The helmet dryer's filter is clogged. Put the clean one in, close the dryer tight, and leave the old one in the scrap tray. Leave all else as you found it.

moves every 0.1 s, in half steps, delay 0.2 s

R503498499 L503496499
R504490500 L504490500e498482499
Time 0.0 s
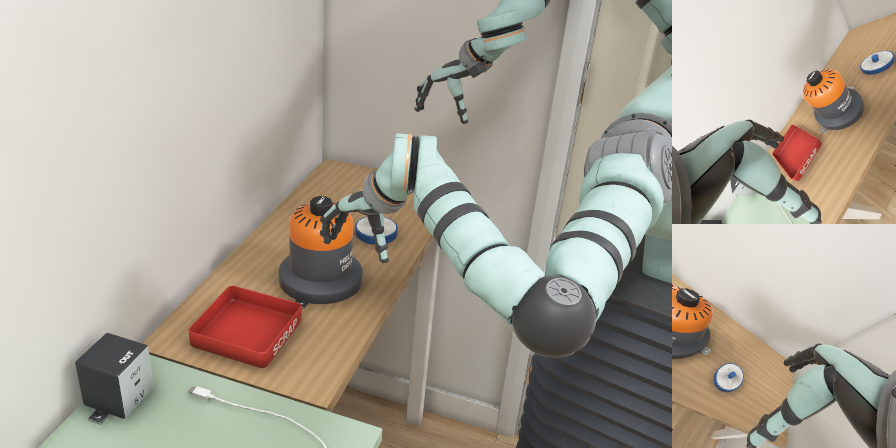C531 R552644593500600500421500561080t513490603i518589604m503590605e624562616 L509660499500600500579500439080t513510603i518411604m503411605e562633421

R504476500e503488502 L504476500e501454494
R505460498501500503500e504476500 L504460500501500503500e502430492
R505450498e507466499 L505450498e502420492
R504448500e505464498 L505448498e500424496
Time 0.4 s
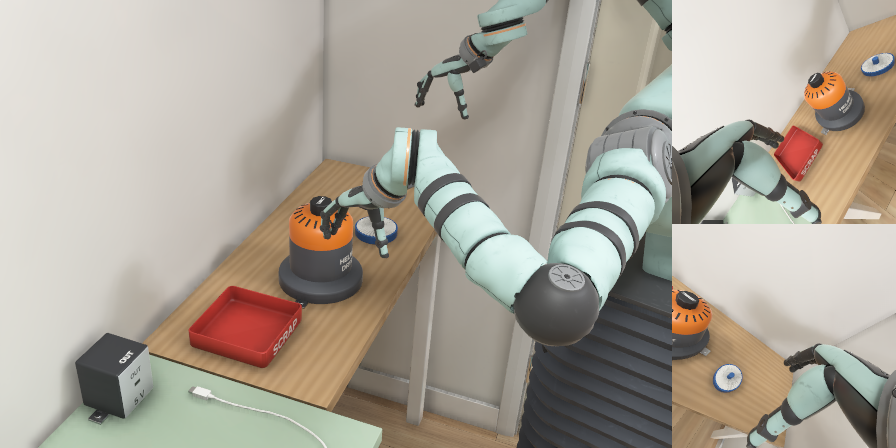C531 R552641593500600500421500561080t513490603i518589604m503590605e625561616 L509657499500600500579500439080t513510603i518411604m503411605e562628420

R503450502e504464497 L503450499e498430499
R502456501e502466497 L502454501e498432499
R502462501e500468496 L502458501e498438499
R502462501e500468496 L502460501e498442499
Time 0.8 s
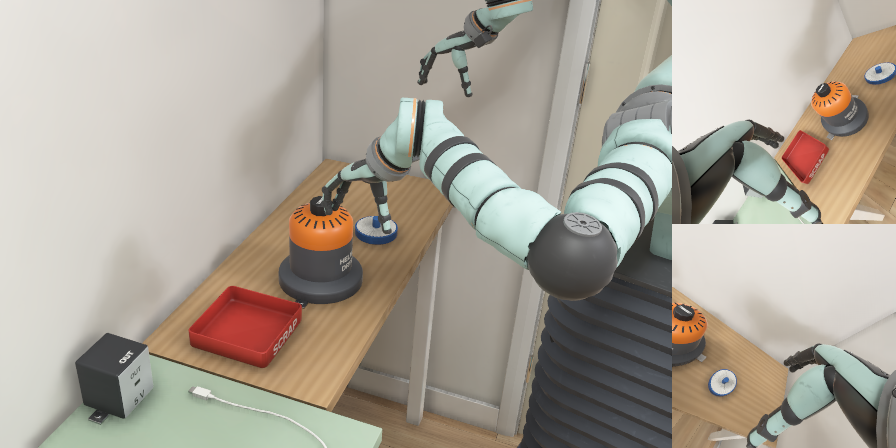C531 R552629593499600500421499561080t513490603i518589604m503590605e627552616 L509646499499600500579501439080t513510603i518411604m503411605e562612419

R502460501e501468498 L502460501500500500500e497440501
R503468502500500500500e497472498 L502468501e497442501
R503484502e493484501 L503482502e499456502
R502496501498500499500e495498502 L503494499500500500500
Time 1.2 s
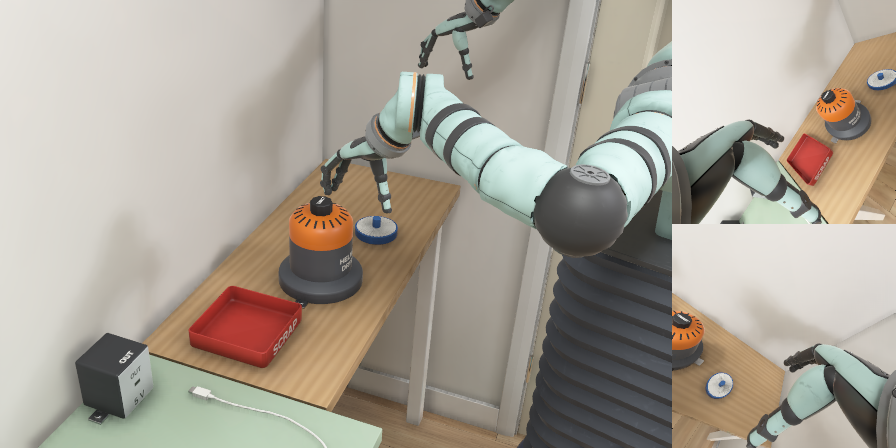C531 R552621593499600500421499561080t513490603i518589604m503590605e628544615 L509638499500600500579500439080t513510603i518411604m503411605e562598419

hold
L502496501
hold
L504494500500500500500
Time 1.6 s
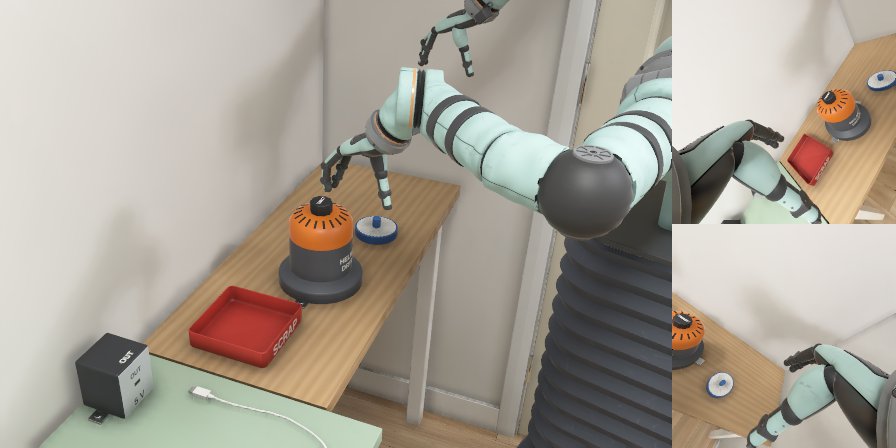C531 R552621593500600500421501561080t513490603i518589604m503590605e627543615 L509637499500600500579500439080t513510603i518411604m503411605e562592419

B503502503
B512508510
B524515518
B535521526
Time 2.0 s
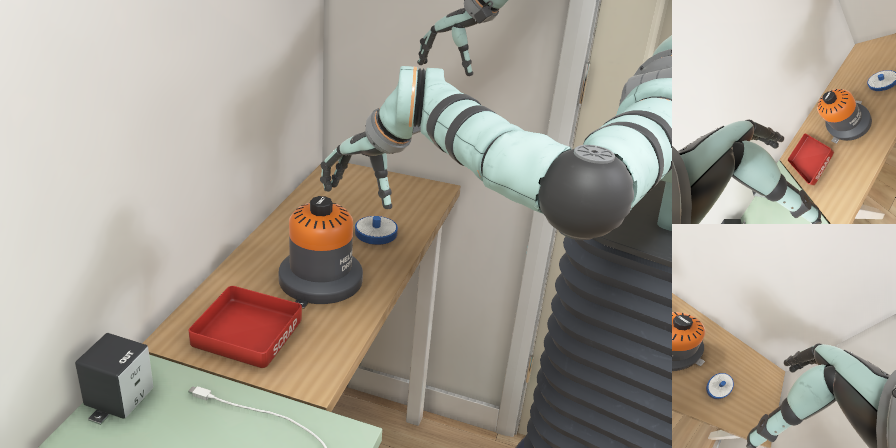C531 R551620593500600500420500561080t513490603i518589604m503590605e626542615 L509636498500600500580500440080t513510603i518411604m503411605e562592419

B542527533
B547531538
B550532539
B549532538
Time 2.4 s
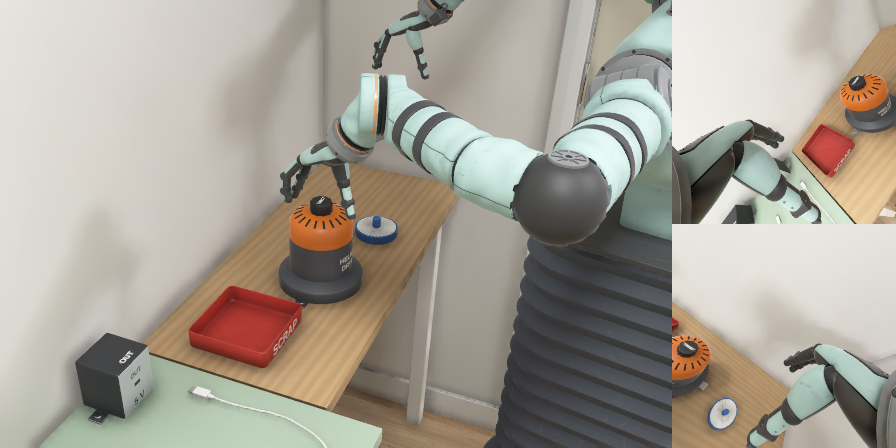C531 R526621586500600499415500553080t513490603i518589604m503590605e602543615 L492637488500600500585500447080t513510603i518411604m503411605e553592414

B545529535
B538524530
B528518523
B517511514
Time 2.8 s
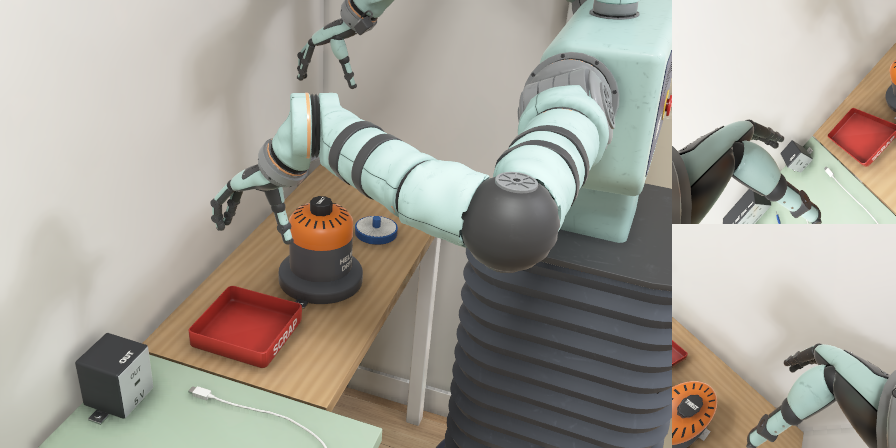C531 R494621572501600500410501543080t513490603i518589604m503590605e567542611 L471637471500600500590500457080t513510603i518411604m503411605e542593405

hold
hold
hold
hold
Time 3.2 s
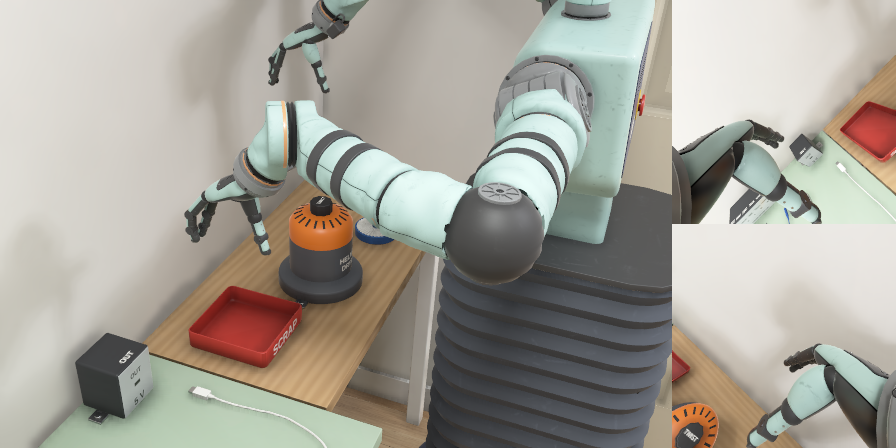C531 R485621568500600500408501540080t513490603i518589604m503590605e554542608 L466637466500600500592500460080t513510603i518411604m503411605e538593401

hold
hold
hold
hold
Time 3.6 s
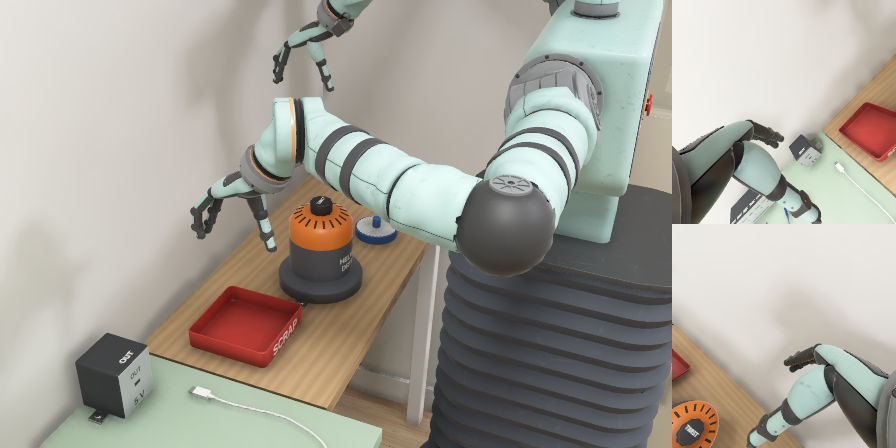C531 R486620568500600500409500540080t513490603i518589604m503590605e554543608 L467637466500600500592500460080t513510603i518411604m503411605e538592401

hold
R510500506500502500500t500504501i500497501m500496500 L508496507500510500500t500497501i500503501m500504500
R512508511500506500500t500509501i500491501m500491500 L507500516500524500500t500491501i500509501m500509500
R525524525500514500500t500511501i500489501m500488500 L512506536500554500500t500488501i500511501m500512500
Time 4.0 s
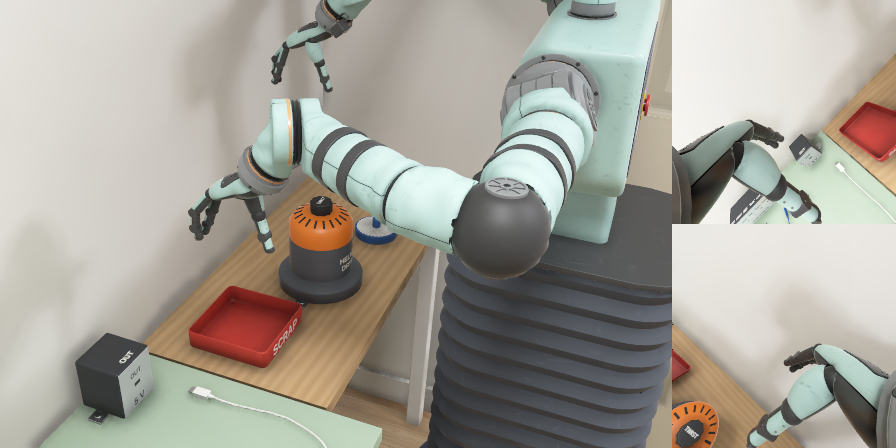C531 R486620568500600500409500541080t513490603i518589604m503590605e554542608 L467637466500600500591500459080t513510603i518411604m503411605e538592401

R541542541500520500500t500513500i500488500m500488500 L518512558500584500500t500488500i500512500m500512500e468516512
R554560555500528500500t500511500i500490500m500488500e503504511 L526518581500602500500t500495500i500502500m500501500e447532525
R565572564500534500500t500511500i500489500m500488500e496520523 L532526598502612501500t501481499i500512500m500506499e424564542
R569578569502536501500t500511500i500489500m500488500 L535530605503616499500t500497500i500501500m500501500e408590566
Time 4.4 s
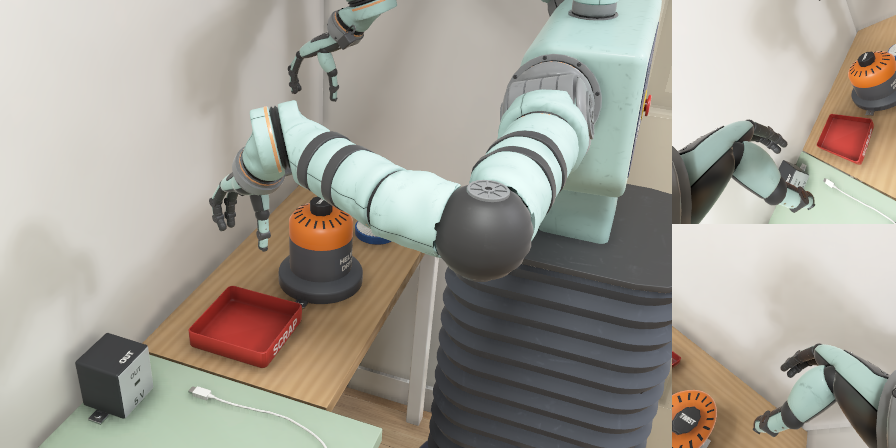C531 R493628575500600500414500552060t513503605i518576605m503576605e554543610 L470640476500600499561499421061t513498605i518424605m503423605e534594403

R569584569500536500500t500505500i500496500m500495500 L537532610503616499500t500484499i500510500m500507500e402596590
R568584568501534498500t500504500i500495500m500495500 L536534612502616501500t499507500i500497500m500501501e401582612
R568582568501534498500t500503500m500498500 L535536609500616500500e407562629
R570584567500536500500t500509499i500492499m500496499 L536536607500614500500m500499500
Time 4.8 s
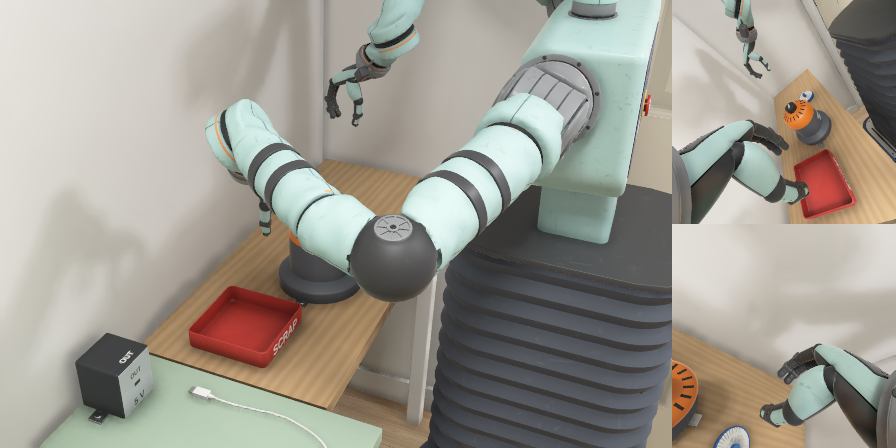C531 R507647590500600499431500573039t513513605i518566606m503565605e553549616 L477648499500600500478500403045t513486605i518430606m503427605e515611417

R569582566500534500500t500501500i500499500m500499500 L538534608502614501500
R562582557501530498500t500501500 L538534608502614501500
R550582546501524498500t500498500 L536532607499614502500
R532582529500516500500 L535530605499612502500
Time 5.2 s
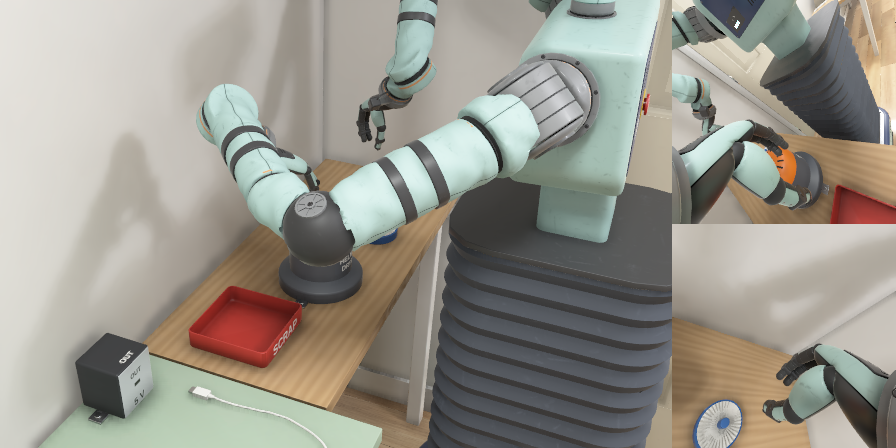C531 R522666604500600499453501588031t513518604i518561605m504562605e551561624 L484657523501600500410501457055t512495605i518427606m503427605e496621448

R517582514502508501500 L535526605502612501500e493464672
R509580505 L535518597502614501500e508438667
R504576497 L529512583503614504500e524430651
R502562497 L521502557503612504500e532436614
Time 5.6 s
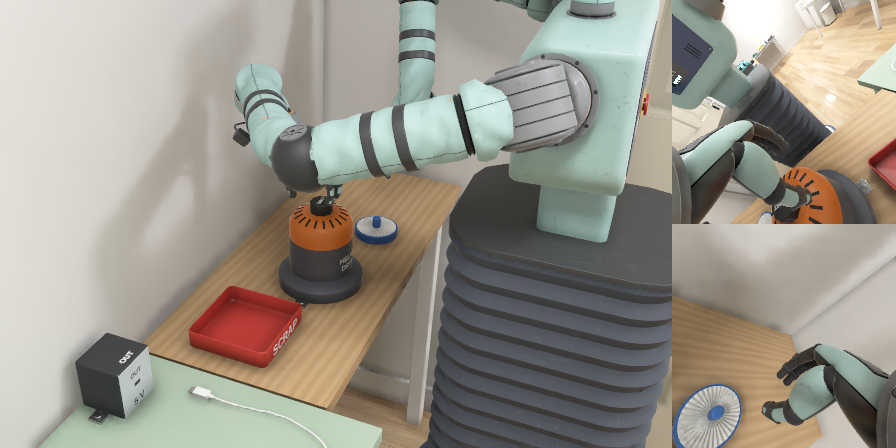C531 R527685610500600500462500593033t513516604i518563606m503562605e547578626 L492664547502600500410502543056t512495605i518427606m503427605e490617486

R504546497499500502500 L514498533501608503500e530448578
R502526497 L508496514502592501500e518464542
R501512498 L503498502502570501500e506476517
L501498498502540501500
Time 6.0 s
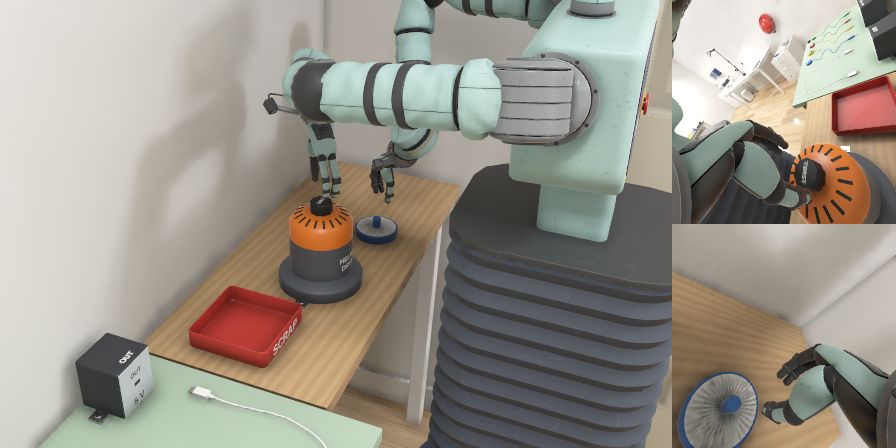C531 R528699610500600500462500593033t513516604i518563606m503562605e545591625 L495665559500600499472501596056t512495605i518427606m503427605e496603512

R499498497 L499498497500514500500e501490503
hold
hold
L504496497
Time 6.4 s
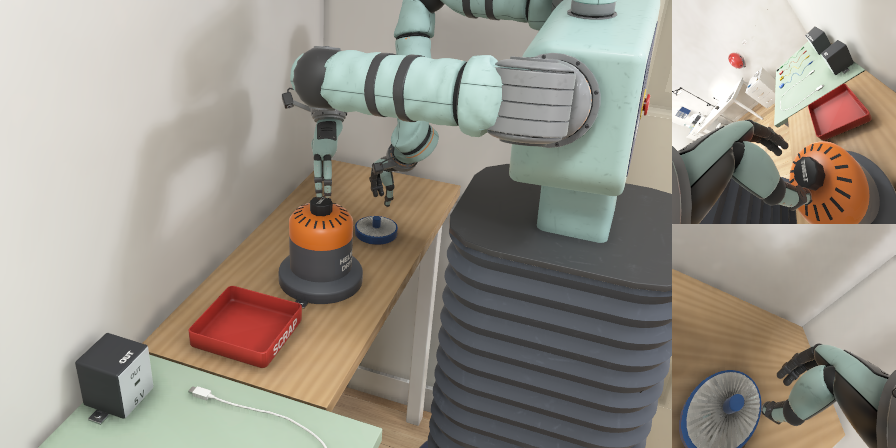C531 R527700610500600500462500593033t513516604i518563606m503562605e545593625 L495665559500600499498501600056t512495605i518427606m503427605e497599515

hold
hold
hold
R502496497 L502496497
R502494497 L502494497
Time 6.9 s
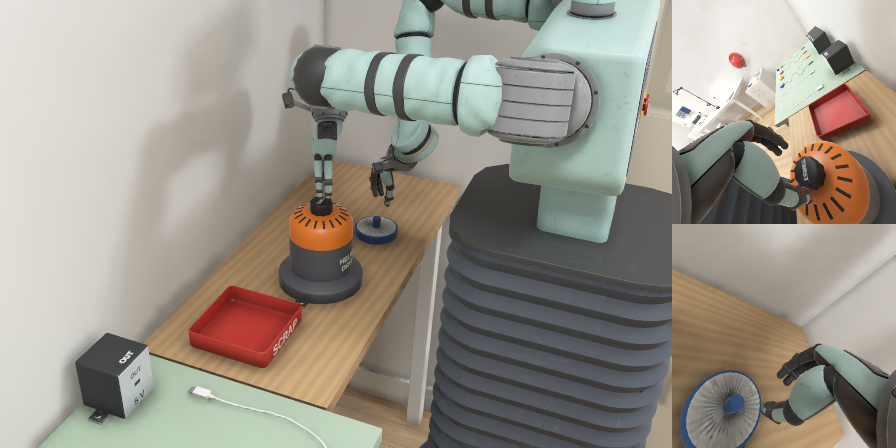C531 R527700610500600500462500593033t513516604i518563606m503562605e545593625 L495665559500600499498501600056t512495605i518427606m503427605e497598515

hold
hold
hold
L499502497
L497510498t500498500m500503500
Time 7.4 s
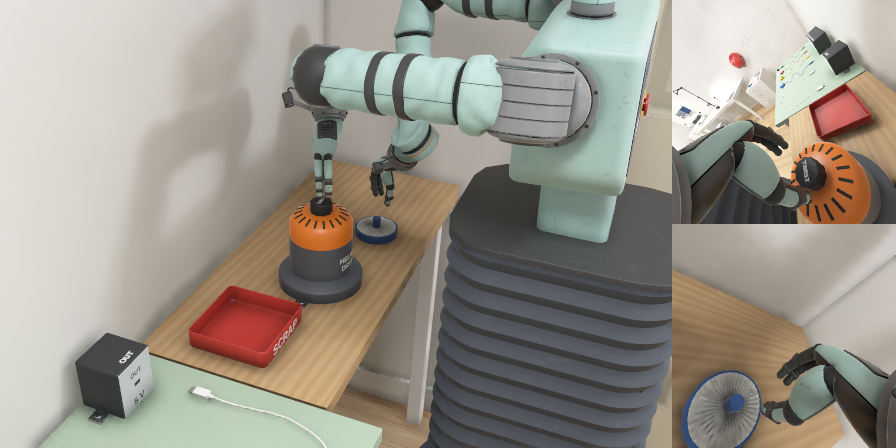C531 R528699610500600500462500593033t513516604i518563606m503562605e545593625 L495665559500600499498501600056t512495605i518427606m503427605e496598515

L495520497t500495500i500503500m500505500
L495530497m500505500
L497534498t500496500m500505500
L501532498t500496500i500503500m500505500
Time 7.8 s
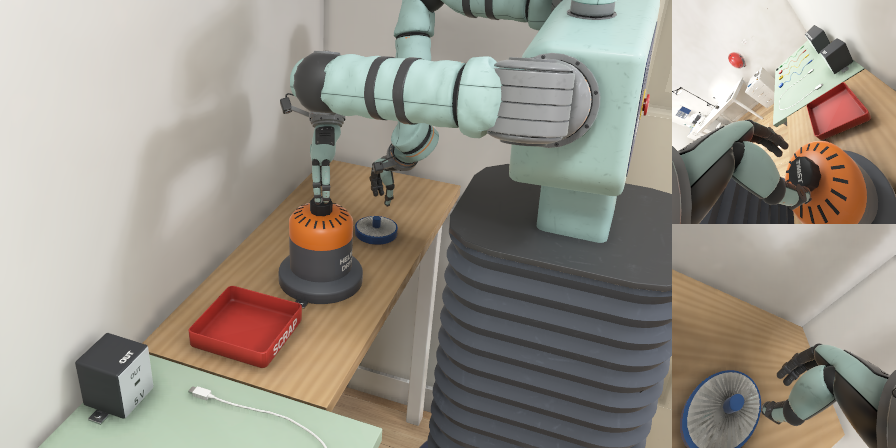C531 R528699610500600500462500593033t513516604i518563606m503562605e545593625 L494669559500600499498501600051t512493605i518428606m503430605e497600515

L504522497t500496500i500503500m500505500
L502512497502500501500t500496500i500503500m500505500
L501504498502498501500t500496500i500504500m500505500
L501500498502496501500t500496500i500505500m500500499
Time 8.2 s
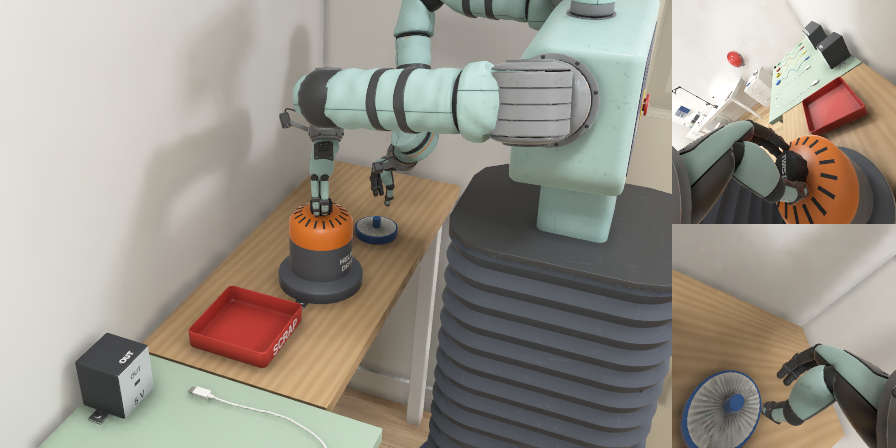C531 R528699610500600500462500593033t513516604i518563606m503562605e545593625 L494675559500600499498501600042t512488605i518431606m503435605e498606515

L501498498500494500500t500499500i500506500
L501498498500492500500t500501500i500506500
L501498498500488500500i500507500
L501496498500482500500t501493499i500505499m500502500
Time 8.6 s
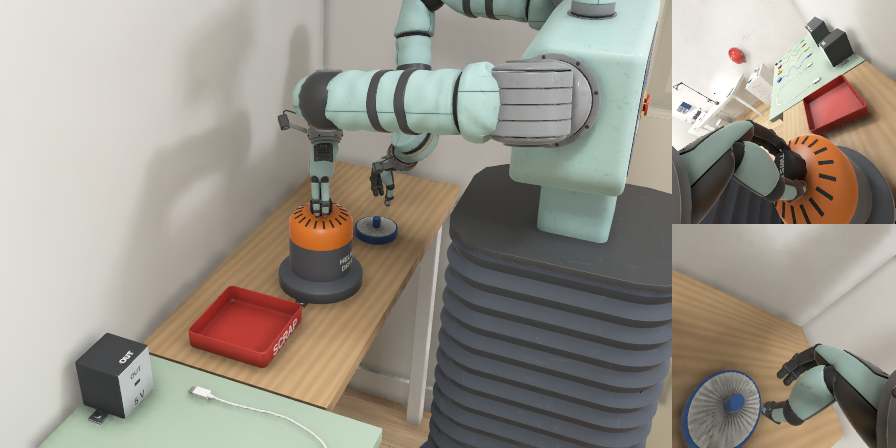C531 R528699610500600500462500593033t513516604i518563606m503562605e545593625 L494676559500600500494500600038t512487605i518436606m503435605e498607515

L503496499500480500500t502483497i500511497m500505500
L503498499500478500500t503473493i499517495m500508499
L503496499500478500500t502480496i499513497m500506499
L504496497502478501500t503480495i499514496m500507498
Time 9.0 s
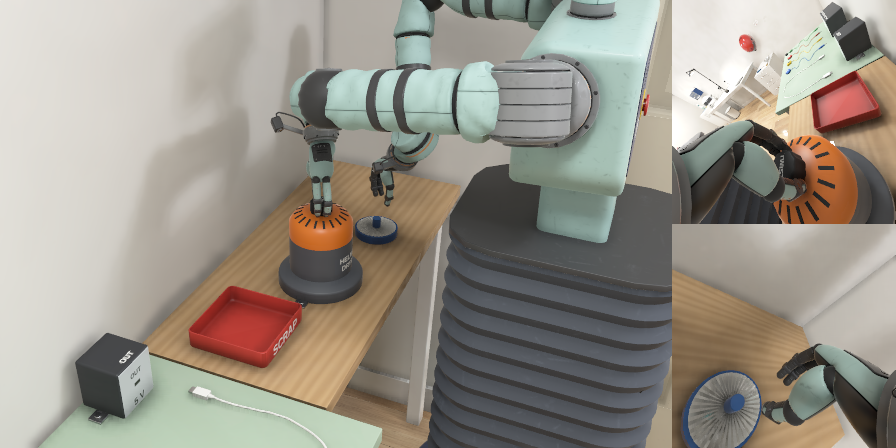C531 R527699610500600500462500593033t513516604i518563606m503562605e545593625 L494676558500600499481501598034t512485604i519439606m503436605e498607515

L505496498502474501500t505477494i499516496m500508498
L505496498500472500500t507474492i498517495m500509497
L505496498501468498500
L507496499501462498500t510474492m500510497
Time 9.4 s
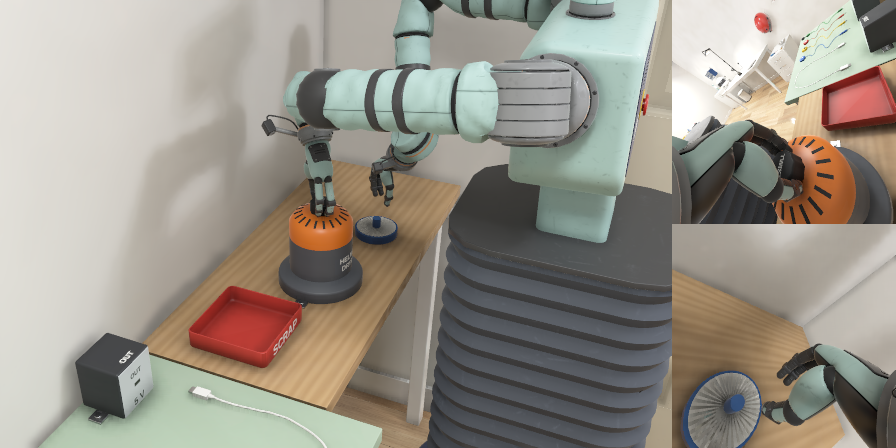C531 R527699610500600500462500593033t513516604i518563606m503562605e545593625 L493676558500600500463500593033t508484604i520440605m504435605e498607515

L507496499500446500500
L509496500500428500500t512475493
L509496500502408501500e480514454
L507496499500392500500e473526430
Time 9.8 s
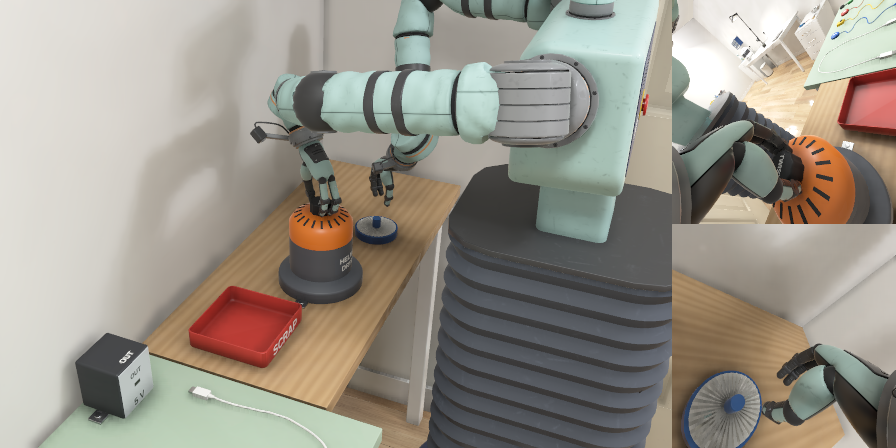C531 R527699610500600500462500593033t513516604i518563606m503562605e545593625 L494676558500600499434500575033t508483604i519440605m504435605e497607513

L504496497501386498500
L501496498501384498500t500475493m500507498
L503496499500384500500
L503496499500386500500
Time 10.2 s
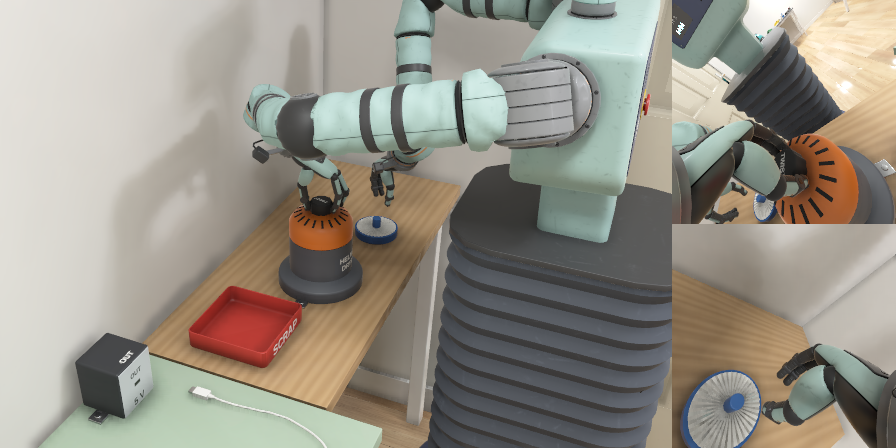C531 R528699610500600500462500593033t513516604i518563606m503562605e545593625 L495676558500600499400500504033t517483604i518438605m503437604e491610498

L502496501502386501500
L500496500502386501500
L499496502502398501500t499475493m501508498
L499496502502412501500
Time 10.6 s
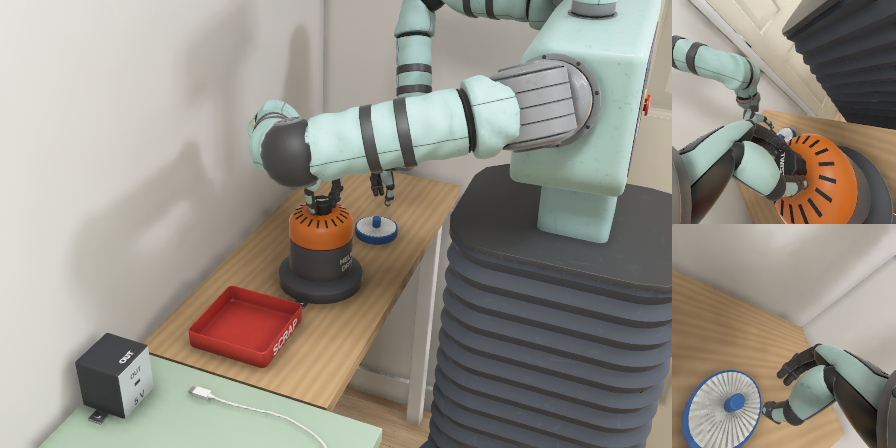C531 R528699610500600500462500593033t513516604i518563606m503562605e545593625 L495676558499600498434498425033t516483604i518438605m503437604e487610477

L503498499503418499500e501498473
L503498499501416498500e515560465
L500496500500410500500
L497498501501400503500
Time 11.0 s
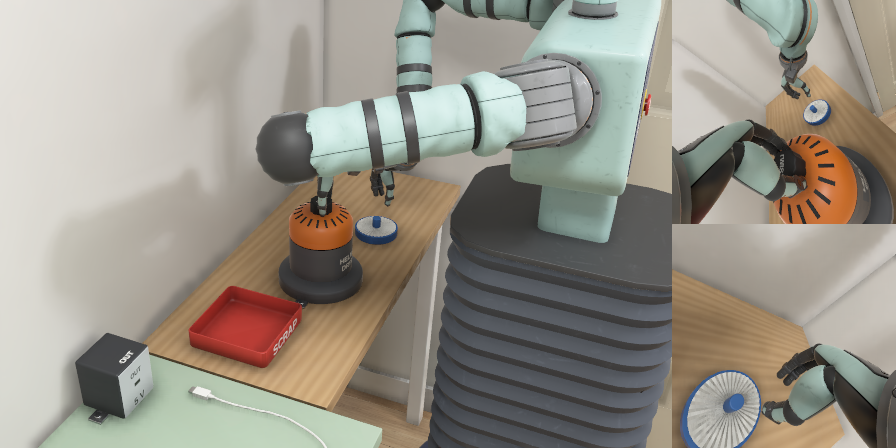C531 R528699610500600500462500593033t513516604i518563606m503562605e545593625 L496676558501600499496499400033t514483604i518438605m504436605e486605468

L497498501500390504500
L497496501501386503500t500475493
L496498500499386502500t499478494i499517496m500508498
L497498498498402503500t500490498i499507499m500504499
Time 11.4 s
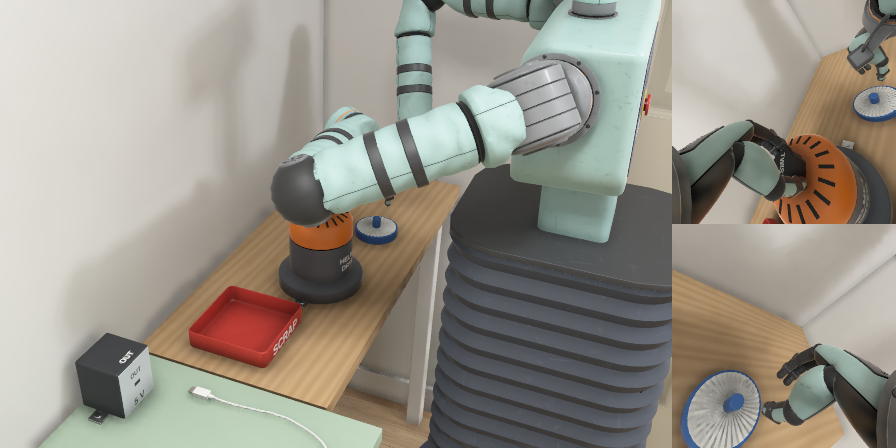C531 R528699610500600500462500593033t513516604i518563606m503562605e545593625 L496675559501600500569499427033t514483605i518438605m504436605e491620469

L498496499498426503500t500499500i500499500m500499500
L499496497499456502500t501500500i500498500m500498500
Lt501500500i500497500m500497500
Lt501501500i500497500m500497500
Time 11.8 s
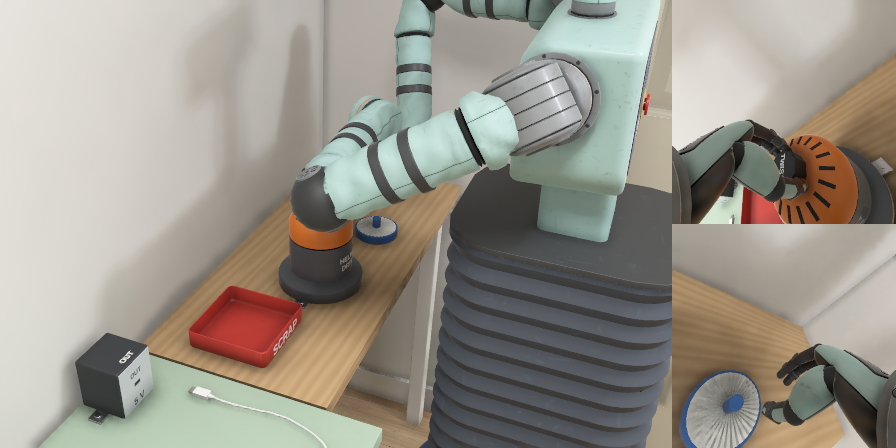C531 R528699610500600500462500593033t513516604i518563606m503562605e545593625 L495675560501600500599499485036t513486605i519438606m504436605e496631483

Lt500503500i500496500m500496500
Lt499507500i499494500m500495501
Lm500497501
Lt499503500i499497500m500499501
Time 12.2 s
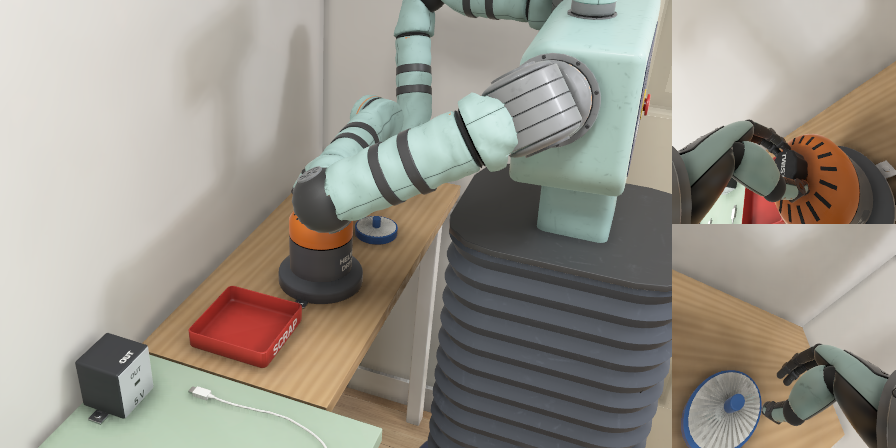C531 R527699610500600500462500593033t513516604i518563606m503562605e545593625 L495675559500600500599500488042t514488605i519434606m504432605e497632484

L503498499t499500500m500501500
Lt499498500
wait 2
L503494499500524500500
L503492499500554500500
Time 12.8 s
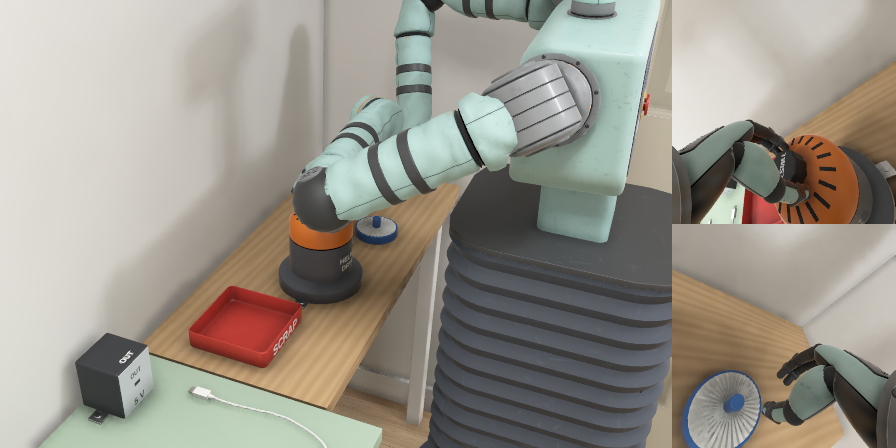C531 R528699610500600500462500593033t513516604i518563606m503562605e545593625 L495675560500600500599500488048t513491605i518430606m504431605e497632485

L504492497500582500500e472458439
L502494497501604498500e471444424
L502494497501614498500
L503494495503616499500
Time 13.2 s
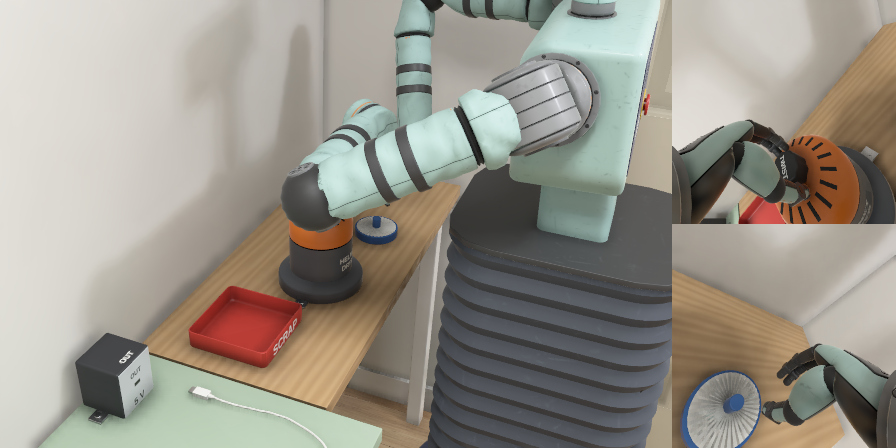C531 R528699610500600500462500593033t513516604i518563606m503562605e545593625 L495675560500600499582499443048t513491605i518430606m504431605e494627477

L504496497504608497500
L503496499502598497500e478424502
L498494499501592498500
L496494500501588498500e495484522
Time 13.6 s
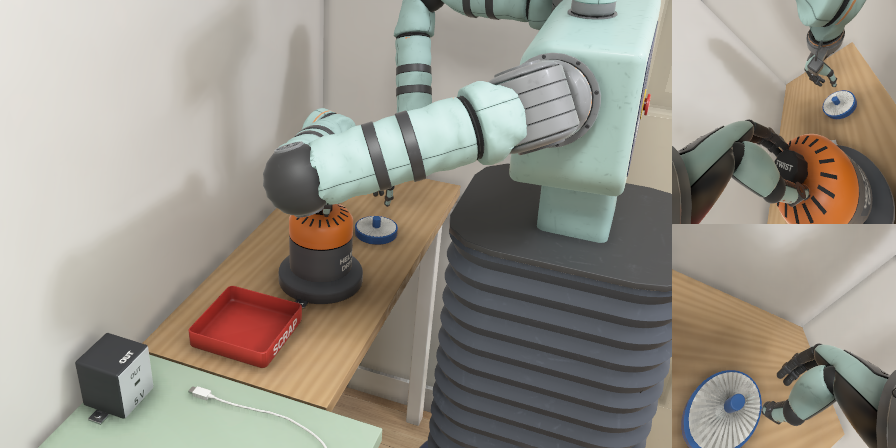C531 R527699610500600500462500593033t513516604i518563606m503562605e545593625 L496675559499600499512499401048t513491605i518430606m504431605e489614466

L500494500501588498500
L503496499501598498500
L504496497501610498500
L503496499499616497500
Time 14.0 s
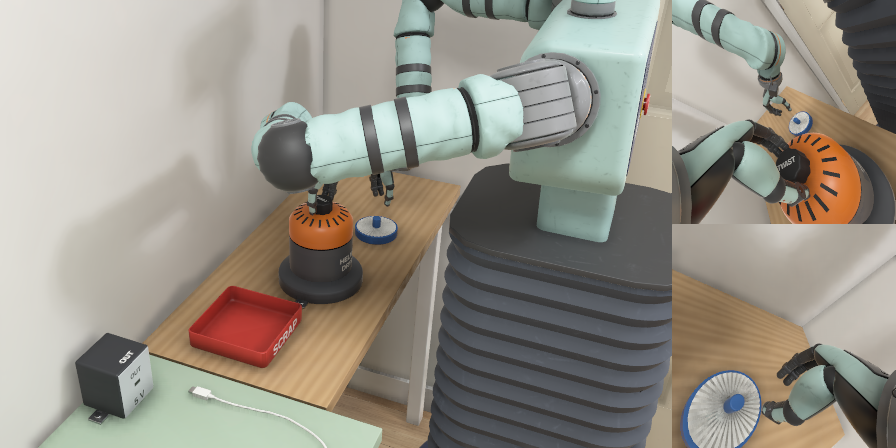C531 R527699610500600500462500593033t513516604i518563606m503562605e545593625 L495674558499600499446498416048t513491605i518430606m504431605e487608470

L502496501498616499500
L503496502498616499500
L502496501499616502500
L500498500499616502500
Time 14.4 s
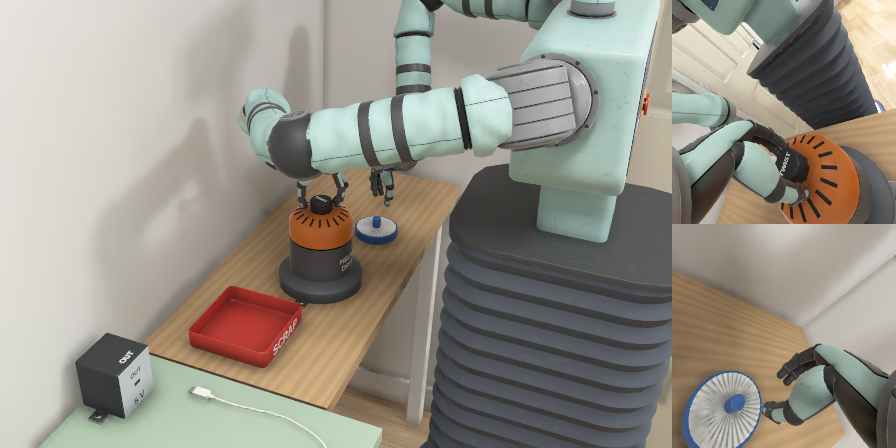C531 R527699610500600500462500593033t513516604i518563606m503562605e545593625 L495674558500600501401500488048t513491605i518430606m504431605e489613488

L501498498498616503500t500499500i500502500m500502500e533484589
L503498499498616503500t500496500i500504500m500505500
L501500498498616503500i500504500m500505500
L500502500498600503500i500505500m500505500
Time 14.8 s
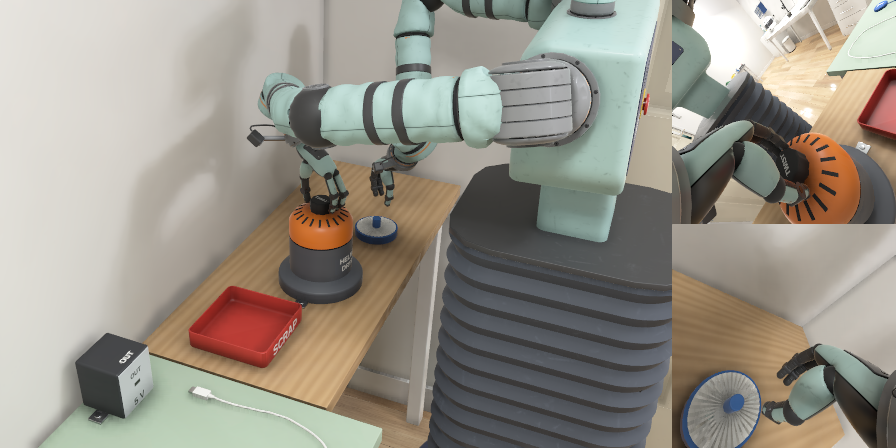C531 R528699610500600500462500593033t513516604i518563606m503562605e545593625 L495674559501600501428500570047t513491605i518431606m504432605e495611508

L500500500498580503500t500496500i500505500m500505500e509496517
L501500498499554502500t500496500i500501500m500501500
L498498499499528502500t500496500
L498498499501506503500t500498499i500503499m500502499
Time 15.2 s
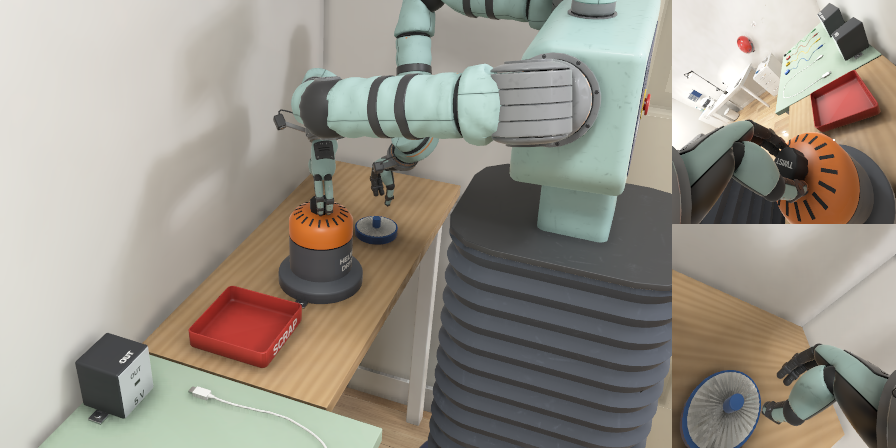C531 R528699610500600500462500593033t513516604i518563606m503562605e545593625 L495675559501600500490500599038t513486605i518435606m503436606e499610514

L499498497502488501500t500491499i500508499m500505499
L499498497500462500500t501484497i500513498m500508498
L501496498500436500500t502481496i500514498m501509498
L502496497500412500500t503481495i499514497m501510497
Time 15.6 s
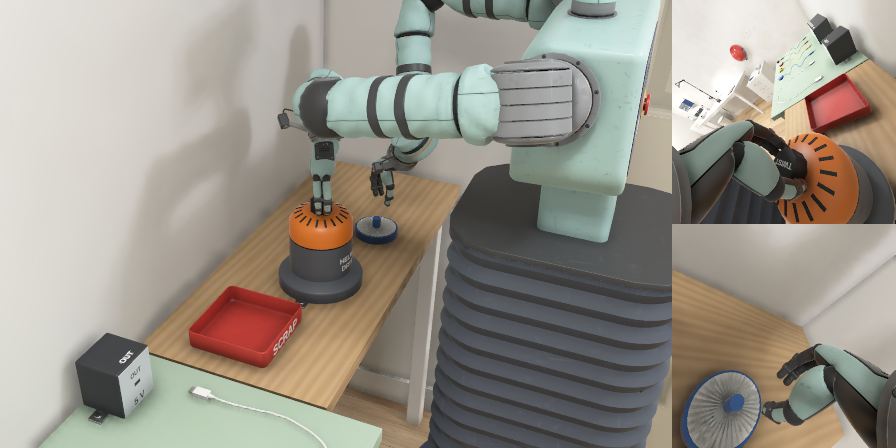C531 R528699610500600500462500593033t513516604i518563606m503562605e545593625 L494675559500600500489500599036t512485605i518436605m503436605e498610514

L502496497499394502500
L504496497500386500500t503481495m500509498
L504496497500382500500
L502496497500382500500
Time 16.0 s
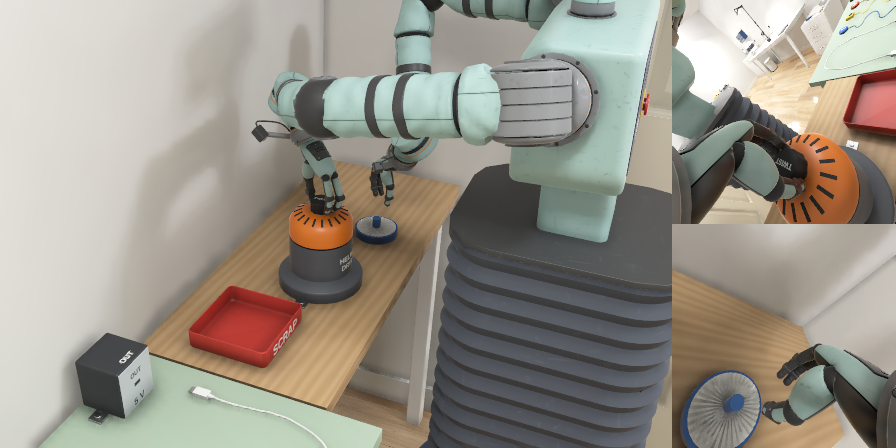C531 R527699610500600500462500593033t513516604i518563606m503562605e545593625 L495675559500600500427500569034t512484604i518437605m504437605e497609512

L503496499500384500500
L503496499500384500500
L503496499503382499500
L503496499503382499500e487490401
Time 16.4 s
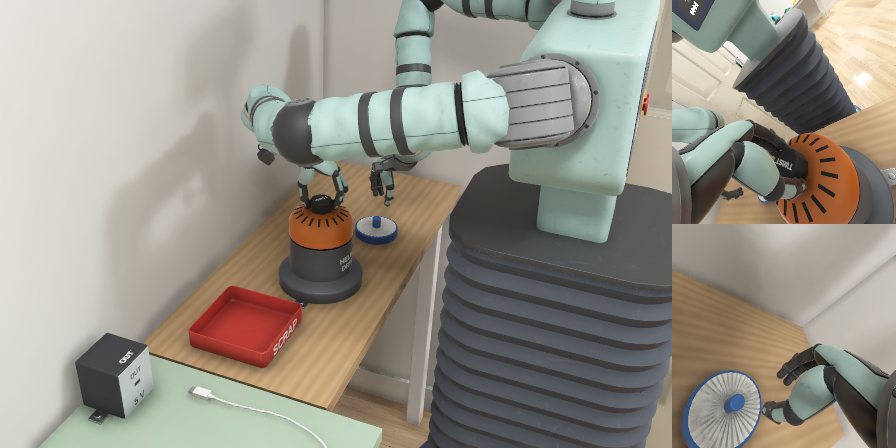C531 R527699610500600500462500593033t513516604i518563606m503562605e545593625 L495675558499600499401499487034t513484604i518437605m503437605e490611494

L503496499501386498500
L502496501500398500500
L502496501502412501500
L503498499503418499500e496470482
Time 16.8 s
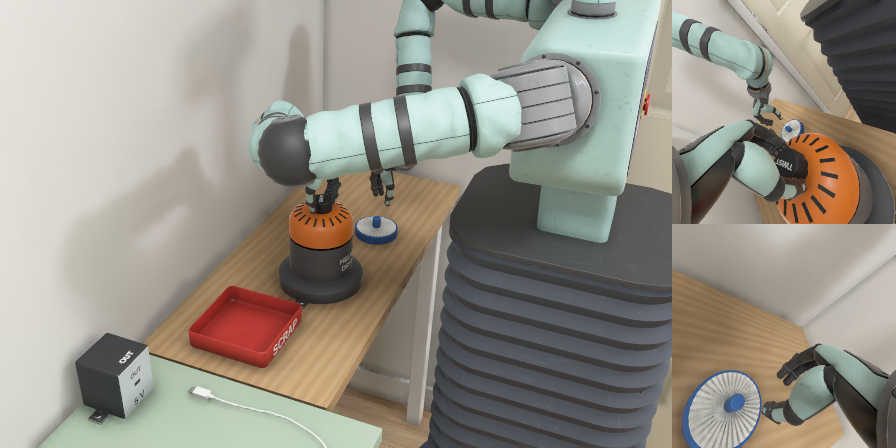C531 R528699610500600500462500593033t513516604i518563606m503562605e545593625 L495675558500600499447499415034t513484604i518437605m503437605e487608474

L506498501501420498500e506530476
L506498501500416500500e519586470
L502498501500408500500
L502498501502396501500
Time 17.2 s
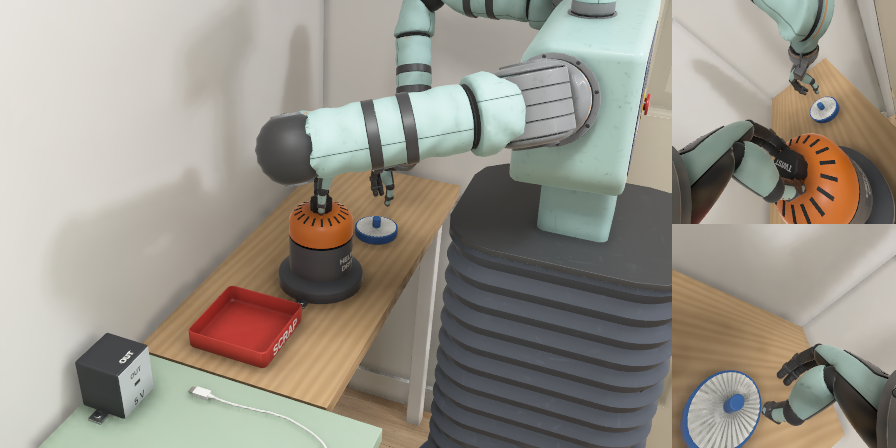C531 R527699610500600500462500593033t513516604i518563606m503562605e545593625 L495675559500600499507499400034t511485604i518438605m503438605e487605468

L502498501501386503500
L502498501499384502500t504479495i499511498
L502496501499392502500t503487498i500507499m500504499
L502496501499416502500t500498500i500501500m500501500
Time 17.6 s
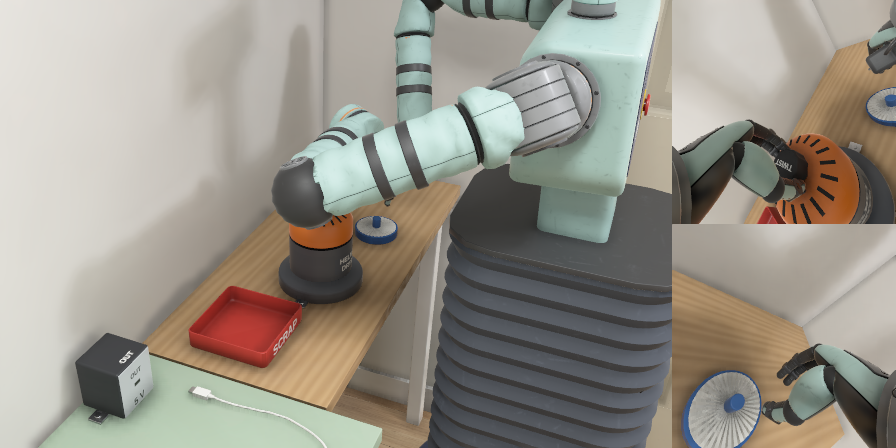C531 R528699610500600500462500593033t513516604i518563606m503562605e545593625 L495675559501600500577499437034t512485604i518438605m503438605e491621470

L502496501496444503500t500501500i500499500m500499500
L502498501496472503500t500501500i500498500m500498500
Lt501501500i500498500m500498500
Lt501502500i500497500m500497500
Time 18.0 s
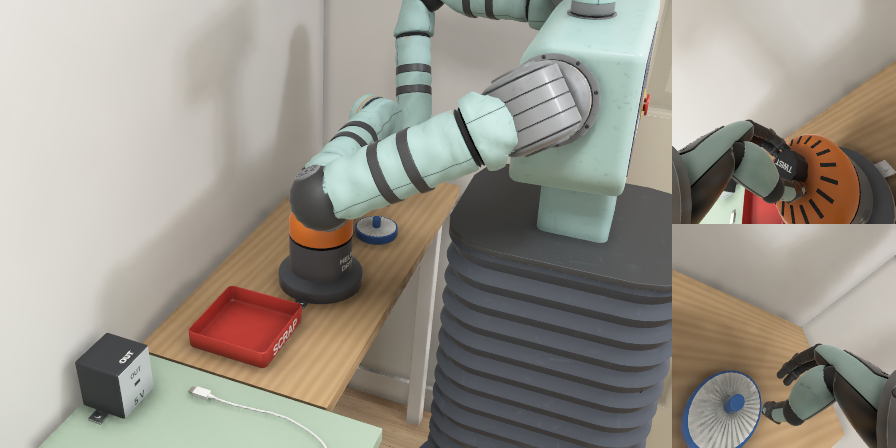C531 R527699610500600500462500593033t513516604i518563606m503562605e545593625 L495674559500600501599500487038t511487604i518437605m503437606e496631483

Lt501505500i500495500m500494500
Lt501504500m500495500
Lt501502500
L503496499500502500500
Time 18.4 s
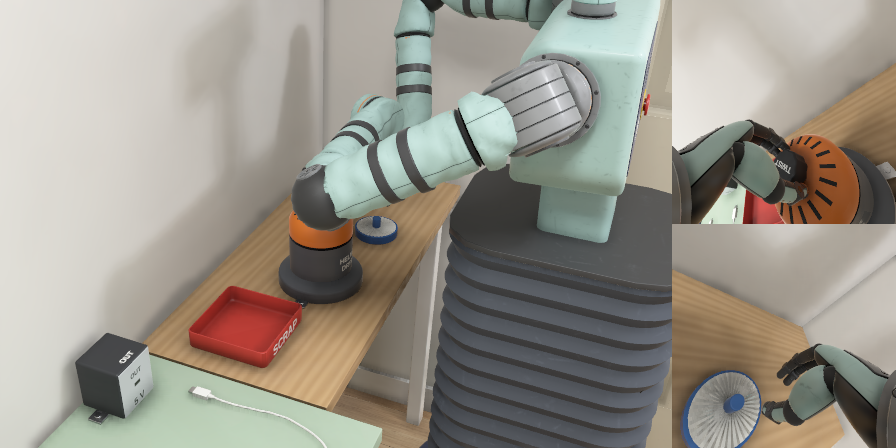C531 R528699610500600500462500593033t513516604i518563606m503562605e545593625 L495675559500600500599500488045t512490604i518433605m503432606e497631485

L504496497500520500500i500499500
L502494497500546500500
L502492497501576498500
L504492497501602498500e472448427
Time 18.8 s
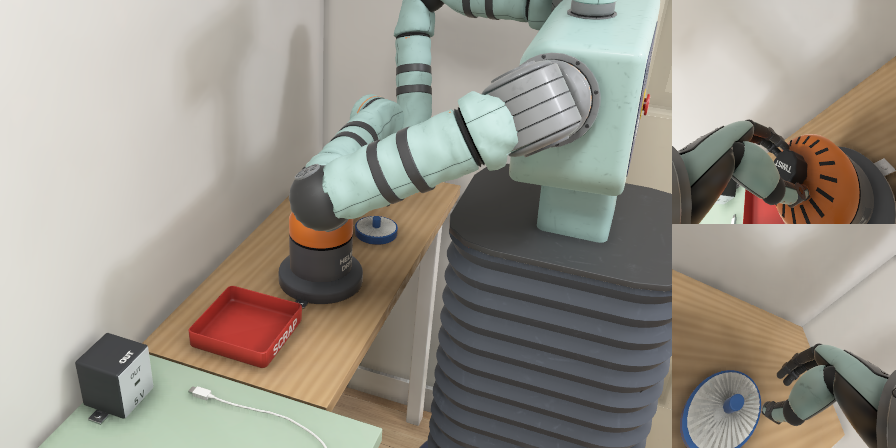C531 R528699610500600500462500593033t513516604i518563606m503562605e545593625 L495674559500600500597500477048t512491604i518431605m503430605e496631483

L504494497501614498500e475440429
L502496497501616498500
L501494498501610498500
L503496499501600498500e480428495
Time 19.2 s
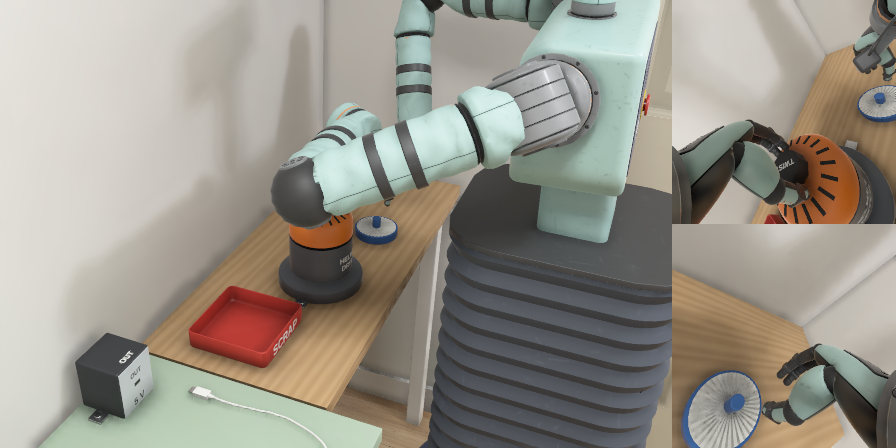C531 R527699610500600500462500593033t513516604i518563606m503562605e545593625 L495674559500600498554499416048t512491604i518431605m503430605e491621469

L500496500502592497500
L497494501501588498500e493478521
L497494501503588499500
L503496499502598497500
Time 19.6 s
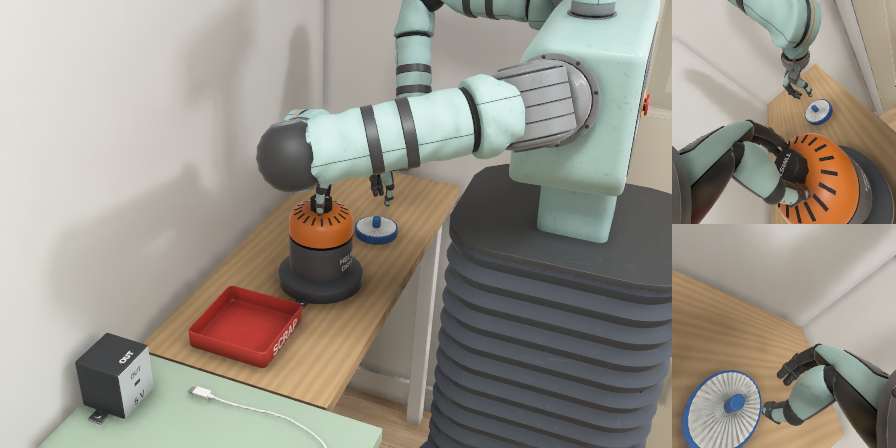C531 R527699610500600500462500593033t513516604i518563606m503562605e545593625 L495674559499600498482498402048t512491604i518431605m503430605e487607467

L503496499499608497500
L503494502501614498500
L503496502501616498500
L504496500498616499500
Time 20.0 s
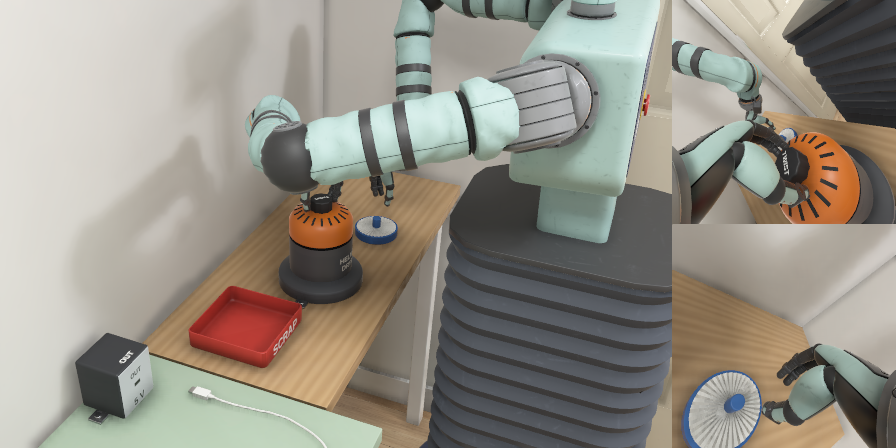C531 R527699610500600500462500593033t513516604i518563606m503562605e545593625 L495674558499600500418499443048t512491604i518431605m503430605e488612476

L504496500497616501500
L503496499499618502500e533484605
L503496499499618502500t500499500i500501500m500501500
L503498499498616503500t500495500i500505500m500505500
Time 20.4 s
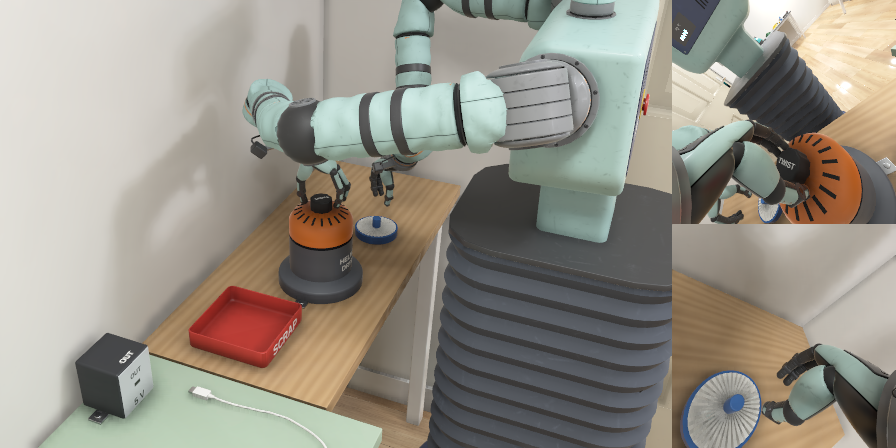C531 R527699610500600500462500593033t513516604i518563606m503562605e545593625 L495674559501600501404501528048t512491604i518431605m503430605e492612498

L501502498498616503500
L501500498498604503500t500495500i500505500m501505500e516492532
L503500499499584502500t500496500i499500500m501505500e506488517
L500500500499558502500t500496500i500499500m500506500e503490506
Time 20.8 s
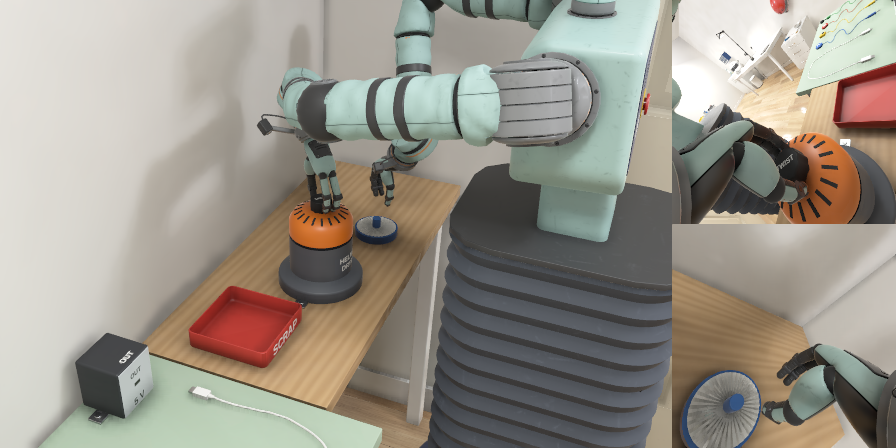C531 R528699610500600500462500593033t513516604i518563606m503562605e545593625 L495674559501600500460500592040t512488605i518434605m503434606e498610512

L498500499499532502500t500496500m500500499
L499498497501510503500i500504499m500502499
L499498497502492501500t501490498i500508499m501505498
L499498497500466500500t501483496i500512498m501508498
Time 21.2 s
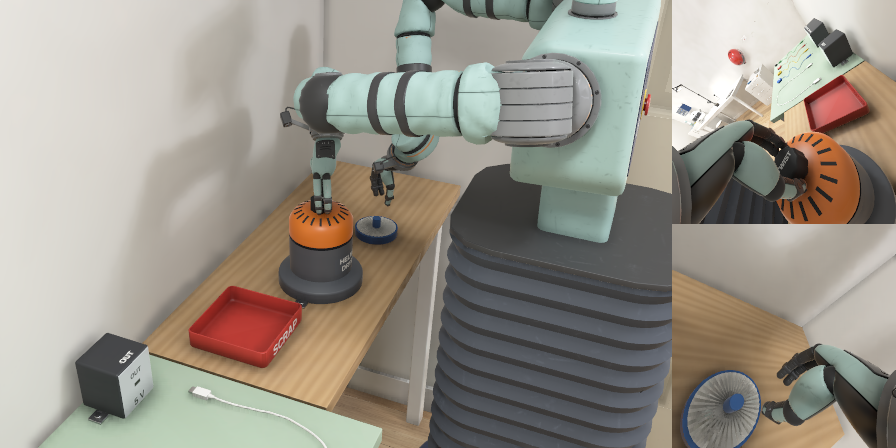C531 R528699610500600500462500593033t513516604i518563606m503562605e545593625 L495674559500600500497500600037t513485605i518433605m503436605e498608515

L501496498500442500500t502482495i500512498
L501496498500418500500t503481496i499512498m500509498
L501496498500396500500t503482496
L502494497500386500500
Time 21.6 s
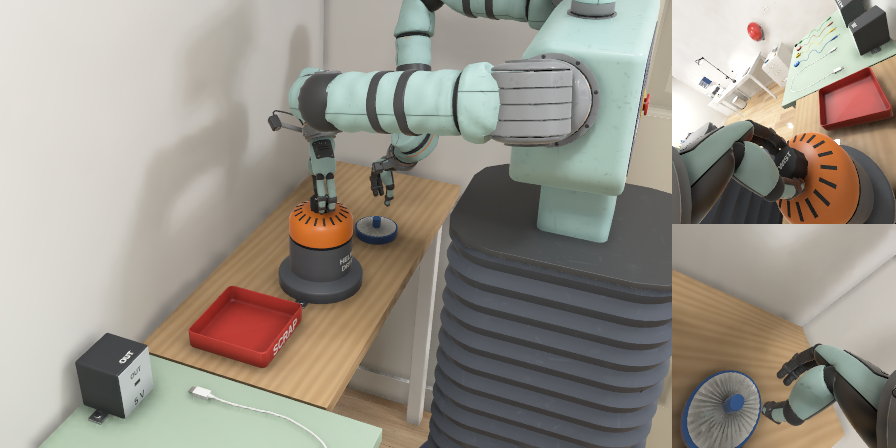C531 R528699610500600500462500593033t513516604i518563606m503562605e545593625 L495675559500600500465500594034t512483604i519436605m504436605e498608515

L504494497500384500500
L504494497500382500500e469522416
L504494497500382500500
L503494499501384498500
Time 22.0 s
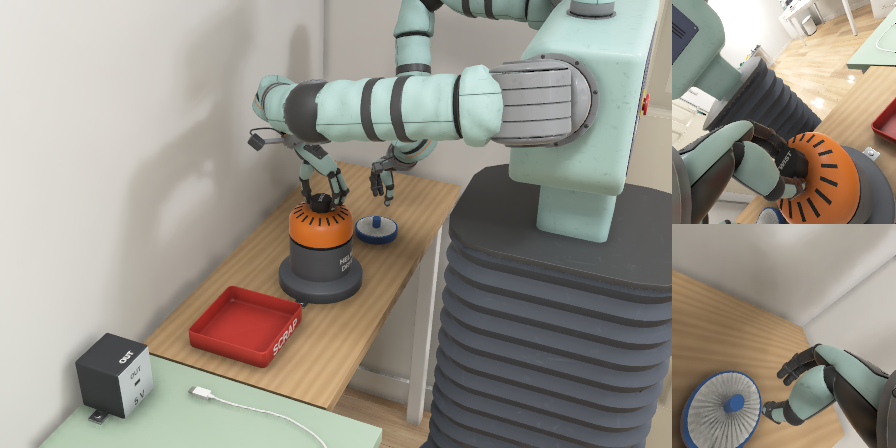C531 R527699610500600500462500593033t513516604i518563606m503562605e545593625 L495674559499600500406499535034t513484604i518436605m503437605e494608506

L503494499503384499500
L503494499502384501500e485490400
L503494499501384498500
L503494499503394499500
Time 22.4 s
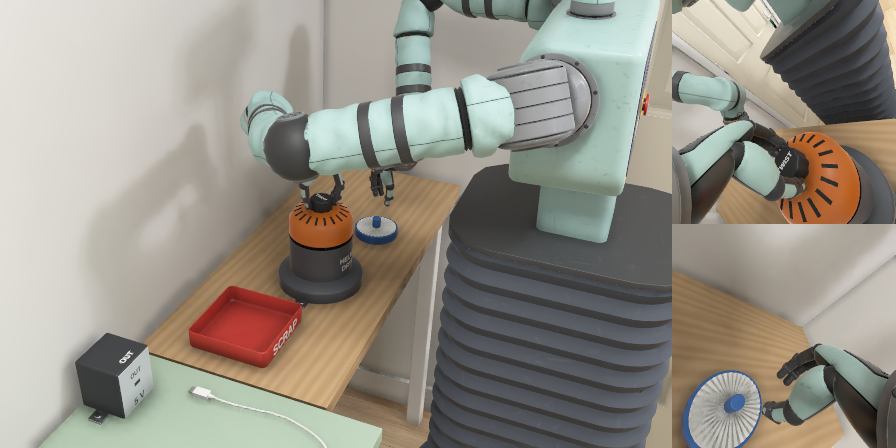C531 R527699610500600500462500593033t513516604i518563606m503562605e545593625 L495674559499600499414499448034t513484604i518436605m503438605e488611484

L502494501502408501500
L504494500501416498500
L507494499501418498500e506520473
L506494501500414500500e519582470
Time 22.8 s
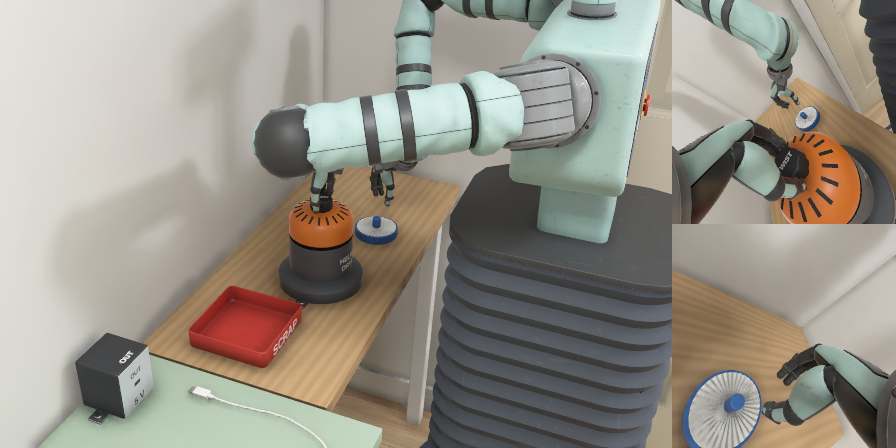C531 R528699610500600500462500593033t513516604i518563606m503562605e545593625 L495674559499600499475498403034t513484605i518436605m503438605e486603470

L503494502502406501500
L503492502501394503500
L503492502499386502500
L501494503499384502500
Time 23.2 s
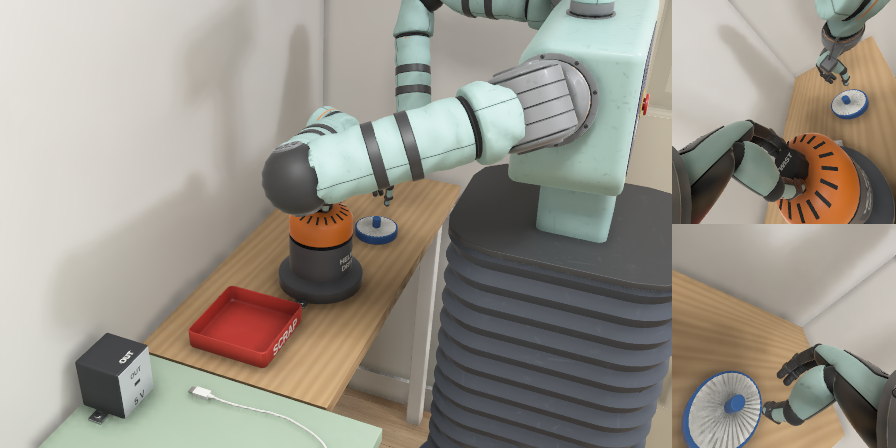C531 R527699610500600500462500593033t513516604i518563606m503562605e545593625 L495674559501600499542499409034t512484605i518437605m503438605e489614466

L501492503501392503500
L503492502498416503500
L504496500496444503500
L503498499496474503500
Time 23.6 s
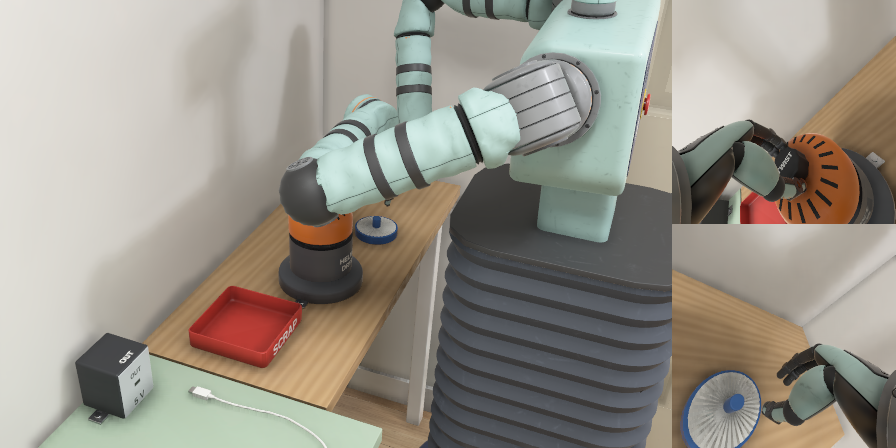C531 R528699610500600500462500593033t513516604i518563606m503562605e545593625 L495673559501600501595499470034t513484605i518437605m503438605e493626478

L502498497497492501500
Lt501485497i499507499m501505499
Lt501486497
hold
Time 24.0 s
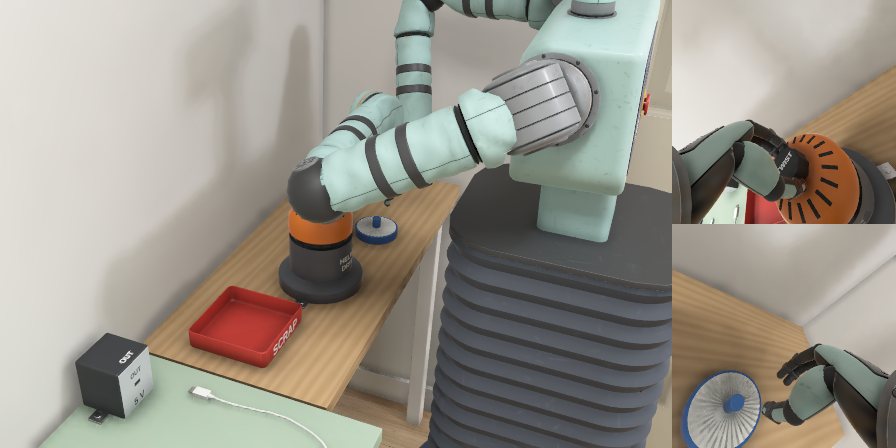C531 R527699610500600500462500593033t513516604i518563606m503562605e545593625 L495673559500600500599500489034t513484605i518437605m503438605e495629485

hold
L503492499
L503486499
L503476499
L501466498
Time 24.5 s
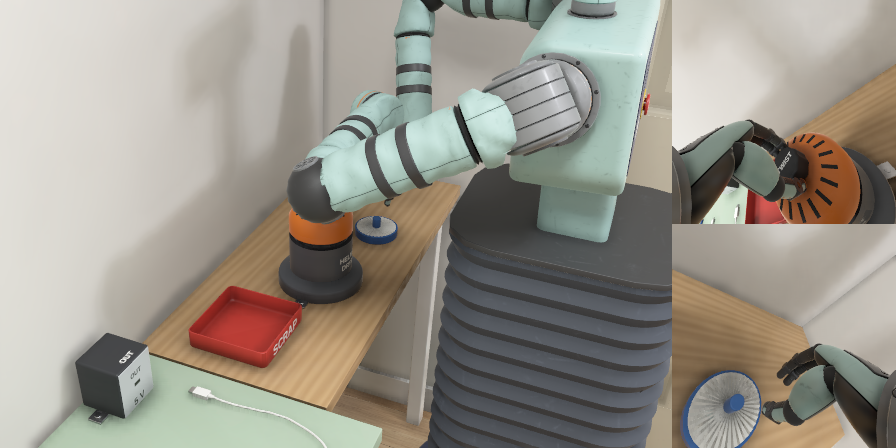C531 R528699610500600500462500593033t513516604i518563606m503562605e545593625 L495673559500600500599500488035t513485604i517436605m503438605e495628485

L501468498t501485497
L503478495500502500500t501483496i500509498m501506498
L507488474500510500500t501481495i500510498m501507498
L513492448500520500500i500511498
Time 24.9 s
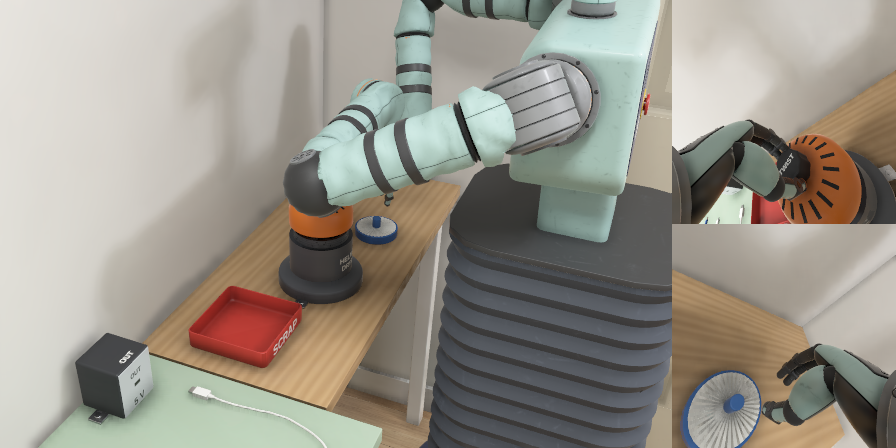C531 R527699610500600500462500593033t513516604i518563606m503562605e545593625 L495667559500600500599500488035t513484604i517436605m503437605e494626486

L519496417500530500500m500508498
L523498394500538500500
L526504384500544500500
L527512382500544500500
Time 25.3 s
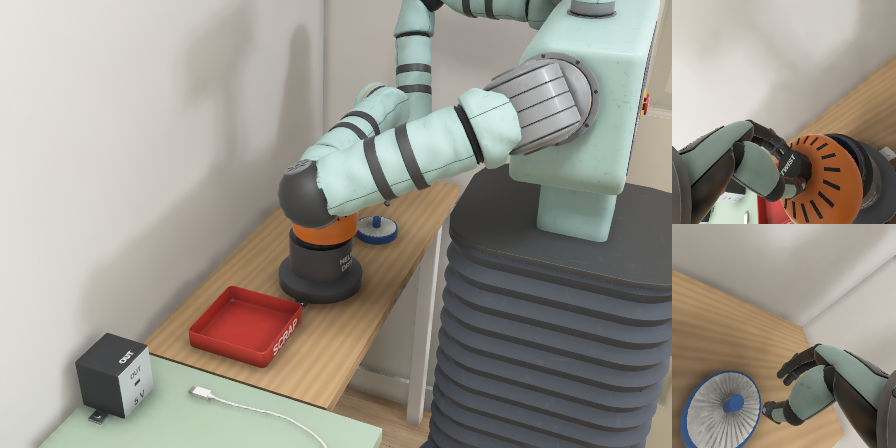C531 R527699610500600500462500593033t513516604i518563606m503562605e545593625 L497666548500600500597500474034t513484604i518437605m504437605e493625472

L522538403498536499500
L517568432498528499500
L510590462500516500500e537516450
L505600487500506500500e527538485
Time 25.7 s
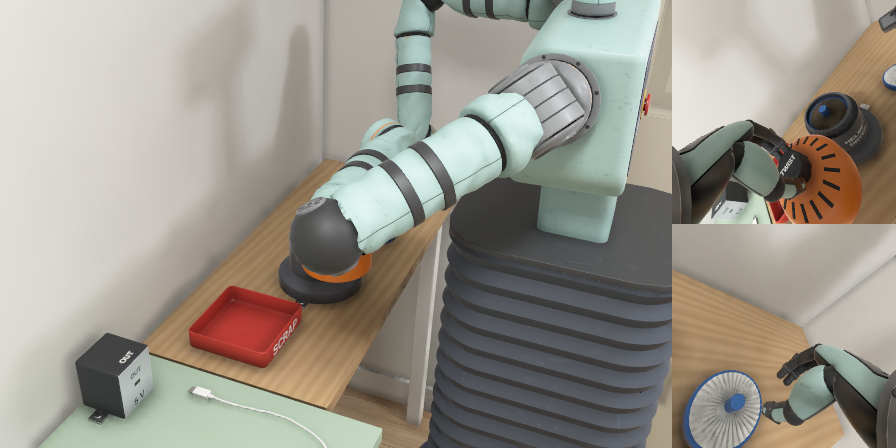C531 R528699610500600500462500593033t513516604i518563606m503562605e545593625 L502670524500600500584500446034t513484604i518437605m503437605e499621440

L504596497e523546504
L503588499e520544509
L503562499
L502534501t500484496i499509498m501507498
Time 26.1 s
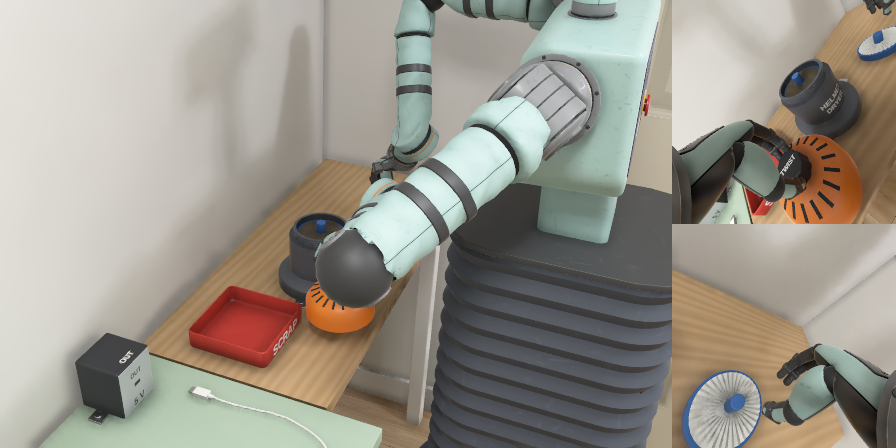C531 R527699610500600500462500593033t513516604i518563606m503562605e545593625 L504692519500600500579500439034t513483604i518437605m503437605e506628435

L502514501t500493499i500504499m500503499
Lt500499500i500499500m500499500
Lt500501500i500498500m500498500
Lt500502500i500498500
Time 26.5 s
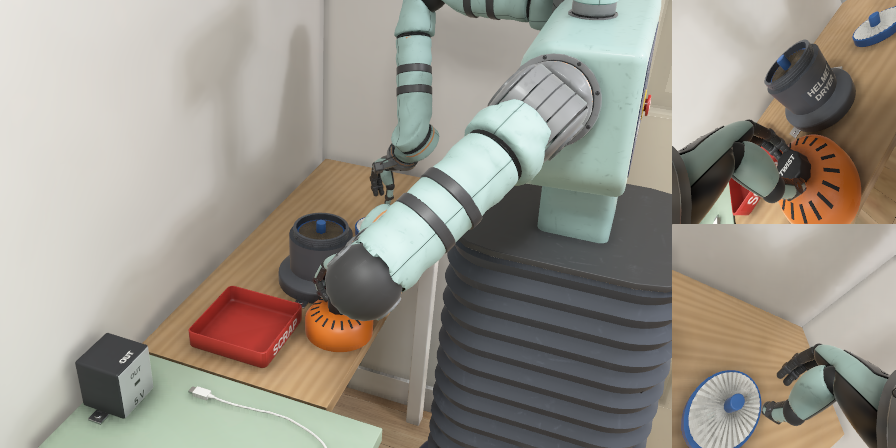C531 R528699610500600500462500593033t513516604i518563606m503562605e545593625 L504700519500600500579501439034t513484604i518437605m503437605e509632435

Lt500502500i500498500m500498500
Lt500504500i500496500m500495500
Lt500508500i500494500m500493500
Lt500506500
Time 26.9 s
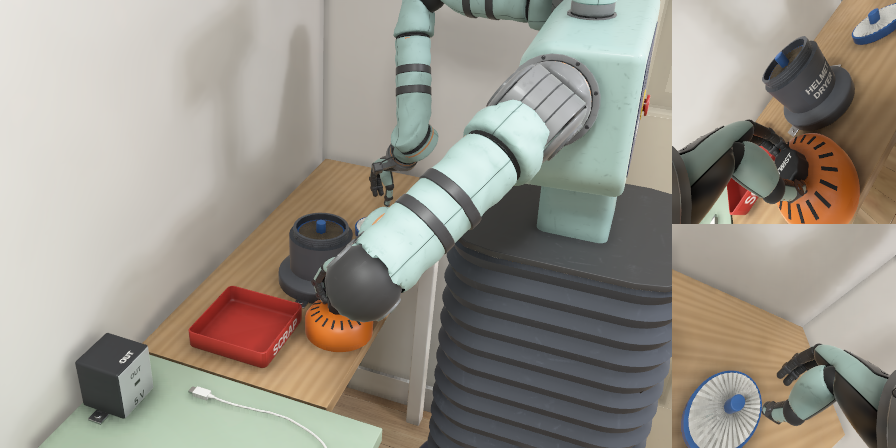C531 R527699610500600500462500593033t513516604i518563606m503562605e545593625 L504702519500600500580500439039t513487604i518434605m503435605e509633436

hold
hold
hold
hold
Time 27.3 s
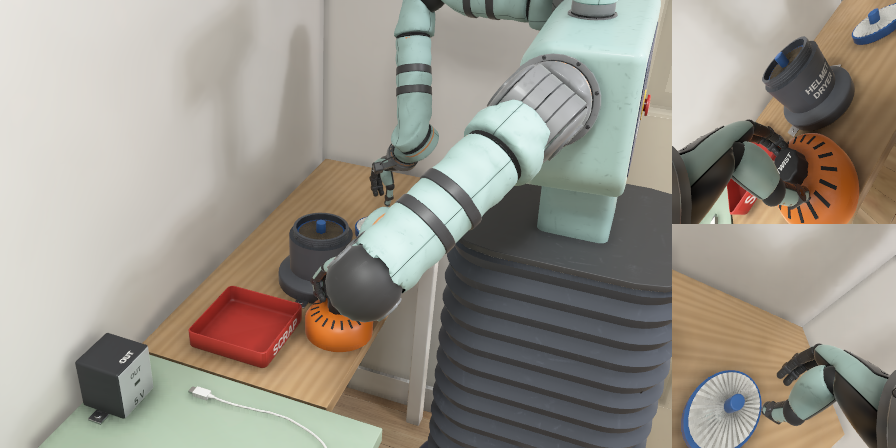C531 R527699610500600500462500593033t513516604i518563606m503562605e545593625 L504702519500600500580500439052t512493604i518428605m503428605e509633436

hold
L503486499
L502472501
L501440503
L501410507e476458498
L496404528500506500500e465458522
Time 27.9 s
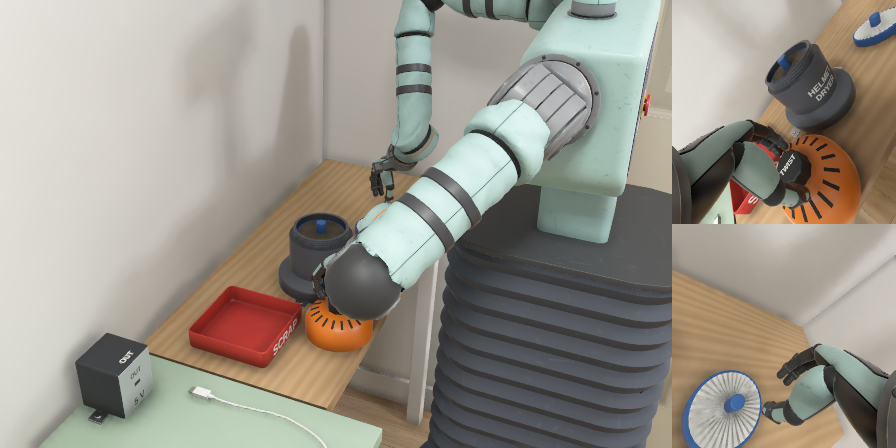C531 R527699610500600500462500593033t513516604i518563606m503562605e545593625 L504699519500600500580500440052t512493604i518428605m503428605e508632435

L489412556500510500500t500496500i500504500m500503500e456468546
L483442587500514500500t500493500i500506500m500505500
L480472610500518500500i500506500
L477488615500520500500t500495500i500505500m500505500
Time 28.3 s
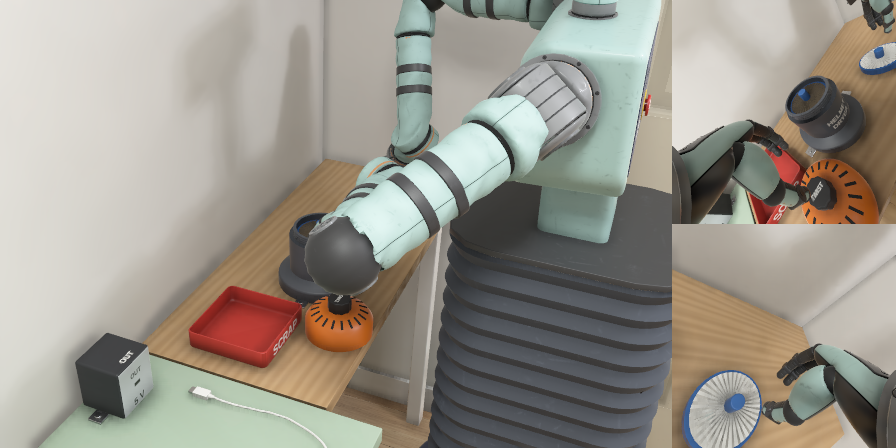C531 R528699610500600500462500593033t513516604i518563606m503562605e545593625 L502680526500600500577500437051t512493604i518429605m503429605e501624439

L477494611500520500500t500496500i500504500m500505500
L484496590502516501500t500499500i500501500m500501500
L490496563502510501500t501493500i500504500m500502500
L496496532502506501500t500500501i500500501m500500501
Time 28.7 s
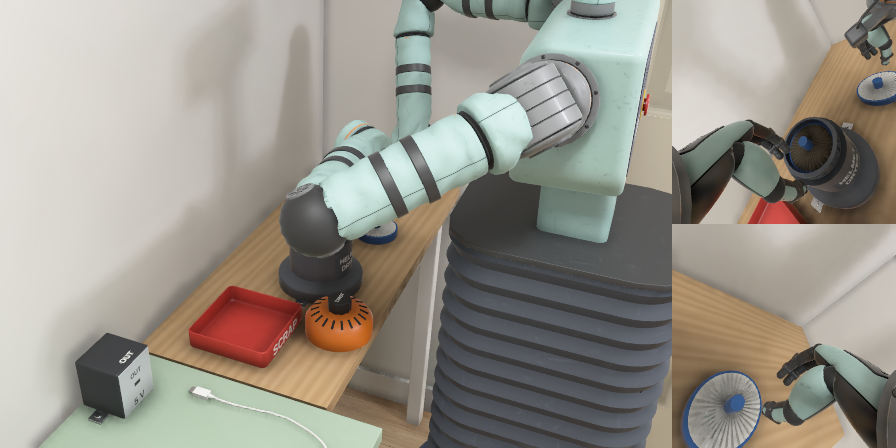C531 R527699610500600500462500593033t513516604i518563606m503562605e545593625 L497677550501600499567499426038t513486604i518436605m503435605e494625461

L500498509t501493499i500504500m500503500
Lt500501500i500500501m500501500
Lt500501500m500501500
Li500499500
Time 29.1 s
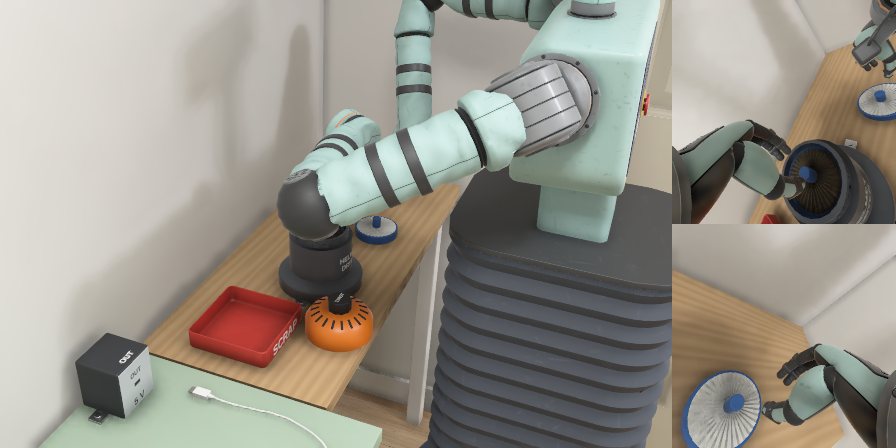C531 R528699610500600500462500593033t513516604i518563606m503562605e545593625 L495676559500600500563500423033t513483605i518438605m503436605e493625468

hold
R501498498
R499498490 L503502499e499496502
R496496479 L503510499t500497500i500503500m500503500
R489496466 L503522499t500495500i500505500m500505500
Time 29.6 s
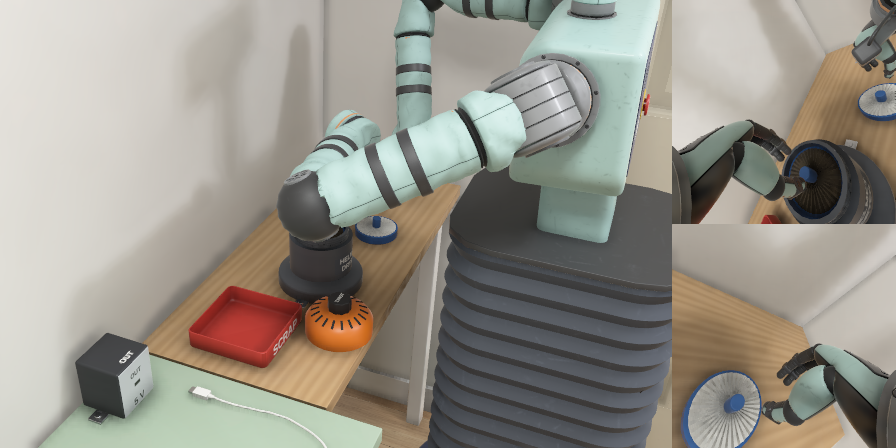C531 R527699610500600500462500593033t513516604i518563606m503562605e545593625 L495677559500600500563500423033t513483605i518438605m503437605e493625468

R485498457 L504530500t500495500i500505500m500505500
R488504468 L503532499t500495500i500505500m500505500
R494510485500500500500t500502500i500496500m500497500 L501530498t500496500i500505500m500505500
R500520496t500505500i500494500m500495500 L503520499t500496500i500505500m500506500
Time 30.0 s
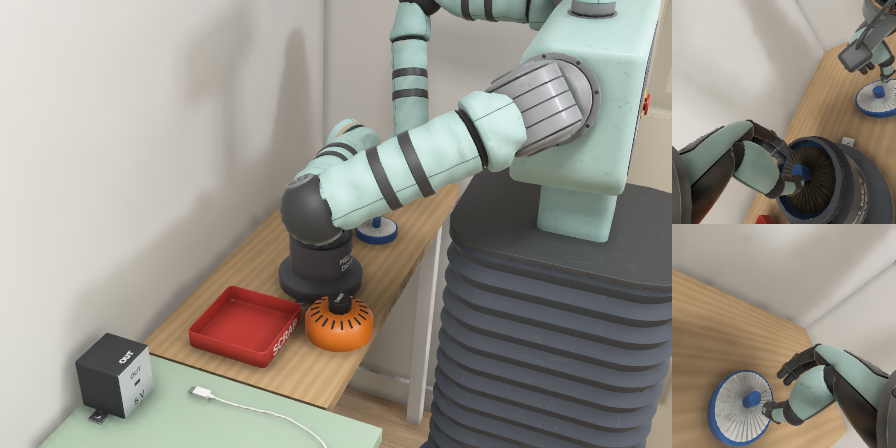C531 R525699603500600500462500593033t513516604i518563606m503562605e542594620 L495682559500600500563500423025t513480605i518442605m503441605e494627469

R503528499i500494500m500495500 L504508500t500496500i500505500m500506500
R504532500t500504500i500494500m500495500 Lt500496500i500505500m500506500
R502528501t500504500i500494500m500495500 Lt500495500i500505500m500506500
R502518501i500494500m500495500 Lt500498499i500501499m500501499
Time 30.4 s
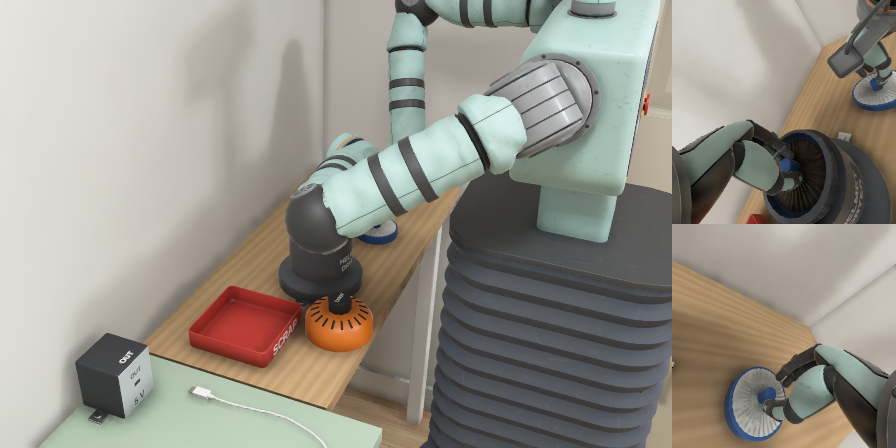C531 R524704601500600500462500593025t513520604i518558606m504558605e541599618 L495687559500600500563500423015t513475605i518447605m503448606e495630468

R503508499t500504500i500494500m500495500 Lt500494498i500503499m500502499
Rt500504500i500493500m500495500 L501496498t500489497i500505498m500503498
Rt500504500i500496500m500495500 L503490499t501488496i499507498
R502498501t500499500i500499499m500495500 L502472501m500505498
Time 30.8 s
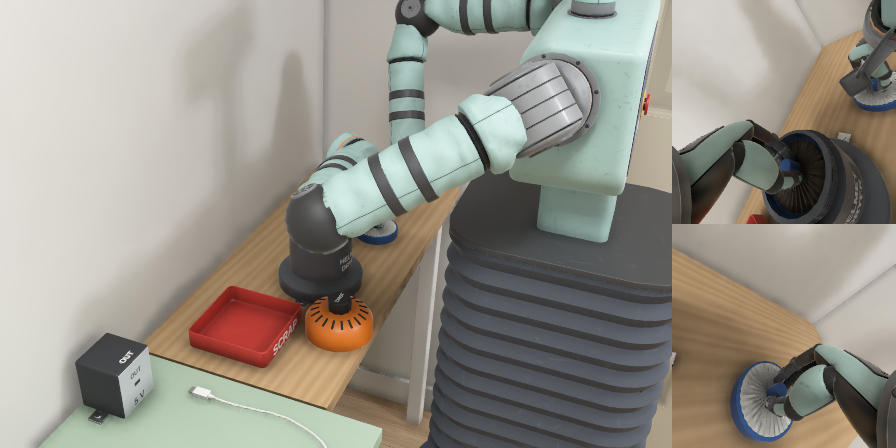C531 R524709601500600500462500593016t513523604i518551606m504553605e541603617 L495687559500600500563500423013t513475605i518449605m503449606e496630468

R502498501 L502456501t500493498i499505498m500504498
R502494501t500506499i500493498m500499499 L503454499
R503488499t501511498i499491498m500499499 L501458498m501504498
R501466498t501511497 L495472493500498500500t500492498i500505499
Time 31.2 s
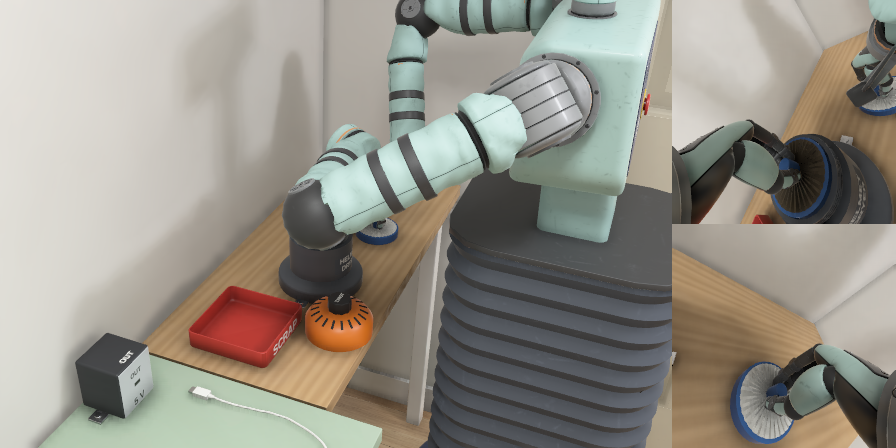C531 R524709601500600500462500593013t513523605i518550606m503548606e541603617 L495682559500600500563500423011t513473604i517450605m503449606e494628468

R501440498m500498499 L487488479500492500500e493484484
R498416495500498500500t501510497i500492497 L466494454500484500500e497482460
R493398487500496500500t501511497i500491497m500497498 L446496429500478500500e503482437
R477396464498486499500t501512497i499490496 L434498413500472500500
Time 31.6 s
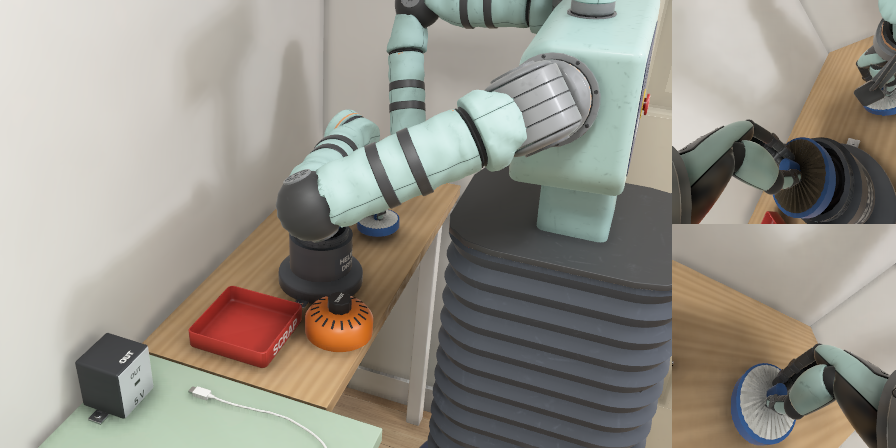C531 R524702601500600500462500593011t513524604i517548606m503549606e541597618 L494676557500600500565500424011t513474604i518450605m503450605e492624466

R457406437497476496500 L430500404500470500500
R442430419496468495500 L428508403500470500500t501490497i500505498
R433458407494462494500 L428526407497470501500t501489497i500506498
R430478404493460496500i500491497 L435554416497472501500t501488497
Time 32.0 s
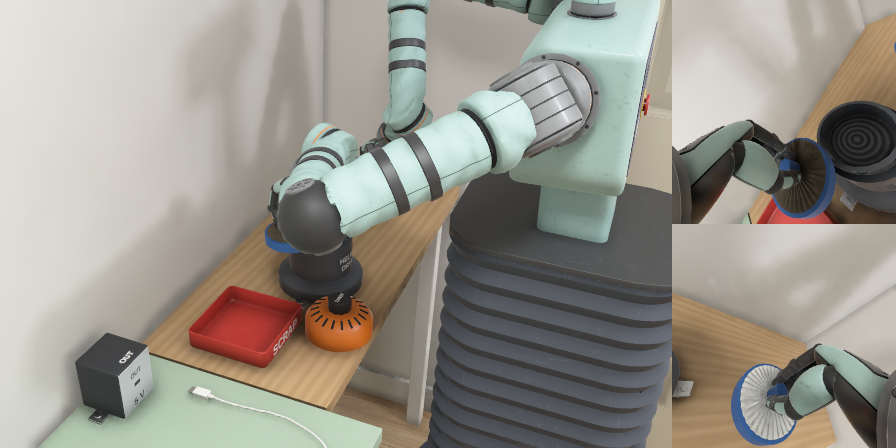C531 R519681594501600499453502588011t512524604i518547606m503549605e541578616 L480676539500600501579500439011t513474604i518450605m504450605e494619450

R432492405493460496500 L444578428499474502500i499506498m500505498e522520473
R436496409495462497500 L465576455499484502500t501489497
R442496419495466497500 L487562479499494502500
R461498444497476498500 L498536495
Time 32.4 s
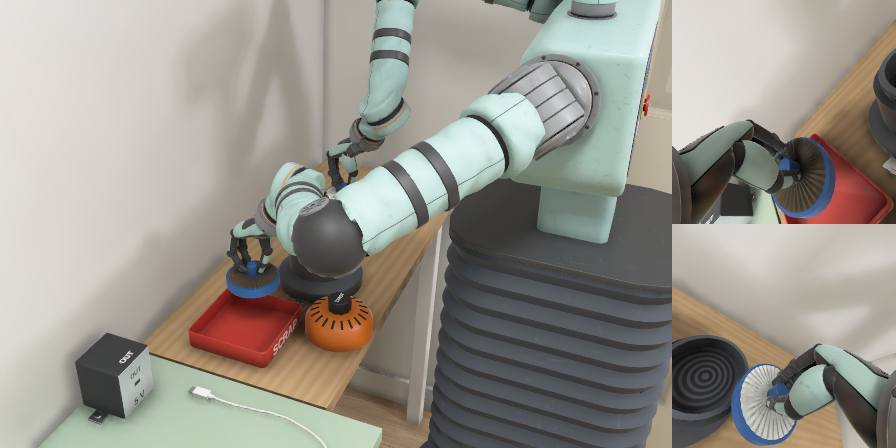C531 R503675572506600495429507570011t512525604i518547606m503549605e537575604 L465688520501600500590499457010t513473604i518450605m504449605e499620440

R480498470497488501500 L503512502
R494498490 Lt501491497i500506498m500504498
R501498498497498501500 L503498502t500493498i500505499m500504499
hold
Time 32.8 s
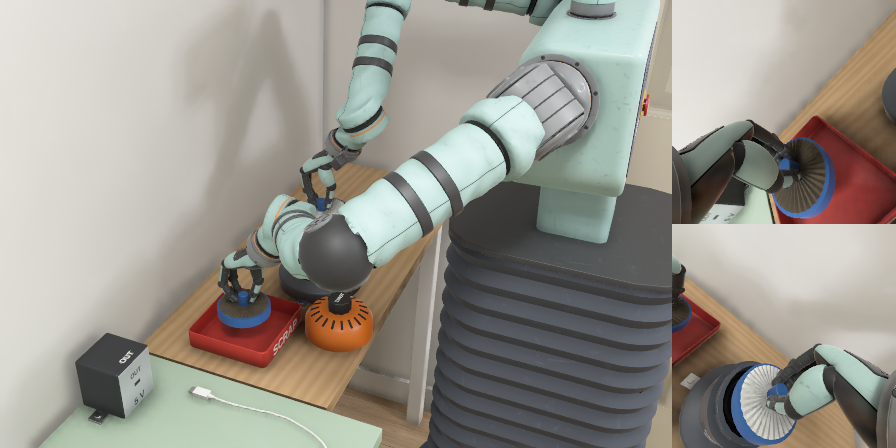C531 R494675559509599495418510556010t512525604i518547606m503549605e534578597 L463698517500600500592500460010t513473605i518450605m503450605e501625440

L502496501500498500500
Li499505498
R503496502
hold
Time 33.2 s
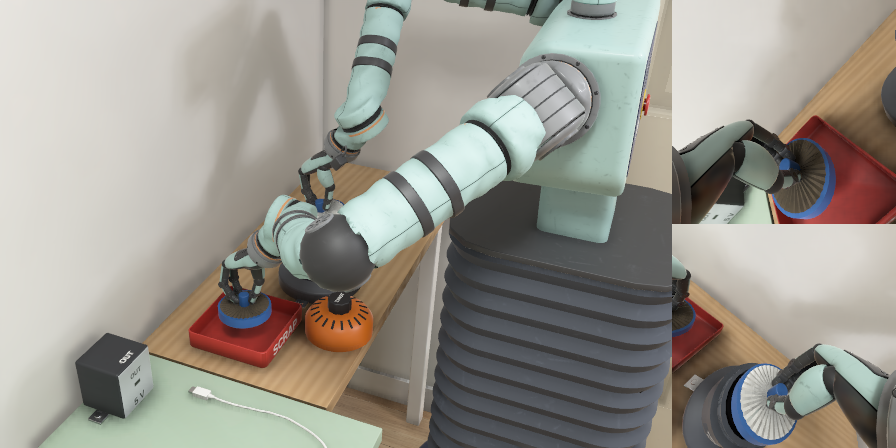C531 R494675559509599494417511555010t512525604i518547606m503549605e534578597 L463698517500600500592500460011t513474604i518450606m503450606e501625440

Rt503512496i499490496
R503498504 L503496502
R504498505 L503496502
Rt502510498i499491497m501498500 L503496502
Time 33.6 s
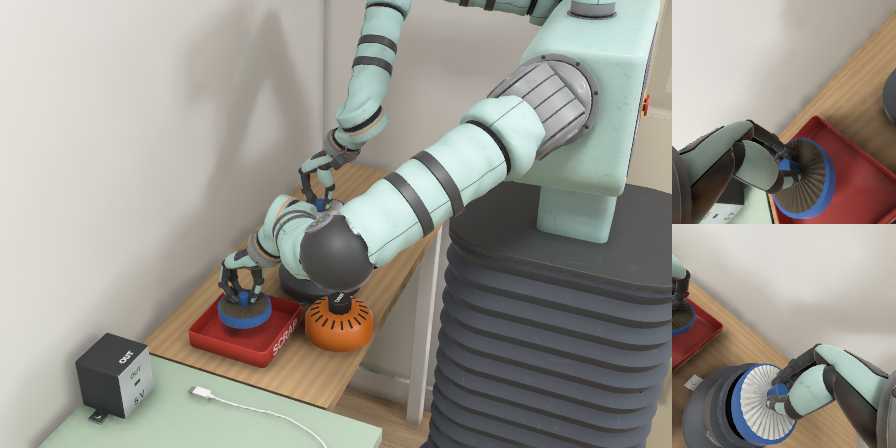C531 R494675559509599494417511555010t512525604i518547606m503549605e534578597 L463698517500600500592500461011t513474605i517450605m503450606e501625440

Rt502509499i499493498
Rt502509498
Rm500498499
R503498502501500503500
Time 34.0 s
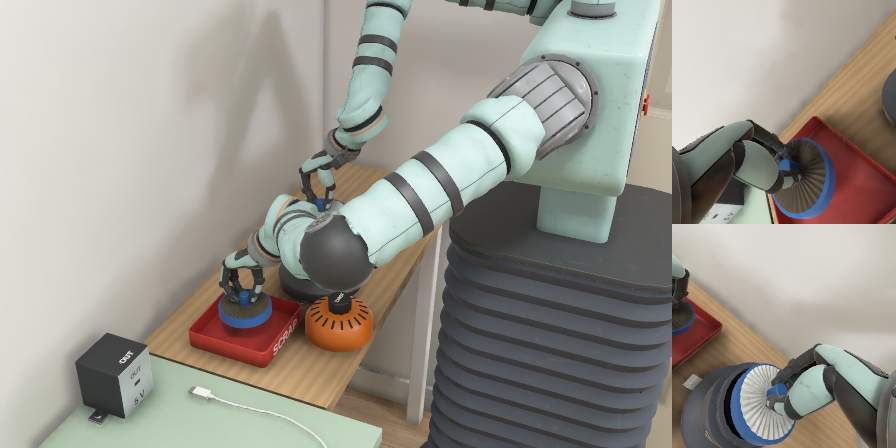C531 R494675559509599494417511555011t513524605i519547606m504549606e534578598 L463698517500600500592500461011t513474605i517450605m503450606e501625441

R504504500499500511500 L502500501
R504508497496500511500 L502506501
R503512499 L503516502
R503514502i499491497 L503522504
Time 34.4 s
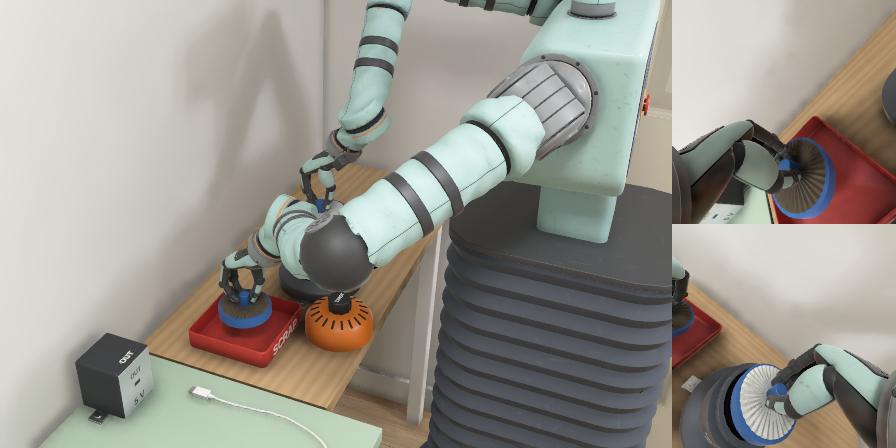C531 R494676559505600494417508555011t513524605i519547606m504549606e534579597 L463698517500600500592500461011t513474605i517450605m503450606e501625441

R502516501501500503500 L501526503
R503516499503500504500 L501526503
R504516500503500506500 L502524501
R504516500505500507500 L504518500t500495499i500502499m500502499
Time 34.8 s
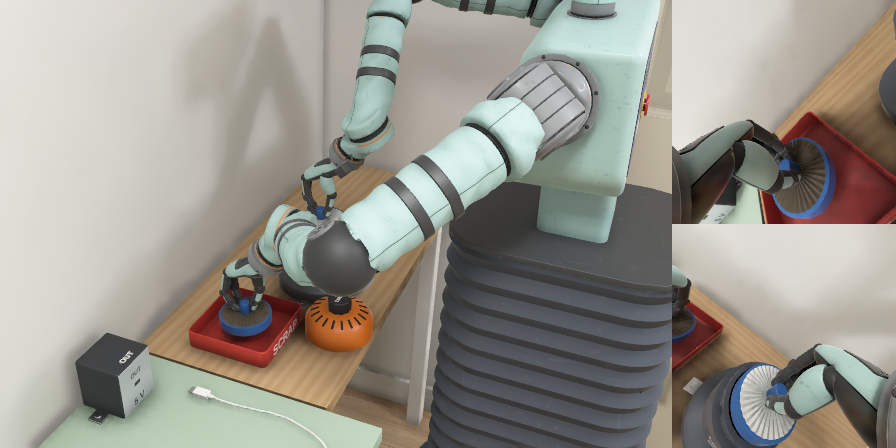C531 R494680559503600493417506555011t513524605i519547606m504549606e534582597 L463703518500600500592500461011t513474605i517450605m503450606e502629442

R505516498505502507500 L504510500t500499500i500501500m500501500
R505514498505502507500 L502504501t500501500i500499500m500499500
R504510500505500507500 Lt500502500i500498500m500498500
R504506500t501505499i499496499m500499500 Lt500502500i500497500m500497500
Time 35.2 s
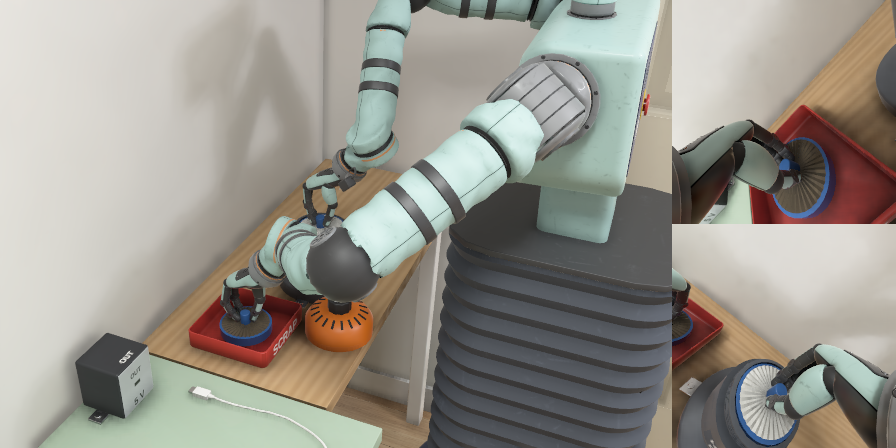C531 R494684559498600496417501556011t513524605i519547606m504549605e533585594 L463708518500600500592500461012t513474605i518450605m503450606e503631444

R504502500501500503500t500501500i500499500m500499500 Lt500502500i500497500m500497500
R503500502t500499500i500501500m500501500 Lt500507500i500492500m500491500
Rt500498500i500501500m500502500 Li500492500
Rt500498500i500502500m500503500 Lt500505500
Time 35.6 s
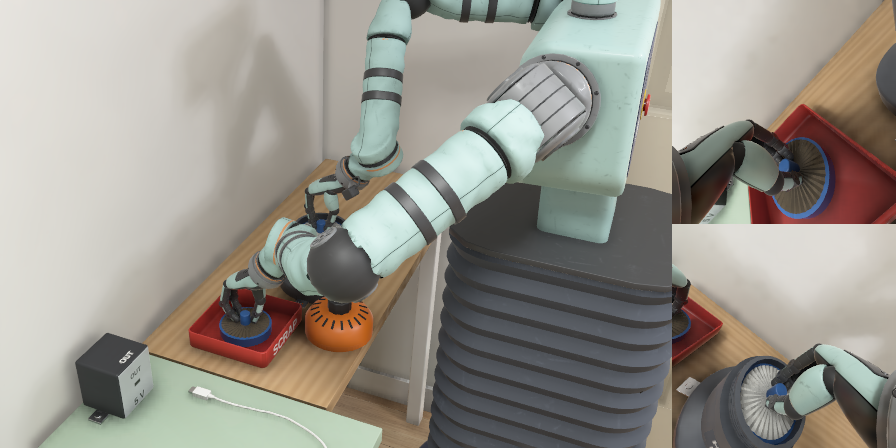C531 R494686558494600498417496556012t513524605i519548607m504549606e533587592 L462708518500600500592500461017t513477605i518447605m503447606e503632444

Rt500498500i500503500m500503500
Rt500493500i500511499m500509500
Ri499513499m500510500
Rt500496500i499510499
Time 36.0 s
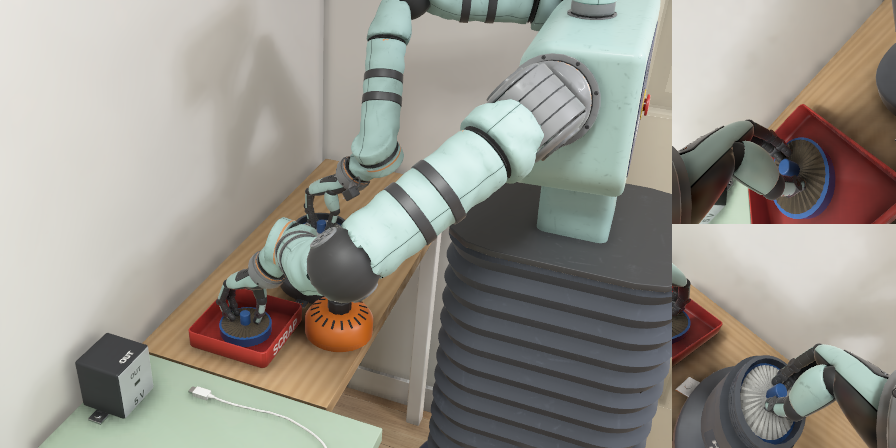C531 R495686559494600498417496556016t512521605i519550607m504552606e533587592 L462708518500600500592500461030t513483605i518440605m503439606e503632444

Rt500500499 Lm501500500
Rt500501500
R503494499 L503492499
R503486499m500500499 L504482500
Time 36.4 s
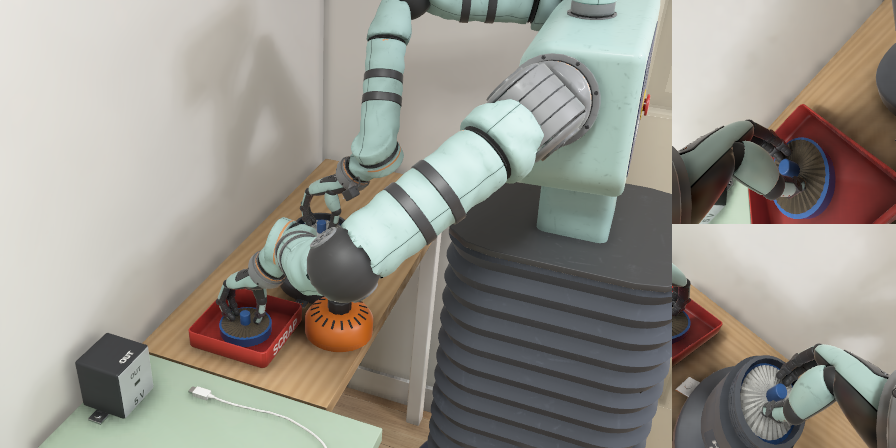C531 R495687559494600498417496556032t512516605i518561606m504561606e533587592 L462708518500600500592500461031t512483605i518439605m503439606e503632444

R502474501t500501500i500499500e502484508 L503464502
R503462502e502476513 L502436501e484462487
R504460505 L515422502500502500500e486456481
R506476515500502500500 L540436502500508500500e497468477
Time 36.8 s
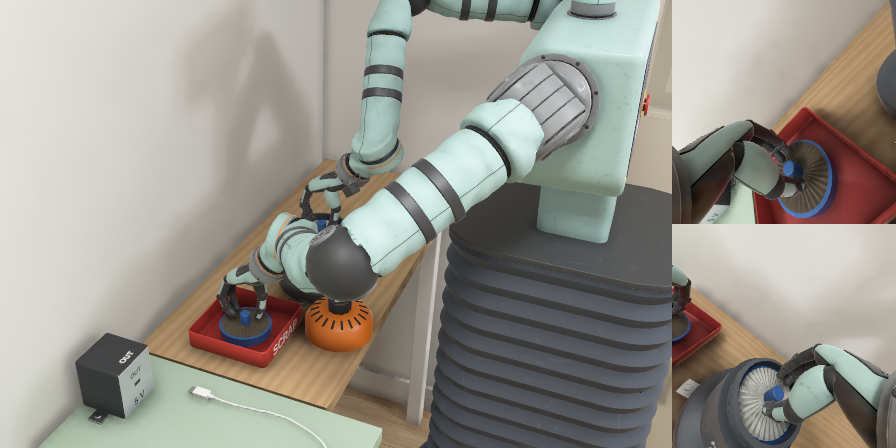C531 R494684558494600498417496556032t512517605i518562605m504561605e533585592 L463705518500600500592500461031t512483605i518439605m504439606e503630443

R510490535501508498500t500496500i500505500m500504500 L569458504500512500500t500503500i500496500m500497500e505484478
R520496566501514498500t500490500i500510500m500510500 L598480505500516500500t500508500i500491500m500491500e513502477
R525496594501518498500t500485500i500515500m500514500 L616494505500520500500t500512500i500488500m500488500e518514480
R528498610500522496500t500482500i500517500m500517500 L621498506498520499500m500490499
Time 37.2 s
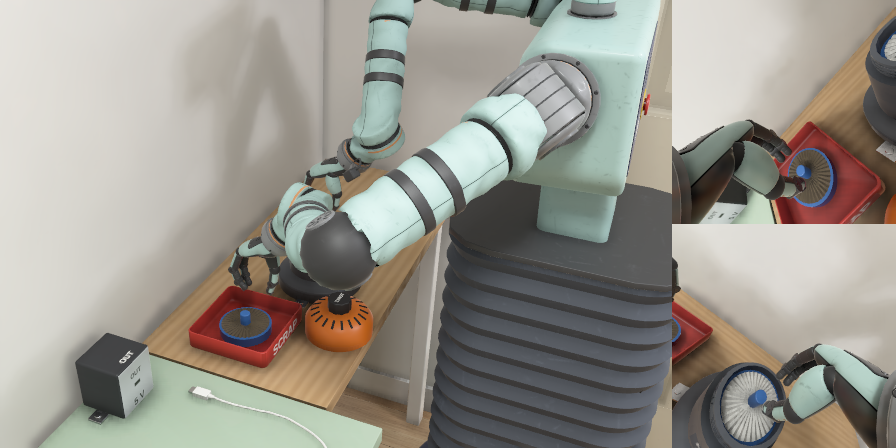C531 R495679562495600499419496558032t513517605i518561605m504562605e534580596 L471692518500600500590500456032t512483605i518439606m504438606e502623438

R530500618500524496500t500482499i500515500m500518500 L613498506499518497500m500495499
R532500619502524497500t500485498i500511499m500515500 L591498505501516498500
R531510616502524497500i500508498m500509500 L560498504500510500500
R530534615500524496500 L530498500
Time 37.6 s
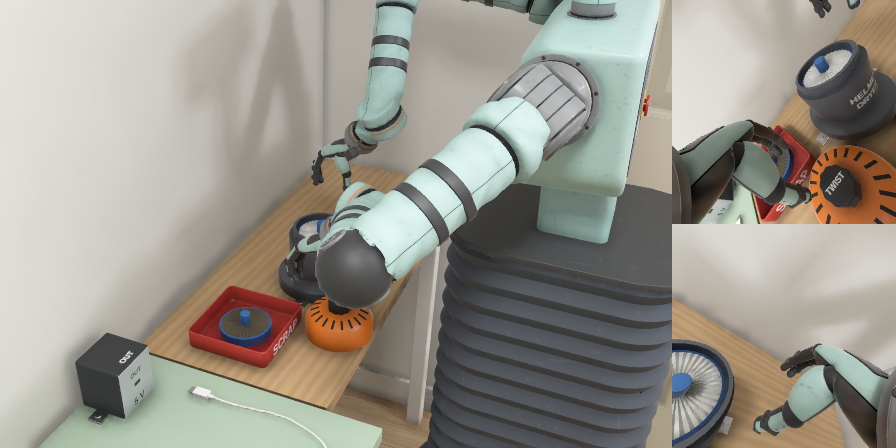C531 R501679585497600499429498570070t512498605i518581606m503581605e539577611 L496691519500600500582500443054t512494605i518427606m504427605e507627434

R527550607500522496500 L511498501
R521552585501518498500
R514542556500512500500
R509520525
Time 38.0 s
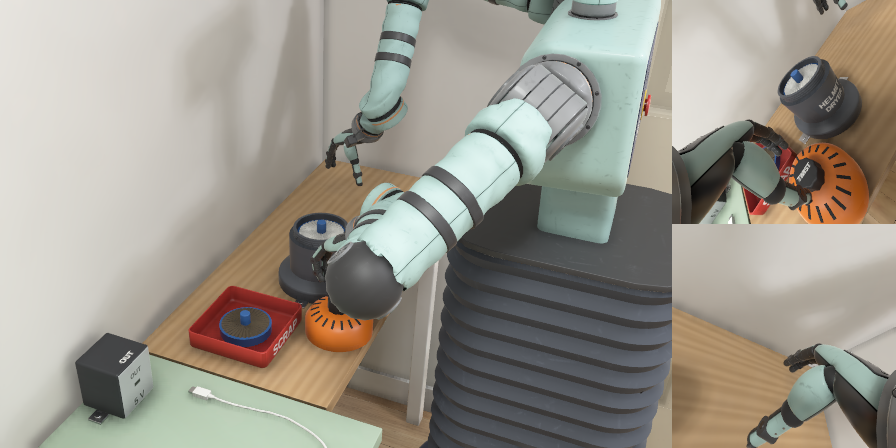C531 R507686611500600500442500582080t512490603i518589604m503590605e546581625 L504691519500600500580500440056t512495605i518427606m504427605e509630433

R506504506 L503498499500502500500
hold
L501498498
hold
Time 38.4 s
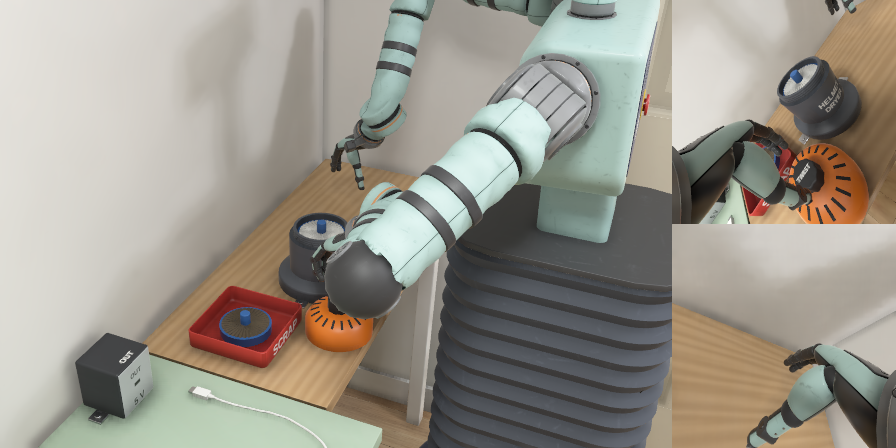C531 R509692618500600499447500585080t512489603i518589604m503590605e548586629 L504691520500600500579500439056t512495605i518427606m504427605e509630433

hold
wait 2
R501496498 L503496499
hold
R501498498
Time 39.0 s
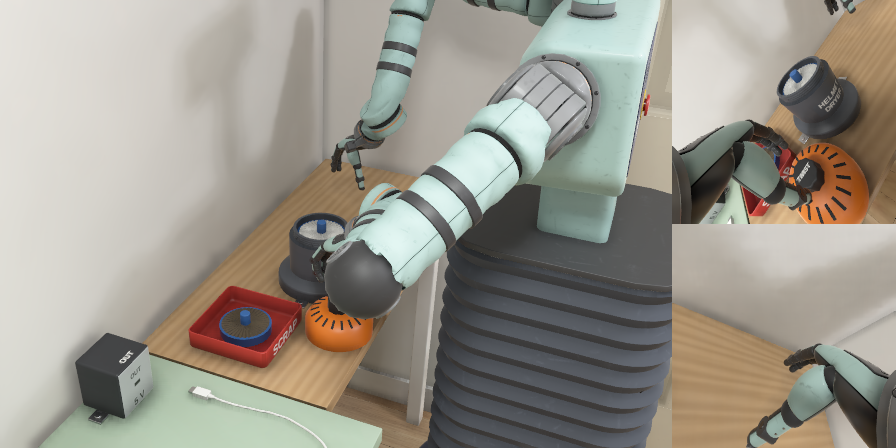C531 R509692618500600500447500585080t512489603i518589604m503590605e548586629 L503691519500600500579500439056t512495605i518427606m504427605e509630433

hold
hold
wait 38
L502504501
L503512502t500499500i500502500m500503500
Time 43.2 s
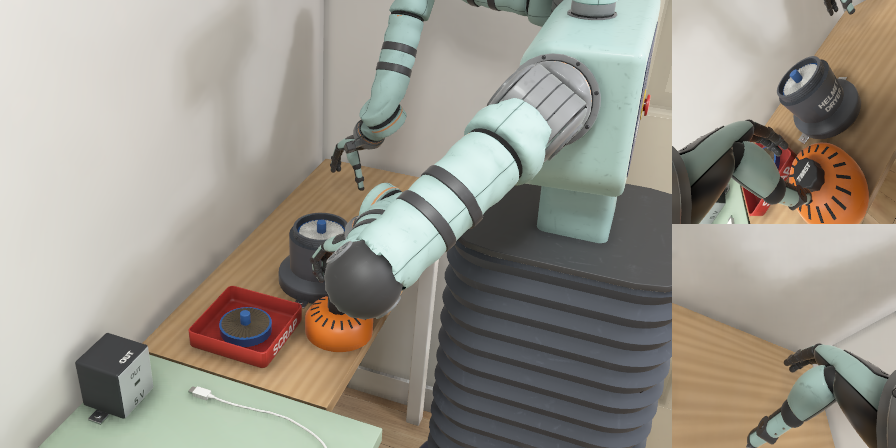C531 R509692618500600500447500585080t512489603i518589604m503590605e548586628 L504691519500600500579500439056t512495605i518427606m504427605e509630433

L503522502t500497500i500504500m500505500
L503530502m500505500
L503534499t500497500i500504500m500505500e502512508
L503530499t500497500i500505500m500505500e502510508
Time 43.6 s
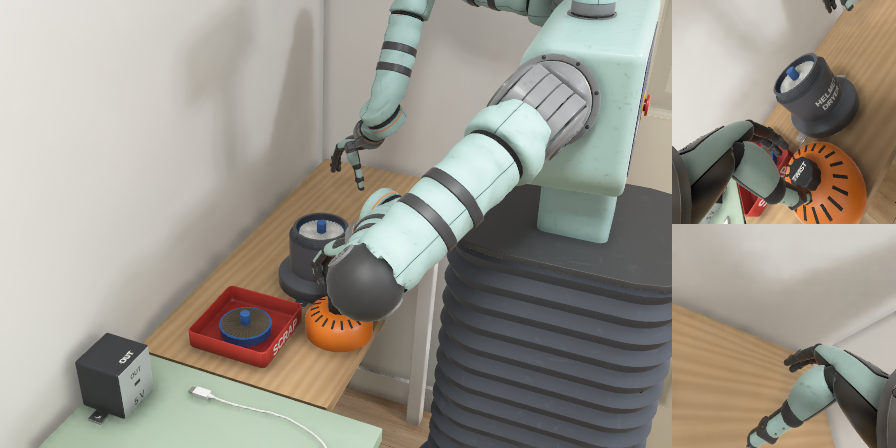C531 R509692618500600500447500585080t512489603i518589604m503590605e548586628 L504694520500600500579500439053t512495605i518428606m504429605e509632434

L502518501t500497500m500505500
L500508500t500497500i500505500m500505500
Lt500496500i500505500m500505500
Li500506500m500505500
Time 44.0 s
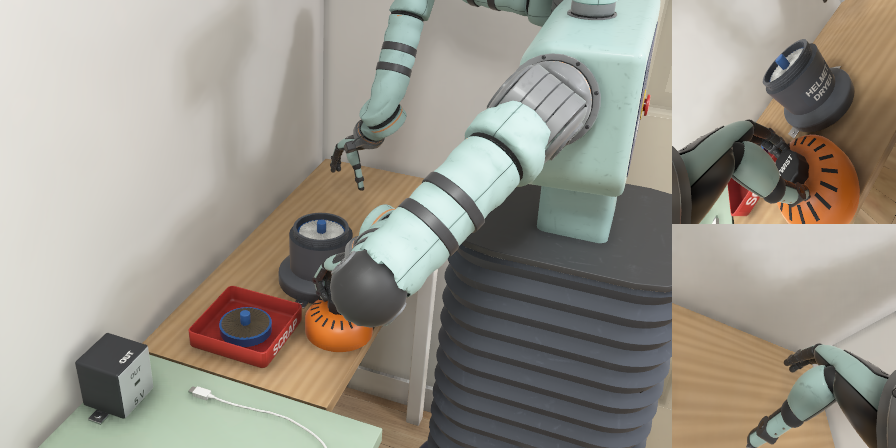C531 R509692618500600500447500585080t512489603i518589604m503590605e548586628 L504701520500600500579500439044t513491605i518434606m504435605e510634435

Lt500496500i500506500m500502500
Lt500501500i500506500m500499500
L503494499t500493499i500504499m500502499
L503488499t501485498i500508498m500505499
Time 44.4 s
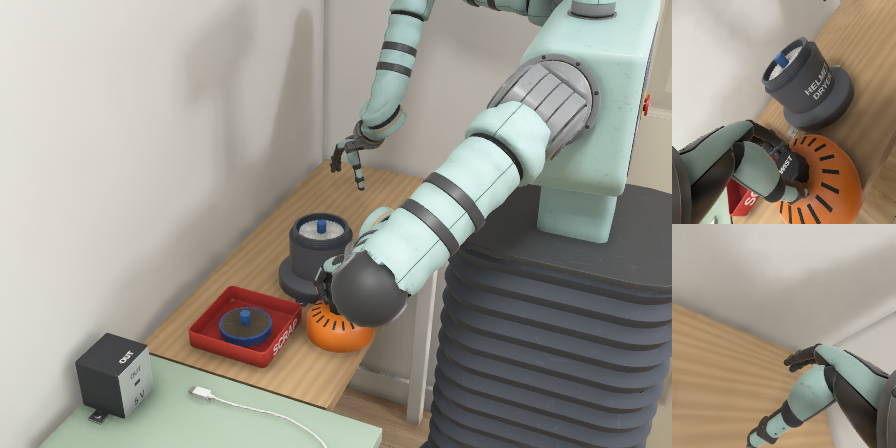C531 R509692618500600500447500585080t512489603i518589604m503590605e548586628 L504702520500600500579500439037t513489605i518439606m504439605e511634435

L502466501m500505499
L502440501t501488498i500506498m500503499
L502414501t501487498i499508498m500504499
L502398501t501485498i499509498m500505499e472450496
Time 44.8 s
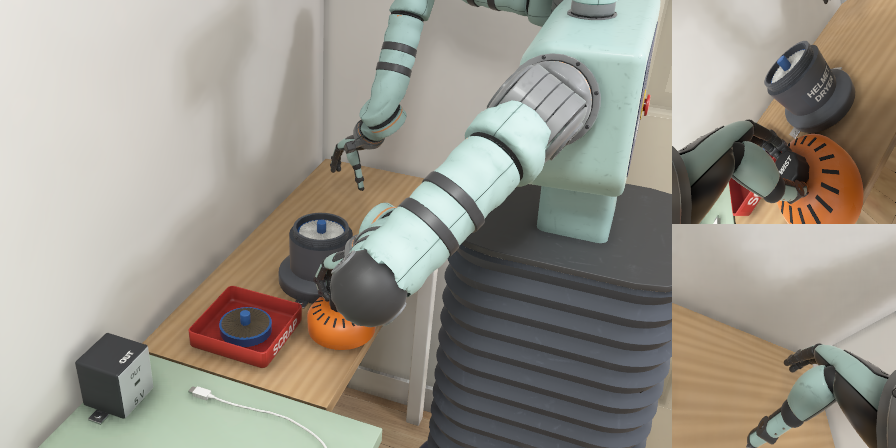C531 R509692618500600500447500585080t512489603i518589604m503590605e548586628 L504698520500600500579500439035t513488605i518440606m503440605e510633434

L502396505500498500500t501483497i499511497m500506498e468450505
L498404515498494499500t501481496i500512497e466462520
L492428543498484499500e461496561
L486454575500472500500e459526603
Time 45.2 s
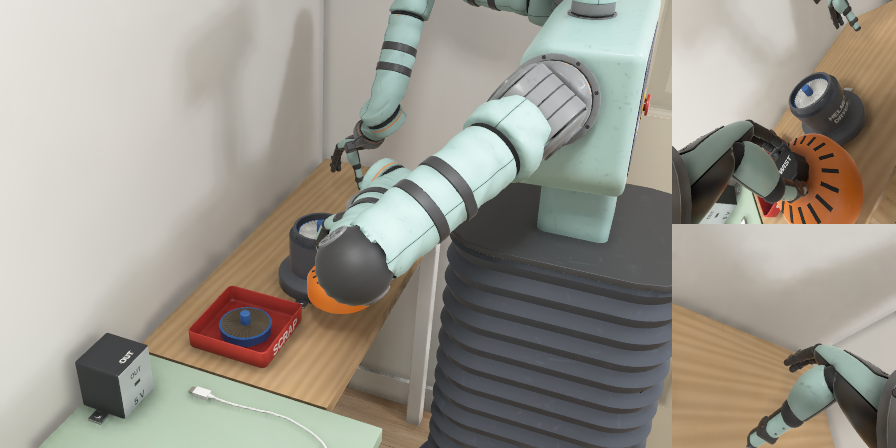C531 R509692618500600500447500585080t512489603i518589604m503590605e548586628 L504678520500600501580501440035t513487605i518440605m503439605e505624433

L481476599500462500500e465542636
L478490614499456502500e478542655
L479494616499456502500e492530654
L482494607499460502500e502516636
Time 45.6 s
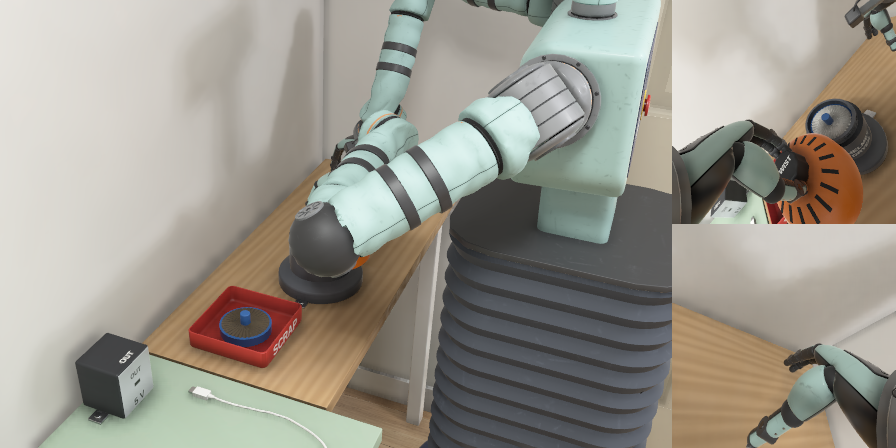C531 R509692618500600500447500585080t512489603i518589604m503590605e548586628 L500668535501600500590499457034t512487604i518440605m503440605e497627454

L489496577501470503500e507504598
L494496543502482501500
L497496517502492501500
hold
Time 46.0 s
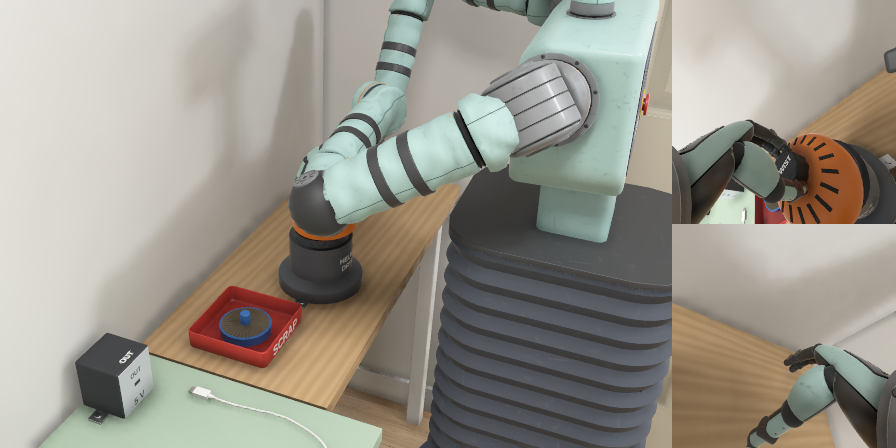C531 R509692618500600500447500585080t512489603i518589604m503590605e548586628 L496667557500600499599500485034t512487604i518440605m503440605e496631482

hold
hold
hold
hold
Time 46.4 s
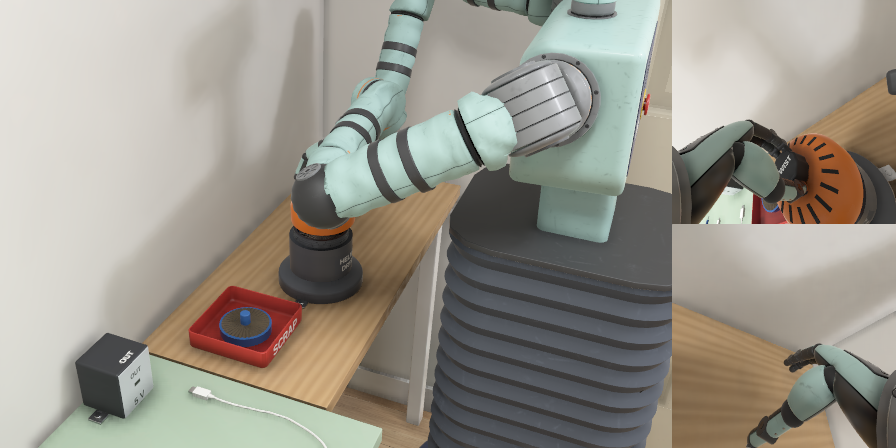C531 R509692618500600500447500585080t512489603i518589604m503590605e548586628 L495667559500600500599500488034t512487604i518440605m503440605e497631485

hold
L502498497
hold
hold
hold
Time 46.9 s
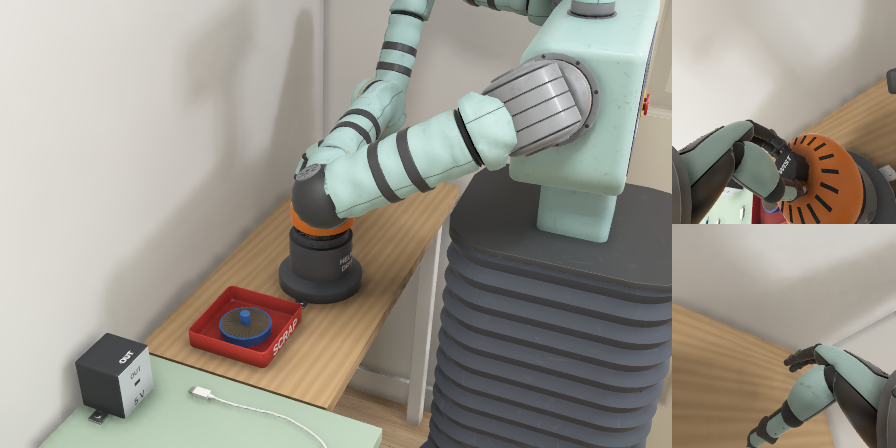C531 R509692618500600500447500585080t512489603i518589604m503590605e548586628 L495667559500600500599500488034t512487604i518440605m503440605e497631485

Lt502482497i499512497m501506498
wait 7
L501500498497500501500
L500504500495500502500
L500508500494500503500
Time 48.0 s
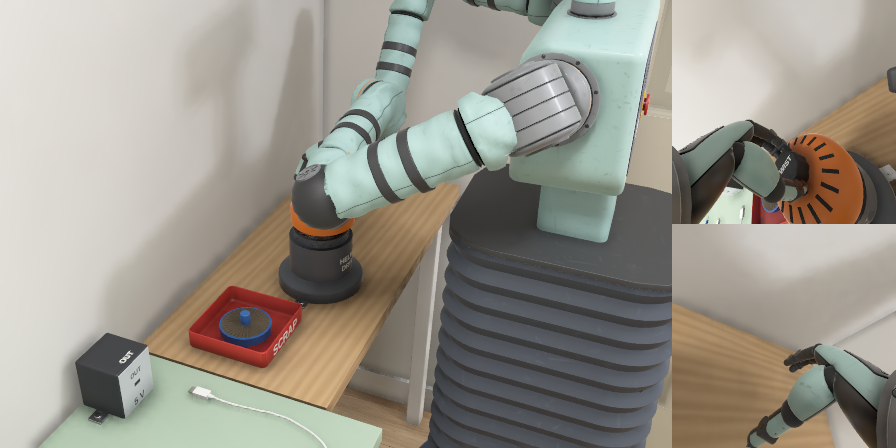C531 R509692618500600500447500585080t512489603i518589604m503590605e548586628 L495668559500600499599500488034t513487604i518440605m504440605e497631485

L500514500494500503500
L502518501
L501518498
L501512498499500502500
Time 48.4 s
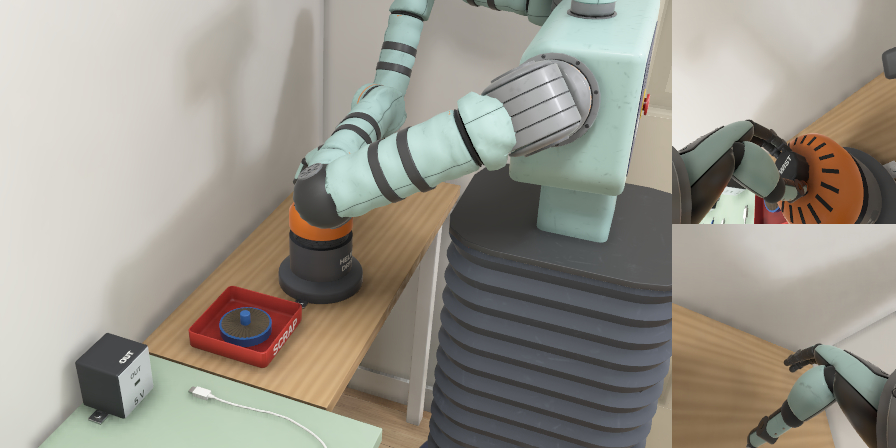C531 R509692618500600500447500585080t512489603i518589604m503590605e548586628 L494671559498600495599501488034t513487605i518440605m504440605e497632487

L501506498
L504500497500508500500
L504498497500520500500
L503498499503540499500
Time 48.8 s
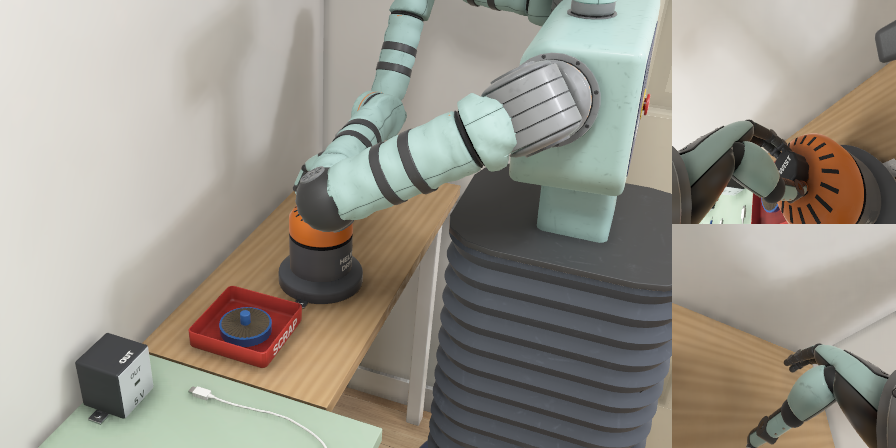C531 R509692618500600500447500585080t512489603i518589604m503590605e548586628 L494674559497600494599502487034t513487605i518440605m504440605e498633487

L504498497504564497500
L505498496502590497500
L505500496502608497500e471442420
L505500496502616497500
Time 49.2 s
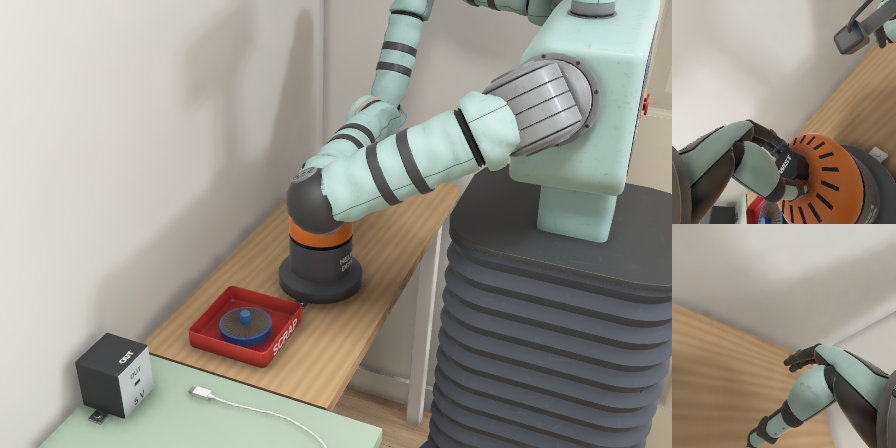C531 R509692618500600500447500585080t512489603i518589604m503590605e548586628 L495674559497600496587501451034t514487605i518440605m504439605e495630479

L505500496502616497500
L503500495503606495500e478426483
L501498494501594494500
L497498496499588497500
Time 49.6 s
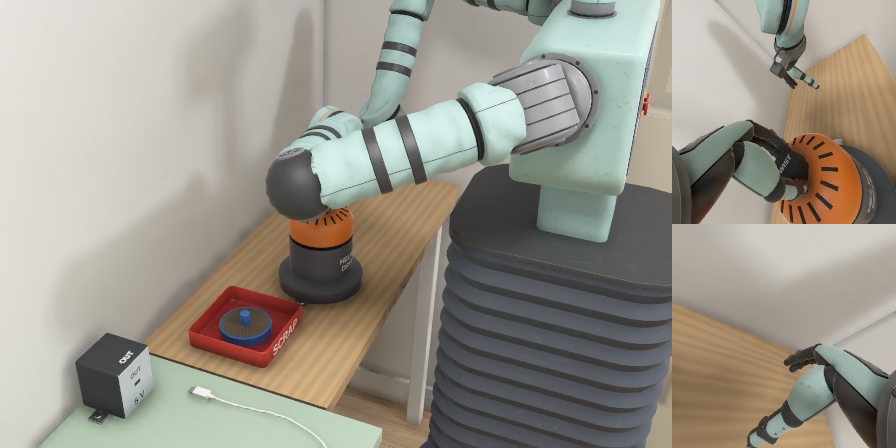C531 R509692618500600500447500585080t512489603i518589604m503590605e548586628 L495674559497600499519499402034t513486605i518439605m504439605e490616466

L497498496499592497500e500510530
L499498497499598497500
L499498497500604496500
L499498497499612497500
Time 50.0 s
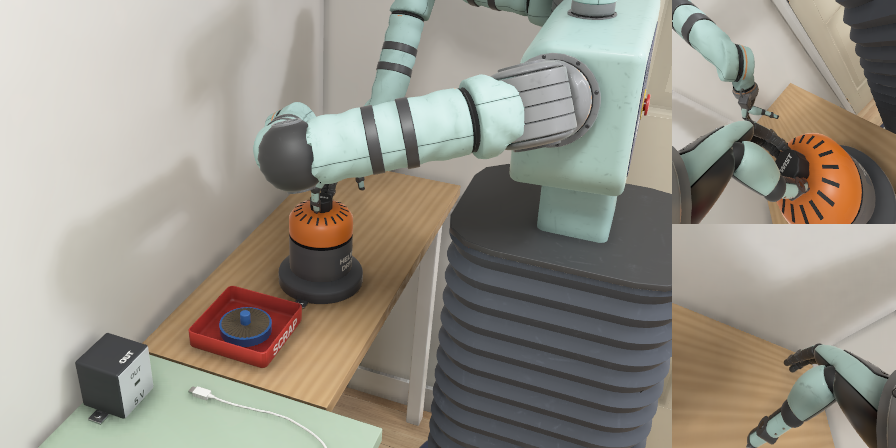C531 R509692618500600500447500585080t512489603i518589604m503590605e548586628 L495674559498600499450499413034t515486605i518439605m504439605e487608469

L499498497500616500500t498484496m500507498
L498498499500616500500
L500498500497616501500
L500498500499618502500e534484608
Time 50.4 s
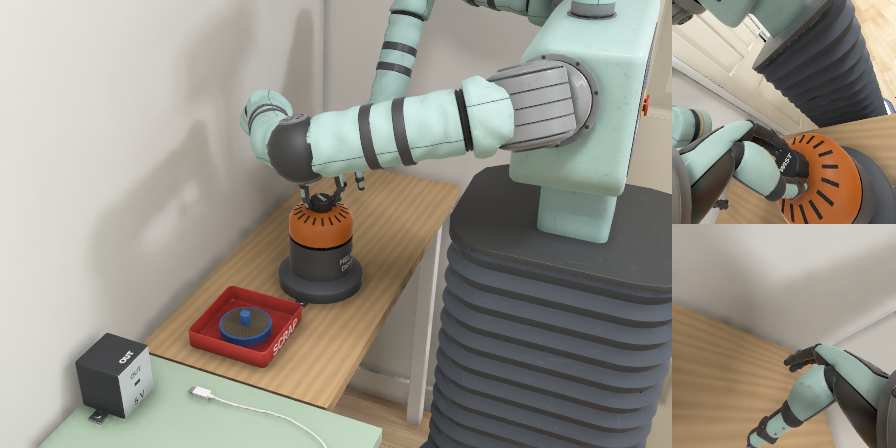C531 R509692618500600500447500585080t512489603i518589604m503590605e548586628 L495674559500600501402500480034t515486604i518438605m504439605e489613486

L500498500499618502500
L499498502499616502500t497484497i499515496
L499498502499616502500
L501498503499612502500t498488498i499511498m500506499e517492535
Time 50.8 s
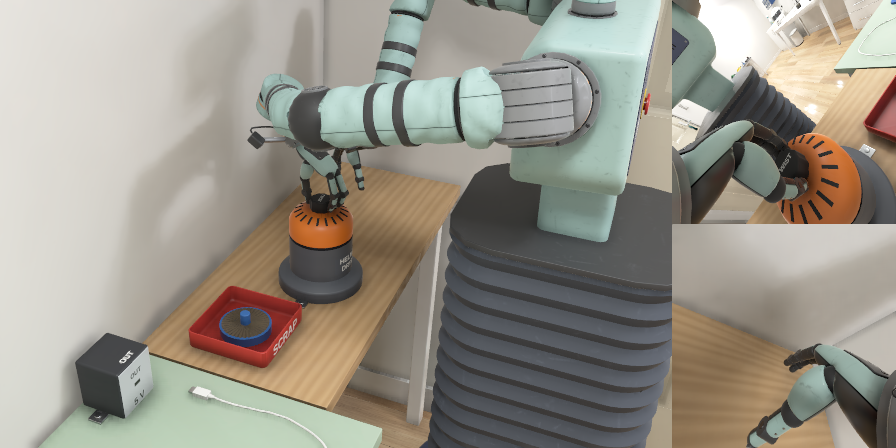C531 R509692618500600500447500585080t512489603i518589604m503590605e548586628 L495674558501600501423500564034t515486604i518438605m504439605e495611507

L501498503499592502500t500496500i500504500m500502500e507484520
L503498504499568502500t501500500i500499500m500499500
L503498502499538502500t501501500i500499500
Lt500502500i500499500m500499500
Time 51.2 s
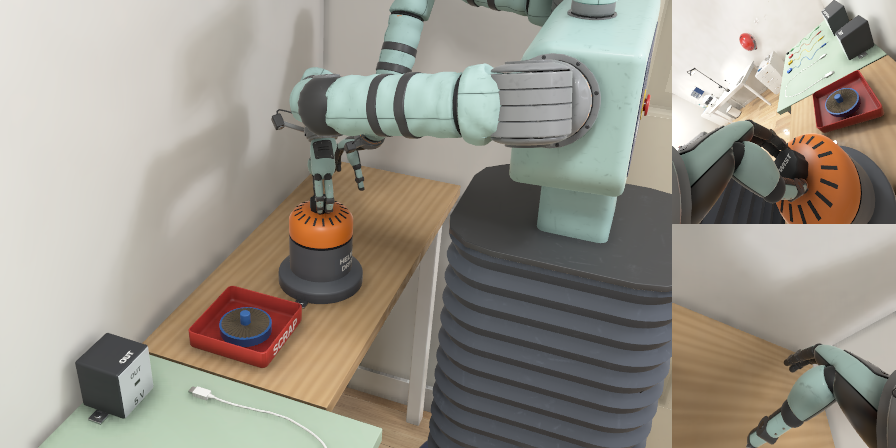C531 R509692618500600500447500585080t512489603i518589604m503590605e548586628 L495674558501600500488500599036t514486604i518437606m503438605e498609514

Lt500503500i500499500m500498500
L500498500502500501500t499506500i500495500m500495500
Lt499504500i500494499m500494500
Lt498502500i500495499m501494500
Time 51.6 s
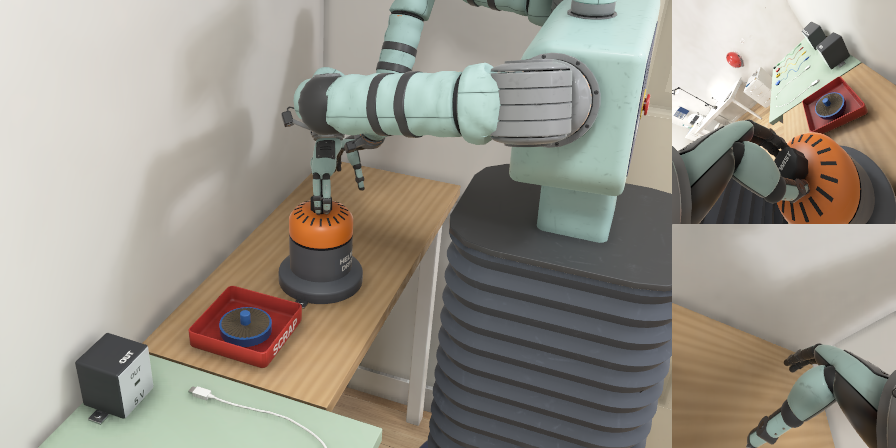C531 R509692618500600500447500585080t512489603i518589604m503590605e548586628 L495674559500600499499501600041t515488604i518434606m503435605e498609514

Li500499500m500498500
hold
L503496495m500501500
hold
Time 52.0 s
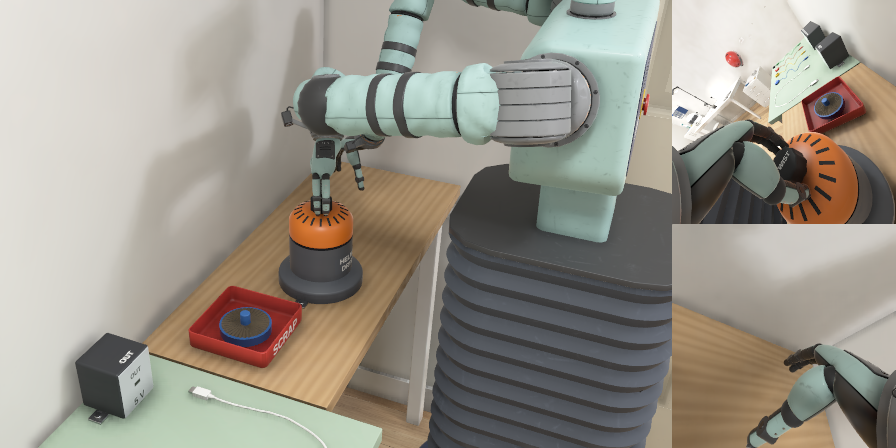C531 R509692618500600500447500585080t512489603i518589604m503590605e548586628 L495675559500600500499500600049t513491604i518429605m503429605e498609514

hold
hold
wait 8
L502496497500474500500
L502494497500446500500
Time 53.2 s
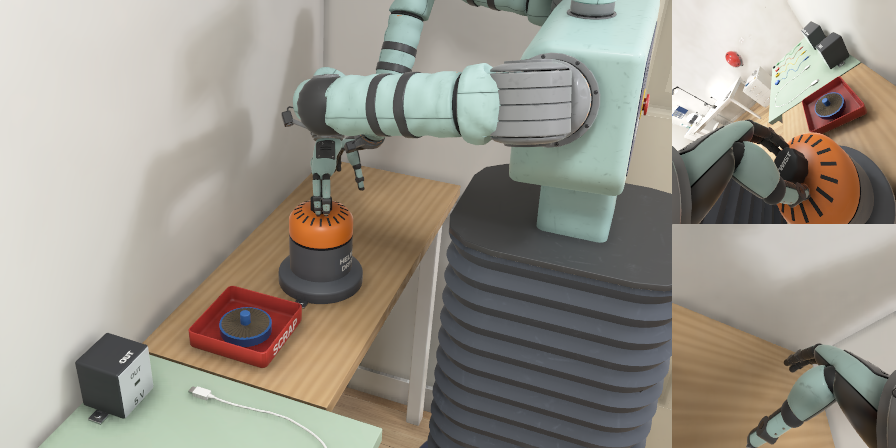C531 R509692618500600500447500585080t512489603i518589604m503590605e548586628 L495674559500600500499500600048t513491604i518430606m504430605e498609514

L499492497500418500500
L501492498500396500500
L502494497500386500500
L500496496501384498500
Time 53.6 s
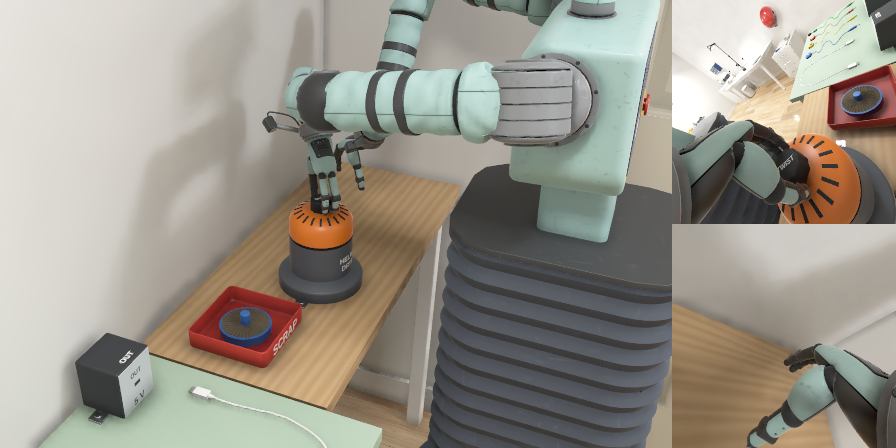C531 R509692618500600500447500585080t512489603i518589604m503590605e548586628 L495674559499600500452500588048t513491604i518430606m504430605e498607514

L502496497503384499500e469520423
L503498495500386500500
L502496497501386498500
L501496498503384499500
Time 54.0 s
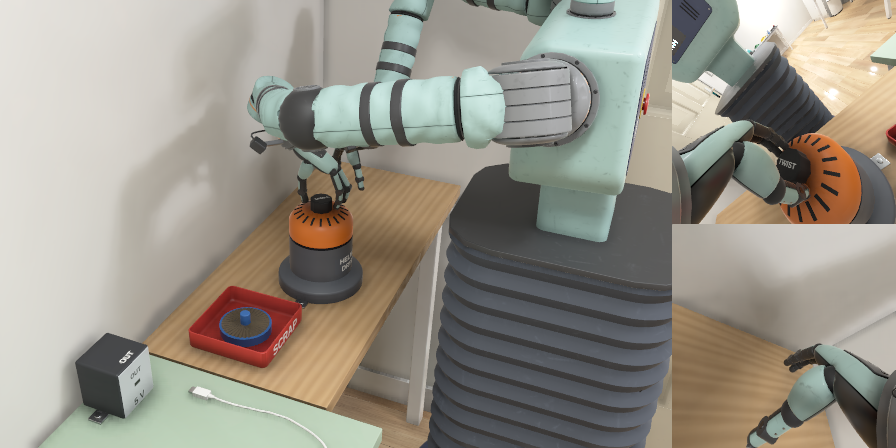C531 R509692618500600500447500585080t512489603i518589604m503590605e548586628 L495674559499600499402499518048t513491604i518430606m504430605e492609502

L501498498502384501500e484496397
L502498497502386501500
L504496497503394499500
L503496499503402499500
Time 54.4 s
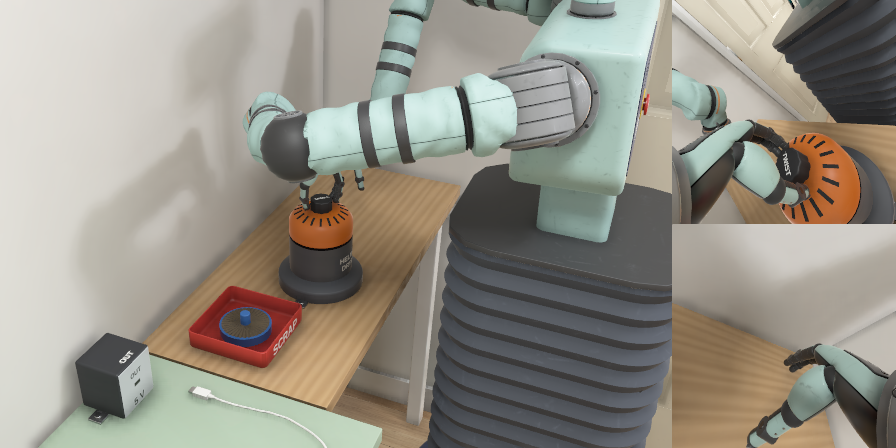C531 R509692618500600500447500585080t512489603i518589604m503590605e548586628 L495674558499600498424498435048t513491604i518430606m504430605e487609480

L504498500503410499500
L509496500503418499500e501500478
L509496500502422501500e513562468
L503498499501412503500e519582483
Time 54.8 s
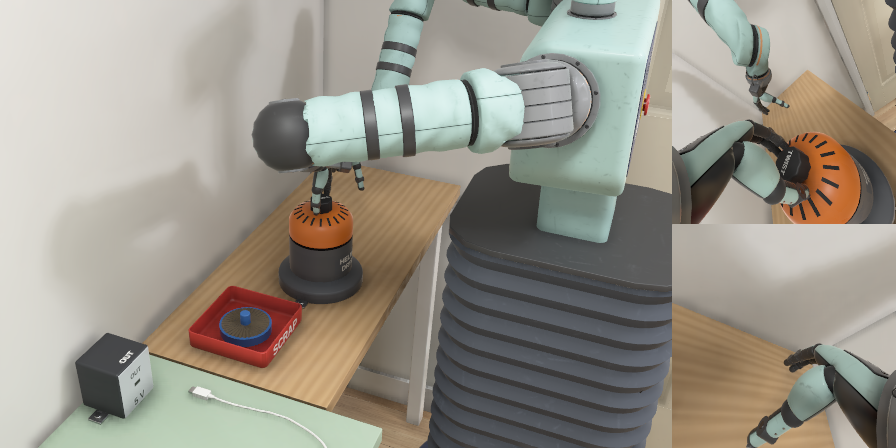C531 R509692618500600500447500585080t512489603i518589604m503590605e548586628 L495674558500600498487498401048t513491604i518430606m504430605e486601470

L501496498501394503500t500499500
L502496501501386503500t500495500i500504500m500505500
L501498503501384503500
L503500504500394504500t500495500i500505500m500505500
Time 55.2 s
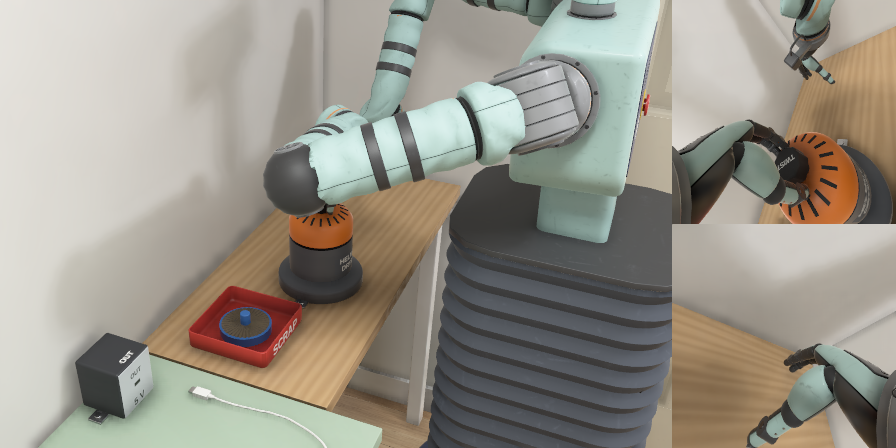C531 R509692618500600500447500585080t512489603i518589604m503590605e548586628 L495674558502600499557498418048t513491604i518430606m504430605e489615467

L503500502500414504500t500496500i500505500m500505500
L503500499500440504500t500496500i500506500m500505500
L503498499498464503500t500501500i500501500m500502500
L503498499499488502500t501493499i499504499
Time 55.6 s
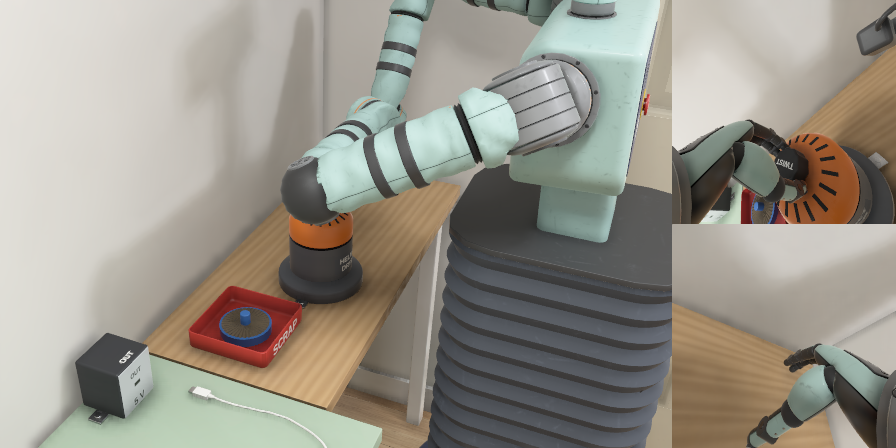C531 R509692618500600500447500585080t512489603i518589604m503590605e548586628 L495674559501600501597499476038t512486604i518436606m504436605e493626480

L503498499499506502500t502486498i499509498m500503499
L502498497499530502500t503480496i499512497m500506498
L502498497500556500500t502481496e483474456
L502498497500580500500t501480495i500513497m500507498
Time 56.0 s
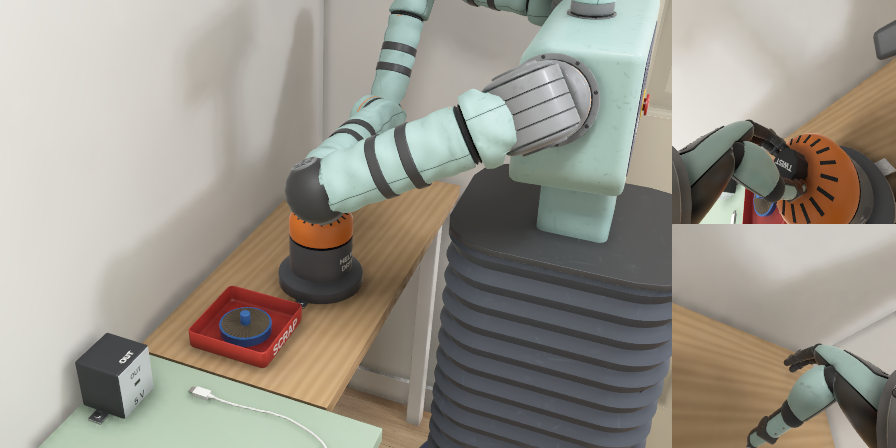C531 R509692618500600500447500585080t512489603i518589604m503590605e548586628 L495675559500600500598500481035t513485604i518437605m503437605e495628484

L501498498500602500500i500514497
L504498497501614498500t499481496
L504498497501618498500
L504498497501610498500e480424482
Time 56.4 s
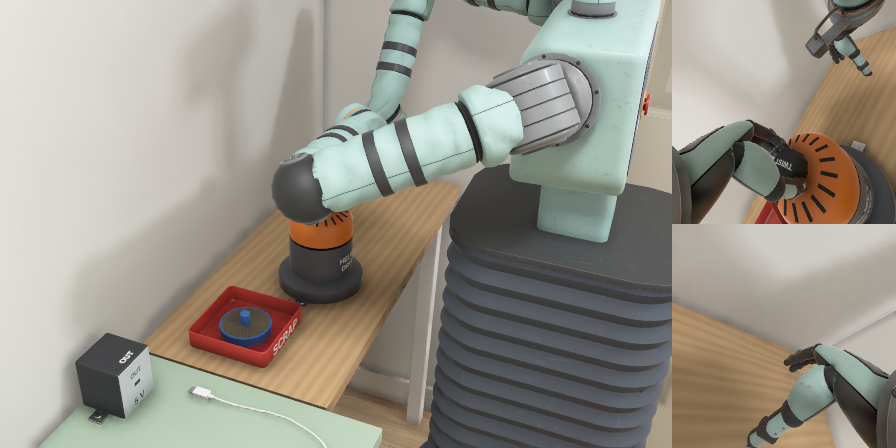C531 R509692618500600500447500585080t512489603i518589604m503590605e548586628 L495675559500600499566499425034t514484604i518437605m503437605e491621472

L502496497503594499500e480418512
L499496497503584499500
L498498499500586500500e499506518
L498496499500592500500
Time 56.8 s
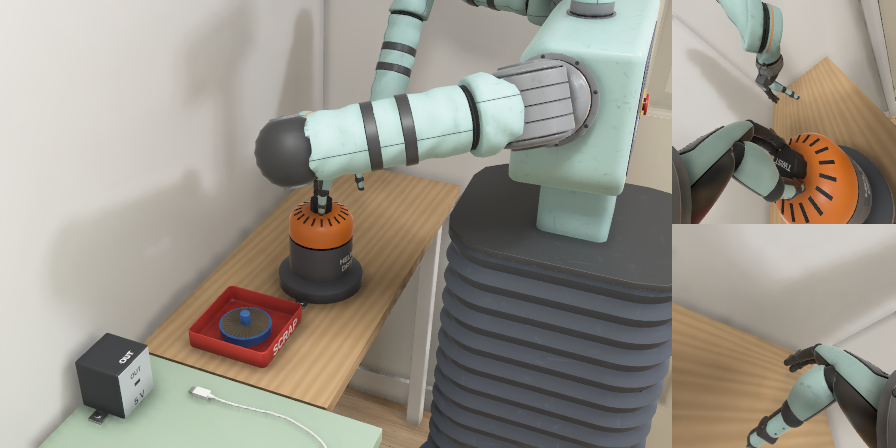C531 R509692618500600500447500585080t512489603i518589604m503590605e548586628 L495675558500600499493499400034t512484604i518437605m503437605e487605467

L501496498502602497500
L501498498501610498500
L501498498501614498500
L502498501501616498500
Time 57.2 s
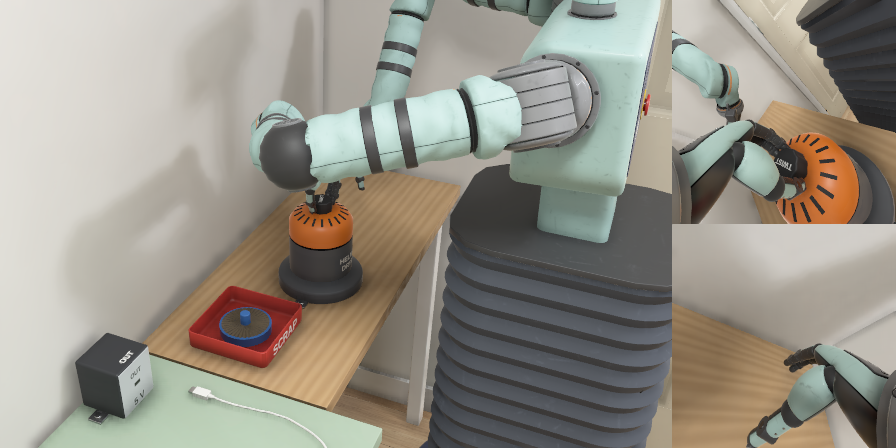C531 R509692618500600500447500585080t512489603i518589604m503590605e548586628 L495675558500600499428499430034t512484604i518437605m503437605e487610474

L502496501500618500500
L503496499499618502500
L503498499499618502500
L503498499500616500500e536488584
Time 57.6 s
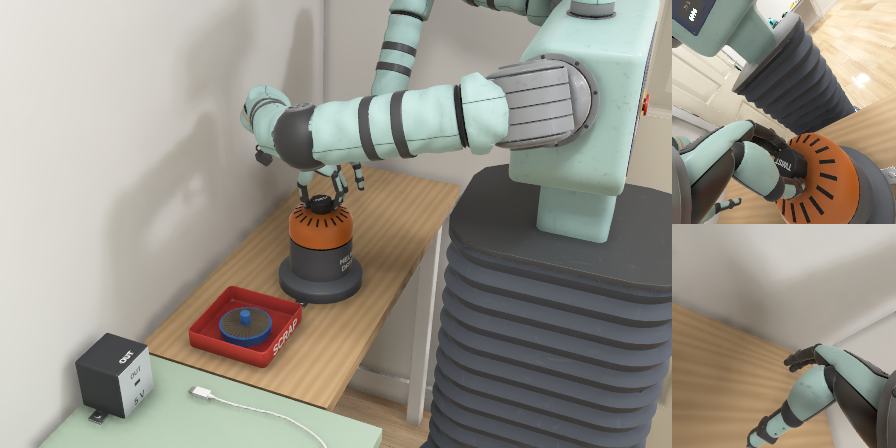C531 R509692618500600500447500585080t512489603i518589604m503590605e548586628 L495675558500600500401500512034t512484604i518437605m503437605e490612494

L503496499500616500500
L503496499499618502500e523490545
L503498499499606502500t500489498i499507499m501504499
L503498499500584500500t500499500i500501500m500501500e506496510
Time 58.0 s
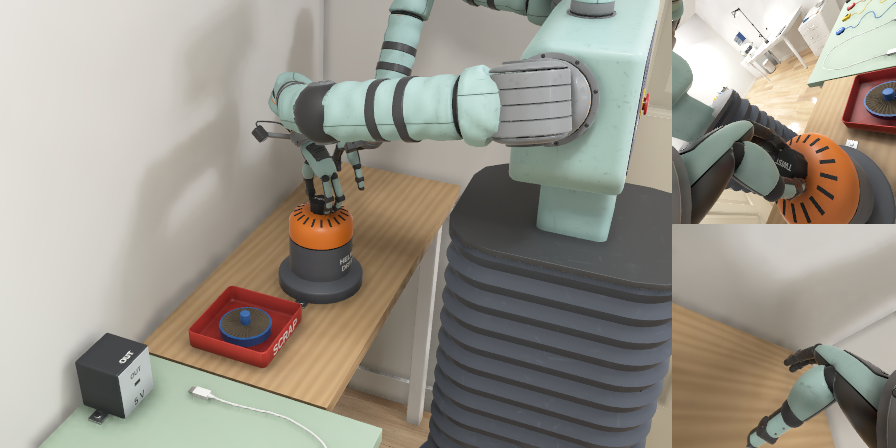C531 R509692618500600500447500585080t512489603i518589604m503590605e548586628 L495675559500600500446500584034t512484605i518437605m503437605e497610511

L503496499500556500500t500501500i500499500m500499500
L501496498500526500500t499502500i500499500m500498500
L501498498t499502500i500498500m500498500
Lt499502500i500498500m500497500
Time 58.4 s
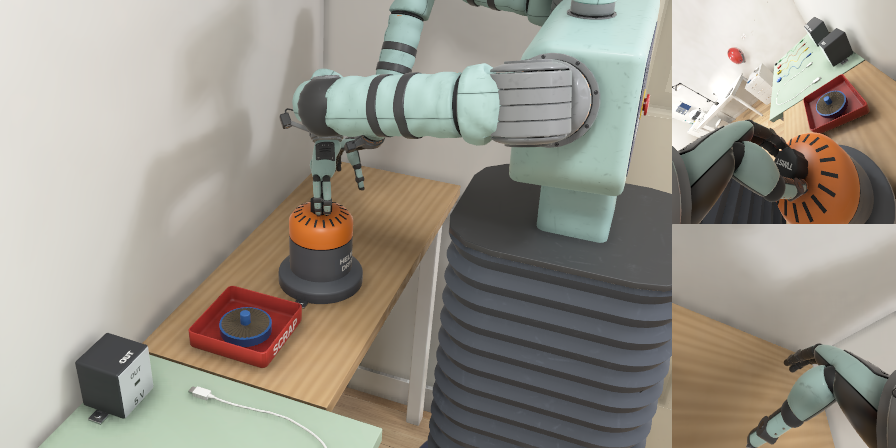C531 R509692618500600500447500585080t512489603i518589604m503590605e548586628 L495675559500600500498500600037t513486605i518435605m503436605e498609514

Lt499505500i500495500m500495500
Lt500504500m500496500
Li500497500
hold
hold
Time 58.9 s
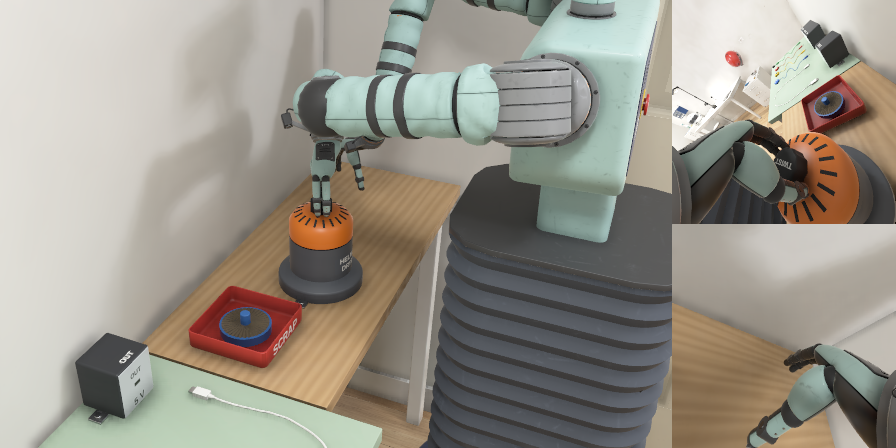C531 R509692618500600500447500585080t512489603i518589604m503590605e548586628 L495675559500600500499500600046t512490605i518431605m503431605e498609514

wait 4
L502494497500476500500
L502492497500446500500
L501492498500422500500
L501492498500406500500
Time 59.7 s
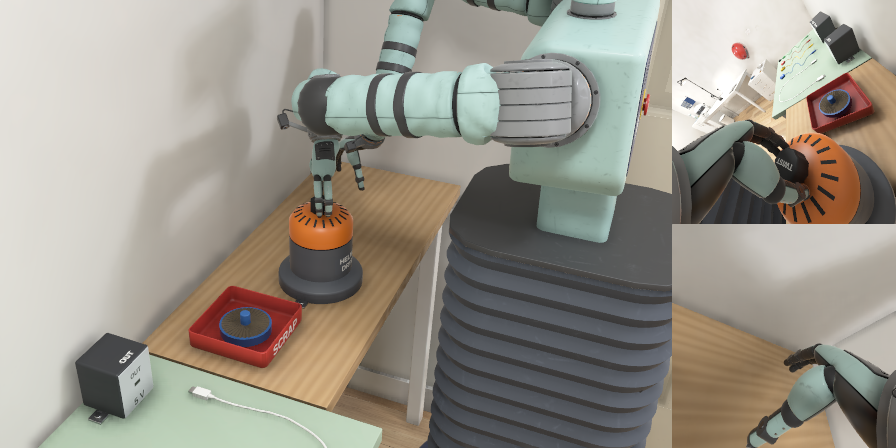C531 R509692618500600500447500585080t512489603i518589604m503590605e548586628 L495675559500600500485500599048t512491605i518430605m503431605e498609514

L502494497500398500500
L502496497500396500500
L502498497500396500500
L502498497501396498500
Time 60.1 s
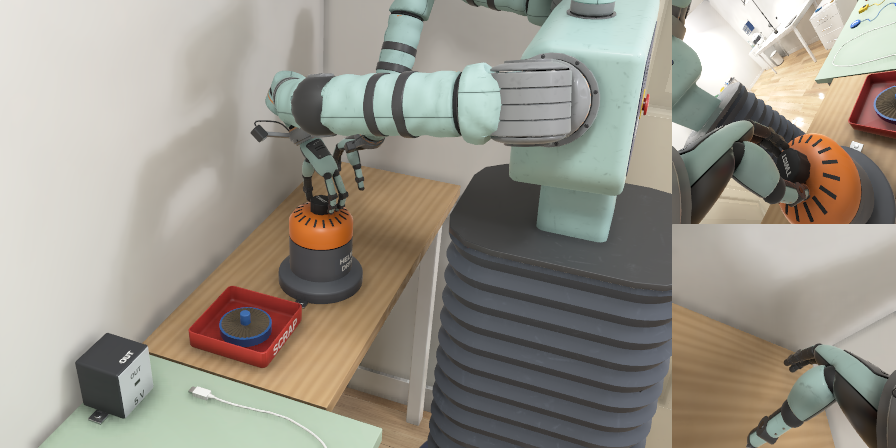C531 R509692618500600500447500585080t512489603i518589604m503590605e548586628 L495674559500600500423500564048t513491605i518430605m503431605e496608511

L502496497503396499500
L502496497502396501500
L502496497501396498500
L501496498503396499500
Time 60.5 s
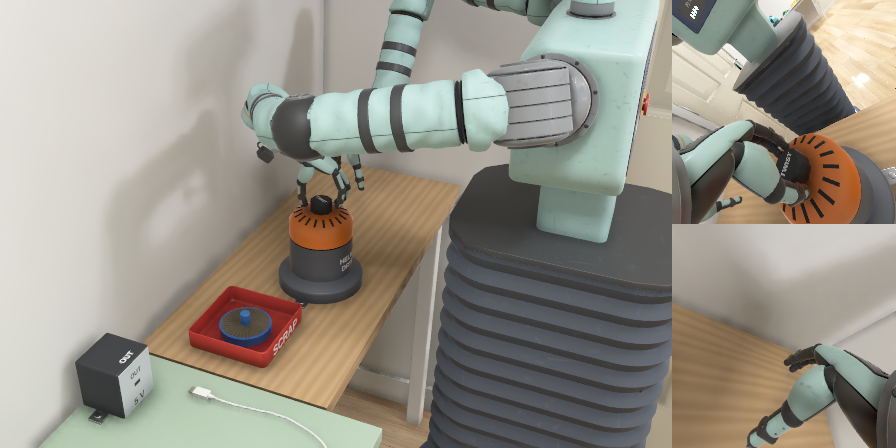C531 R509692618500600500447500585080t512489603i518589604m503590605e548586628 L495674559499600499401499489048t513491605i518430605m503431605e490609495

L501498498502396501500
L504498497502398501500e492468436
L504498497503408499500
L504496500503418499500
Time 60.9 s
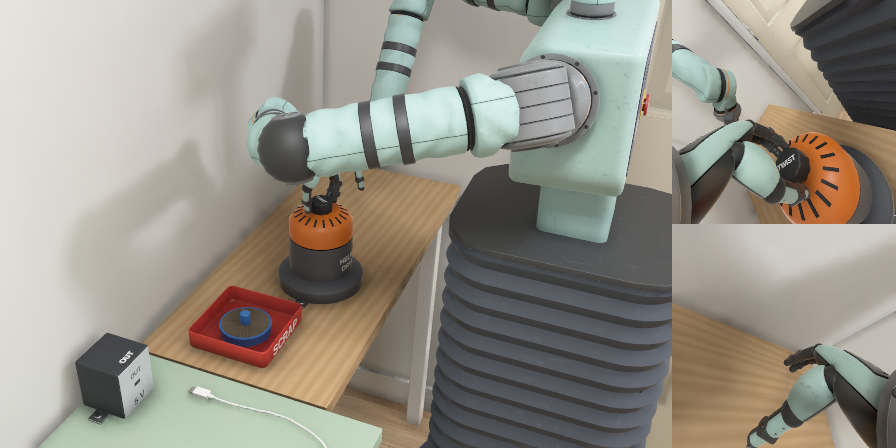C531 R509692618500600500447500585080t512489603i518589604m503590605e548586628 L494675558499600498439498421048t513491605i518430605m503431605e487608476

L507496499503424499500e501490482
L509496500503422499500e511556467
L504498500500414500500e515578477
L501498498501404503500
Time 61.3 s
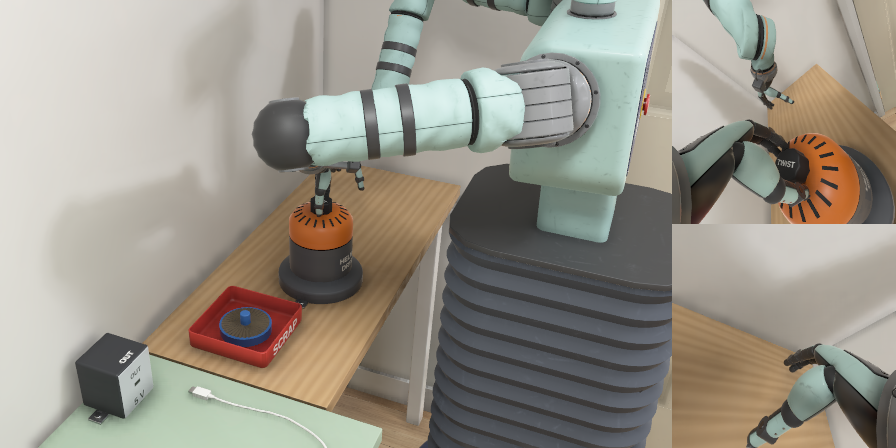C531 R509692618500600500447500585080t512489603i518589604m503590605e548586628 L495674558501600499497499400048t513491605i518430605m503431605e486601469

L500498500501400503500t500497500i499502500m500502500
L499500502501408503500t500494500i499505500m500505500
L502502501500422504500
L504500500499446502500i500505500m500505500
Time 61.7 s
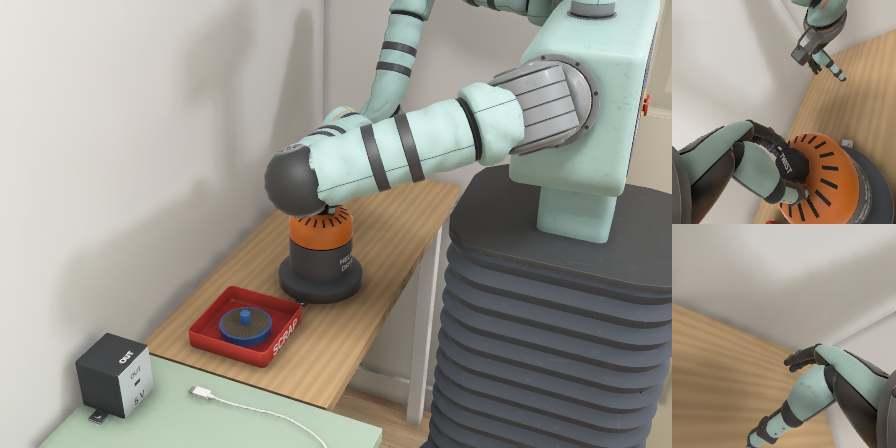C531 R509692618500600500447500585080t512489603i518589604m503590605e548586628 L495675558501600500564499423046t513490605i518431605m503431605e489616468

L503498499499470502500t500499500i500505500m500505500
Lt501501500i500505500m500505500
Li501500500m500505500
Lt501489498i500506499m501502499
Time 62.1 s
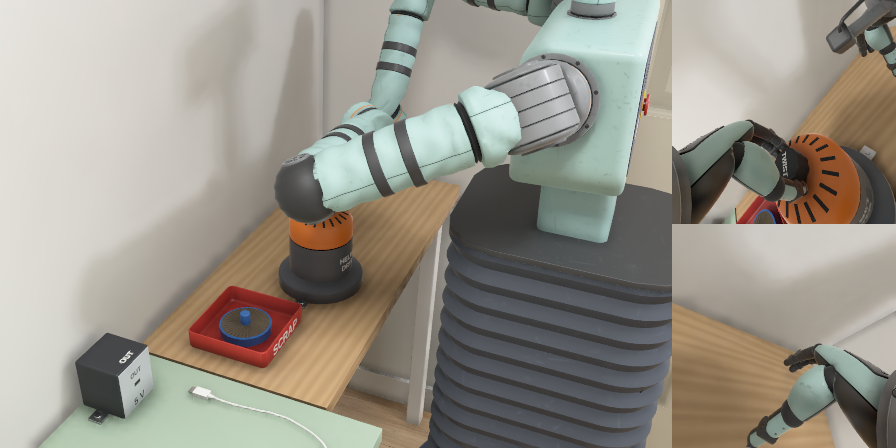C531 R509692618500600500447500585080t512489603i518589604m503590605e548586628 L495675559500600501587500450038t512487605i518436606m503437605e492623475

Lt502477495i500514497m501506498
Lt503468490i499521494m501510496
L503498499500498500500t503470491
Lt503470490i499522493m500513496
hold
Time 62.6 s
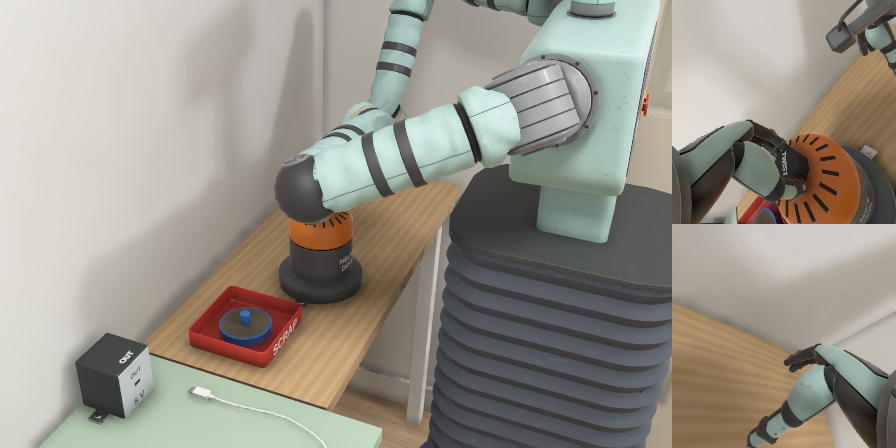C531 R509692618500600500447500585080t512489603i518589604m503590605e548586628 L495675559500600500586500450034t513485604i518437605m504438605e492623476

hold
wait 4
L503496499500508500500
L503496499500520500500
L503498499500542500500
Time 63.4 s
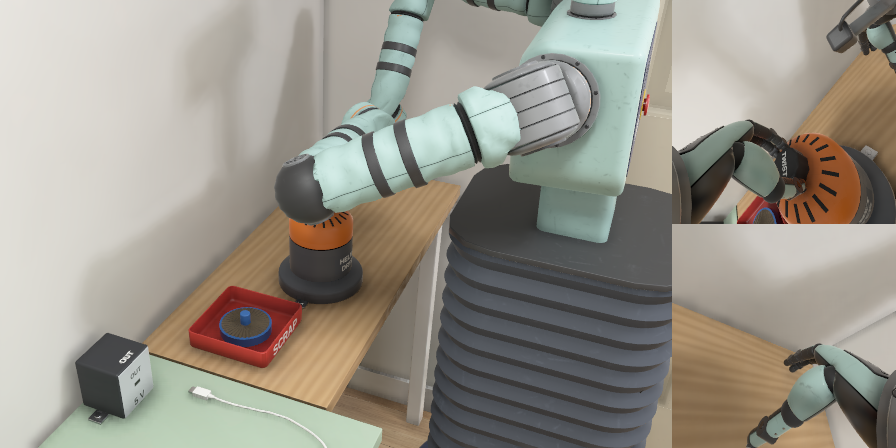C531 R509692618500600500447500585080t512489603i518589604m503590605e548586628 L495675559500600500587500451033t513485604i519438605m503439605e492623476

L504498497500564500500e487464461
L504498497500586500500
L504498497498598499500
L504498497501594498500
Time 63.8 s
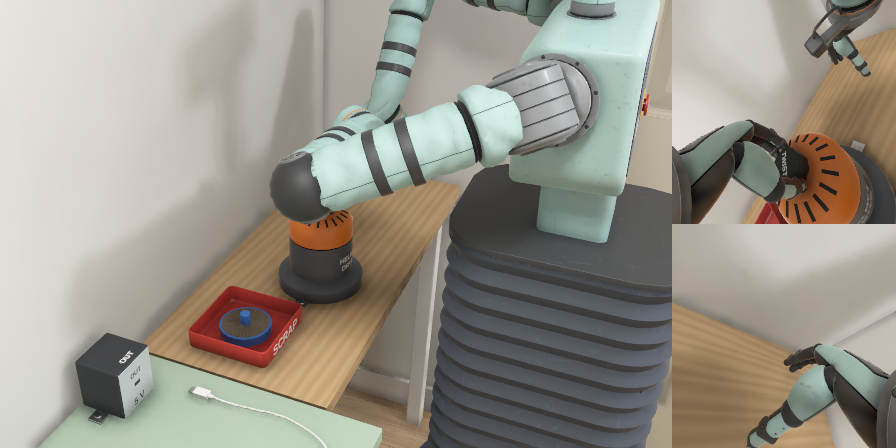C531 R509692618500600500447500585080t512489603i518589604m503590605e548586628 L495675559500600500568500426033t513484604i519438605m503439605e490619470

L506498497501588498500e483426514
L502498497501582498500
L499498497500578500500e496490519
L499498497500576500500e507544513
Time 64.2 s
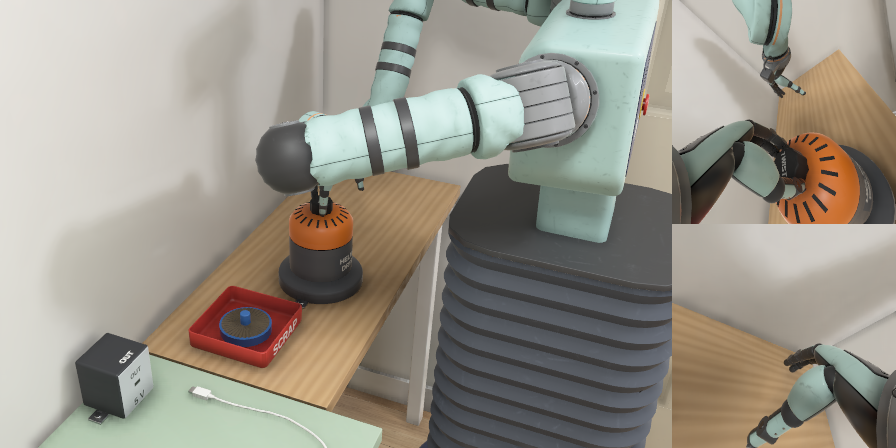C531 R509692618500600500447500585080t512489603i518589604m503590605e548586628 L495676559500600499503499400033t512484604i519438605m503438605e486605468

L502498497501588498500
L502498497501600498500
L502498497500606500500
L502498497500606500500
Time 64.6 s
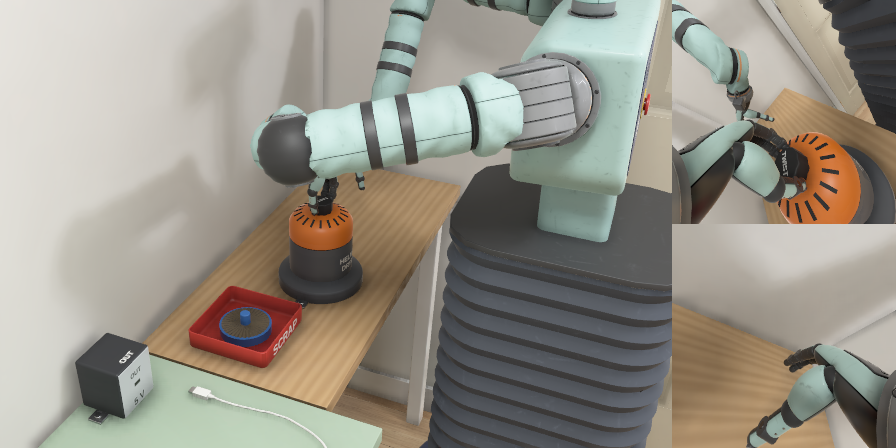C531 R509692618500600500447500585080t512489603i518589604m503590605e548586628 L495676559499600500444499417033t513484604i519438605m503439605e487608472

L501498498500606500500
L501498498499606502500
L502498497499606502500e527488600
L502498497499604502500
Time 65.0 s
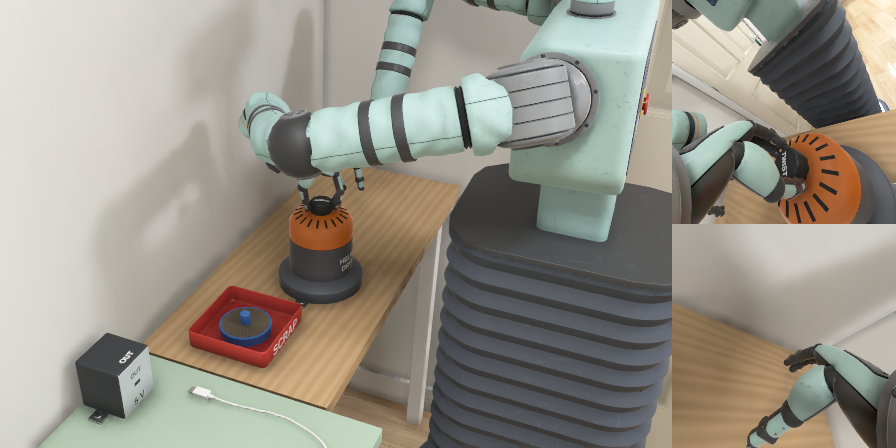C531 R509692618500600500447500585080t512489603i518589604m503590605e548586628 L495676559501600501401501485033t513484604i519438605m503439605e490613490

L501498498499594502500
L501498498498582503500
L501496498498566503500
L499498497499554502500e513492526
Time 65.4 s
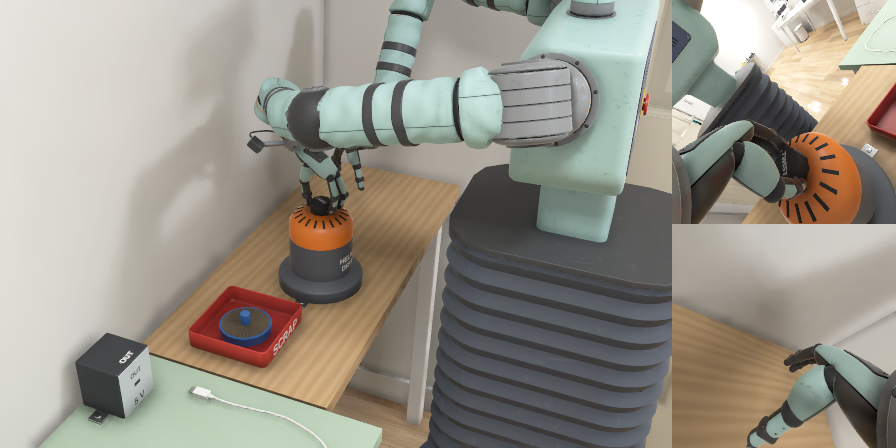C531 R509692618500600500447500585080t512489603i518589604m503590605e548586628 L495676559501600501419501558033t513485604i519438605m503439605e495611508

L499498497501544503500
L499496497501536503500t498469490m501510496
L497498496500530500500
L497498496500526500500t495470490
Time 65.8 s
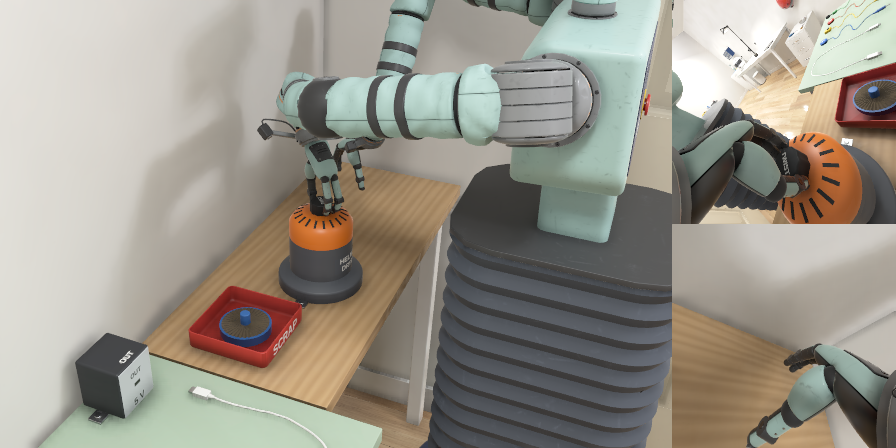C531 R509692618500600500447500585080t512489603i518589604m503590605e548586628 L495676559500600500451500587033t518485604i518438605m503440605e498610513

L497496496499524502500
L497498498499524502500
L497498498501524503500t493470490
L497496496501524503500
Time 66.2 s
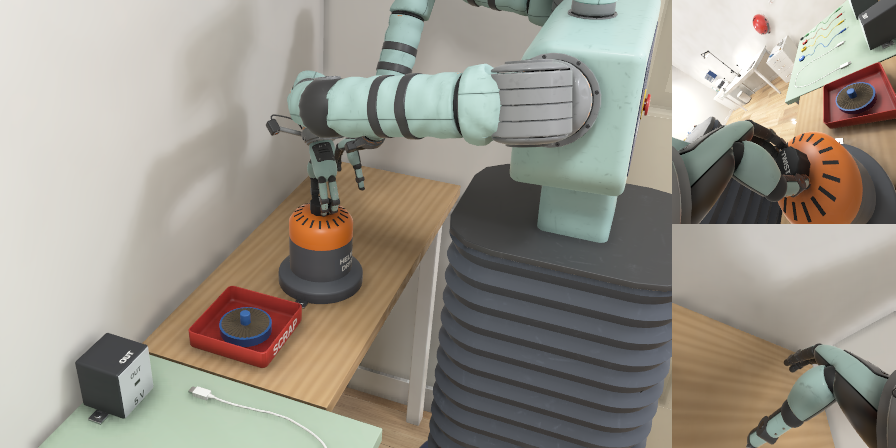C531 R509692618500600500447500585080t512489603i518589604m503590605e548586628 L495676559501600500469500595033t518484604i518438605m502440605e499610514

L497498498500522500500
L497498498500520500500t491470490m502509497
L497496498501516503500
Lt488471490i500524493
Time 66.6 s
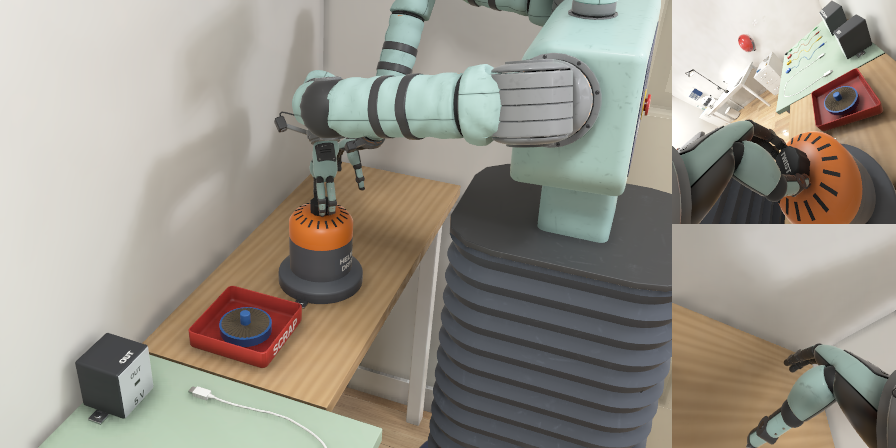C531 R509692618500600500447500585080t512489603i518589604m503590605e548586628 L496676559501600500485500599032t519484604i517437605m502440605e499610514

L495498497
Lt486471490m503510497
hold
Lt485471489
hold
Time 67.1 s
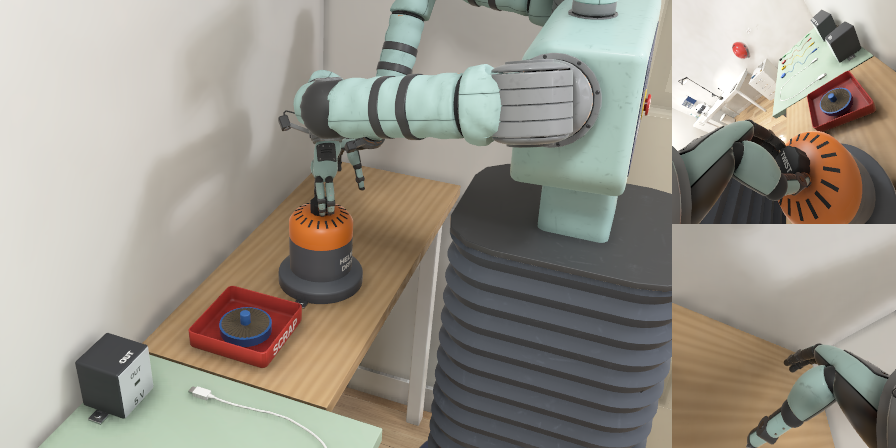C531 R509692618500600500447500585080t512489603i518589604m503590605e548586628 L496676559500600500490500600032t520484604i516437605m503440605e499610514

Lt484470489
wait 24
L501498498500500500500
hold
hold
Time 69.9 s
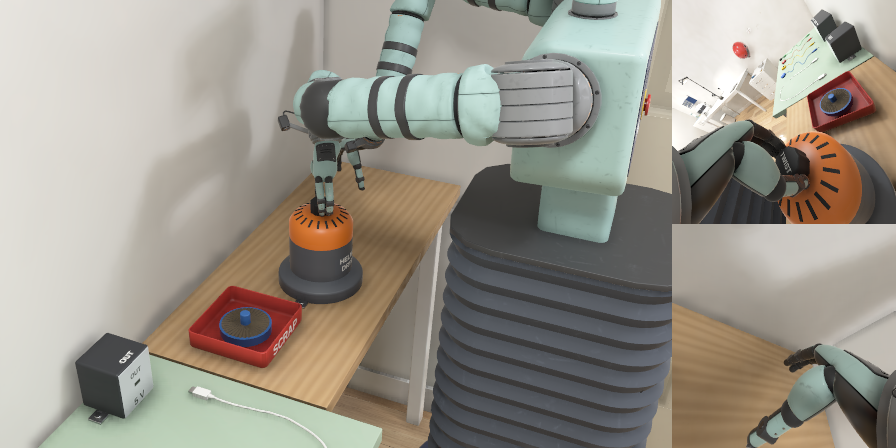C531 R509692618500600500447500585080t512489603i518589604m503590605e548586628 L495676559500600500490500600033t518484604i515437605m503440605e499610514

hold
L501496498500500500500
hold
hold
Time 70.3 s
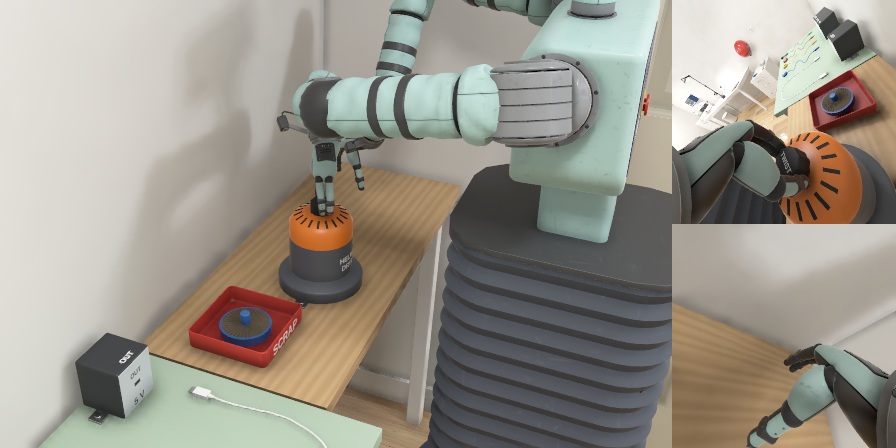C531 R509692618500600500447500585080t512489603i518589604m503590605e548586628 L495676559501600500488500599033t517484604i516437605m503440605e499610514

hold
L501496498500500500500
hold
Li502523493
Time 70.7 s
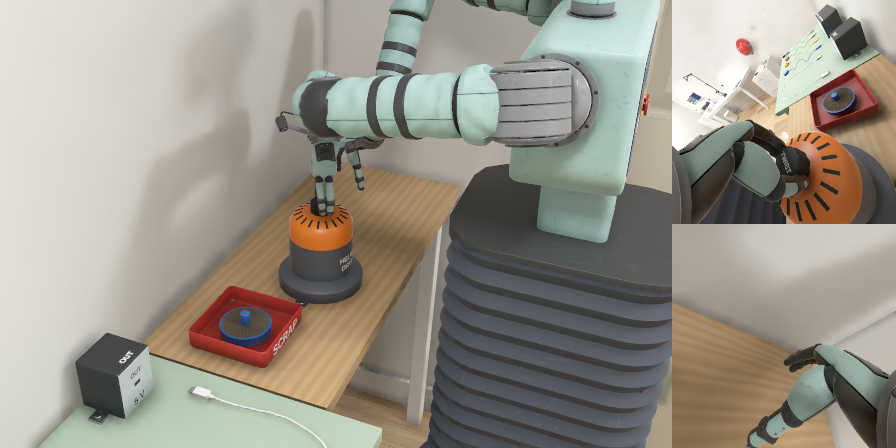C531 R509692618500600500447500585080t512489603i518589604m503590605e548586628 L495676559501600500487501599033t517484604i516437605m503439605e499610514

hold
hold
L499498497501508503500t494484497i500512498m501505499
L497498496t501500500i498500500m500501500
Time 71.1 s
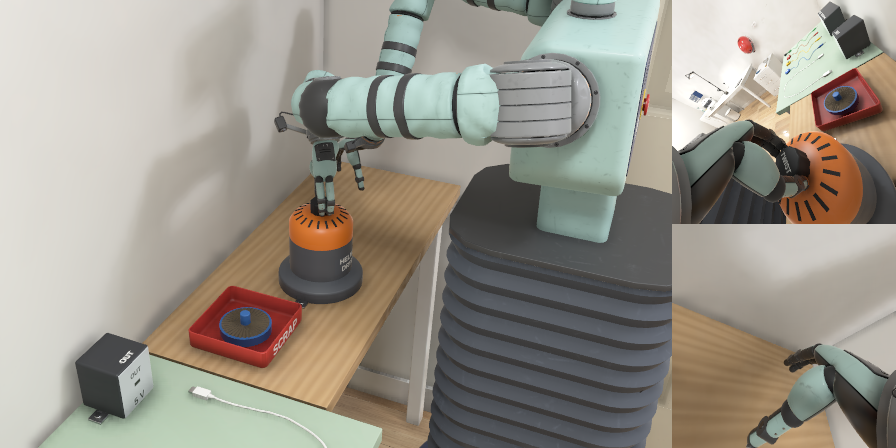C531 R509692618500600500447500585080t512489603i518589604m503590605e548586628 L495676559502600499485501599033t516484604i518437605m504439605e499610514

Lt500501500i498499500m500499500
L498498499500498500500t499501500i499498500m500498500
L498498499500494500500t499501500i499498500m500498500
L501496498502494501500t499502500i499497500m500498500
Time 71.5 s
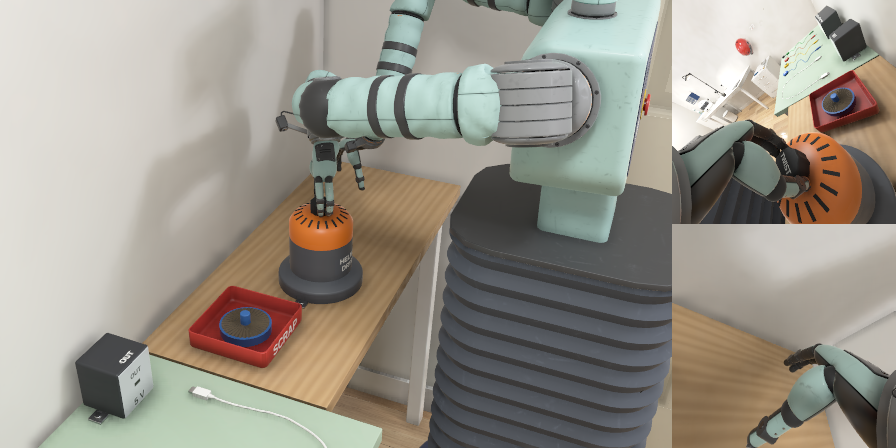C531 R509692618500600500447500585080t512489603i518589604m503590605e548586628 L495676559500600500487500599036t518486605i517436605m503438606e498610514

L501492498502494501500t498508500i500491500m500492500
L502484497500494500500t498512500i500487500m501485499
L502468497500496500500t497515500i501484500m500482499
L501454494500498500500t498516499i501486499m500482499
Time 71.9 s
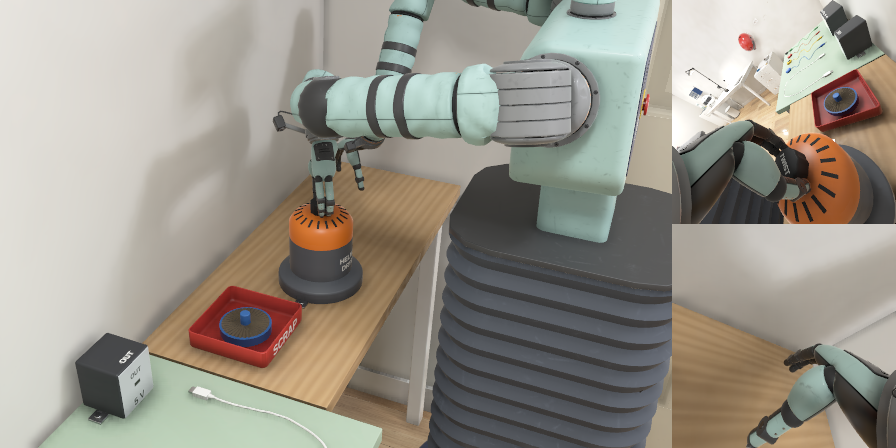C531 R509692618500600500447500585080t512489603i518589604m503590605e548586628 L495675559500600500482500598043t516489605i517432605m503434606e498609514

L502454480t498513499i501490499m500487500
L500458459i500494499
L499462428t500504499
L499466399e460452416
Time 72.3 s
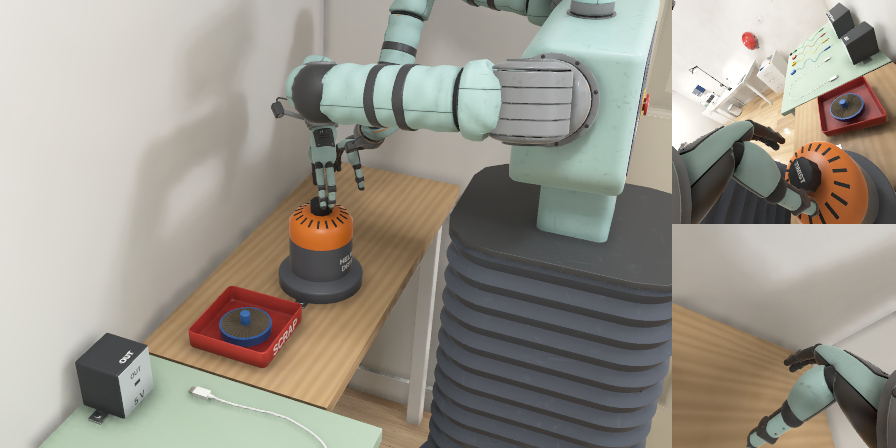C531 R509692618500600500447500585080t512489603i518589604m503590605e548586628 L495667557500600500480500598080t513507604i518414605m503413605e495602512

L499468383t500501500e464452400
L499466383e474462394
L499468394e485470407
L500474413e494476425
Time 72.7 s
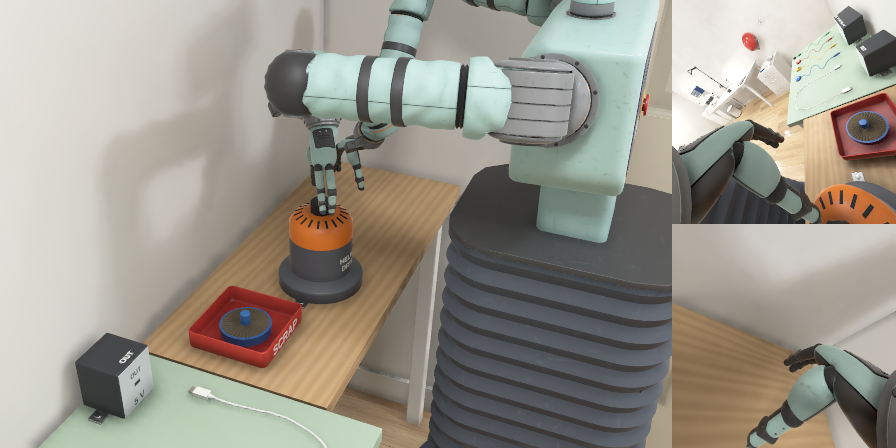C531 R509692618500600500447500585080t512489603i518589604m503590605e548586628 L494660537499600501480499598080t513511603i517412605m504410605e487593493

L501484445e498488451
L501492478
L501496494
hold
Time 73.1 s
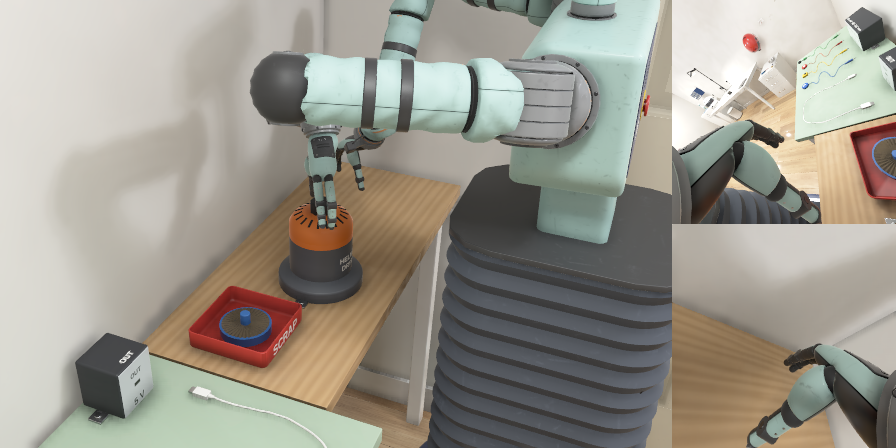C531 R509692618500600500447500585080t512489603i518589604m503590605e548586628 L494655519500600501480499598080t513511603i517412605m504410605e485587475

hold
hold
hold
hold
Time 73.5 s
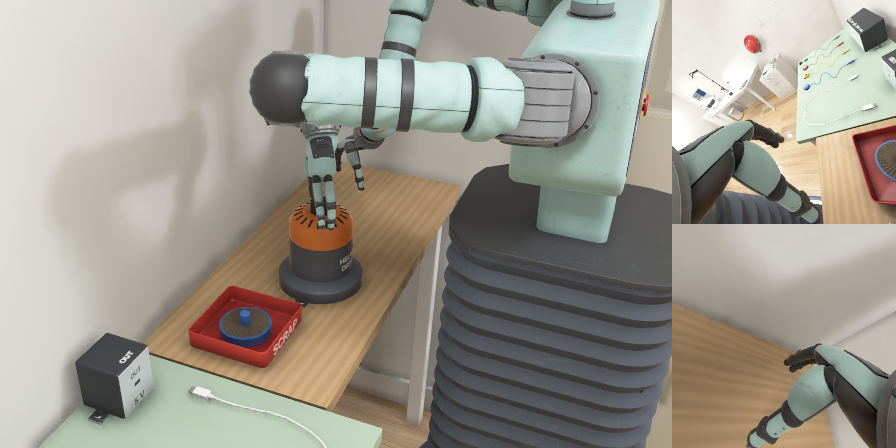C531 R509692618500600500447500585080t512489603i518589604m503590605e548586628 L494655518500600500480500598080t513511603i517412605m504410605e485587474

L502498501
hold
hold
hold
hold
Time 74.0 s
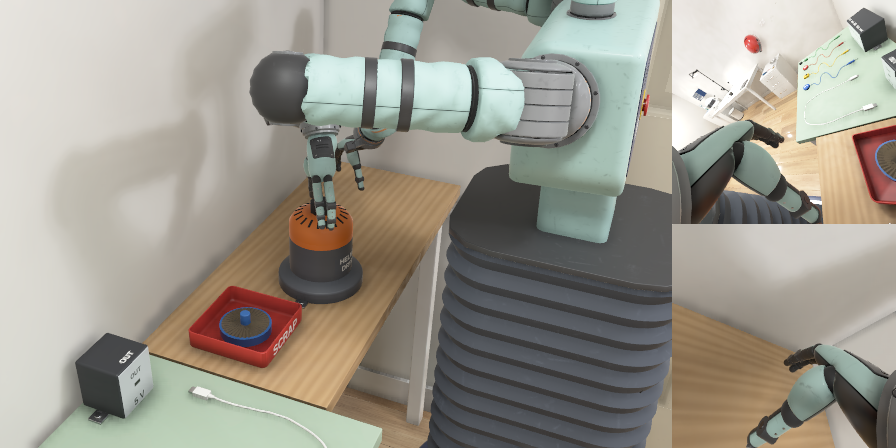C531 R509692618500600500447500585080t512489603i518589604m503590605e548586628 L494655518500600500480500598080t513511603i517412605m504410605e485587475

hold
hold
hold
hold
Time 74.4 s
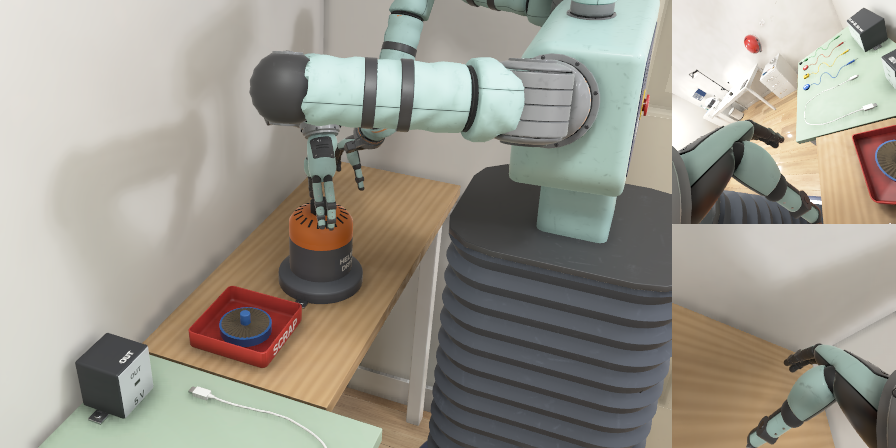C531 R509692618500600500447500585080t512489603i518589604m503590605e548586628 L494655518500600500480500598080t513511603i517412605m504410605e485587475

hold
hold
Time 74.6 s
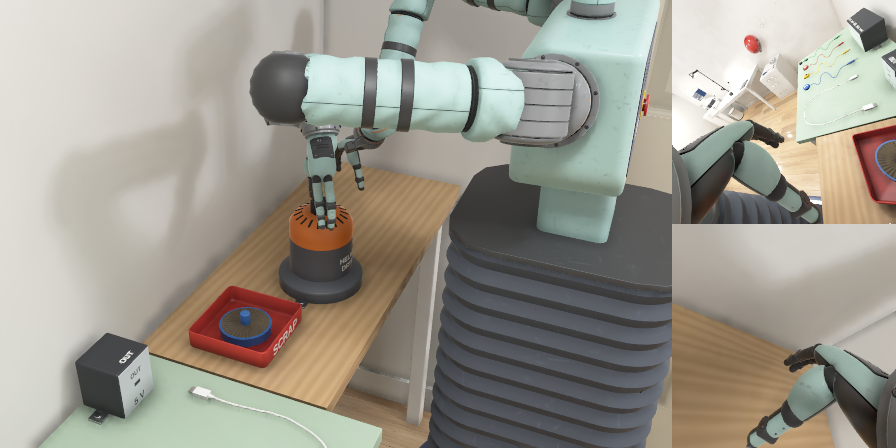C531 R509692618500600500447500585080t512489603i518589604m503590605e548586628 L494655518500600500480500598080t513511603i517412605m504410605e485587475

hold
hold
hold
hold
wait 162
done
